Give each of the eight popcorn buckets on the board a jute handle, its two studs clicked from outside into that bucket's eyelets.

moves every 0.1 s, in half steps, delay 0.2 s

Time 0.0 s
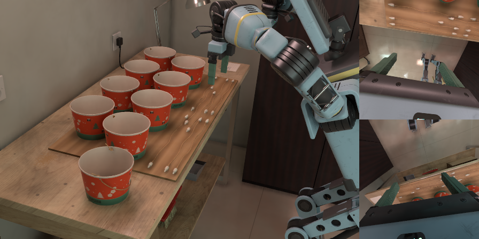C528 R594633663500600499457499410110e645603716 L537632572501600500542500591110e579593509

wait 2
R500502500 L500502500
Re501496502 Le499494498
Re501490504 Le499488498
Re501488504 Le499486496
Re501488504 Le499486496
R500502500e503484505 Le499482496
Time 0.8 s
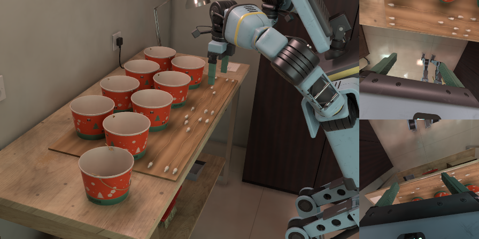C528 R594633663500600499457499410110e646601717 L537632572501600500542500591110e579591509

Re503482505 L500502500e497478495
R500502500e503480505 Le497476495
Re503478505 Le497474495
Re503476505 L498502501e497472497
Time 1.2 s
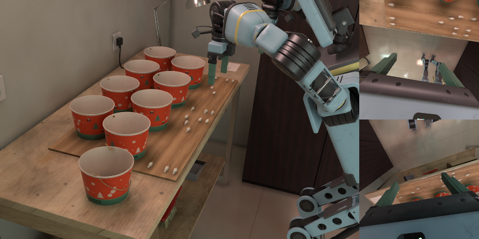C528 R594633663500600499457499410110e646598717 L537632572501600500542500591110e579588508

Re503476505 Le497470497
Re503476505 Le497470497
R500502500e503474503 Le499466498
Re503472503 Le498466500
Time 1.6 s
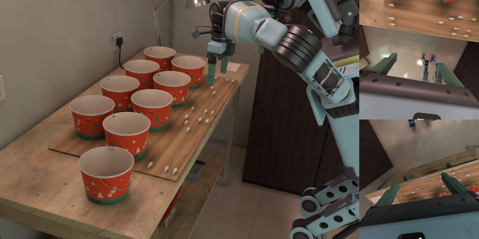C528 R594633663500600499457499410110e647593718 L537632572501600500542500591110e579582507

Re504472501 L500502500e498466500
Re506470501 Le498464501
Re506468500 Le499462504
Re507468498 Le499462506
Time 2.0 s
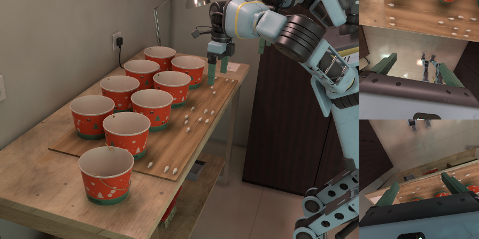C528 R594634663500600499457499410110e647587719 L537632572501600500542500591110e578574507

R502502500e507468496 Le500462506
Re508468494 Le500462508
R500500498e509466490 L498500500e501462511
Re512464486 Le505462514
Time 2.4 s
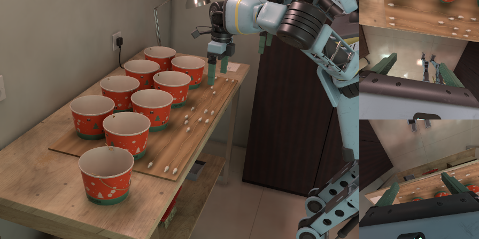C528 R594634663500600500456500410110e649580718 L537632572501600500542500591110e578566508

R500500500e512470486 L500500500e505468514
Re511478488 Le503476511
Re511480488 Le506482508
R502500500 L500500500
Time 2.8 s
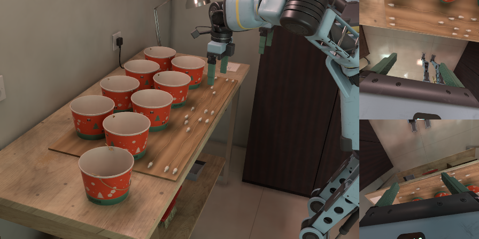C528 R594633663500600500456500410110e651572715 L537632572501600500542500591110e579557511

Re506488493 L500496500e505490503
R500496500 Le503494503
hold
hold
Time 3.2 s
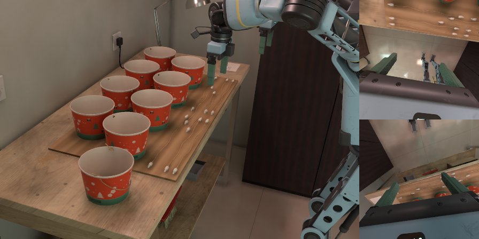C528 R594634663501600499456500410110e652571714 L537633572501600499542500591110e580556512

R500502500
R500496500
hold
hold
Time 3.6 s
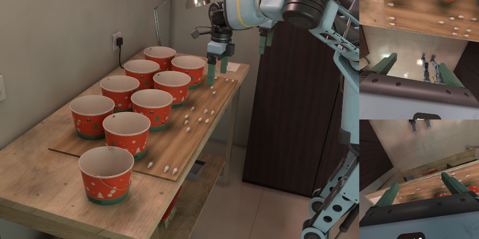C528 R594634663500600499456500410110e653570713 L537633572501600500542500591110e580555512

hold
L499496496
L497494487500500502500
L496492476e511490488
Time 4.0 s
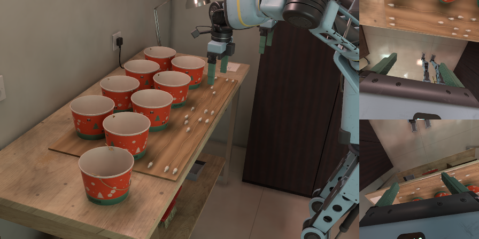C528 R594633663500600499456499410110e653569713 L537632572501600500542500591110e580555512

L496490468497500503500
L494486459
L494488451497502503500e518492470
L494486443497502503500e523490467
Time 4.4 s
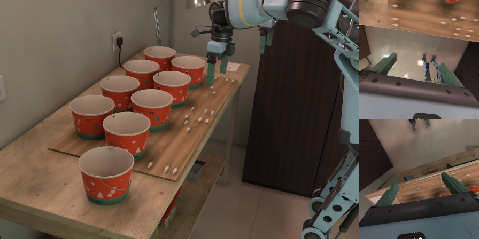C528 R594633663500600500456499410110e653569713 L536631567499600498542502591110e583554508

L498486437497500503500e526492461
Re500502502 L500486430497500503500e530494456
L504492427497502503500e532496457
L507498423496504501500e533504451
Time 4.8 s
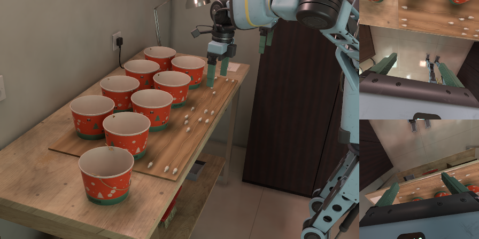C528 R594633663500600500456499410110e653569712 L535627554497600497543504590110e589552499

L509486424e544502443
L518500422498504500500e539510446
L524508424500506498500e543512445
L528514431501508496500e541520446
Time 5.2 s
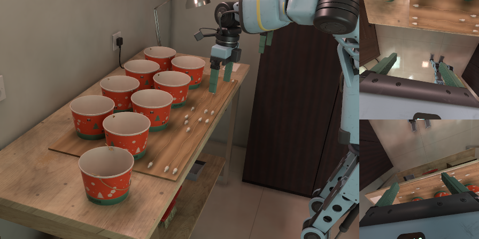C528 R594633663500600500456499410110e653569713 L537627537495600495545506589110e596553488

L530520440503510497500e539530446
L534526449505512495500e538534448
L538532456506516493500
L539538469506518493500
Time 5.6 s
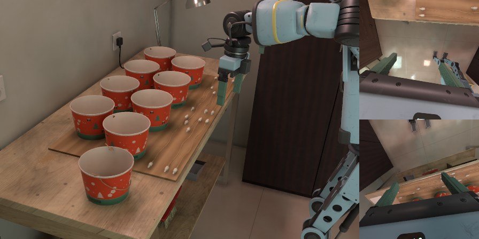C528 R594633663500600499456499410110e653569713 L543630523497600498551503586110e605559476

L540542481508520494500
L541544494510524492500e522556462
L540544506512528493500e515564467
L539546518512530495500e509564473
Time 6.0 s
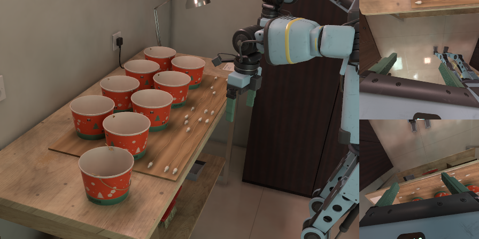C528 R594633663500600499456499410110e653569713 L552638517502600504562496578110e611570467

L538546528512532495500e503564480
L538542539512534495500e495562488
L536538546513538497500e494560492
L532532552513540499500e485558500
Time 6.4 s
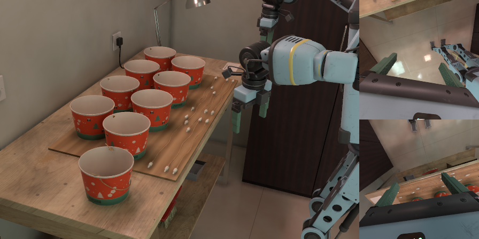C528 R594633663500600500456499410110e653569713 L559647520507599511576487564110e612580464

L531528556513540499500e478552507
L531522557510540501500e475546508
L531516557510540502500
L529518557507540504500
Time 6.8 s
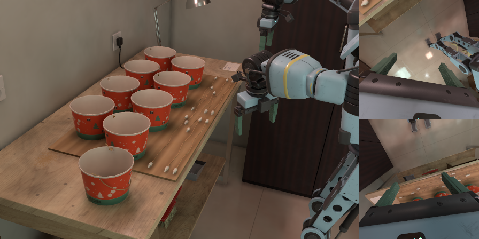C528 R594634663500600500456500410110e653570713 L566655531513598517591481538110e609593463

L525510554507540506500e470532519
L526506552507538506500e470524521
L526504550507540506500e470520521
L524506543505536505500e469516525
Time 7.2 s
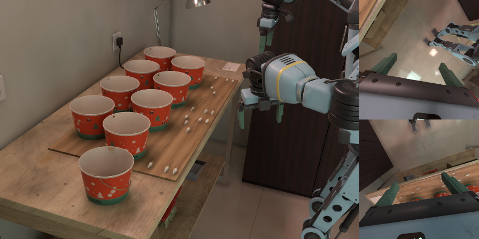C528 R594633663500600500456500410110e653569713 L573658544516597519598483506110e601602467

L519500538503532505500e472510520
L519500532503528505500e477508519
L516500527503526505500e479506517
L513500522501522504500e481504516
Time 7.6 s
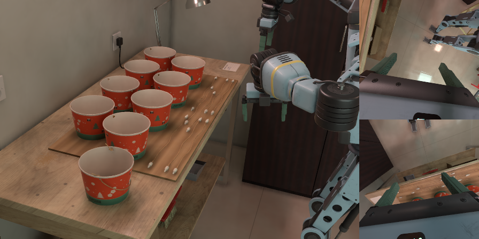C528 R594633663500600500456500410110e653569713 L577658553517597518597486482110e596605471

L510500517501518504500e483500516
L509498515501516504500
L508500510500512502500
L504498507500506502500
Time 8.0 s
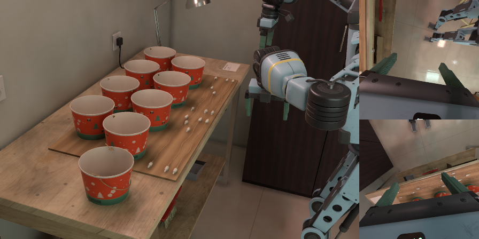C528 R594633663500600500456499410110e653569713 L580658558517597516593490465110e592605475

hold
hold
hold
R503500472486506498494 L500500500500500500494
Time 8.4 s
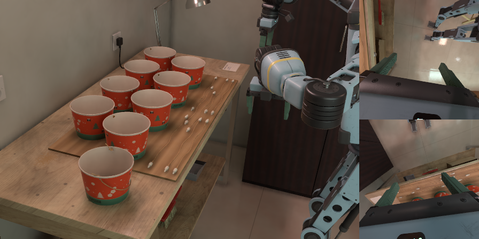C528 R594633663500600500456500410110e653569713 L581658559516598515591491460110e591606476

R506500437472514497482 L500498502500500500482
R507498399454524492500
R508490372443534489487e487534503 L498500500500500500487
R506478365436542484500e487534501
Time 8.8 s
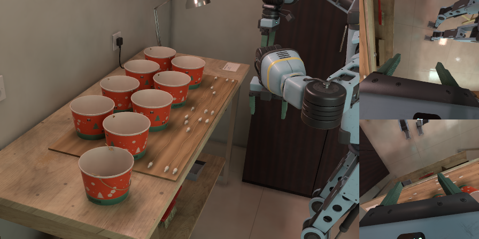C528 R595633655501599486450488414092e652571713 L581658559516598515591491460092e591606476

R504466373437544480489 L500500500500500500488
R499456384440544476500
R492450395441546472488 L502500500500500500489
R484444409444546469500 L500500500
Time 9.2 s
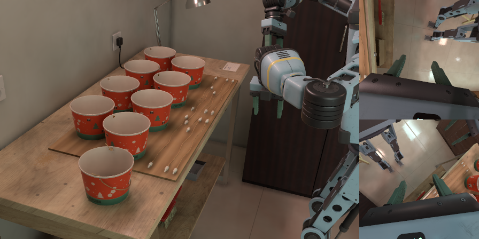C528 R596628627501583444425463445068e649579713 L581658559516598515591491460067e591606476

R479442420447546466489e490522498 L500500500500500500489
R474442433450548462500
R469446444452548461489 L500500500500500500489
R464448456453546457500
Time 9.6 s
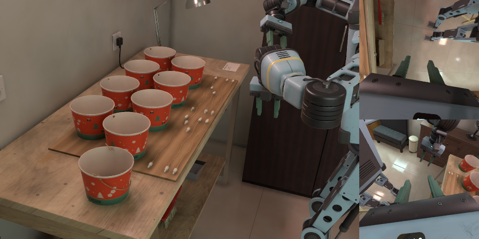C528 R591615607491551415404474494045e646586713 L581658559516598515591491460045e591606476

R459454467456546456489 L500500500500500500489
R454462478458546454500
R452468488459546452500
R450478495461546451500
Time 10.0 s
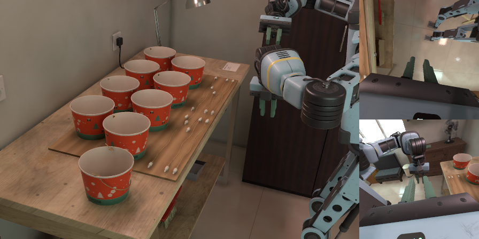C528 R582605599473527408405510531023e644587711 L581658559516598515591491460023e591606476

R450488504463546451500
R450498510465546450500
R452508517466544446500
R455520522468544446500
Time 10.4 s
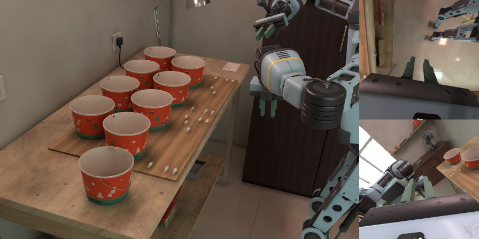C528 R573602599453517413427548549023e643583710 L581658559516598515591491460023e591606476

R461532525471546445500
R468542529473546444500
R473550532475546444500
R483560533478546443500e493470478
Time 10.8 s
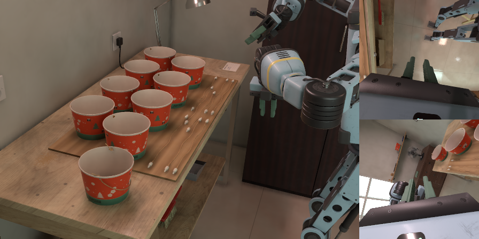C528 R564607604434521428471582550023e642576706 L581658559516598515591491460023e591606476

R495568536480548441500e492468473
R507574537482548442500e493462469
R517578537486548441500
R532582537489548439500
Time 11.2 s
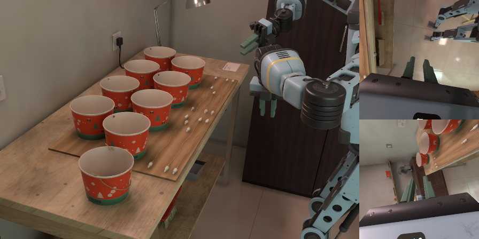C528 R561622612425544450530589533023e640567699 L581658559516598515591491460023e591606476

R544584536493548440500
R558584538495548439500
R572580539499548438500
R587574539506546437500
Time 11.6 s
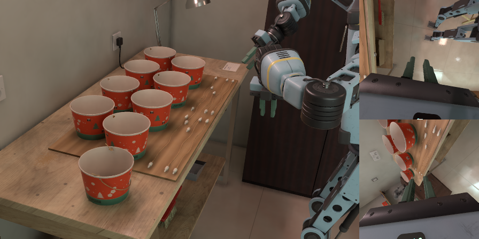C528 R569638619434569468569571512023e640560693 L581658559516598515591491460023e591606476

R600568538510544437500
R612556539515544436500
R620544539520542437500
R622528538524536440500
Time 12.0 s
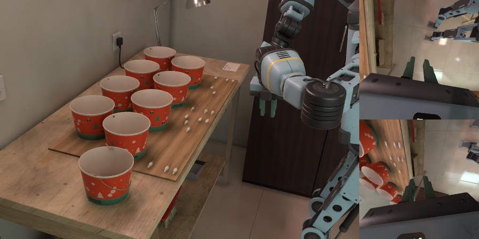C528 R588653627465593489593533485023e639553684 L581658559516598515591491460023e591606476

R617514536525528444500
R593502530522520456500e494504490
R565496521518514470500
R532496510510506484500
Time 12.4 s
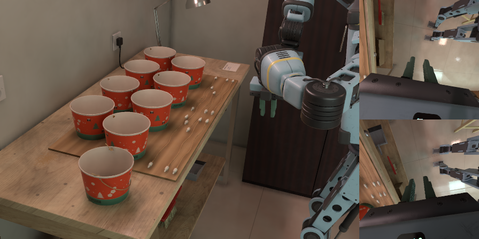C528 R612658635505599509593498463023e638554682 L581658559516598515591491460023e591606476

R512500503
hold
hold
hold
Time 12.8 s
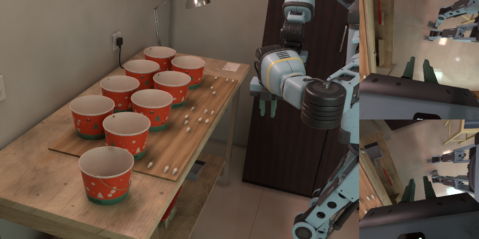C528 R619658637516598515591491459023e637553681 L581658559516597515591491460023e591606476

B505502501
B513505502
B522509503
B531513504
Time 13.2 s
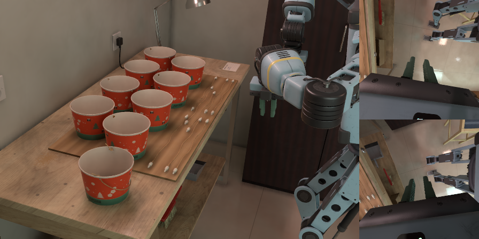C528 R618657637516598515591492459023e636553681 L581658559516598515591491460023e590606476

B540517505
B547520506
B553522507
B558524508
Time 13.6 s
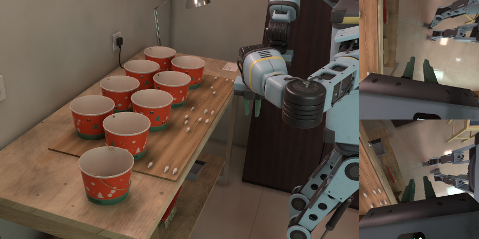C528 R598657637515598515592492461023e616553681 L562658558516598515592491462023e573606476

B562525509
B563526509
B563526508
B562526508
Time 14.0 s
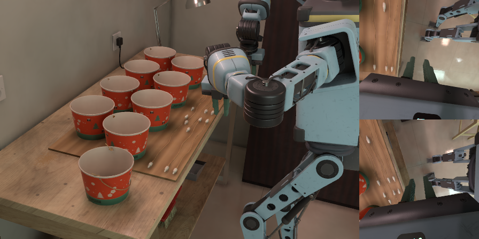C528 R569658637515598516593491463023e585553681 L535658557516598516593491464023e548606474

B561526508
B558524508
B554522507
B547520507
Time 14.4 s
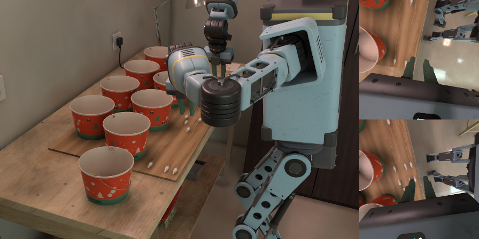C528 R539658635515598516593491465023e555553679 L507658555515597516594491466023e522606472

B539517506
B532513504
L504498499 B524509503
B514506502
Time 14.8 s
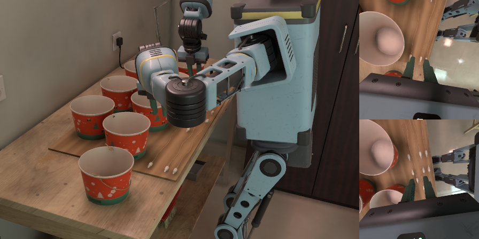C528 R519658633515598516594491467023e534553678 L488658552515597517594491468023e505606471

B505502501
hold
hold
hold
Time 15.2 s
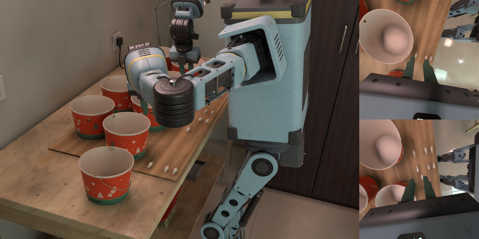C528 R515658633515598516594491467023e530553678 L484658552515597517594491468023e501606470

hold
hold
hold
hold
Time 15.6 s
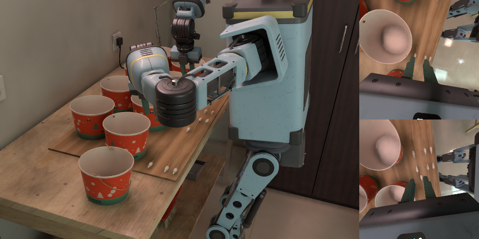C528 R515658633515598516594491467023e530553678 L485658552515597516594491468023e502606470

hold
hold
R507514498501500502500 L505514495
R517530496503500505500 L515532489501500502500
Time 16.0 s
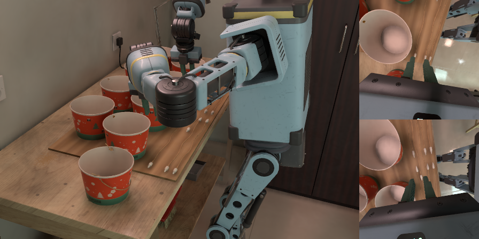C528 R515658633514598516594492467023e530553678 L485658552515598517594491468023e502606470

R531558493503500511500 L530560481503500505500
R542580490504500516497 L540584473502500507500
R552596489506500516500e457552442 L545600468502500507500
R551596488506500516500e450592471 L545602468502500507500
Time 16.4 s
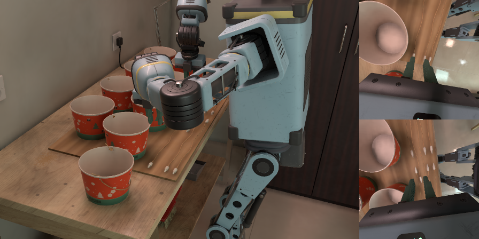C528 R520667632509598518594498467021e528554674 L489667549513598518595494468023e505606468

R540586490503500513500e453608496 L538590475502500507500
R527572492501500511500e466602506 L527574482
R516552496502500507500e479580509 L515554489501500502500
R503530497501500504500e491548510 L503532497
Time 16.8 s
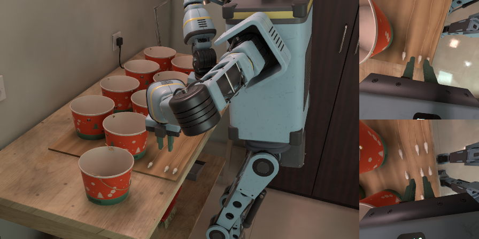C528 R530686630499598522594508467020e518571666 L498688543508598519595499468023e513607463

R500516500 L500516500
hold
L500500500
hold
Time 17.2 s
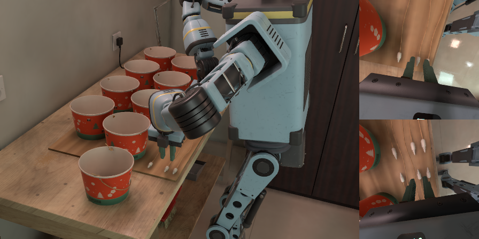C528 R531693630497597523594511467020e515583667 L499694542507598520595500468023e513609463

R498502500 L500502498
R496516499e499528512 L500514500
R496534499500502500500e498554524 L500530500
R494544500e499568529 L502540500
R493544502500502500500e500566525 L500540500
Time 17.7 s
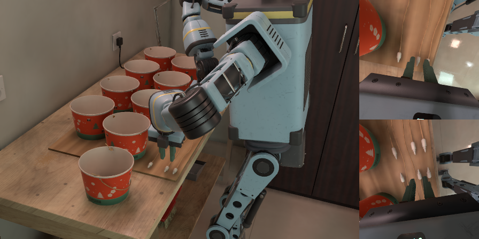C528 R531694629497597523594511467020e515585668 L499695542507598520595500468023e513609464

R496538501e501554521 L500534500
R498528500e503538513 L500526500
Re504518507 L500512500
R498510500
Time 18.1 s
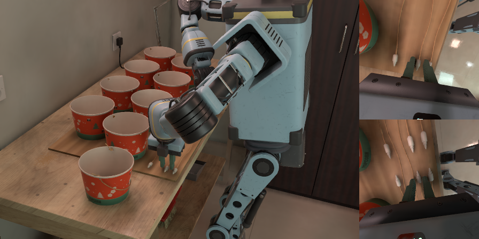C528 R529703630498597523593510466020e515599674 L500703542507598519595499468023e511613465

R498510500500500500481 L500506500500500500477
hold
hold
hold
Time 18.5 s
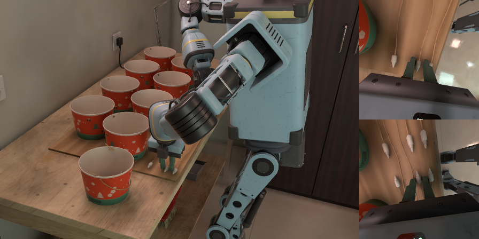C528 R530703630499597523594509466013e516601675 L500704542507598519595499468011e511614465

hold
hold
R491490502498500500500 L496488501
R491468504497500497500 L494466500
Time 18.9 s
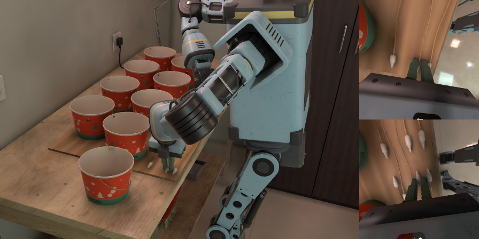C528 R530703629499597523593510466011e516601674 L500704542507598519595499468010e511614466

R491430504496498491500 L491426504499500498500
R486398505496494484500 L486396507497498495500
R476382506496492483500 L479382511496494491500
R467378508496490483500 L469378515497490487500
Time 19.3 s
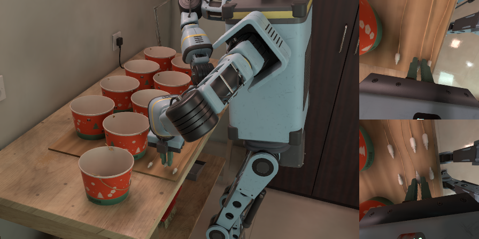C528 R528693630502598521594505467011e518590680 L498694543508598519595499468010e512608464

R462378511496490483500 L466376518497490487500
R459378508496488484500e534432536 L462376519495488486500
R452388502497478489500e525442515 L449386528497480487500
R442402493499466496500 L430400538500468485500e442500539
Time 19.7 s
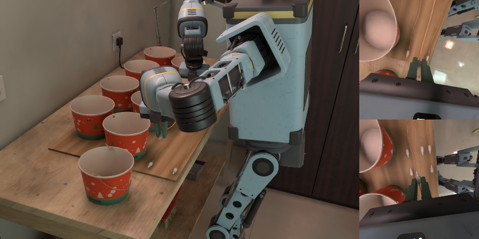C528 R521667632513598518596492474011e525574689 L492668546514597518596491475010e509604465

R431424480501454502500 L411422549499454487500e430502554
R423444472501444511500 L397442556499444489500
R420466467498438516500 L394466559500438492500
R423474464496436517500 L391472561503436495500
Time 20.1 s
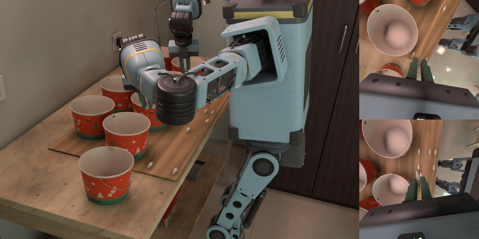C528 R508648629509598520600491501011e526566686 L476648555518596521598481502010e495605476

R427482463493438519500 L393480561503438497500
R425486462491438518500e496504493 L394484559503438497500
R427488463489438518500e496508499 L396488560505438497500
R427488463487438517500e497516505 L393486561505436497500
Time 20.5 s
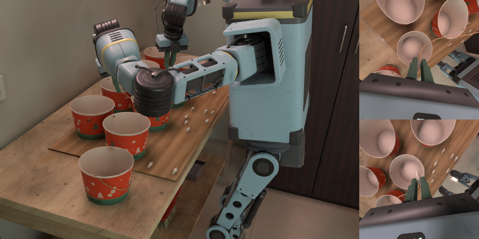C528 R494643623489598517591503541011e525567683 L456643566513595528589476540010e486607486

R427490463486438515500e495528513 L394490559505436497500
R427492463484438513500e493536513 L394490557504438499500
R429500461481438510500e489548512 L394502557504438499500
R429508461482438508500e485556509 L394508557506438500500
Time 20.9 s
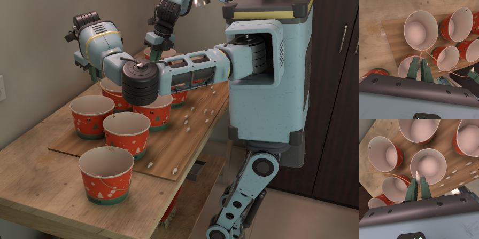C528 R476640614472596498558519579011e523572684 L431640580500594534556472578010e476606505

R431526462480438505500e482572499 L396526558506438500500
R437550463480440505500e480586491 L402548553506440501500
R451578473483452504500e483590485 L423578542505452503500
R468604481487466501500e486592482 L450608526503466503500
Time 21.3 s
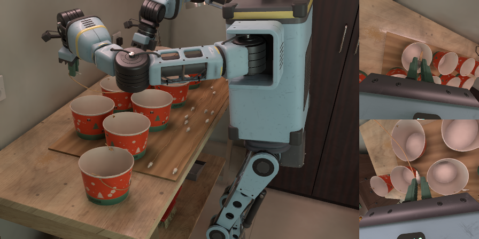C528 R463642607473593475522531593011e520582684 L412643591489593534522469592010e471606519

R483604487492478500500e492580483 L470608513501478502500
R492588492496486501500e498562485 L482590506501486502500
R497560495498492501500e501540490 L491562504501492502500
R500540498498496500500 L498542501500496500500
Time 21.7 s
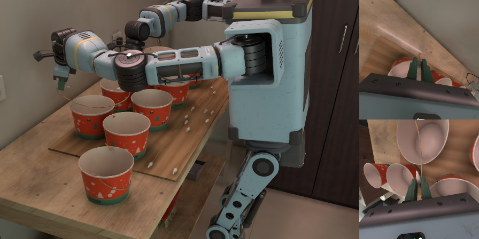C528 R455661603481590460496540592011e517601681 L400662597479592532496467594010e471613531

R500520500 L500520500500498500500
hold
hold
L500502500
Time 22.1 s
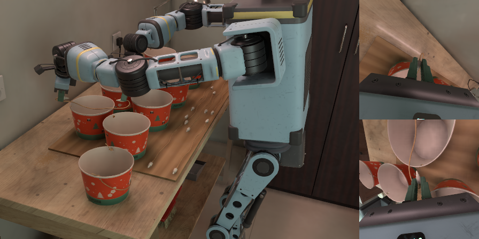C528 R454670602482589458492541591011e517607679 L399671598477592531492466594010e472617533

hold
R500502502 L500504502
R497512503 L496518501500498500500
R496524507 L496536501
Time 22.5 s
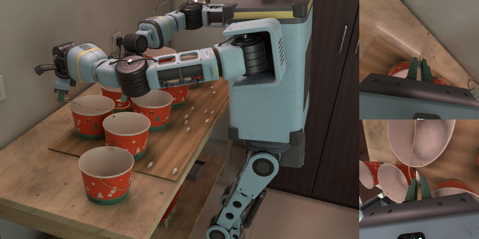C528 R454670602482589458492541591011e517607679 L398671598477592531492466594010e472617533

R499532506 L496542499500498500500
R500532502 L498534500
R500520498 L500520500
R500508498
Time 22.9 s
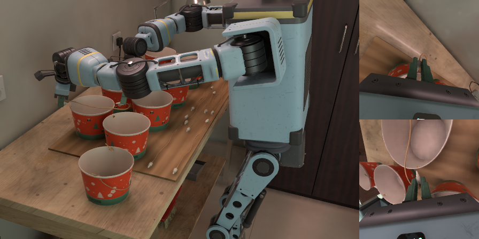C528 R454675603483589458492541591011e518610679 L398678598477592531491466594010e472619535

hold
R500500500
hold
R496500499500502500500 L504500501
R490500499 L508498500
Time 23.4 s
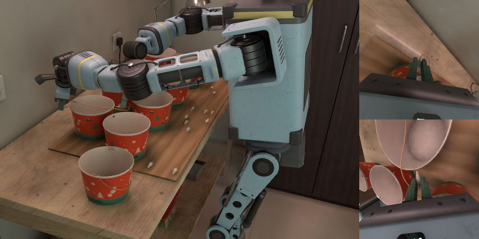C528 R454677603482589458492541591011e518612678 L398680598476592531491466594010e473621536

R488500499 L513498499
R486500498 L514500502
R484500498 L518502503e500496484
R480500499 L520502503
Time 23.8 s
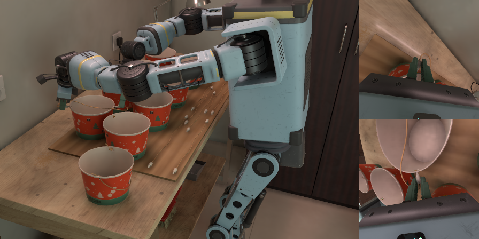C528 R452677603482589458493541591011e517612677 L400680598476592531491466594010e473621534

R477500500496502501500 L524502504507502498500
R475500500487502503500 L525504508513502497500
R477500500481502503500 L521504507519504497500
R483500502481502503500 L518504509521504497500
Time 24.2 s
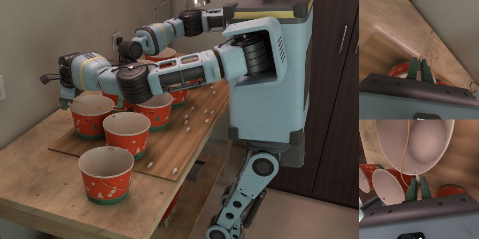C528 R450677602485588455493545589011e517614675 L402679598473590534491462592010e473621528

R483500504500504506500 L518506509500504494500
R484500504521504507500e487468480 L516506508480502491500
R493500504513504505500 L508504508486502492500
R499498504495504505500 L500504506505504495500
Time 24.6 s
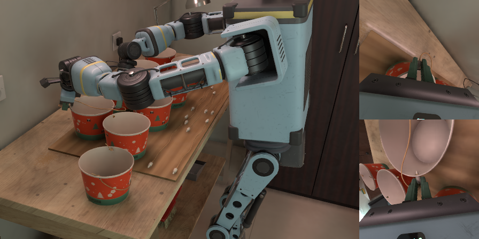C528 R450677602485586452493548588011e518616676 L402679598473589538491459591010e474623525

R501498504491502502500 L499502504
R502498500496500501500
hold
hold
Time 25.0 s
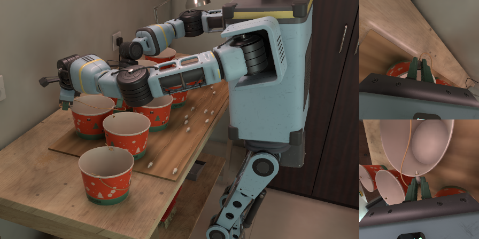C528 R450677603482586452493548588011e518614677 L402680598476589538491459591010e473622528

R489500503 L486498505
R475498508 L475496508
R470500511 L470498511
R473502510 L475502510
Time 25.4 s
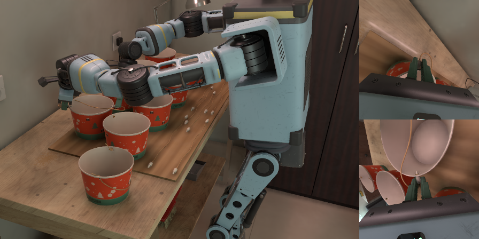C528 R447677604483586452493548588011e518615675 L399680599476589538491459591010e473622532

R484502506 L486502507
L495500503
R498500500
hold
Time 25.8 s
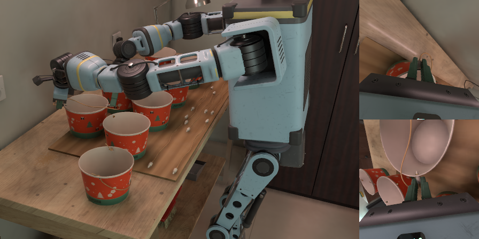C528 R444677605483586452493548588011e517616673 L396680601476589538491459591010e473621537

hold
R500500500500500500511 L502502500500500500511
hold
hold
hold
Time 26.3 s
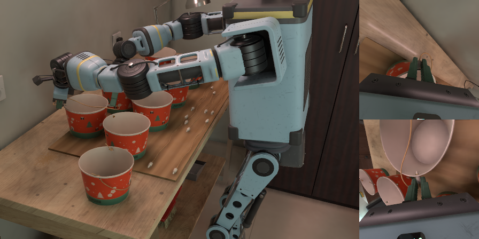C528 R444677605483586452493548588021e517616673 L396680601476589538491459591021e473621537

R500498500 L499498498
R504486507 L502484492
R512472519500502500500 L511466482500502500500
R530458535504516499500e509454562 L536450466498516500500
R549454542509530496500 L564448450494532499500
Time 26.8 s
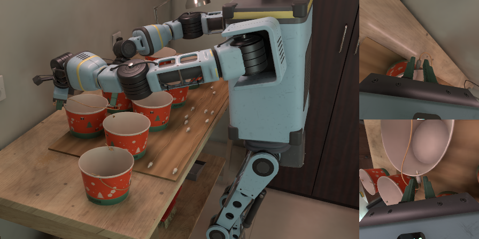C528 R444675606482586452493548588022e518614676 L396678600476589538491459591021e472620534

R562466539514542493500 L582460445492546500500e513484400
R569486530515550491500 L592482447490552499500e517490411
R571496529516556487500 L598496447490560499500e521494419
R573500529516558486500 L602500448489564501500
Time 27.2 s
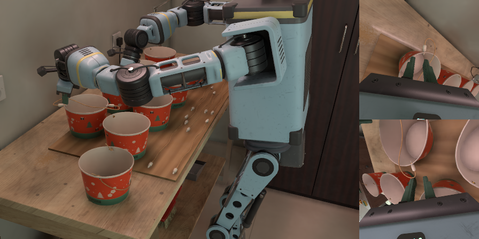C528 R453668613476589461511542590022e520603687 L407669591483591539510462592021e474618518

R575500530515560483500 L605500446489566503500
R575500530513562483500 L607502447489566503500
R575500530511564480500 L607502447490566506500
R575500528509564480500e502478500 L607502447490566506497
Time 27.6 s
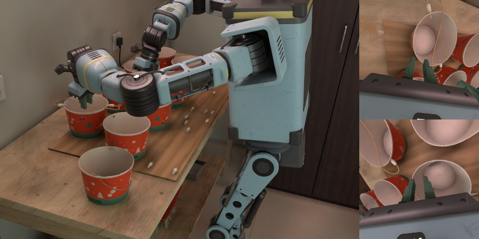C528 R469667619473595482551530581022e522593692 L428668580498593536550470581021e479617501

R575500528507562479500e505482503 L605500446492566506500
R578500526504562478500e508490510 L605502446492566508500
R576502526500564477500e512496519 L605502446493564511500
R576506526498564477497 L605508446495564511500
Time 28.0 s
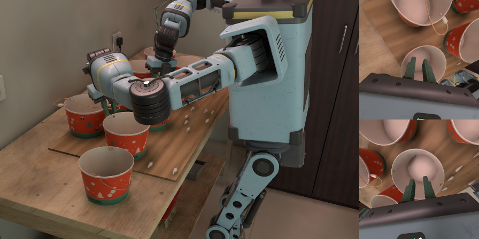C528 R487667626484599500588514545022e524587694 L454668567509596526587479545018e489614484

R575512528497562479500 L601512445497566514500
R576522526495562480500 L598522447497566518500
R566546523494556484500 L580546453501556527500
R557574519495548486500e516546527 L560574458505546536500
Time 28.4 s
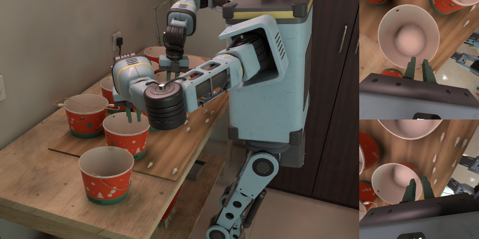C528 R504669631501600501600499500019e528590701 L475669555510598519600490500018e500610472

R540590512498534491500 L537586468509534537500
R521588507499520496500 L517582482510520532500
R509572504 L504568491507510520500
R501546502 L500546498
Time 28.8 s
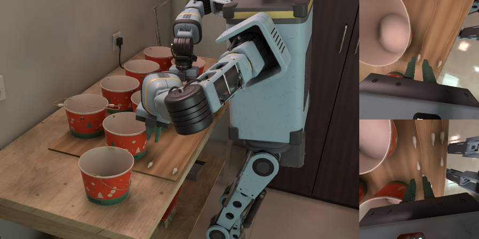C528 R514685635509600497595490469019e530601704 L487684547491597522594516470018e512608464

R500522500500500500500 L498522500
R500508500 L500508500500500500500
hold
hold
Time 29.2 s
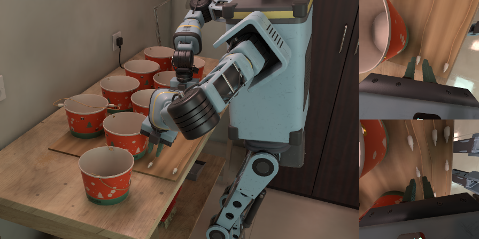C528 R515694635510599496594490467019e530605704 L487693546486596525592522468018e512610464

R500514500500502500500 L496516501
R500528500 L491534502
R500538498500502500500 L491542504
R500538498500502500500e496520491 L491542504
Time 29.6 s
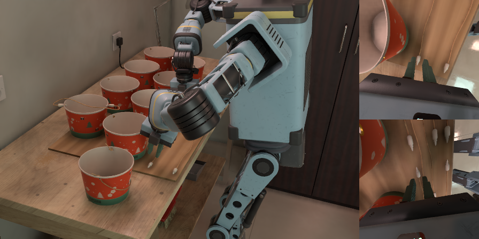C528 R515696635510599496594490466019e530608703 L487695546486596525592522468018e511612465

R502534500 L493536502
R502524499 L496526501498500500500e487510509
R502512500 L507514498491498494500
R500506500 L516512494482498489500
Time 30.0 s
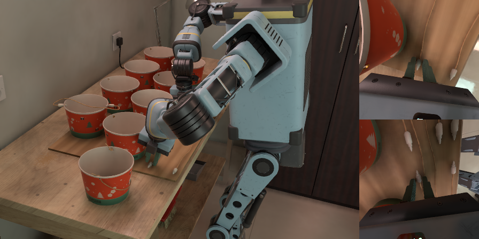C528 R515703635510599496593490465019e529611702 L485703547486596525592522468018e509615467

L527514490477496486500
L536514489473496483500
R500508500 L538516487476498481500
L536516489479500484500
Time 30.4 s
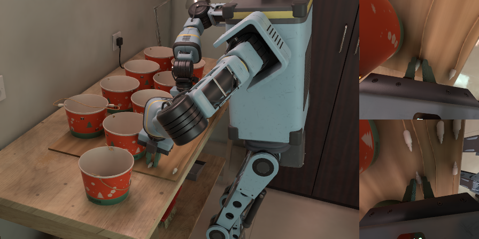C528 R515704635509599496593490465018e529612702 L487704547490598514593514467017e505618470

L527514492486500488500
R500508500500500500482 L520512495494498490483
hold
hold
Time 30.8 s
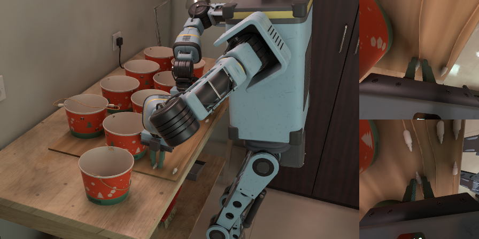C528 R515704635509599496593490465018e529612702 L491705545497600500594502466017e502622474

hold
hold
hold
hold
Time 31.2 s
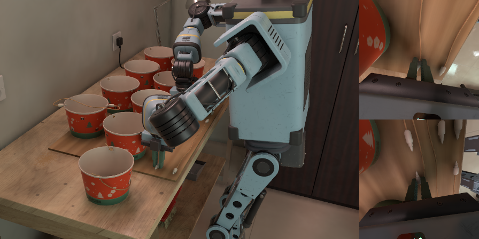C528 R515704635509600497593491465011e529612702 L491705545499600500594501467010e502622474

hold
hold
hold
hold
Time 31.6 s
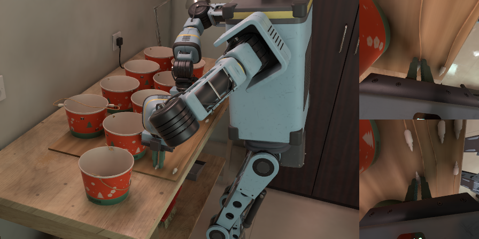C528 R515704635509600497593490465011e529612702 L491705545499600500594501467010e502622474

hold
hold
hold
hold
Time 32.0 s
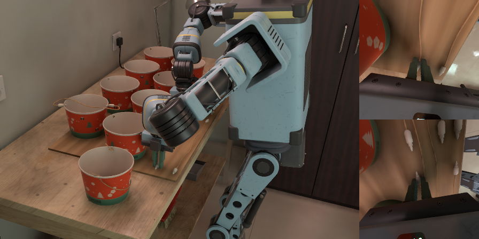C528 R515704635509600497593490465011e529612702 L492705545499600500594501467010e502622474

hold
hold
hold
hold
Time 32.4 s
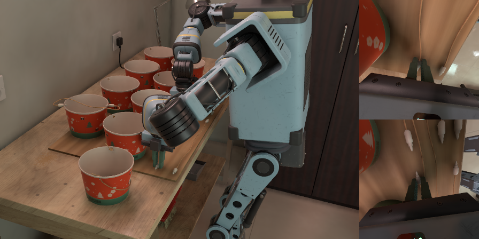C528 R515704635509600496593490465011e529612702 L492705545499600500594501467010e502622474

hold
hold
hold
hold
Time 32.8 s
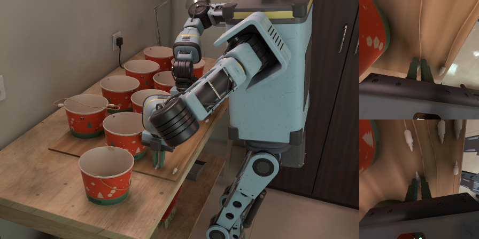C528 R515704635509600496593490465011e529612702 L492705545499600500594501467010e502622474

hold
R502490499500500502500 L509494496
R502468500501500504500 L507472498
R500430500503502505500 L496430501500504498500
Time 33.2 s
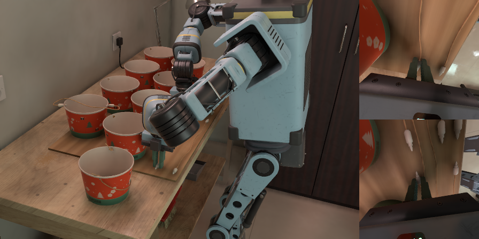C528 R515704635509600496593490465011e529612702 L492705545499600500594501467010e502622474

R500400500501504502500e503432511 L493398504497506495500
R500384500500508498500e509422515 L490384506496508491500
R499378498498510493500e513426516 L485378509495510488500
R499378496496510491500e515432514 L483374510493512486500
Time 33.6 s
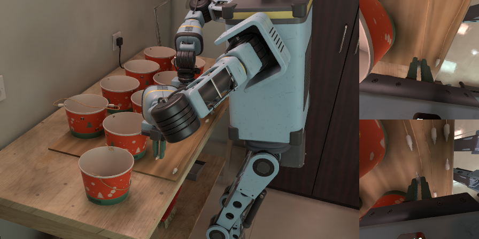C528 R515690635506600497593494464011e530603704 L492692545502600499594498465010e502616472

R495380495497512489500e516438510 L483376510493514488500
R477384484495524488500e509444498 L483382510494526490500
R456396470493540488500e498454485 L483394508496540493500
R438426459493552488500e482474473 L487424503499552498500
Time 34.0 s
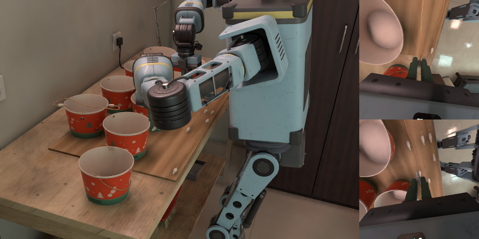C528 R514660634511599494588487455011e533585707 L487662548510599494589489455010e496607476

R424450451492558490500e476486465 L488448499503558503500
R417468446490562491500e471496460 L492468498505562505500
R415476445491562496500e474498458 L494476499507564506500
R416486448491564496500e474500458 L496484499507564504500
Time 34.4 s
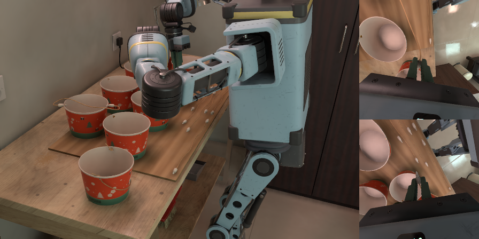C528 R500645625515597483563477426011e529580700 L485647548507599492565489425010e493604478

R415488445490564498500e476500457 L495484497509562504500
R414490447490562499500e477500455 L495488497510562502500
R414488447489562501500e479498453 L495488497510564501500
R414492447489562501500e479498451 L497492497510564501500
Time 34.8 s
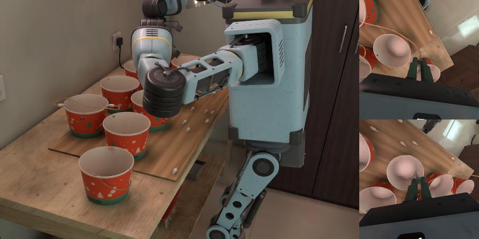C528 R484642615509595472528470409011e524580692 L484643548502600495530495405010e495602476

R414496447489564501500e479498447 L497494497511562499500
R414502447491564504500e480498441 L497500497509564498500
R414510449490564506500e481500437 L495508497509564496500
R416528449490562508500e483506431 L497528497509562496500
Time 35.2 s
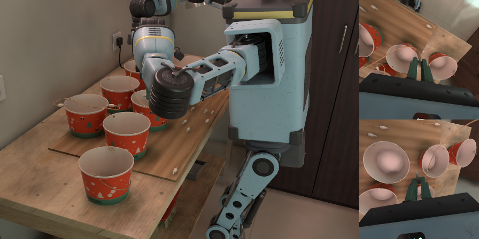C528 R466639603494593463484463409011e520580681 L483641547501600503483503401010e499601472

R421552453492560506500e482520427 L497552497508560494500
R441582464494548507500e483536438 L496580499505548495500
R460608477497534505500e485550453 L498602500505534497500
R478604490497520503500e490550466 L500600500504522499500
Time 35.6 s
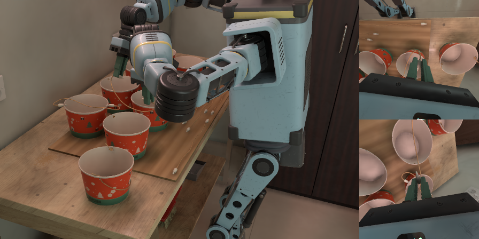C528 R448644593474590464447456428011e516582667 L482647547507599508442510420010e502602470

R489588495499512504500e494546476 L500586500502514499500
R495560497499508504500 L500558500500508500500
R499540498500504500500 L500536500500504500500
R500520500 L500516500
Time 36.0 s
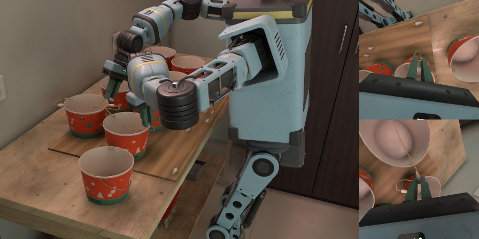C528 R442664589466588468436453440011e513592659 L482667546510599509428514432010e503607469

hold
hold
hold
hold
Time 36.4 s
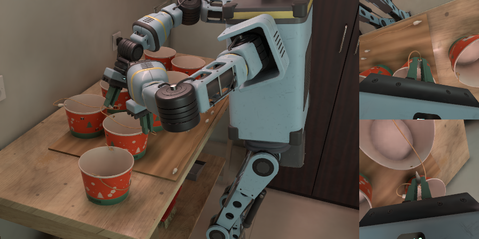C528 R442670589465588468435453441011e513595657 L482672546511599509426514434010e503609470

R498516500500502500500 L498518501
R496532499500504500500 L497534503
R498538500 L500540502
R498530500 L498532501
R500520498 L500520500
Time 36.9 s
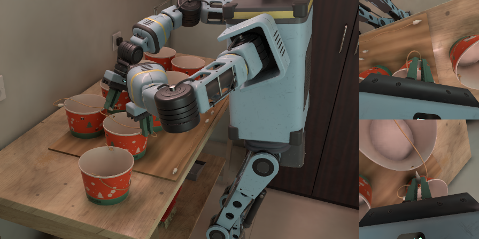C528 R442673589465588469434453442011e513598656 L482675547511599509427514434010e502610470

hold
hold
hold
hold
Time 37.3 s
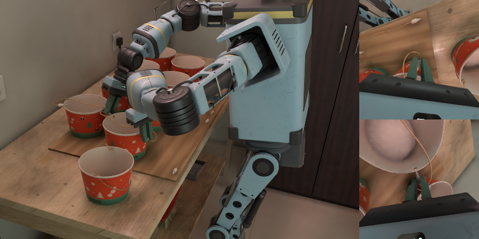C528 R442678589465588469434453442011e513601655 L482680547511599509426514434010e502612471

hold
hold
R502500499 L497500503
R505500495 L494500509500498500500
R508500492 L491500510
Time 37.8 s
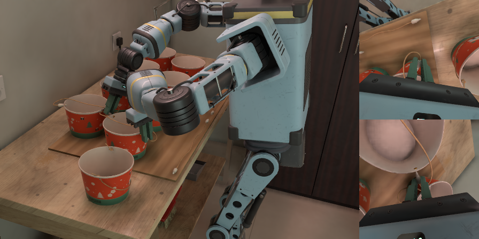C528 R442678589465588469434453442011e513601655 L482680547511599509427514434010e502612471

R511500490 L491500510
R511500488 L489500512
R512500485e500504502 L488498515
R515500483495500505500e499506510 L486502515505500497500
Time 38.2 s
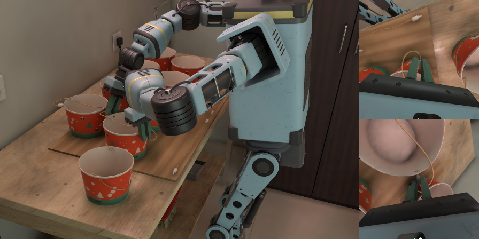C528 R443677587464588469434453442011e513599655 L480680549511599509427514433010e500613473

R515500481490498508500e501504519 L486502515510500492500
R512500485486498513500e502500523 L491502512516500487500
R511502482484498513500e501510527 L491502510516500487500
R513502483497496497500e500516502 L492502508501500502500
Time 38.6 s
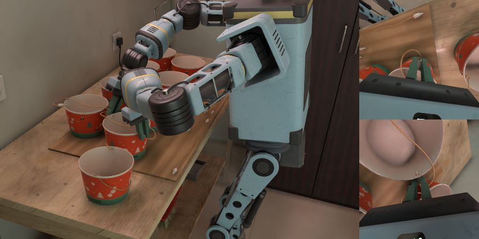C528 R444677586460586468435449444011e513600657 L479680550515598511428518433010e499613474

R512502485511496480500e499516473 L492502508489500520500
R507502487505496487500 L498502501494500515500
R502502492494496500500 L503502497506498500500
R503502497490498506500 L502500499508498494500
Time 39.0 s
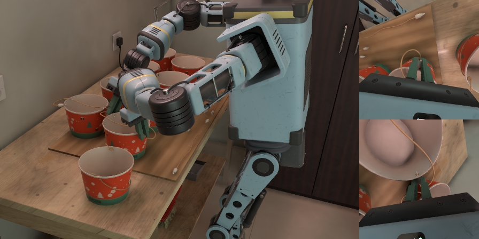C528 R444677587461587469434450443011e513602658 L479680550514599510427517434010e499613474

L502500499503500497500
R500500500
hold
hold
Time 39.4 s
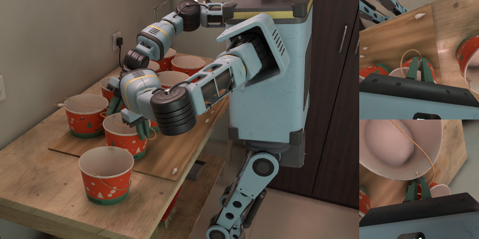C528 R444677586459584465437446445011e513602660 L479680550516598514428521434010e501613472

hold
R500500502500500500511 L500500500500500500511
hold
hold
hold
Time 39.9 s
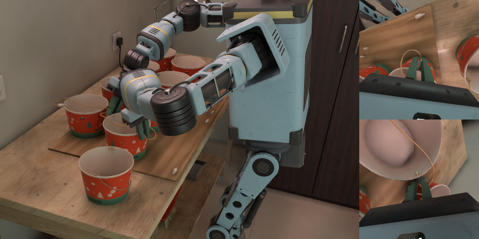C528 R444677586459584465437446445019e513602660 L479680550516598514428521434019e501613472

R503492503 L499492498
R510478511 L497476495
R527462532500494498500 L500460502500494500500
R549452558503482497500e513450580 L505452514498482501500
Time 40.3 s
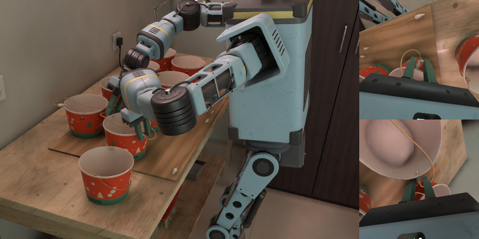C528 R445676587459584465437446445022e513602660 L479678549516598514428521434021e501613472

R568458581506468493500e523454603 L515458531497470503500
R583474596508456492500e535474614 L522472549495458503500
R588490601508450492500e543494614 L528488559493452502500
R589496605510446492500e549500608 L527494565493448504500e455518548
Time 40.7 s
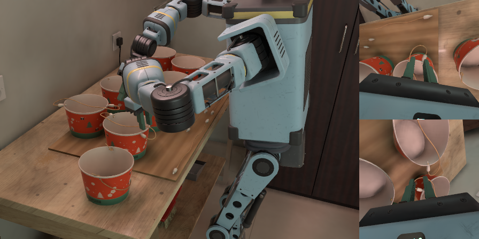C528 R456667600467586461445449434022e516593676 L481669553512598515439519423021e500610472

R590500606512444493500e551504598 L531498566493446504500
R590500606514444493500e556504589 L533500566493446502500
R589500605514444495500e558500579 L533500566492446500500
R589500603514444495500e560496571 L531500566492446500500
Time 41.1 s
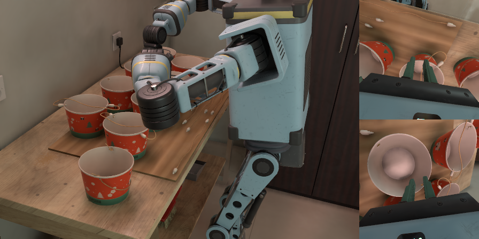C528 R475667622487591460473458413022e526592699 L487668567504599512472513405021e491614482

R589504605513444497500e564496566 L531502566492446500500
R587500605513444499500e568492563 L531500566492446500500
R588500607515444500500e572490558 L531500566492446498500
R588504607514444502500e577492555 L531502566493446496500
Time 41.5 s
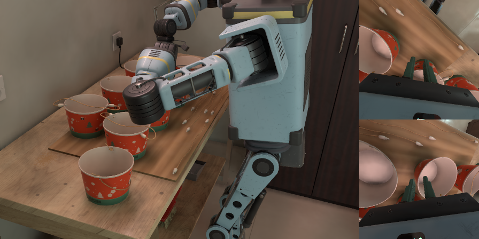C528 R495666647504595468515468406022e543590718 L495668583500600505516505401021e479623506

R588502607514444503500e586492553 L532500568495446497500e478502595
R589502605512444503500e593496549 L533502566495446497500e480488592
R589502605511444505497e604500545 L533502564495446497500e486488587
R589510603511444507500e613508542 L535508563493446494500e491490582
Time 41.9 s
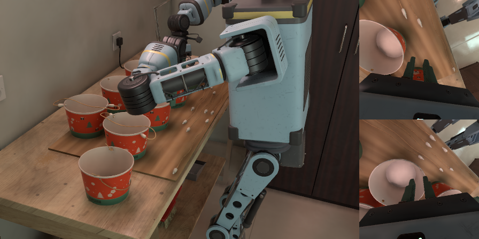C528 R512667667511597480547477415022e556589727 L501668596500600501549501413021e475625521

R590516601510444509500e622514533 L536514559495446495500e498494574
R591522598508444508500 L539522556499446496500e506512564
R589542581506448508500 L543544540500450498500
R581570556503458505500 L545572516501458502500
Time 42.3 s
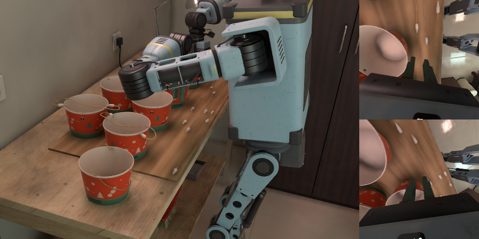C528 R533670691510599493582487444019e588592737 L509671611505600497582495443021e474624543

R564586531501470502500e565546498 L540586496502468507500
R545586511500480500500e530540497 L533588486504480507500
R526570503500490498500 L522572487503490505500
R511550499 L510550492
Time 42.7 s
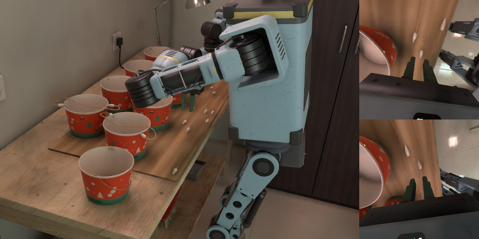C528 R547684699509600496593490464019e602599737 L517686612502600499593498463021e478633546

R502528500 L500526498
R500510500500500500500 L498510500
hold
hold
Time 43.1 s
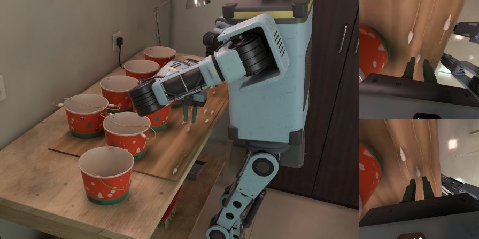C528 R549694699510599496594490466019e602603737 L519695610501600500594499466021e481639544

R500500500
R500508500 L500508500
R501522502 L500524502
R503534503 L500536502500498500500
R503538503 L499542504
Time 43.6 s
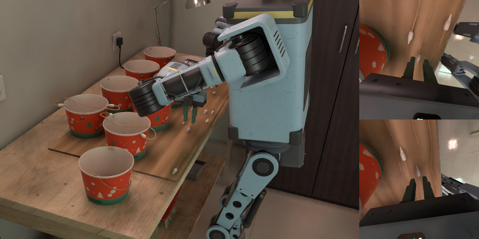C528 R549694699510599496594490467019e601603737 L519696610501600500594499466021e481639544

R504536501 L500538502
R504528499e496516499 L500530502
R502520499 L500520500
hold
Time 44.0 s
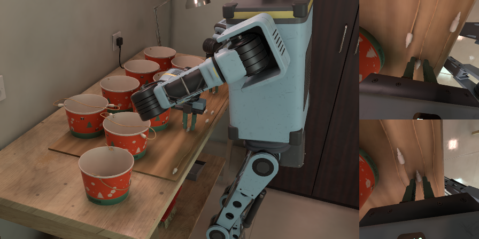C528 R550702700510599497594489466019e598605737 L519704611501600499594499466021e483643543

hold
R500504502500500500482 L500512500500500502479
hold
hold
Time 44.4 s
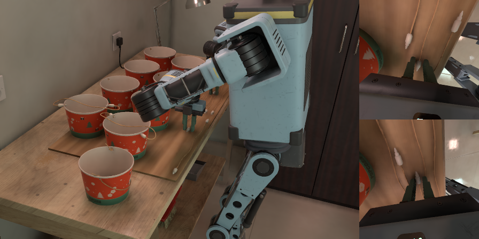C528 R550704699510599497594490466018e598607737 L519705611501600500594499466021e483643543

hold
hold
hold
R500486500500500502500 L496496501
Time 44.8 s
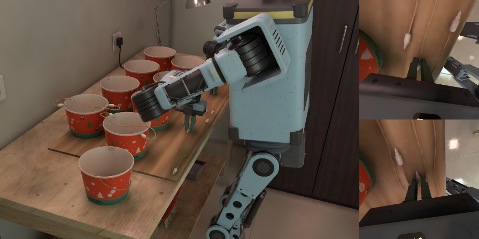C528 R550704699509600497594490466010e598607737 L520705611501600499594499466011e483643543

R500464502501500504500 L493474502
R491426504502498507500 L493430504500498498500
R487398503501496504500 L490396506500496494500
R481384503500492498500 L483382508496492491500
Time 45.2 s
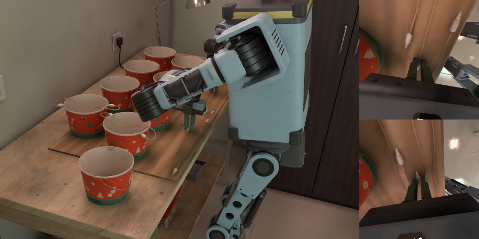C528 R550700700508600497594492466010e601606737 L519703611500600499594500466010e483643544

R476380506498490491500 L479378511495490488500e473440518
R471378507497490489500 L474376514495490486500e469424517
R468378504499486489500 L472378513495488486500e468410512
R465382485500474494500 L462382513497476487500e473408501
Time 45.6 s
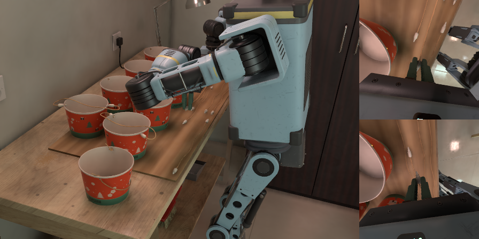C528 R546677701508600497595492471010e607600737 L516679613506600498596494472011e477632546

R460396461500460498500 L450396510499460487500e477412486
R456420437501448504500e422458499 L438422507499448489500e485436471
R456448421499440510500e419462494 L433448505500440492500
R458466413497436514500e420468490 L431466503502438492500
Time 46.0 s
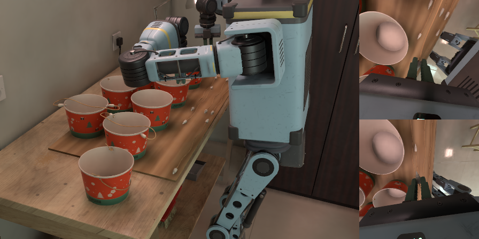C528 R539652697512599499599488489010e598594737 L507654616516599498598484489010e471613546

R463478412495436513500e421476486 L434478501501438494500
R465482412493440513500e426480483 L435484502503438497500
R465484411490438514500e429482478 L433482503503438497500
R465488411490438514500e428488475 L434488501503438497500
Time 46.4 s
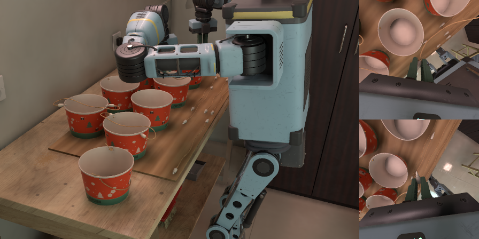C528 R529643677502600501592498540010e577586734 L491645617521598508590478538010e470607537

R463488410488438514500e428492473 L436490500503438497500
R465490411487438511500e431496470 L436492500505438497500
R465492412485438509500e432500466 L435490502504438499500
R465500412486440507500e433508464 L435498502504438499500
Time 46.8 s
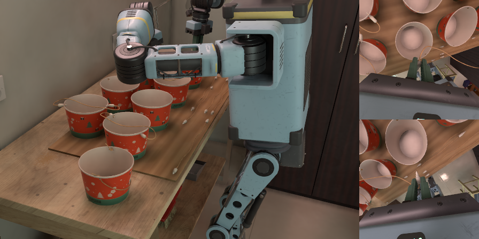C528 R521640658494600492564510576010e561584728 L477642617517597519562475574010e470607531

R467510413484440506500e431520462 L435510502504438499500e503516486
R467524413484438506500e434530458 L435526502506438500500
R470548418483440502500e437546457 L440550501504440499500
R477578436487452501500e449560464 L454578501504452501500
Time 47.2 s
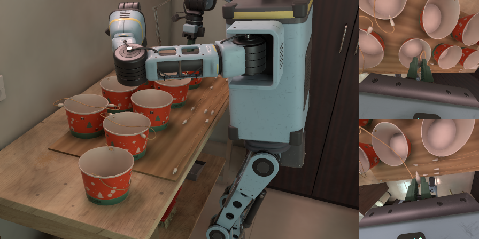C528 R515640641494598481529520594010e550585722 L465642617508596526528472592010e470607529

R484604459489466501500e467570475 L469602500504466501500
R491604479494478500500 L484604500502480500500
R497586489496486501500 L491586502502488500500
R499560496 L496558501502492500500
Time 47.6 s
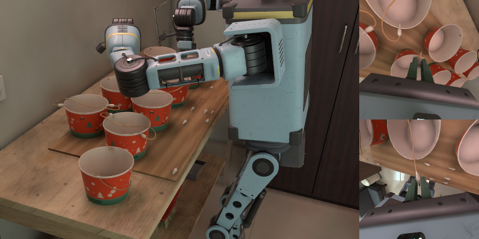C528 R509658626503595470492530595010e537601713 L454661617498595530492470595010e472618526

R500538498500498500500 L498538500500496500500
R498518500500498500500 L500518500
R500506500
hold
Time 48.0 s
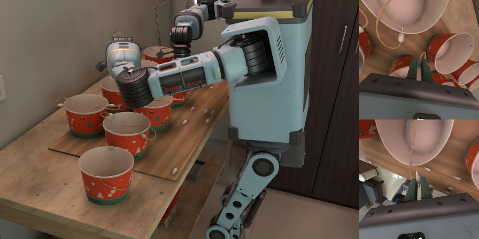C528 R509669625504595469487531594010e537606712 L453672617496595531487469594010e474622526

hold
R500516498500502500500 L499514498500498500500
R500534494 L499530498500496500500
R499540496 L499538498500496500500
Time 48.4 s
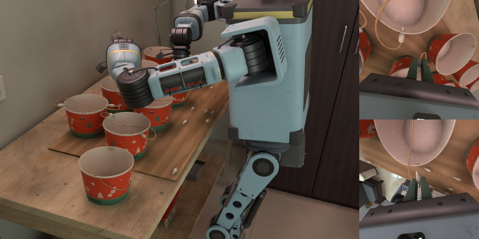C528 R509671625504595469487531594010e537607712 L453673617496595530487469594010e474623526

R500532498 L498532501
R500518500 L500518500
L502506500
hold
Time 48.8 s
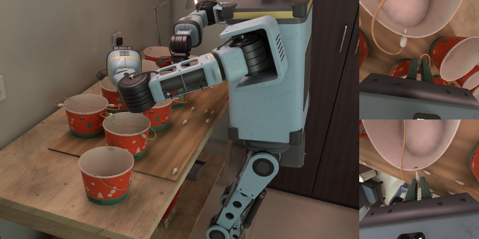C528 R509678625504595469487531594010e537611711 L453680617496595530485470594010e475626526

hold
R496500501 L504500501
R492500500 L508500502500502500500
R488500499 L510500502
R486500498500502500500 L512500503
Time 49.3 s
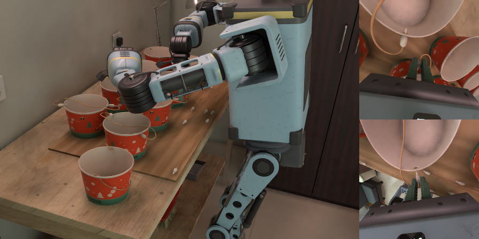C528 R508678625504595469487531594010e537611711 L454680617496595530485469594010e475626526

R484500498 L516500502
R480500497 L520500503
R478500496494500500500 L524502504506500500500
R476500496487500501500 L523502506513502499500
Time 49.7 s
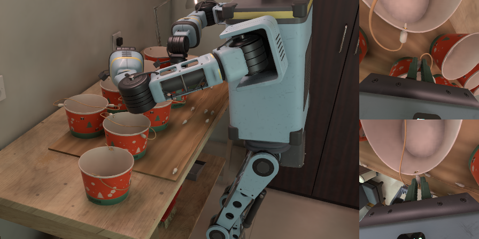C528 R506678624505595469488531594010e535611710 L456680617494595530486469594010e475627526

R480500497479502501500e517512515 L523504506519504499500e510510468
R482500497479504503500 L521504505521504497500
R484500500500502506500 L517502504501502494500
R485500502523502508500 L515502504480502491500
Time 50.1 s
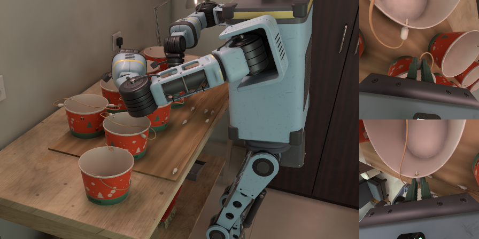C528 R504678624507592462488539591011e537613711 L457680618492592537486462591010e476628522

R493500502515502506500 L509502504486504492500
R500500502495502505500 L501502502505504497500
R502500500489502501500 L500502500511502499500
hold
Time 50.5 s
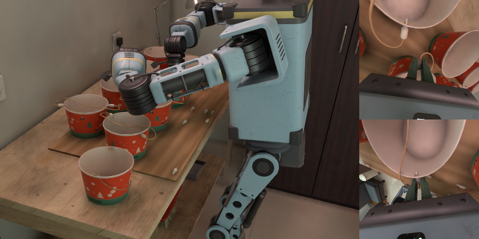C528 R504678624505594465488535593011e537612711 L457680618494594534486465593010e476627523

hold
hold
R502500500
hold
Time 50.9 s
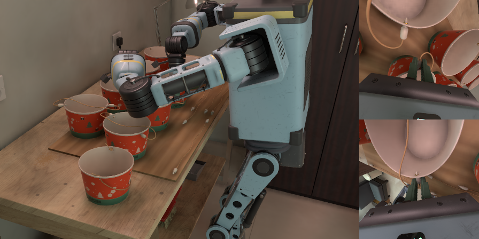C528 R504678624505592462488538592011e538613712 L457680618495592538486462591010e476628522

R506498493 L502500492
R512496478 L509498480
R514498469 L512498468
R515502465 L515502465
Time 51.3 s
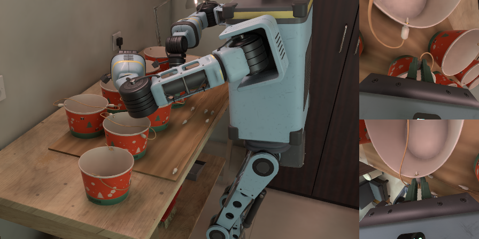C528 R505678622505592462489538592011e537613711 L458680616495592538486462591010e477628520

R513504474 L511504474
L505502487
R502500499 L500500498
hold
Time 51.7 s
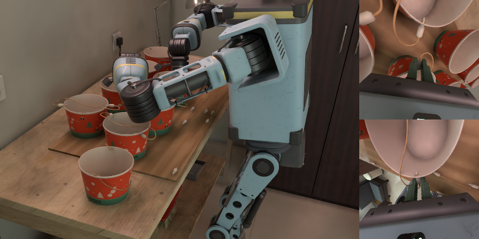C528 R508678617505592462488538592011e535614708 L460680611495592538486462591010e478628515

hold
hold
R500500500500500500511 L500500500500500500511
hold
hold
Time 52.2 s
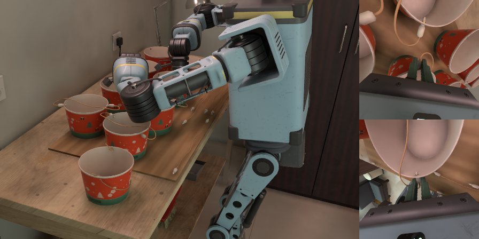C528 R508678617505592462488538592011e535614708 L460680611495592538486462591010e478628514

hold
hold
R501488504 L501490496
R501472513 L501474490
R507456537502510500500 L510458486498510500500
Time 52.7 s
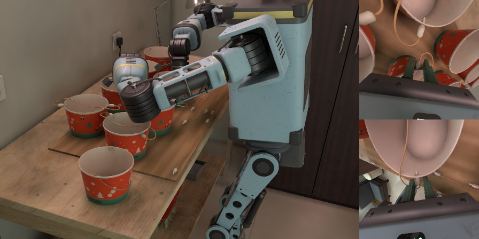C528 R508678617505592462488538592022e535614708 L460680611495592538486462591021e478628514

R517450569507526498500e544456553 L527452490495528497500
R528458592510542494500e564454566 L547460504493546496500
R535476604512554493500 L560476517489560495500
R540492609515560489500 L566492525487568495500e482486553
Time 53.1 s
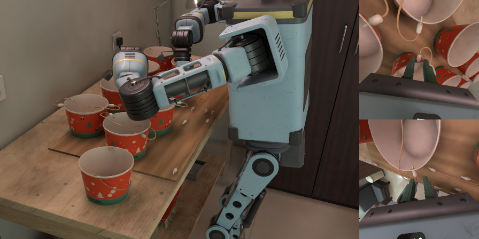C528 R510668627501594465501535594022e544605718 L464671608501593536498464593021e476623514

R541496607514562487500 L563496527487568495500e484486562
R539500605512562486500 L563500527486566497500
R541502606510562484500 L565502527486568498500
R541500606508562484500 L565502527487568501500
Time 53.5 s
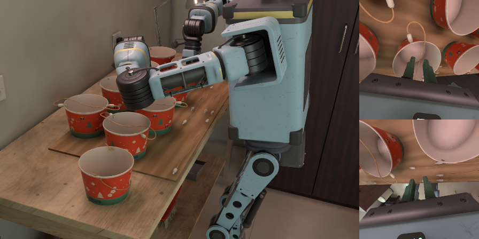C528 R519666650495597474544525586022e564601731 L477669614519595523542471586021e473621527

R539500605508562484497 L563500527487566503500
R539500605507562481500 L563500527487566503500
R540502603503562482500 L561500528488566505500
R541502606501564482500 L561502528490566508500
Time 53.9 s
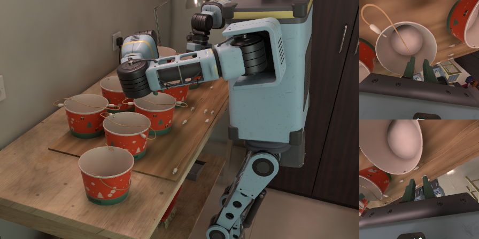C528 R527667670496598482577515562019e581601736 L490669619525597505575478562021e472620539

R542504604498564483500 L563504527490566508500e515484585
R542510602495562486500 L562512524489566510500e520486584
R543520600494562490500 L560518524493566513500e525492579
R544544586496558499500 L556544514495560513500e525508562
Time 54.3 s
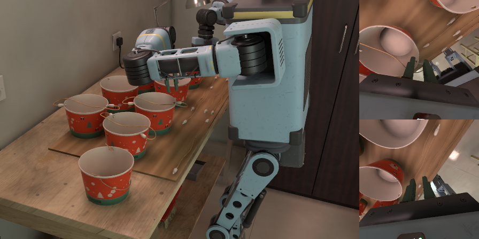C528 R536667693501598482598503520019e603600737 L503669624518597486597485520021e475617557

R545572565501552513500 L547572504498550514500e524522541
R539588541503538519500 L533592494501538513500e519536521
R527586517505522522500 L518590488504524509500e515538506
R514570503506510516500 L507572489503510505500
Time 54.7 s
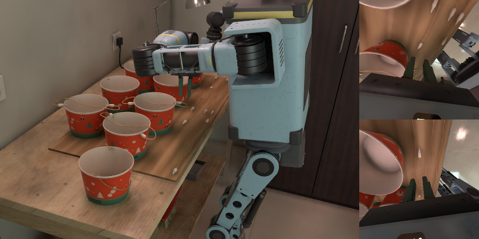C528 R545676711493598480597503477019e622600733 L515679628500598478597494476021e480619571

R504546499 L501548496
R500524500 L500526500502500500500
R498510500
L500502500
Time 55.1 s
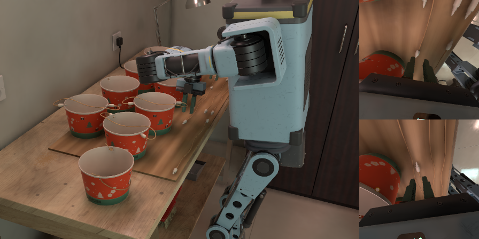C528 R549692714480597485593514467019e626600732 L518695626493598480594499465021e483626572

hold
hold
R500508502501500502500 L498508500500506500500
R498520501503502505500 L496520501500514500500
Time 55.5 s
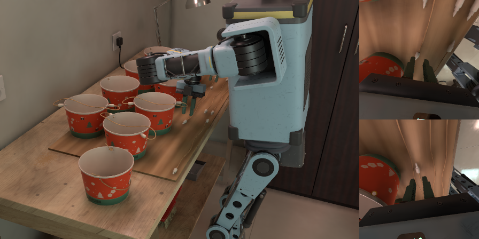C528 R549693714480597485593514467019e626601732 L518695626493598480594500465021e483626572

R498534501503502505500 L494530500500516500500
R495540503505500505500 L494536500500516500500
R493536502 L496534501500512500500
R495528503 L498528501500506500500
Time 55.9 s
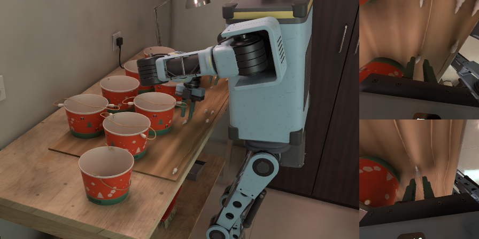C528 R549698714477596487592518466019e625601733 L517700626491598481590500457021e483627572

R502518500497502495500 L500518500
R514510495494502484500
R518508492489500477500
R521508491488498476500
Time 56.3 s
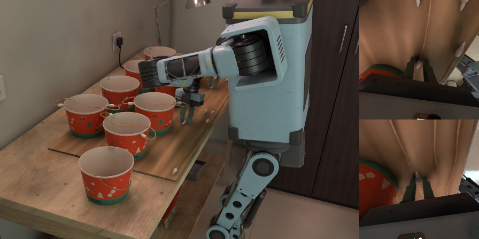C528 R549703714480597486593514466018e620603734 L516705626491598482588500453021e484630572

R518508492490500481500 L500508500
R512506495
R507504496499500496482 L500508500500500502478
hold
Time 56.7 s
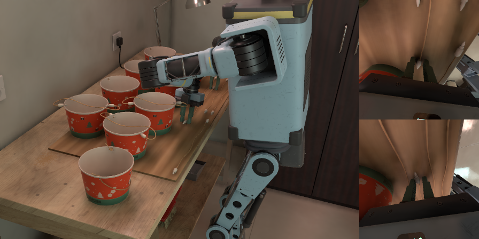C528 R551704713491598481594501465018e617604735 L516705626491598481588499453021e484630572

L498508500
hold
hold
hold
R500488500 L494490500502496500500
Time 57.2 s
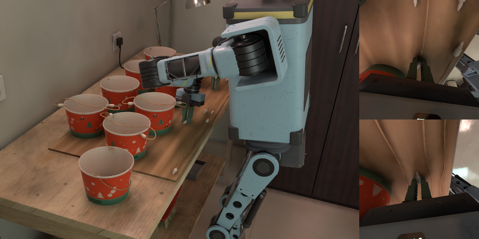C528 R551704713492598481594500466011e616604735 L517705626491598481588499452010e485630572

R500464502 L494468500
R493426502499502498500 L495428503499496498500
R489396501498504493500 L497396503497498495500e481444503
R484380504496506491500 L493378504496500493500e481434503
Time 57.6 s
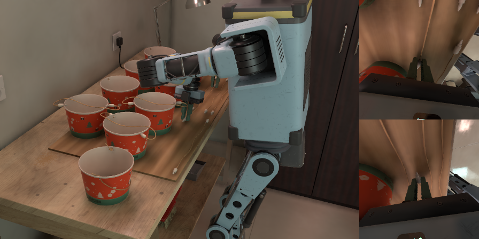C528 R551699713493598480594500465011e618603734 L516700626491598482589499454010e483629571

R480376505495508488500 L490374506492504490500e483434502
R476372506495512486500 L487372509493506488500e486414507
R470376503495514486500 L485378509493508488500e488404507
R448390493493522486500 L477390509496518493500e493398504
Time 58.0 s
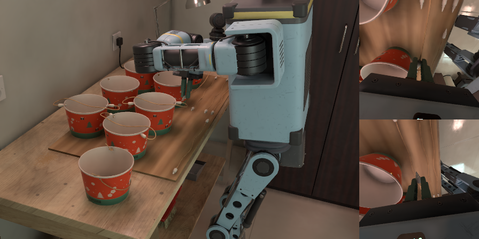C528 R547669714499597477591492459011e623599733 L514670628498598478588491453010e479611572

R422410482493534486500 L469410509500530498500e496416499
R398430472493544488500e396480519 L457432507505542505500e496440491
R383452466492550490500e390474511 L451452506508548510500e494462482
R378466462494552492500 L449468505510550511500e492474475
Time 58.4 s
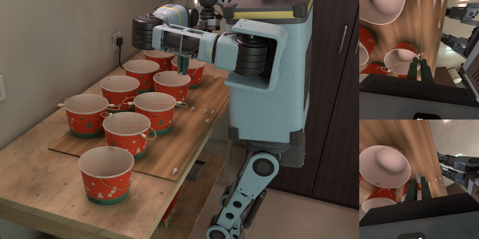C528 R532649711502596472578481440011e607597737 L507650630495598479576490436010e477593572

R379476458493554494500 L451476506512552511500
R377484458493556496500 L449482505516552510500
R375488457492556498500 L451486506518554509500
R377488458492554498500 L451488506517552506500
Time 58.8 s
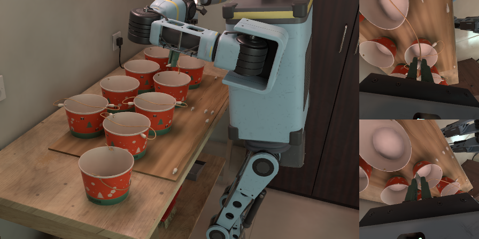C528 R509643703497595468552474419011e589593737 L498645631482598490551500414010e476589567

R377488458492554500500e409486470 L451490506517552506500
R377490458492556500500e412486465 L451490506519554505500e483520436
R374490459491556502500e412490459 L451490506520554501500
R372496459491556502500e413494453 L449492505519554499500
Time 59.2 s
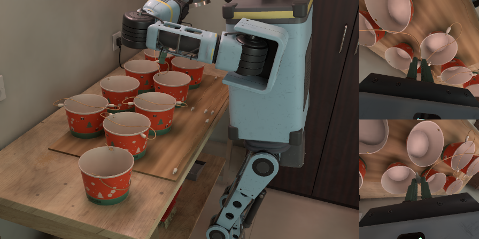C528 R479640693483592465511467406011e563590730 L486642632478597514509517402010e471590552

R374496459491556502500e414494447 L451494506519554499500
R374506459491556504500e416500441 L451504506519554497500
R376514462492556506500e418506433 L453512506518554494500
R378528462492556506500e420512426 L453526506518554492500
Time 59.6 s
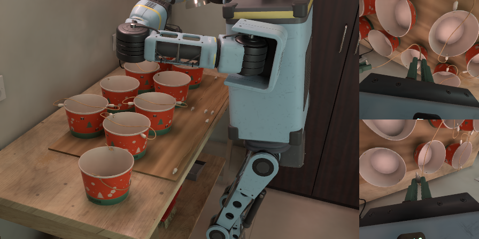C528 R456639685471590468478461411011e549589722 L477641633488594532476529407010e470594542

R389548465494552507500 L458546504517550492500
R414582474495542505500 L468580502513540491500
R442600483497530505500 L479596503510530494500
R467604493499520504500 L489600503505520497500
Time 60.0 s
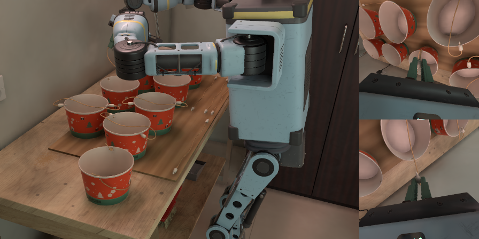C528 R429649676457587477445455430011e529594703 L466651634510588546445543429010e470608533

R482590497500514502500 L493586502502514499500
R492564500500508502500e490530481 L496560501502508499500
R496540499 L498536500
R498518500 L500516500500502500500
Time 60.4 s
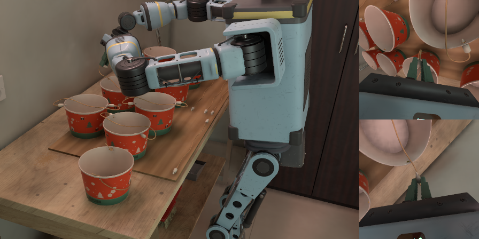C528 R424666675453586481438453437011e525603697 L464668635517587547438547437010e472617534

R500508500500502500500 L500506500
hold
hold
R502502500 L502504499
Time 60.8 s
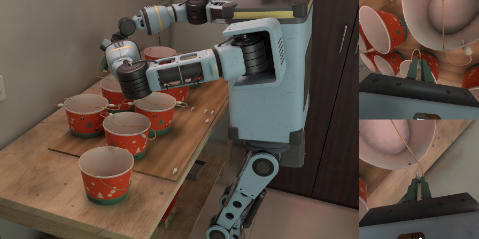C528 R424670675452586482438452438011e524605695 L464672635518586547437547438010e472620534

R502516500 L509516498500498500500
R502530499500502500500 L514530495500496500500
R500538498 L511538497e503512495
R500532498 L502534499
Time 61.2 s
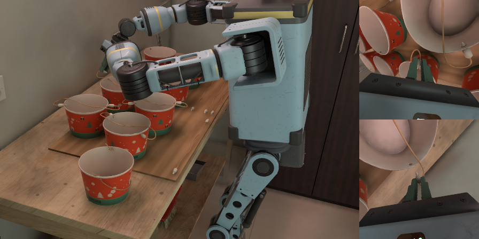C528 R424672675452586482437453438011e524606695 L466674634518586547438547437010e473620534

R500520500 L498520500
L500508500
hold
hold
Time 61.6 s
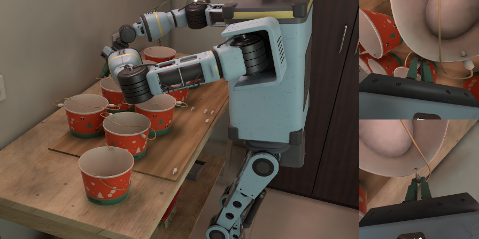C528 R424678675452586482437453439011e524610694 L466680634517586547439547436010e473623533

R503500497 L497500503
R506500493 L492498506
R508500492 L489498510
R511500490 L489498510
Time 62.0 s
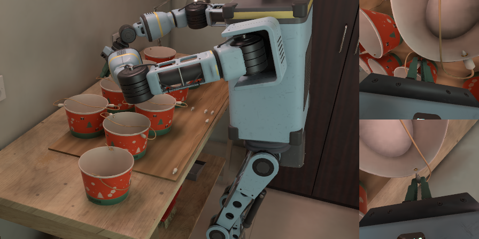C528 R425678674452586482437453439011e524610695 L466680634517586547439547436010e473623534

R511500488 L489500512
R514502485 L486500513
R515502481495498503500 L484502514505500497500
R516504479490498506500 L484500514510500492500
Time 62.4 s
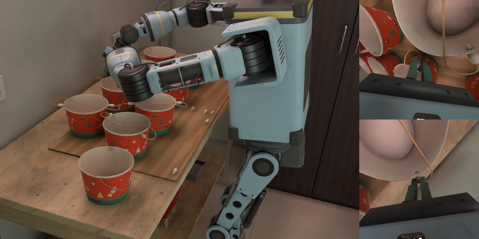C528 R426677673451586483437452439011e525609696 L464679636518587547439547437010e473623536

R514504477483496510500 L486500513517498490500
R512504476481496510500 L486500513517496490500
R509504482497496495500 L487500509503496505500
R508504484511496480500 L488502507487496519500
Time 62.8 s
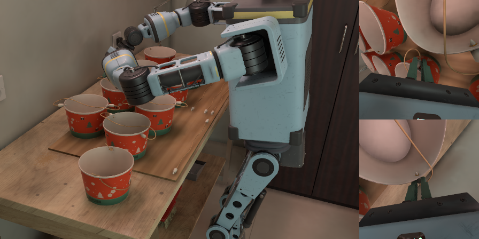C528 R427677672445581479441444442011e528609701 L464679637525581552442556441010e474625537

R503504488505496487500 L493500502493496513500
R498504493494496500500e500504498 L499500498506496500500
R499504498491498504500 L500500498509498496500
hold
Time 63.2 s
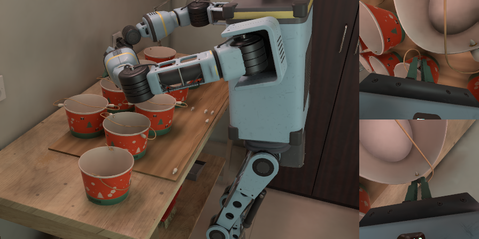C528 R427677672448583480439448440011e527609699 L463679637521584550440552439010e474625536

hold
hold
R500500500500500500511 L500500498500500498511
hold
hold
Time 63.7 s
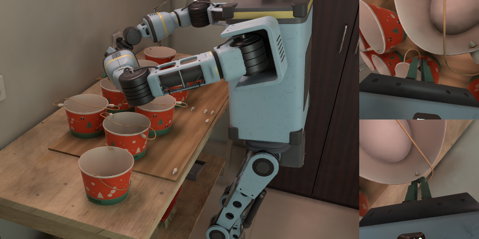C528 R427677672448582478440446441011e527609700 L463679637522583552441553439011e474626535

hold
R503494503 L499492496
R513480507 L495480486
R535464515500492498500 L499462473498494501500
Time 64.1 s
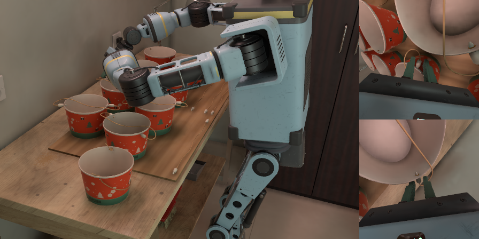C528 R427677672448582478440446441022e527609700 L464679637522582552441554440021e474626535

R568452524501478494500 L510452461491484502500e491460456
R598454529503460488500 L525456461485470500500
R616472530504444485500 L541472469480456499500
R625488528505434481500e558492554 L552488476476448498500
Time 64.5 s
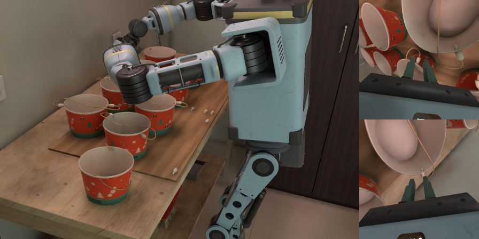C528 R437669676452584474445448434022e533604708 L464671630517585550446551433021e473621529

R625496528507432479500e551490542 L554494481474446495500
R623496528511430482500e545488534 L556498481475444492500
R621500527513430483500e542488531 L558500482476444488500
R621498527514432485500e541486527 L558498484479444486500
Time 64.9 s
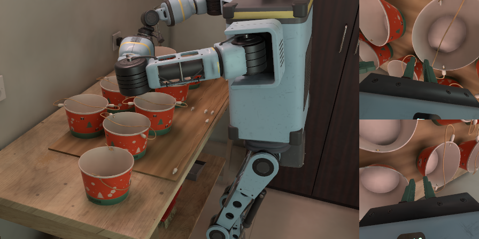C528 R466666682482591462481459411022e549601722 L477668625501593536482536408021e471613528

R623500528516432486500e543486526 L558500484479442484500
R621494529518434488500e545482524 L557496486482442481500
R623502528518434488500e547486525 L560502482483442477500
R623500529519432490500e553484526 L558500484487442478497
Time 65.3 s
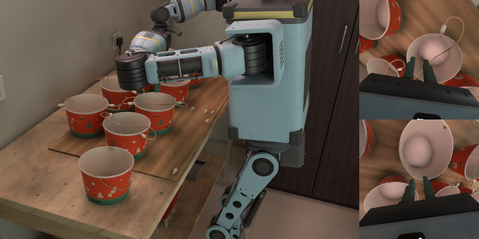C528 R488666687505595469517469407022e556598727 L488667622499597523519523405021e471612533

R621498529520434493500 L558498484489442477500
R621498529522436495500 L558498484492440475500
R619496528521436499500 L557498486494440474500
R607498525518442501500 L553500487498446475500
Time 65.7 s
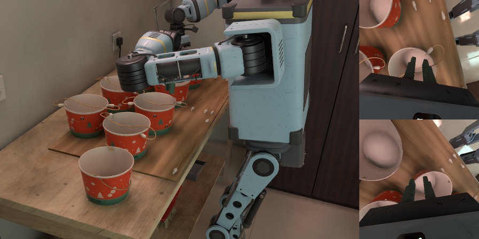C528 R514666693520597490558480421022e568595732 L500667618508599515560507421018e471615537

R590500521514450502500 L544498489499454479500
R568498515512462501500 L534500490500464484500
R546498512508474500500 L524500494501476490500
R525500506504486499500 L513500497501486494500
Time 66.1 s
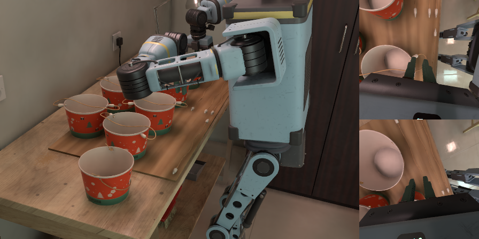C528 R536665698518598512586491450022e587595737 L511667615518597518587493451018e473621534

R510502502
hold
R500500500500500500500
hold
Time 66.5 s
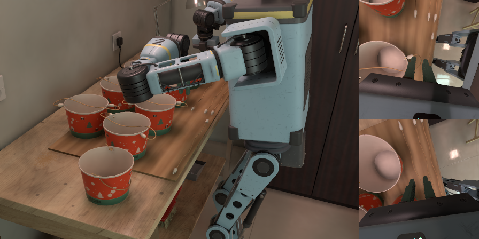C528 R540665699517597515589491456022e590596737 L513667615519596520590491456018e473622533

B500499500
B500495500
B501489500
B502483500
B502478500
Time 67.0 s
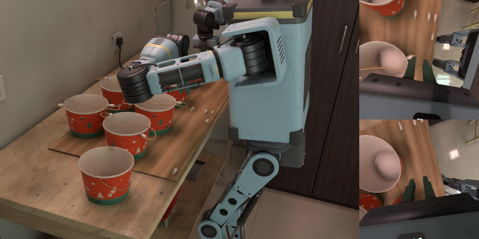C528 R540665700517597516589491456022e591596739 L513667616520596520589491456018e474622535

B502473500
B503469500
B503467500
B503465500
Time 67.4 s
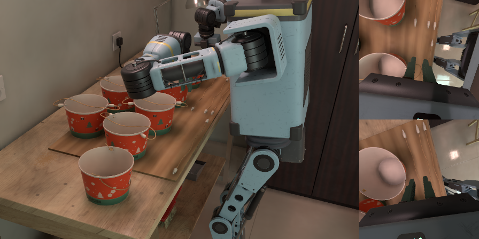C528 R543665710517597515589491456022e593596750 L516667626519596520589491456018e476622546

B503464500
B503464500
B503464500
B503466500
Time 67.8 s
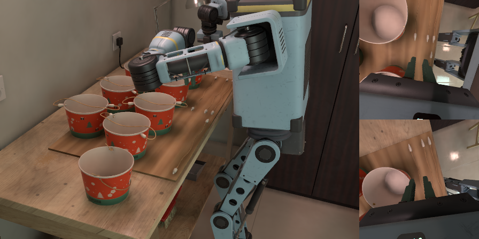C528 R546665723517597515589491456022e597596761 L520667639519596520589491456018e479622557

B503469500
B503473500
B502477500
B501482500
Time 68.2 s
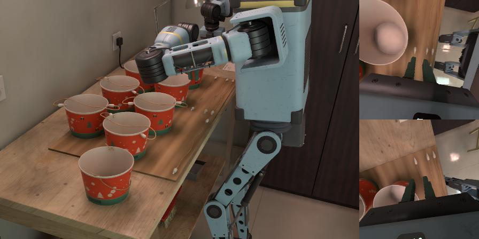C528 R551666739517597515589491456022e601596778 L524667654519596520589491456018e484622574

B501487500
B501493500
hold
hold
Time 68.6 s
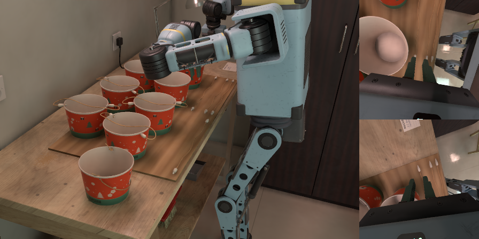C528 R553665746517597515589491456022e603596783 L526667661519596520589491456018e485622579

hold
hold
hold
hold
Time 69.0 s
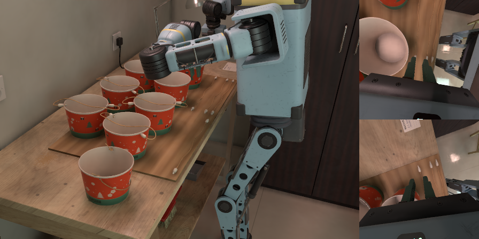C528 R552665745517597515589491456022e603596784 L526667661519596520589491456018e486622579

hold
R502516500501498502500 L501516496502498507500
R506538501501494504500 L502536492506494516500
R510566502502490507500 L505564489511488528500
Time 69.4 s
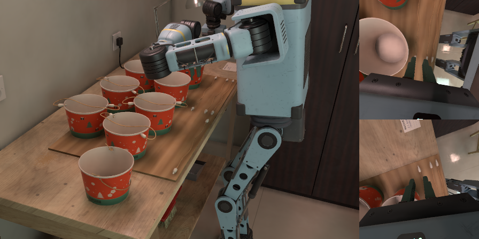C528 R552665746517597515589491456022e603596784 L526667661519596520589491456018e486622580

R514586503502486509500 L506582485515486539500e515538489
R514590503502486509500 L508586486515488537500e518544494
R509584504502490509500 L507578489513490530500
R504564501500494506500 L503560495508492518500
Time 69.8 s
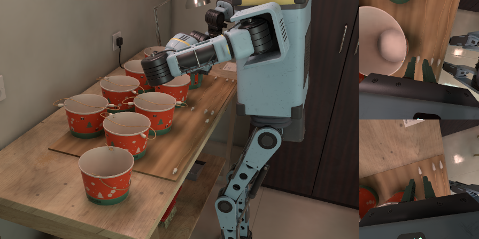C528 R555681746511598518593497463022e604602784 L527682658495596529592515464018e489631577

R502538500 L499538498
R500518500 L498520500
hold
hold
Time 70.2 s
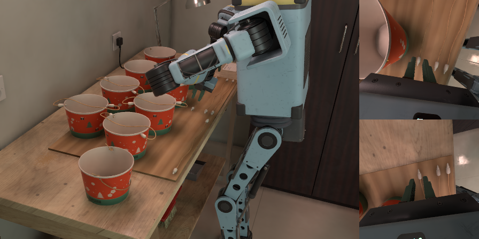C528 R556693747507598519594500467022e603606783 L528693657484593533591527469018e492637576

hold
R500516500 L497512503
R500532500500502500500 L493528504
R500540498 L491538504
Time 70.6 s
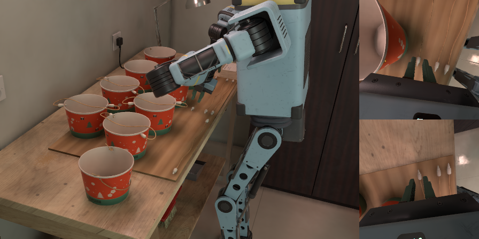C528 R556693747506598519594500467022e603606783 L528693657484593533591527469018e492637576

R499540498500502500500e478510496 L491536504
R499532498 L493530502
R500524500 L496524501
L507516498496500493500
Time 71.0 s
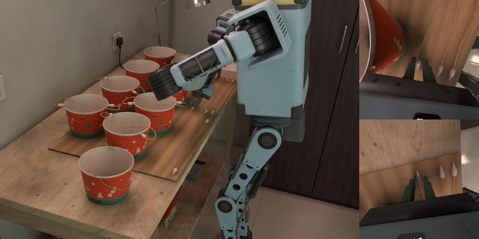C528 R555702747507598519594500465022e600609783 L526701658484593533591527469018e493640576

R500504500 L517508496490500483500
L527506492488500476500
L531508491486500474500
L529508493486500476500e495496513
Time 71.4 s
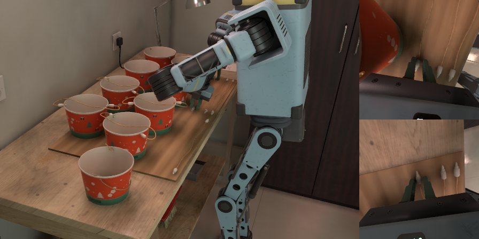C528 R556704747507598519594500465022e598609782 L527704658491595529593519468018e494640576

R500504502 L527508492487500478500e495496511
L520506495493500486500
R500506500500500500479 L511504497498500493482
L506504500
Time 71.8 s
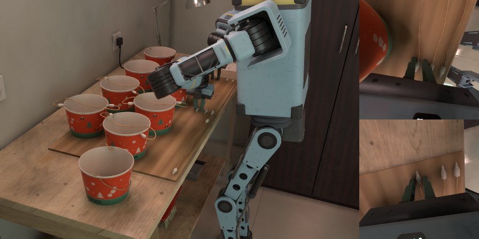C528 R556704747507598519594500465021e598609782 L532705656506598520595501467018e493639578

hold
hold
hold
hold
R500488502 L498486501
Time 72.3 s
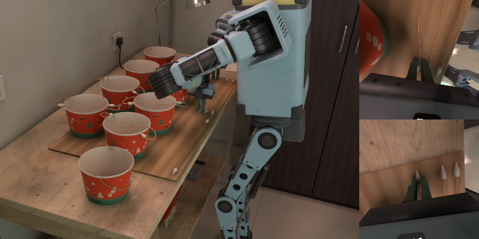C528 R556704746507598519594500465011e598610782 L533705656508598519594499467010e493639578

R500464502 L497462503
R498424501499498498500 L493424504500498500500
R500394500498494493500 L491396504497496495500
R499376498499490489500 L486378507496494491500
R499374498497490487500e514454503 L483372510495490486500e472430513
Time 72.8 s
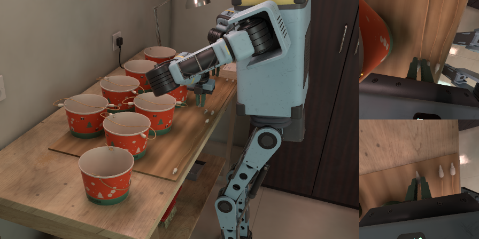C528 R555696747507598519594500466011e601607783 L533696656507598520595499468010e491636578

R496370499498488485500e506452501 L479370511495488486500
R492372498497484487500e496456499 L476374514495486486500
R476386488498472493500 L455388523498474485500
R458406477500456500500 L431408536498458483500
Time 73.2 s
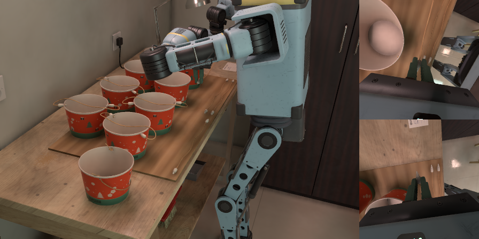C528 R555669746513598518596492473011e606597784 L529669658514597518596491475010e485622581

R440430468502446509500 L410430543500446485500
R431452464500440515500 L399454546501440488500
R427470463496438517500 L397470548503436488500
R427478463493438519500e473486493 L399478548504438491500
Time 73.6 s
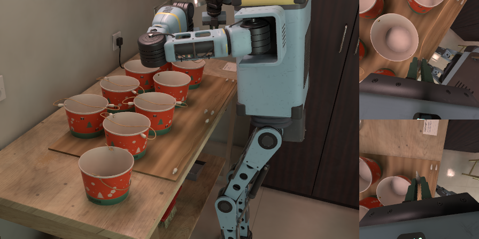C528 R547648742508598521600492502011e599589783 L515649665519596521598480502010e483612582

R428484461491438520500e481490495 L399484548506438491500
R428486461489438520500e485496496 L397486548506438493500
R428488461487438519500e486504497 L397488548506436493500
R428488461485438517500e486506497 L399488548508438494500
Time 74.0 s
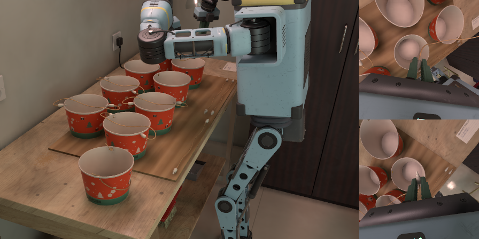C528 R531642734486598515588506546011e592586781 L493643675515594531585471545010e483609584

R429490461484438514500e483508496 L399490548509438496500
R430494459481438512500e476512496 L399494548509438496500
R430502459479438509500e467518493 L399502548509438496500
R429510461479438509500e457522489 L397510546511438499500
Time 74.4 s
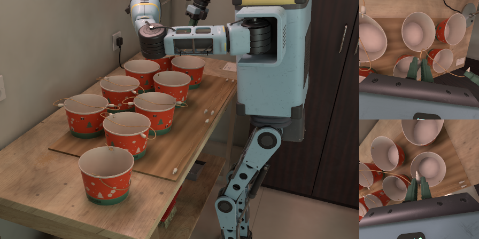C528 R516639725471596495557521579011e588587780 L471640686504592540554465576010e483607590

R431522462478436507500 L397524546510436501500
R437546463479440503500 L404546543510440501500
R450578471483450502500 L425578536510450502500e516526550
R466602481487464501500 L448604524508464502500e516540535
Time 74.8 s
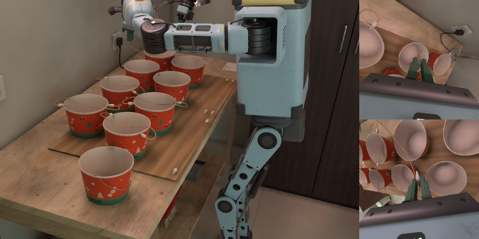C528 R501641717474591468515537592011e579591778 L450642695487589544514458590010e484606601

R482602489492478500500 L472606513503478503500
R493588494496486501500 L486592507501486502500
R497562497498492501500 L493564504501492502500
R499540498500494500500e493514494 L497542503502496500500
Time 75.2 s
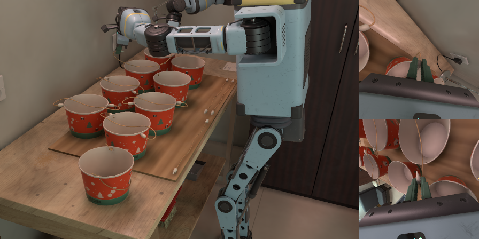C528 R492661712486587452489547588011e569604773 L438662701474587542488454588010e488614610

R499516498500498500500 L500520500500498500500
R500504500
hold
hold
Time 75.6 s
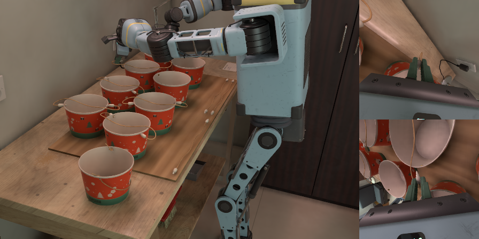C528 R492670711487586451485547587011e567608772 L437671701472586542485453587010e490619611

hold
hold
R500516500 L500518502
R498530500 L499536504500498500500
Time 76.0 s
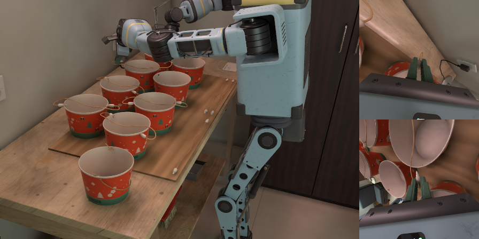C528 R492670712487586451485547587011e567608772 L437671701472587541485453587010e490619611

R500538500 L499544504
R498532500 L498534501
R500520498 L499520498
L500508498
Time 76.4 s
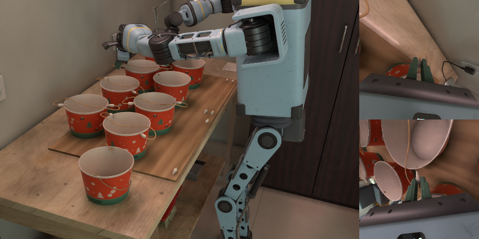C528 R492676712487586451485547587011e567611771 L437678702472587541484453587010e491621613

R500500500
hold
hold
R496500499 L505500503
R492502500500502500500 L510498502500502500500
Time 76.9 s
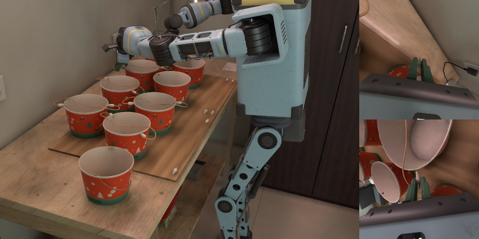C528 R492678711487586451485547587011e566612771 L437680701472587541484453587010e492623614

R488502499 L514500503
R486500498 L514500502
R484500498 L516500502
R480498497 L520500503502500500500
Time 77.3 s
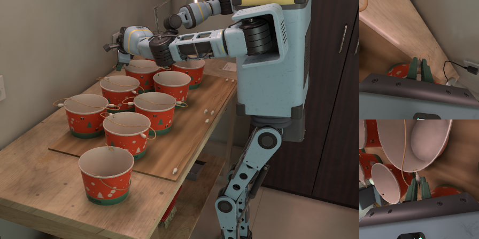C528 R490678711487586451486547587011e565613770 L438680702472587541485453587010e492623613

R478502496494500500500 L523502508506500500500
R476500496489502501500 L524502510511502499500e495508478
R481500495485502500500 L520502509515504498500e494510474
R485500494485502500500e502538490 L520502511517504498500
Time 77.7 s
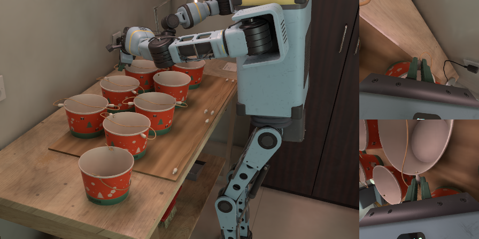C528 R488678711489586449485549586011e563613769 L440680702469585542484452586010e491624610

R486498492483502502500e512574485 L520502511517504498500
R486500497495504503500e512568485 L520500511505504497500
R485500500518504509500e500522492 L520502509483504494500
R489500501522504510500e498494501 L516502508479504493500
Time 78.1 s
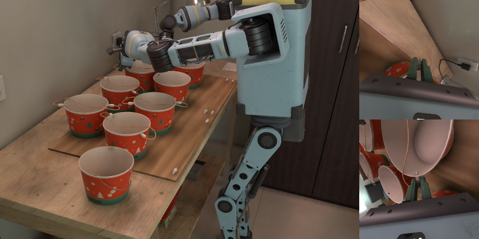C528 R487678710491580441486558580011e565622767 L440680702467580551485443581010e490626605

R498500501503504505500 L508502508497504495500
R502500500489502501500 L502504507509504496500
R502500500 L501502502509502498500
hold
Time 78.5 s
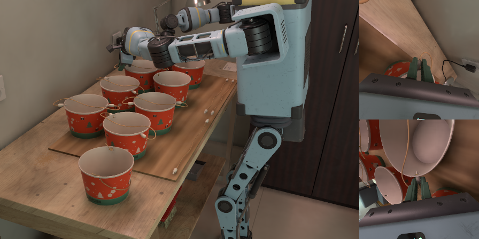C528 R488678711488584447486551585011e566624767 L440680702469584545484449585010e491624609

hold
hold
R488498505 L488498505
R475496508 L477496511
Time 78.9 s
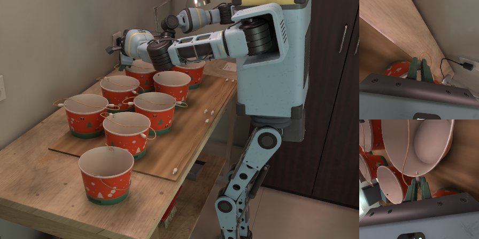C528 R488678711488582444486554583011e567625767 L440680702470583548485446583010e490625608

R468498510 L470498511
R471504509 L475504510
R484504506 L486504507
hold
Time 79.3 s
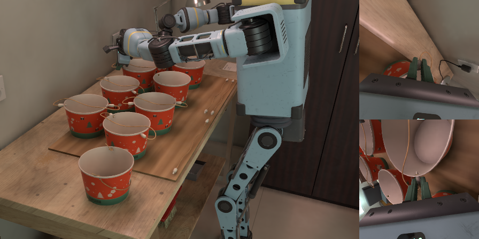C528 R484677712488582444486554583011e564625765 L436679704470583548485446583010e492624612

hold
R498500500
R498500500500500500511 L500502500500502500511
hold
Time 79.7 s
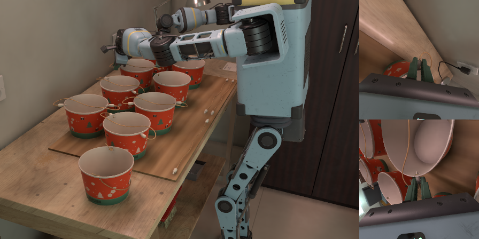C528 R482678713488582444486554583011e563625764 L434680705470583548485446583010e493623615

L500500498500500500500
hold
R502498500 L500498498
R504488509 L504486493
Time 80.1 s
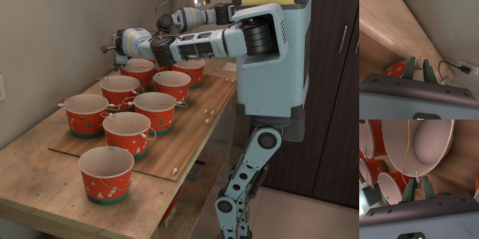C528 R482678713488582444486554583022e562625764 L435680705470582548485446583021e493624614

R506472518500502500500 L509470480500502500500
R513458516502508499500 L521456450498510500500
R522452502506516500500 L533452420495520497500e466484392
R529464476511528499500 L541462395493532496500e472484375
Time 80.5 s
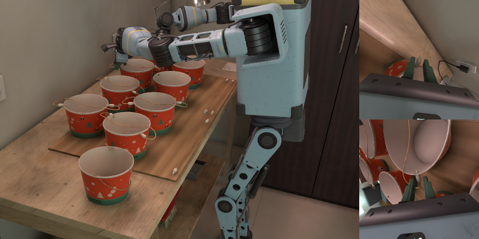C528 R483674716487582445487554583022e565623767 L436676702471583548487446583021e489623606

R531480452514536495500 L547478382491542496500
R530492438514542493500 L548494376487546495500
R530496431514544493500 L549496374487550495500
R531498427515544491500e471486486 L548498376486550497500
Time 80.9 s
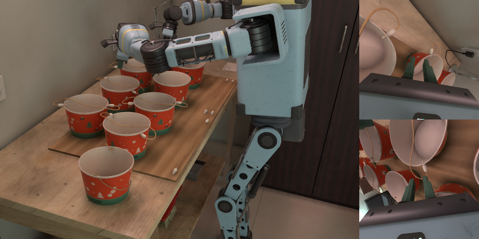C528 R488667711479586454503548588022e568619770 L444669683482585549503450587021e485621586

R531498427513544491500e457490476 L549500374486550498500
R531498429511544490500e449496466 L547502374486550498500
R531500427511546488500 L547504372486552498500
R529498427509546488500 L547500374487552501500
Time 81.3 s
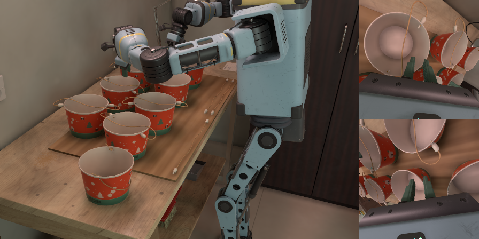C528 R495667694472592473538537585022e560617766 L455668653502590543537460584021e488619558

R531502427508546486500 L546502376487550501500
R533502426508546484500 L547502374487550503500e539474421
R531498427508546486500 L547502374487550503500e543472422
R531498427506546485500 L547500374488550505500
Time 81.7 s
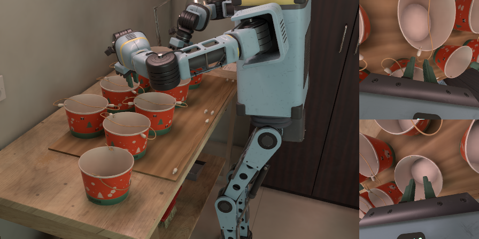C528 R502667678475596488567526570022e546618752 L465668626515594531566467568021e496615540

R533502426504546483500 L547504372488550505500
R531498427502546484500 L544500375488550507500
R532500426500546484500 L544502375490550508500
R533504426498546483500e474510423 L546504376492548508500
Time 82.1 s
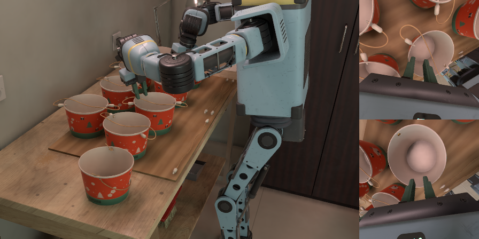C528 R509666662485599500589514544022e536621734 L475668599519597517587475542021e507609523

R535506427498546485500e475494429 L549506374491548510500
R537508429497546487500e482500435 L550510377491548510500
R539514429495546486500e491518438 L551514381493548511500
R544522433495544488500 L552524385495546513500
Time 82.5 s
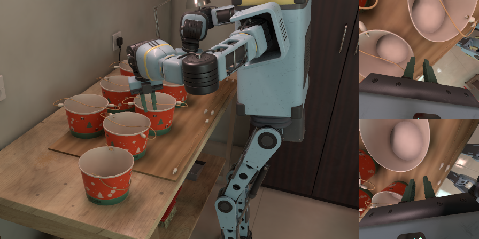C528 R515667648495600502599504516022e532621722 L483668576516598506598483514021e521604512

R551534439496542493500 L555536392497542514500
R558558453496536499500 L558558410501536513500e592456478
R562578468499526504500 L558576434503528511500e567472488
R556584483500518506500 L550582459504520509500
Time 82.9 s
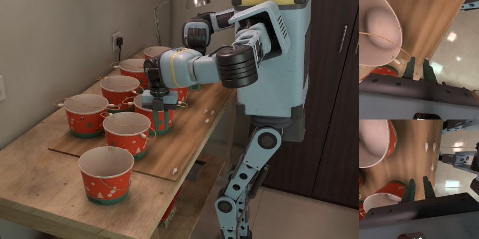C528 R524672633504600499598496483022e531627710 L495674551508600498598492481021e543593502

R541574492500512506500 L535574476502512507500
R521556497 L519556488
R507536498 L505538497
R500516500 L500518500500500500500
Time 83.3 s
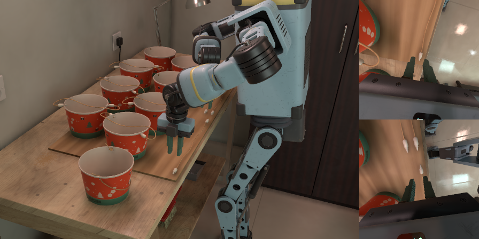C528 R537690629500600499594500467022e536639706 L506691540501600500594499465021e551589500

hold
hold
R500516498502502500500 L500512498500498500500
R501532496502504500500 L499526498500496500500
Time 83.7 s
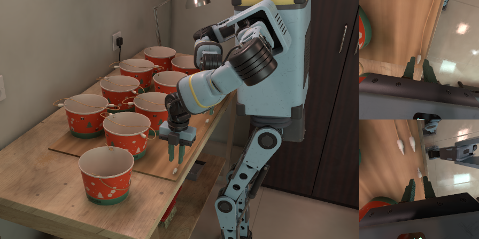C528 R537694628500600499595500467022e537640706 L506695540500600500594500465021e550590501

R501542496500504500500 L499536498500496500500
R499542498 L499536496
R500536498500502500500 L500532498500498500500
R500526500 L500526500
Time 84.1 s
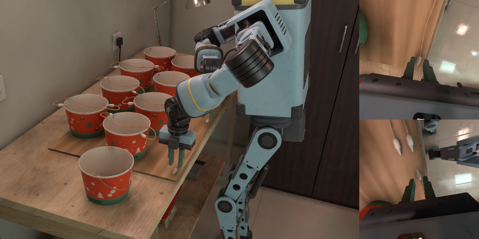C528 R537700628500600500594500465022e539644705 L506701539500600500594500467021e546592501

R500514498 L500514500
R500506500
R500506500500500500478 L500502500500500500478
hold
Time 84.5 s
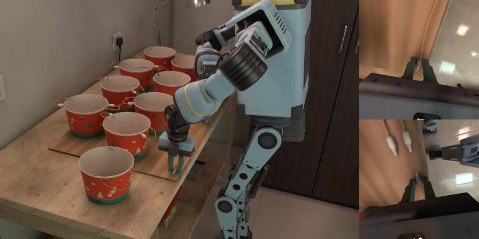C528 R537704628500600500593500464022e540645705 L506705539500600500595500467021e544594502

hold
hold
hold
hold
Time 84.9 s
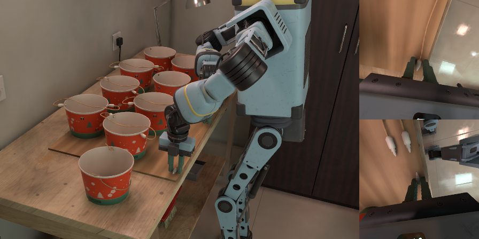C528 R537704627500600500594500465011e540645705 L506705539500600500595500467021e544594502

hold
hold
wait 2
R498488501 L498484500
R496464501500500500500 L498460501
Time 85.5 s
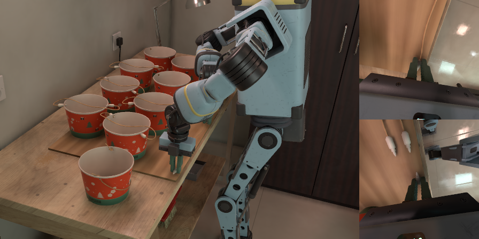C528 R537704627500600500594500465011e540645705 L507705539500600500595499468010e544594502

R493424502499502498500 L493424502499502498500
R489396503497504495500 L490396506497506495500e547474494
R480378505496506491500 L485380509496508491500
R476374506497508489500e465428508 L481374512495510486500
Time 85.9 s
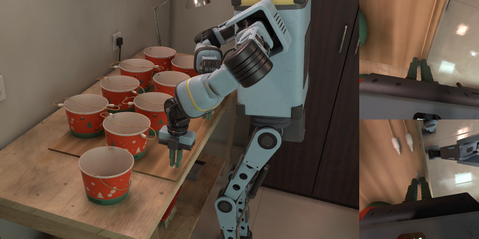C528 R536696628500600499593499464011e538642705 L506696539501600500594499467010e548590501

R472372505497510487500e458402510 L478372513496512484500
R471374509495512486500e465396516 L477372519496514484500
R463386524495522488500e476402535 L487386544497524487500
R452402541495536488500e488420553 L498402574500536492500
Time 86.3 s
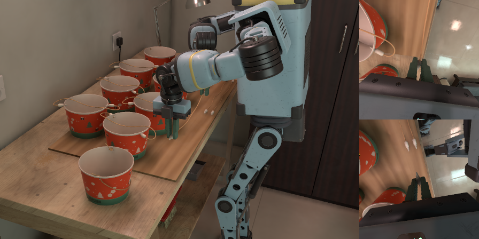C528 R532669629507600496591492459011e531627707 L502670541508600496591491460010e554587500

R444428556494548490500 L511426602503548497500
R442450564493554494500 L519450618505554497500
R441468569495556497500 L525468628509556496500
R442478572497558497500 L527476629514558495500
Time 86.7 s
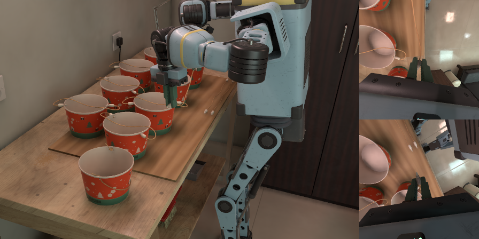C528 R521647638514598487574481435011e529610721 L501647559513599493575486435010e539593503

R443484570497558497500 L529482629517558496500
R443486570497558497500 L531486630521556497500e391536571
R442488572496558499500 L531488630521558499500e390532591
R444488572496556501500 L531488630518558501500e389530610
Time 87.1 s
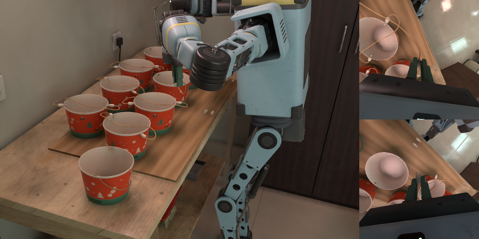C528 R508642653509597479540477411011e534609735 L507643587513599498541493409010e515602516

R442490572494556500500 L530490632520558501500e401528619
R442494572494558499500 L530492632524558502500
R443498570496558501500 L531498630526558505500
R445510569498558501500 L531508628523556506500
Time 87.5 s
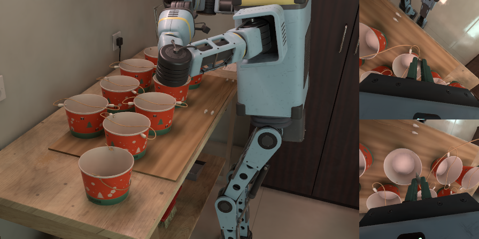C528 R496639669500596473499473404011e539609745 L514640614514599507499507400010e494608541

R445526569497558503500 L529524627524556504500
R448544565495554503500 L525546618522552502500
R460578550496544501500 L520578592518542501500
R473602532498532501500 L513602561514530502500
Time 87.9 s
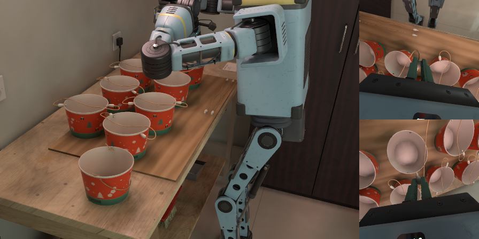C528 R484643684487596473459471414011e545612752 L521643641516597518458523412010e486617566

R486604515500520502500 L506606533510518502500
R492586508500512502500 L502592517508510502500
R497562505500508502500 L500566508504506501500
R497538503 L499540504502504500500
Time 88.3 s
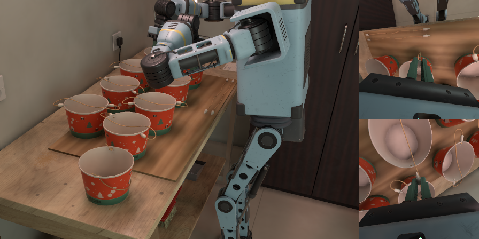C528 R479661691482595475442469424011e548621753 L524661653520596522442529424010e488627571

R500518502 L500520502
R500506498
hold
hold
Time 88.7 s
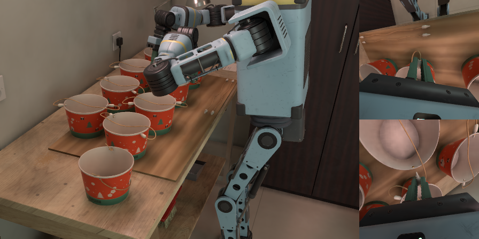C528 R478670692480595475440468427011e550625753 L524671654520595524439531427010e490632569

R500502500500502500500 L498502501
R496516501500504500500 L495518505500498500500
R493530502500506500500 L494536509
R496538501 L496544507
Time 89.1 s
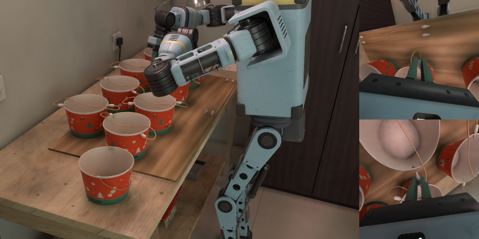C528 R478670691480595476440468427011e550626752 L524671654520595524439531427010e491632569

R500536502 L499538504
R500522500 L498522501
hold
R500500500 L500500500
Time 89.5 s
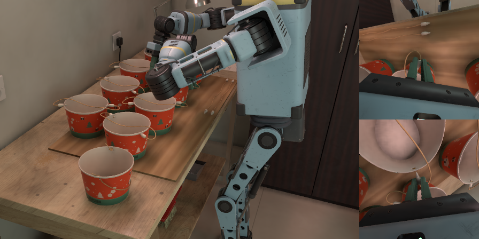C528 R477677692479595476438468429011e550629751 L523679656520595524440531426010e492636569

hold
hold
R502500500 L500500500
R504500501
R504500499 L498500501
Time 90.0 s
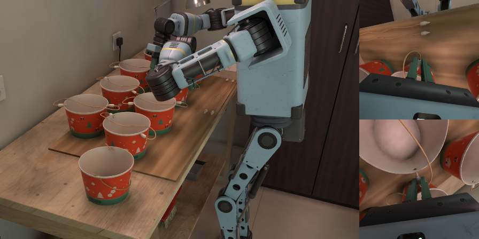C528 R478678692479595476438468429011e551629751 L523680656520595524440531426010e493636569

R505500497 L495500505
R505500495 L492500506
R508500494 L492500508
R513500491 L489500510
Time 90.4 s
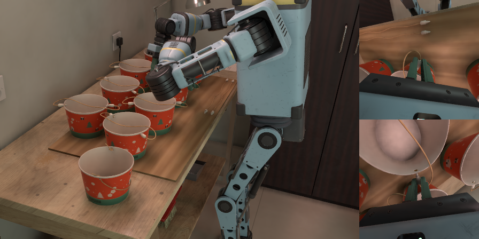C528 R478678691479595476438468429011e551630752 L522680656520595524440531426010e492636569

R516500487 L487500511
R516502486498500501500 L484500513502500499500
R517502484491500504500 L482502514507500496500
R515502483486498507500 L484502513515500491500
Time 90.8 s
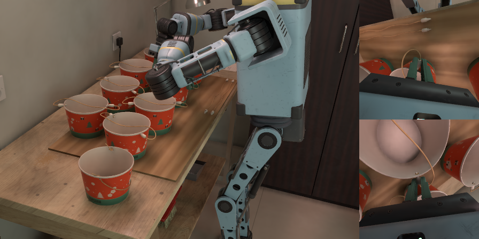C528 R481678690477595477437468429011e552630752 L520680658521595523440532427010e492636571

R512502485481496512500 L487502509519498488500
R512504485489496503500 L488502507511496499500
R512504485508498486500e475486483 L486502507490496514500
R507504487513498483500 L491500504486498515500
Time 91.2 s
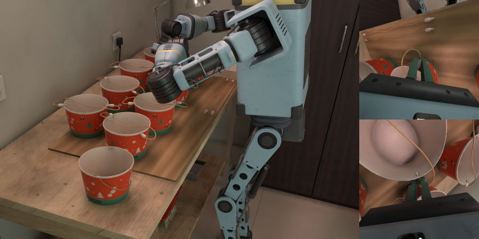C528 R481678690470590470440457432011e556632755 L520680659528591531442542430010e493637566

R500504494499496496500 L498500500501498504500
R500504498489498501500 L500500498509498496500
R500502500493500502500
R500500500 L502500499
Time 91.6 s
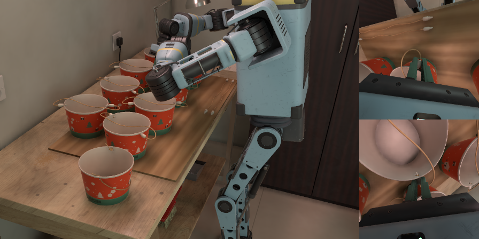C528 R480678690475593472439463430011e553630753 L520680659524593528441537428010e493636569

hold
hold
hold
hold
L502502499
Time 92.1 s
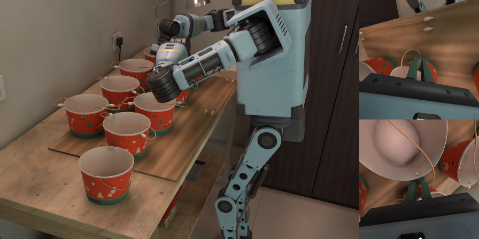C528 R481678689475592471439461431011e555631754 L520680658524593529441538428010e493637567

hold
hold
R498500501500500500511 L502502499500500500511
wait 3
R502496500 L499496498
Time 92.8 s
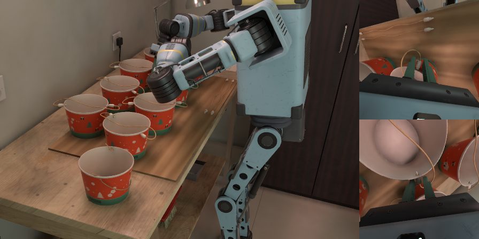C528 R480678690475592471439461431022e554631754 L520680658524592529441538428021e493637567

R505484505 L496482493
R513468514500496500500 L493464488500496500500
R535452534502482499500 L492448483498484501500
R557448550505466497500 L494444484493468504500
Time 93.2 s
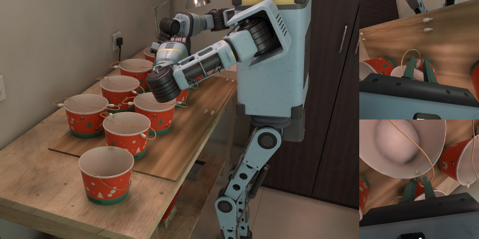C528 R481676690475592471439461431022e555631755 L520677657524592529442538428021e493636566

R577462561507452496500 L500458492488452505500
R589484564510440494500 L506480501486442507500
R591496563510434494500 L509496504484436506500
R591498563510434494500 L511500507483434504500
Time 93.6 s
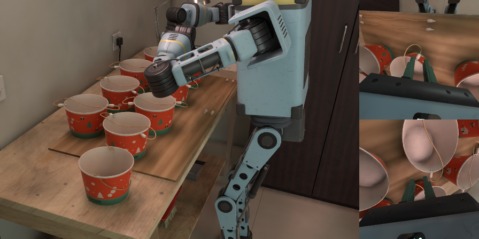C528 R497667703487594469465467413022e565624766 L519667655511595528467530411021e491632568

R590500560511434497500 L511500507484436500500
R590502560511434499500e558474538 L511500507484436498500e494498556
R590502560511434499500 L513500505484436498500e486474554
R589500562512434501500 L513500505485436496500e480450553
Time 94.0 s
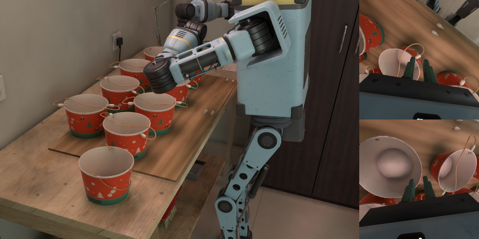C528 R513667714500596473504473404022e574621773 L521667656500598519506519402021e490633577

R589500562512434503500 L511500507485436494500e482446545
R590504560510436502500 L511502505486436490500e490466539
R590506558509436504500 L515504504488434489500e494476531
R593512557509434506500 L520510503488434489500e500494525
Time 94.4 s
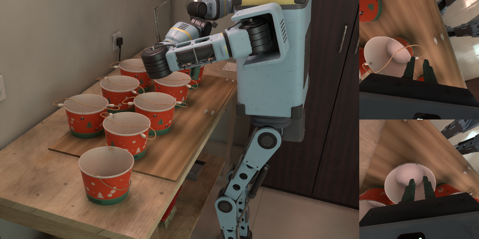C528 R532667727509598484549482415022e589615780 L524667657497600506551507414021e487625587

R598522554508434510500 L525522498492436490500e509518513
R602540547508440510500 L535540492496440491500
R596564527506452510500 L546566481499452498500
R583582507505466512500 L553584472501468504500
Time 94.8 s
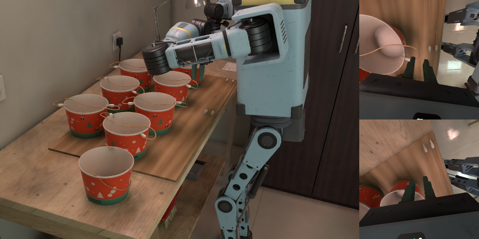C528 R553671739507600495584491446022e610609783 L528671657503600499585496447021e487624593

R563586496503480511500 L546588473502480507500
R543574494500490506500 L535576478502488507500
R519554497499496504500 L518554488
R504534499 L505534497
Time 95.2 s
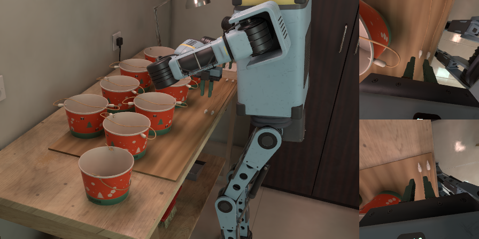C528 R569688741501600499594499466022e628605782 L538688652501600500594499467021e492636591

R500516500 L500516500
hold
L500500500
hold
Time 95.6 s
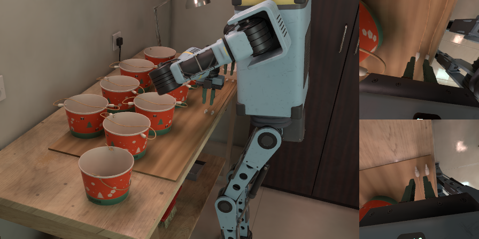C528 R571694740499600499594500467022e628607781 L540694651500600500595500468021e494641589

hold
hold
L498498501
hold
L498500501
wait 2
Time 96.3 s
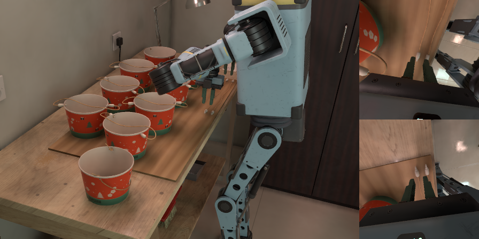C528 R571694741499600499594500467022e628607781 L540694651500600500595500468021e494641589

R500502500 L500502500
R498516501 L500514502
R495530503500502500500 L499530504
R495538505 L499540506
R495540505500502500500 L499542504
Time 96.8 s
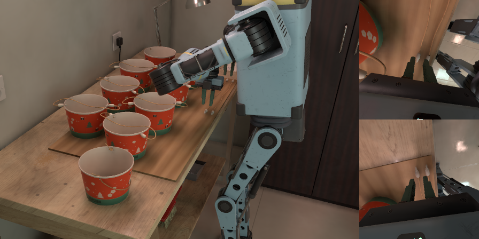C528 R570696741500600499594500467022e628607781 L540696652500600500595500468021e494641589

R500534502 L500534502
R500526500 L500526500
hold
R500506500 L500504500
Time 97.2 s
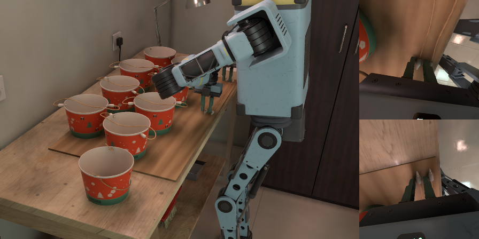C528 R570704741500600499594500465022e625611781 L539704652500600500595500468021e496644589

hold
R500506500500500500478 L500504500500502500479
hold
hold
hold
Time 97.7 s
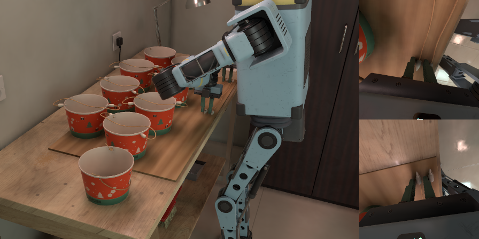C528 R570704741499600500594500465012e624612781 L540705652501600500594499467011e497645588

hold
hold
R498488501 L493484502
R498464501 L493460502
R495424503499498496500 L495422503499498498500
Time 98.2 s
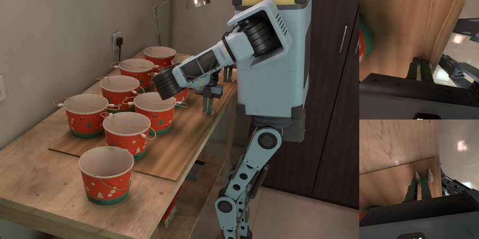C528 R570704741500600500594500465011e624612781 L540705652500600500594500467010e497645588

R491392502498494493500 L493394504498496493500e473452516
R487374503499492489500 L488376507496492491500e471442517
R483370504497490487500 L485370509495490488500e466424520
R480368505496488484500 L483370510495490486500e464406520
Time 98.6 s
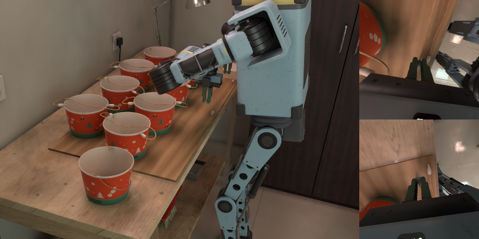C528 R569690742502600499594498467011e628606782 L538690653502600499595498469010e493639590

R481370503495484486500 L480372515496486484500e463390515
R476382498498470491500 L470384538498472485500e477404519
R473400491500454498500 L459400562499456487500e489432526
R474428487499442506500 L450428580501444490500
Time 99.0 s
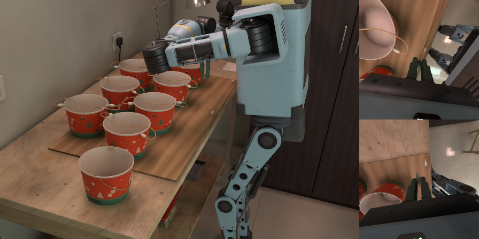C528 R564659742511599497597488478011e623602783 L533659656513599497597487480010e484615595

R475454483497436512500 L447454587501438490500
R478470482494436515500 L446470591502436492500
R478478480494436515500 L446480591503436497500
R480484480492436516500 L447486592505436497500
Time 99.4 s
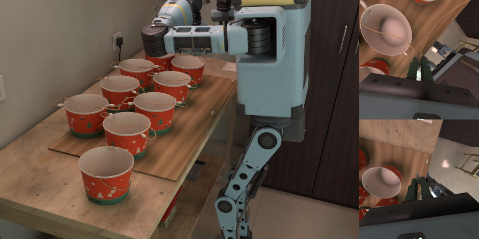C528 R559644739506600500598494521011e617601784 L523645674521598504595479521010e485608603

R480486480490436516500e508490500 L446486591505434497500
R480488480488436515500 L446486591505434497500
R480488480486436513500 L446490591505436497500
R480494480485436511500 L446498591506436500500
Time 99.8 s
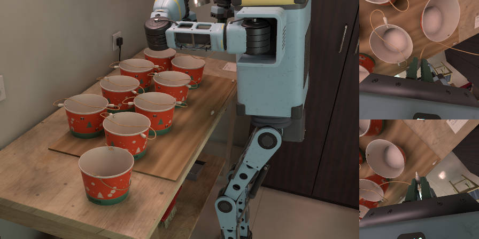C528 R555641735497600495581505559011e617600784 L513642691520597513578476558010e487606610

R480504480485436511500 L446506591506436500500
R480520480483436510500 L446522591506436500500e533492558
R484540481483438508500 L449542586506438500500e535502557
R487576484486450505500 L458578566506448501500e532526545
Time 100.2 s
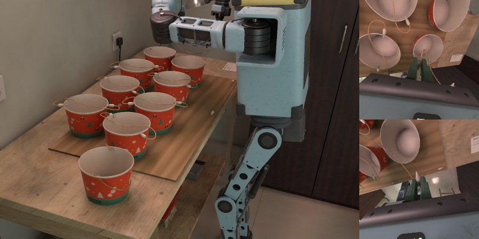C528 R550641731493598481538520590011e617601784 L500641712512596525537472589010e494603625

R491604487489462503500 L470610546504462501500e527550532
R494606492493476502500 L481612526503476503500
R499590498498486501500 L490596514501486502500
R500564498500492502500 L496568507501492502500
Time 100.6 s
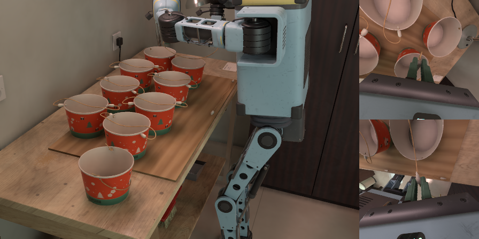C528 R548655728498595470508530595011e615606783 L493655725504595530507470595010e499608632

R500538500500496502500 L499542504
R500518500500498500500 L500520500500498500500
L500508498
hold
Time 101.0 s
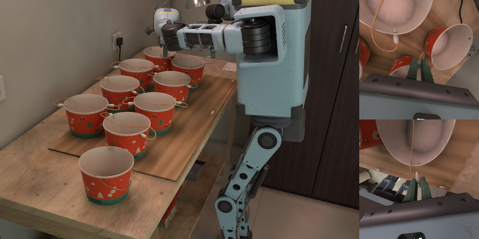C528 R547670727499595469500531595011e614610783 L491670727500595531501469595010e502616633

L500502500
hold
hold
R499508498 L500512500
R499524496500502500500 L498530501
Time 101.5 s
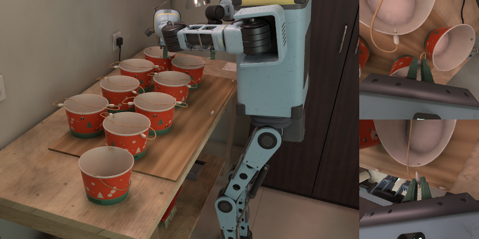C528 R547670727500595469500531595011e614611783 L491671727500595531500469595010e502616634

R499536496 L498542501
R500538498 L500540502
R500526500 L500526500
R500512500 L500510500
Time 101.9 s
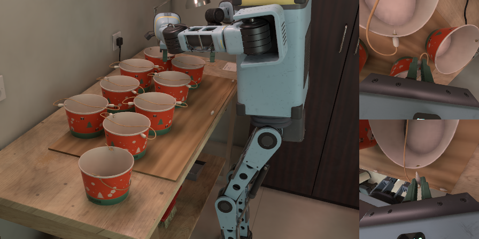C528 R547675727500595469501531595011e613612783 L491677727500595531500469595010e503619634

L500502500
L500502500500498500500
hold
hold
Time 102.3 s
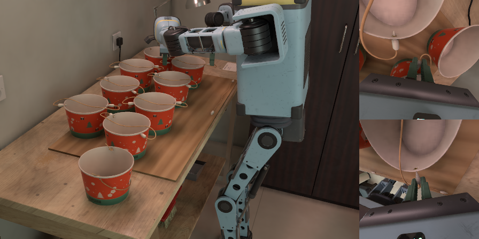C528 R547678727499595469501531595011e613613782 L491680727500595531500469595010e504621634

hold
R498500501 L504498499
R493502502500498500500 L510498501
R487502501 L513500499
R485500500 L515500500
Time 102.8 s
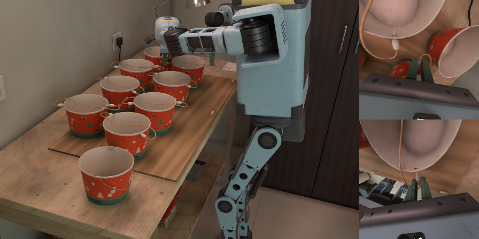C528 R547678727499595469501531595011e613614782 L492680727500595531499469595010e504621634

R484498500 L516500500
R482498499 L520500501e497496497
R479500501493500502500 L524500502506502500500
R477500500487502503500 L526500505513502497500
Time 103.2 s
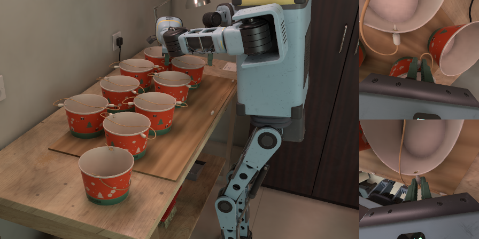C528 R544679727501595469500531595011e610615782 L494680727499595531499469595010e504621634

R482500499481502503500 L523500506520504495500
R484500500480502505500 L523500506522504495500
R487500501501502504500e494494500 L522502504499504496500
R489500501524502504500 L522502504479504495500
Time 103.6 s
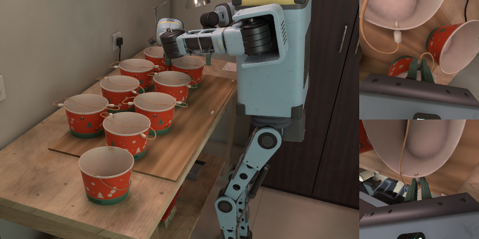C528 R543678727502591459500541591011e611615782 L495680727497592540499460592010e500624627

R495500503515502506500 L513500505487504495500
R501500502495502505500 L505500505505502495500
R504500501 L504500501509502496500
R502500499496500501500
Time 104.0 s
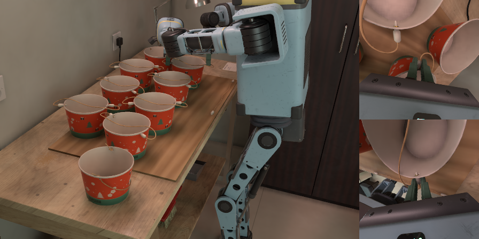C528 R543678727501594466500534594011e609614782 L495680727498594534499466594010e502621631

L500500502502500500500
R500500502 L498500501
hold
hold
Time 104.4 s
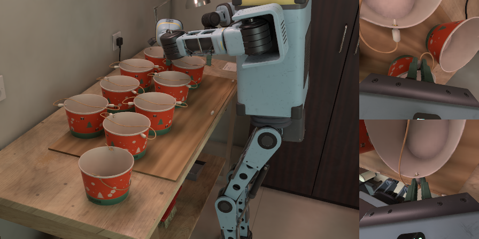C528 R543679727500592462500538592011e611614782 L495680727500592538499462592010e501623630

hold
R514498495 L512498495
R525496490 L525498492
R530500489 L530500489
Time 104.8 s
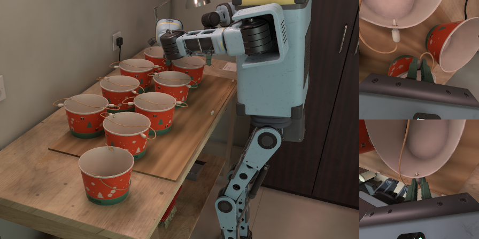C528 R544678727500592462500538592011e612613782 L496680727500592538499462592010e501623629

R527504490 L528504489
R516502494 L516504494
hold
R500500500
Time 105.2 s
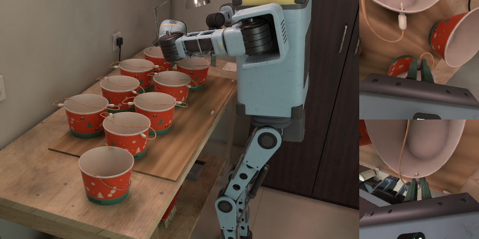C528 R549678725500592462500538592011e616612783 L501680725500592538499462592010e500624627

L500500500
hold
R500500500500500500511 L502500500500500500511
hold
hold
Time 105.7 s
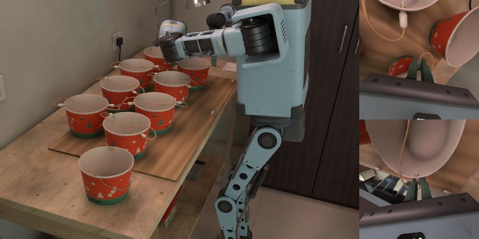C528 R549678725500592462500538592011e616612783 L501680725500592538499462592010e500624627

hold
R501496502 L499496498
R502484507 L498482493
R502468515500504500500 L501466482500504500500e482478483
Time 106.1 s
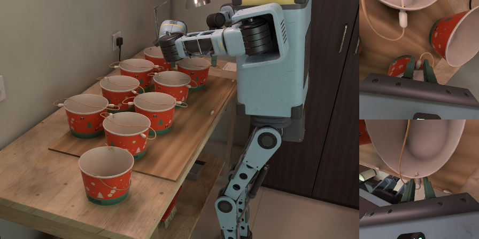C528 R549678725500592462500538592022e616612783 L501680725500592538499462592021e500624627

R504452524505516497500 L509450457496518499500e468472465
R507446529508530494500 L519444435493532496500e463472451
R506462526513544491500 L533460422489548495500
R505480520515554489500 L542478416487562495500
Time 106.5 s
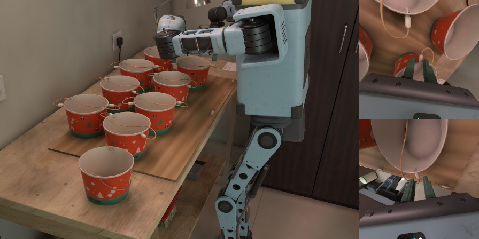C528 R550669729497593464511536593022e620607783 L503670716505593536510464593021e494619620

R506494516514556487500 L545494414486566497500
R506498516512558486500 L544498416486566498500
R506498516510560484500 L544498416484566498500
R506498516509560482500 L546500417484566500500
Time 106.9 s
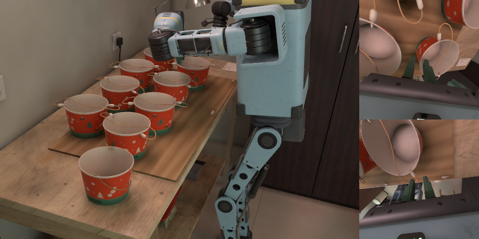C528 R551666733494596474545526585022e623605783 L511667701519595524545470584021e490618613

R507498514507560481500 L544500416485566502500e490486483
R507500514505560481500 L545500414484566504500
R507500514503560480500 L544500416484566504500
R507498514501560482500 L544500416486564507500
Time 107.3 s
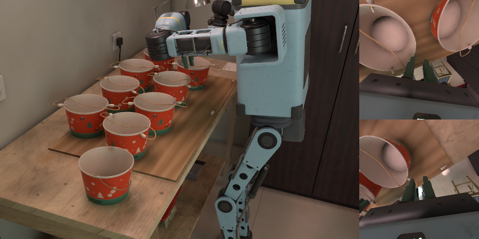C528 R553666736498598482584511553022e622605783 L522667681524597500583479552021e487616607

R507498514499560481500 L542500418487564509500
R507498512496558483500 L541498422489560510500
R506500510496550484500 L536498433492552508500
R504500509495540488500 L528500447492542506500
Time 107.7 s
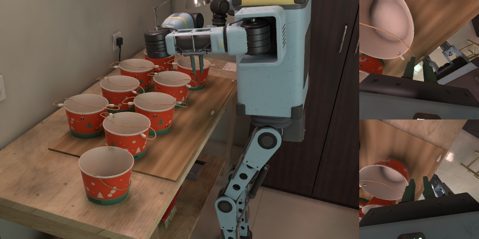C528 R554666739503598482599500517022e622605783 L530666666516598485598487515021e487614605

R502500507496528491500 L520500464495530505500
R501498504499516496500 L512500478497518503500
R500498502500508498500
R500500500
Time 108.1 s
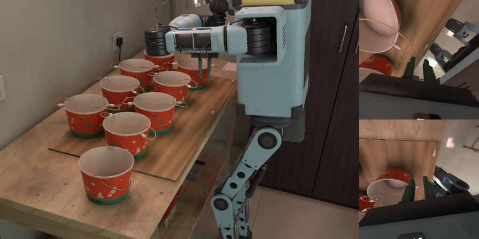C528 R555666741506597477599492489022e623604783 L535666655505597478599492487021e486612605

L500500500
hold
B500501498
B502504488
B505508472
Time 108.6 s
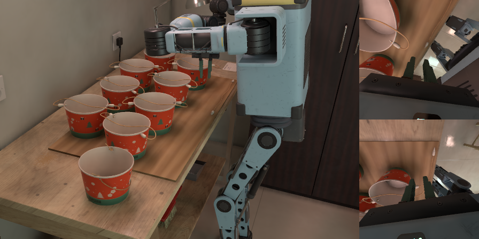C528 R555666741505597477599492488022e623604783 L535666655505597478599492486021e486612605

B507511462
B506510465
B503506480
hold
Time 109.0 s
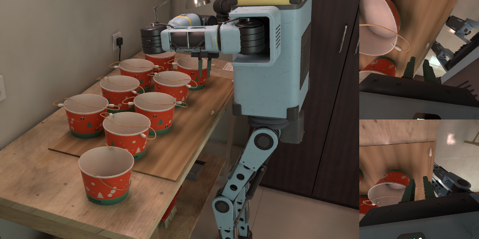C528 R560666741504597477598492480022e633604776 L533666657503597477597492478021e480612612

hold
hold
hold
hold
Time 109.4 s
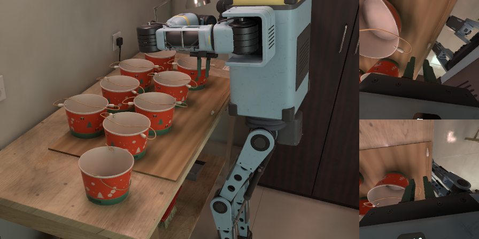C528 R562666741503597477597492478022e634604775 L533666657503597477597492476021e479612613

hold
hold
R511516499500502502500 L510516494501502502500
R524536496501506504500 L520538487501506504500
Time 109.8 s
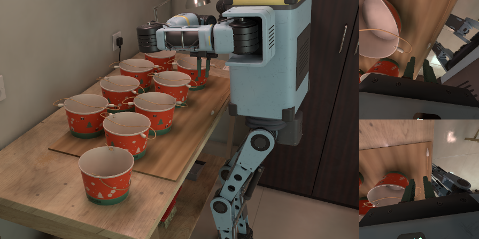C528 R562666741503597477597492478022e634604775 L533666657503597477597492476021e479612613

R545566493502510507500 L538570479502510507500
R558590490504514509500 L551592472504514509500
R558594490504514509500 L551596472504514509500
R545580493502510507500 L539584477504510507500
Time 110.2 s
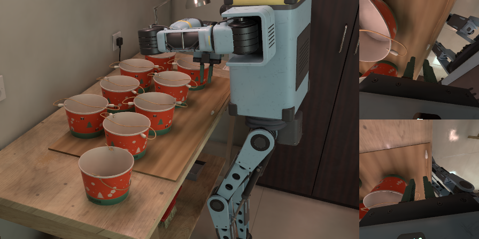C528 R567673740500597478596494474022e639602774 L537674654499598478596495473021e481617615

R524560496501506504500 L522564487
R507540498 L507540496
R500520500 L500518500
hold
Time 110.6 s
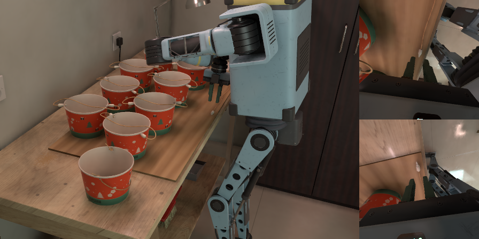C528 R576691738493598480594500467022e644600772 L546692649492598481594500465021e486627618

hold
L500500500
R500502500 L500504500
R500514500 L500516500
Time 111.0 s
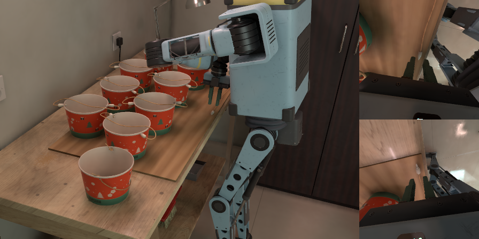C528 R576694738493598480594500466022e644602772 L546694649493598481594500465021e487629618

R502528500500502500500 L500528502500498500500
R502538500500504500500 L500536502500496500500
R500540500 L502538500500496500500
R500532498 L502534500
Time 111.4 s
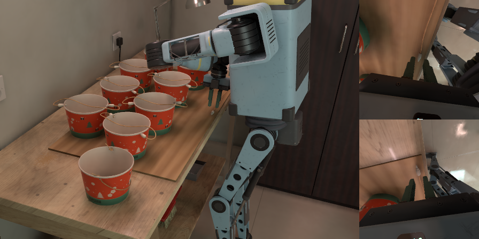C528 R577698738493598480594500465022e642604772 L546699650493598481594500466021e488631617

R500524500 L500524500
R500512500 L500512500
hold
hold
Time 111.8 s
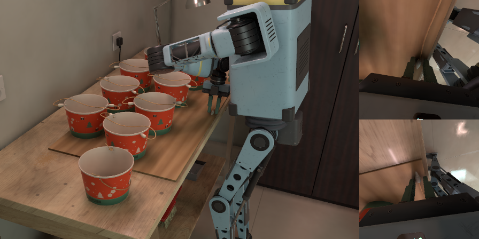C528 R577704738492598480594500465021e640607773 L546704650493598481595500468021e489634616

R500502500500500500478 L500506500500500500479
hold
hold
hold
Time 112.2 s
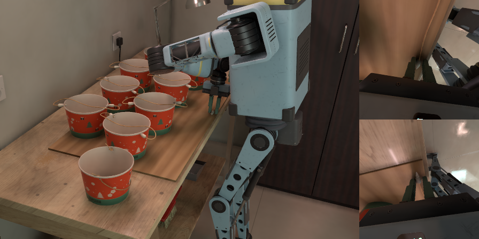C528 R577704738492598481594500465011e640607773 L547704649494598480594499467011e489634616

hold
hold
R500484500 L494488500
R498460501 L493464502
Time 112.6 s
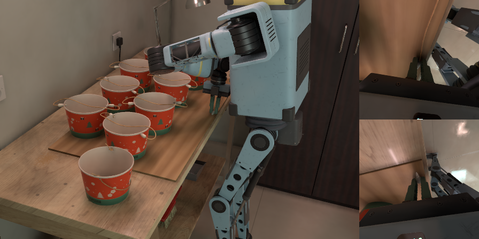C528 R577704738492598481594500465011e640607773 L547704649494598480594499467010e489634616

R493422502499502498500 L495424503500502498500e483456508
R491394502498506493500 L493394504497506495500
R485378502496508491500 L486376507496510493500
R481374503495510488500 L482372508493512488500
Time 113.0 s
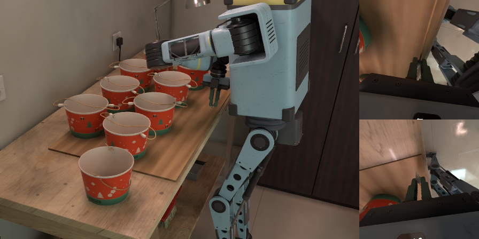C528 R576692739493598480593499464011e643603772 L546693650494598481594499466010e487630617

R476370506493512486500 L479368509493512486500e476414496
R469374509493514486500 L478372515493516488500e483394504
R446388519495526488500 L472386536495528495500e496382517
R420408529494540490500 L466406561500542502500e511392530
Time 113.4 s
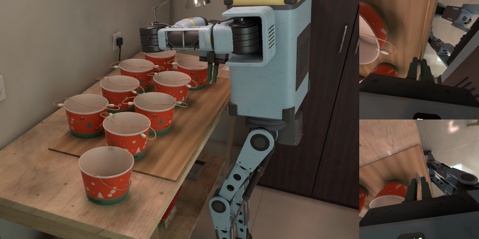C528 R571665740499597477589490456011e646596771 L542666652500597478590490459010e481614617

R397432540496554493500 L459430580504554509500e524404537
R383454546497560497500e405532523 L456452590509560513500e528422536
R376470549498562500500e405524517 L455468596514562512500e524450529
R376478549500564500500 L457476596517562513500e517476521
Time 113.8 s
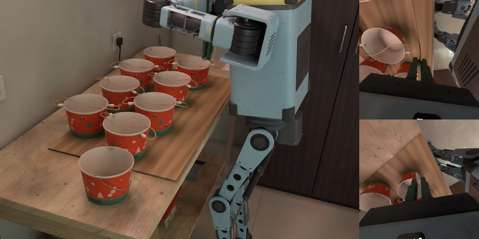C528 R554647746497596473570483431011e633602776 L534648666490597480572493431010e483591622

R375482551500566500500 L456482598520564511500e511488513
R375486551500564500500 L458486599520564509500e506494508
R377490551500564500500 L456488598521564505500
R375488551501564502500 L458486601524564504500e493520496
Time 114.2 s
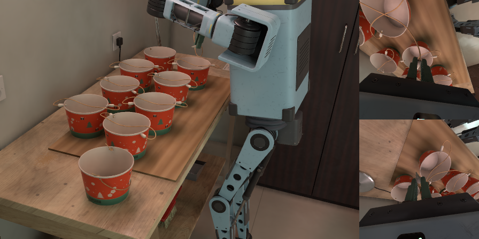C528 R528642757487596475532481407011e613607778 L525643687478598500534507406010e487583628

R375490551501564502500 L458488599523564500500e489532493
R378494549500564502500 L459492597521564497500
R377498551500564502500 L456498598522564495500
R379508552501564502500 L459508597522564493500
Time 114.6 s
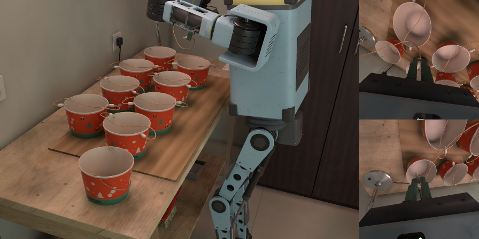C528 R502639767477596483487480403011e592608776 L516640708482595524488523403010e487587628

R387522547502560500500 L463524589521560491500
R396536543502556500500 L466536582519556490500
R414564536501548502500 L472564567515546491500
R435596529503538503500 L478596552510538492500
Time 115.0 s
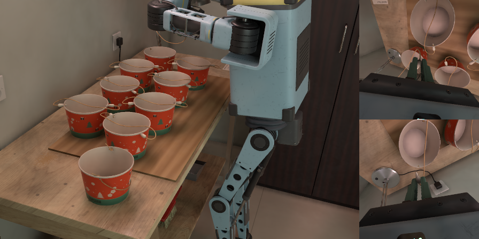C528 R478642777472596493447479418011e570607767 L507643727503591542450537422010e487596629

R460610521502528500500 L487610534508526494500
R476600512501518502500e471528468 L493600519505516495500e522560512
R488574505501510502500 L496576509503510497500e517538506
R495546503502506500500 L499548504502506499500e513526505
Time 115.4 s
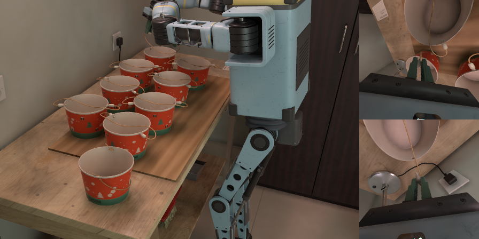C528 R466661783471596501427479435011e555610756 L503662737519587545434545440010e492611635

R498528501 L500528500e508516502
Le502506500
L500504500
hold
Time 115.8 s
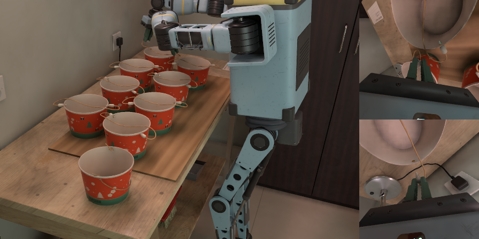C528 R465670783471596503425479437011e552613752 L503670738521586546432547443010e495617636

hold
R501516496500502500500 L498518501
R501532490500504500500 L498538501
R500542492500504500500 L498546501
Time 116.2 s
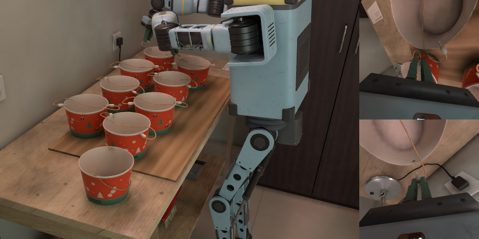C528 R465671783471596503425479437011e552614752 L503672738521586546432547443010e495617636

R500534498 L498536501
R500520500 L500520500
R500508500
hold
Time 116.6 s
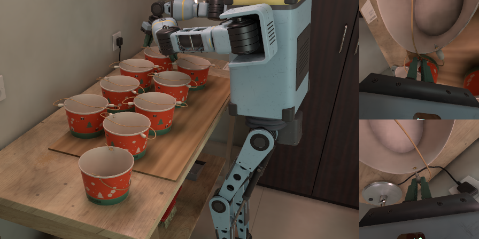C528 R465678782471596504424479439011e552617751 L503679738521586546433547443010e497621637

hold
L500502500
hold
R502500499 L498502501500498500500
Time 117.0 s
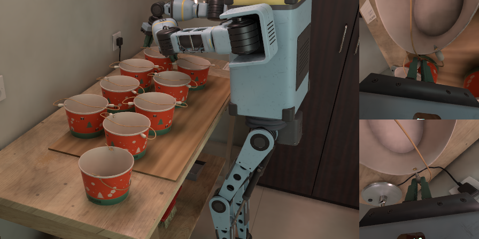C528 R465678782471596504424479439011e552617750 L503680738521586546432547443010e497622637

R503502497500498500500
R503502495 L497500503
R504500493 L497500505
R506500493 L494500507
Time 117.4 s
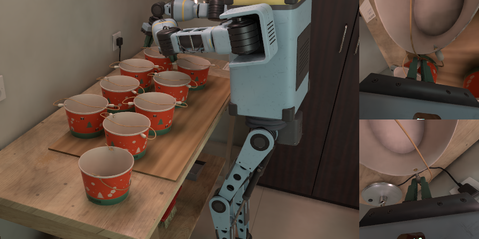C528 R465678782471596503424479438011e552618751 L502680738520586546433547442010e498622637

R510500492 L491500510
R512500486 L488500514
R512502485 L486500515
R513504483499500496500 L484502514500498502500
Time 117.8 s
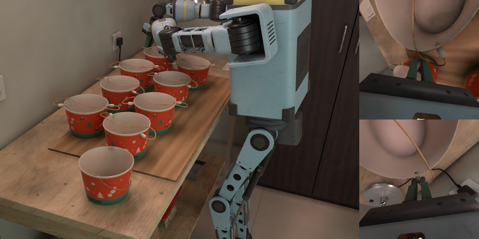C528 R467678780470595504424479438011e555619753 L501680740521586546433547443010e499622639

R511504482500500494500 L484502514497498505500
R508506484502498490500
R508508484501498490500
R506508483495498497500 L485502511508496500500
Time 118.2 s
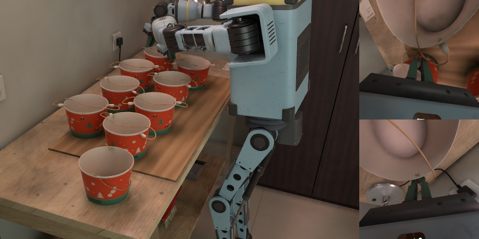C528 R468677779471595508424482438011e558620756 L500680741521588543432545442010e503620643

R506508485489498501500 L487502509511496497500
R502506492490498498500 L491502504508496500500
R499506498496498493500 L496502499502496507500
R497504497 L499502498
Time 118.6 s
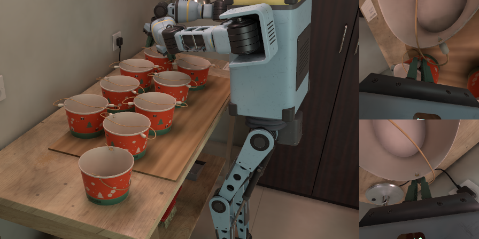C528 R468678779470595506424480438011e559620756 L500680741524586546434549443010e502621642

hold
L500502498498500500500
hold
hold
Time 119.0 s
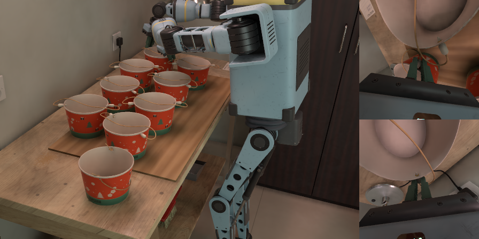C528 R468678779473596505424482438011e556619754 L500680741520586546433547442010e501621640

R500502500500500500511 L500502500500500500511
hold
hold
hold
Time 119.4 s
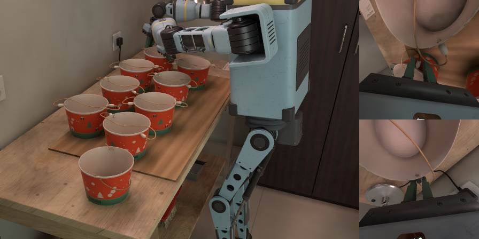C528 R468679779473596505424482438022e556619754 L500680741520586546433547442021e501622640

R500494500 L501494496
R504482499 L497482489
R509466496 L492464475498498500500e464478472
R520444487500500498500 L485440453496492501500
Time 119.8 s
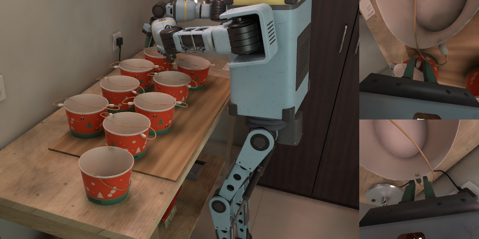C528 R468677779473596505424482438022e556619755 L500678740520586546433546442021e499621639

R532428473501498496500 L483424430493484502500
R543418453500496494500e543472540 L478420408489472503500
R555426431498494491506e541472535 L478428391485458502506
R561438416497492489500 L476438378481448501500
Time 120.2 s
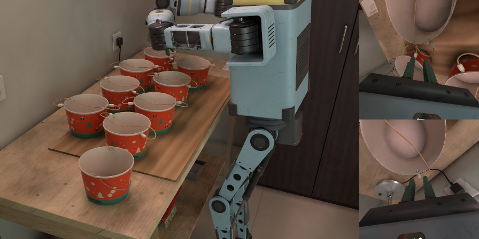C528 R472665775474597505424483437022e562616760 L497666729515588545438543435021e489615630

R565446409497492487510 L475448372478444498513e458442415
R567460408497492487500 L476464368476442496500e467452419
R568466406497490487511 L475470365476440496511e474460417
R568470404497490487500 L473472363477440492500e481466414
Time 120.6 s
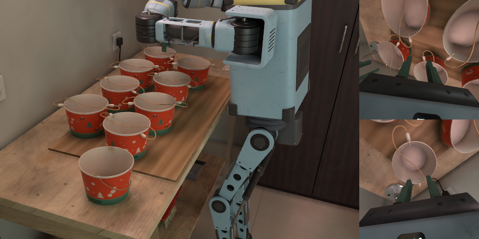C528 R487651755483598503427489432038e571611767 L491652700498595532472531409037e476600607

R567474401498492485511 L475478364478440488511e485472414
R569476402498492485500e496488501 L474480361477438486500
R566478403499492487508e494472500 L475482365479438484508
R561480416499492489500e492458500 L477484381483444485500
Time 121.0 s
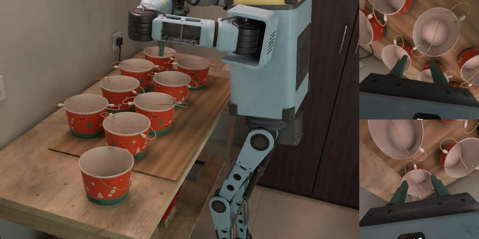C528 R500645737491600501430494428060e573610768 L486648674494598517511518402059e473595593

R551484429499494489500e488464497 L483486399485452486503
R538492448498496491500e486476497 L488492427488466489500
R521494468500498494500e491482496 L491494456493480494500
R510498486e495490497 L495498480497490497500
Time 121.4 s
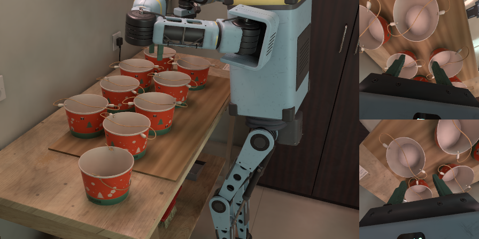C528 R512641720498600501434499425068e571604768 L482644650500600504548504412070e473592574

R503498495498498500503e500494500
hold
hold
L500498500
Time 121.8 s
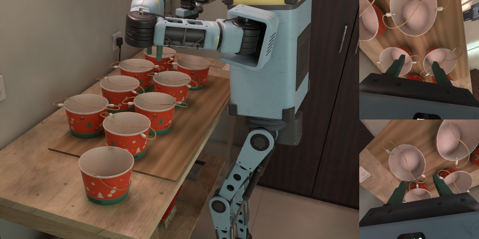C528 R514641717499600500435500424071e570601768 L481644647502600502554501416070e473592569

hold
hold
R500500500
hold
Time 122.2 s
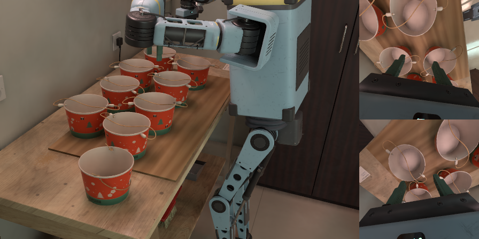C528 R514641717499600500435499424071e570601768 L481644647501600502553501415070e473592569

hold
hold
hold
hold
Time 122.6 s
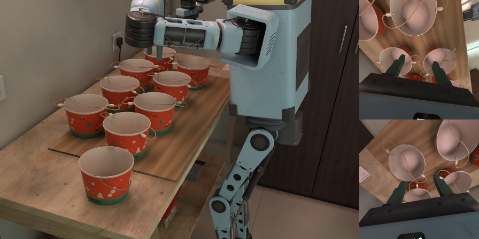C528 R514641717499600500435499424071e570601768 L481644647501600502553501415070e473592569

hold
hold
hold
hold
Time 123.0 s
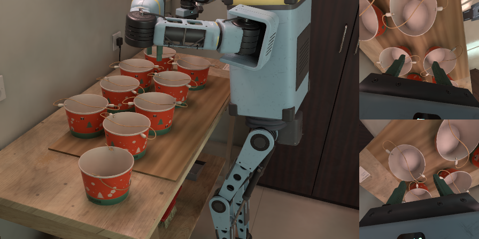C528 R514641717499600500435499424071e570601768 L481644647501600502553501415070e473592569

done
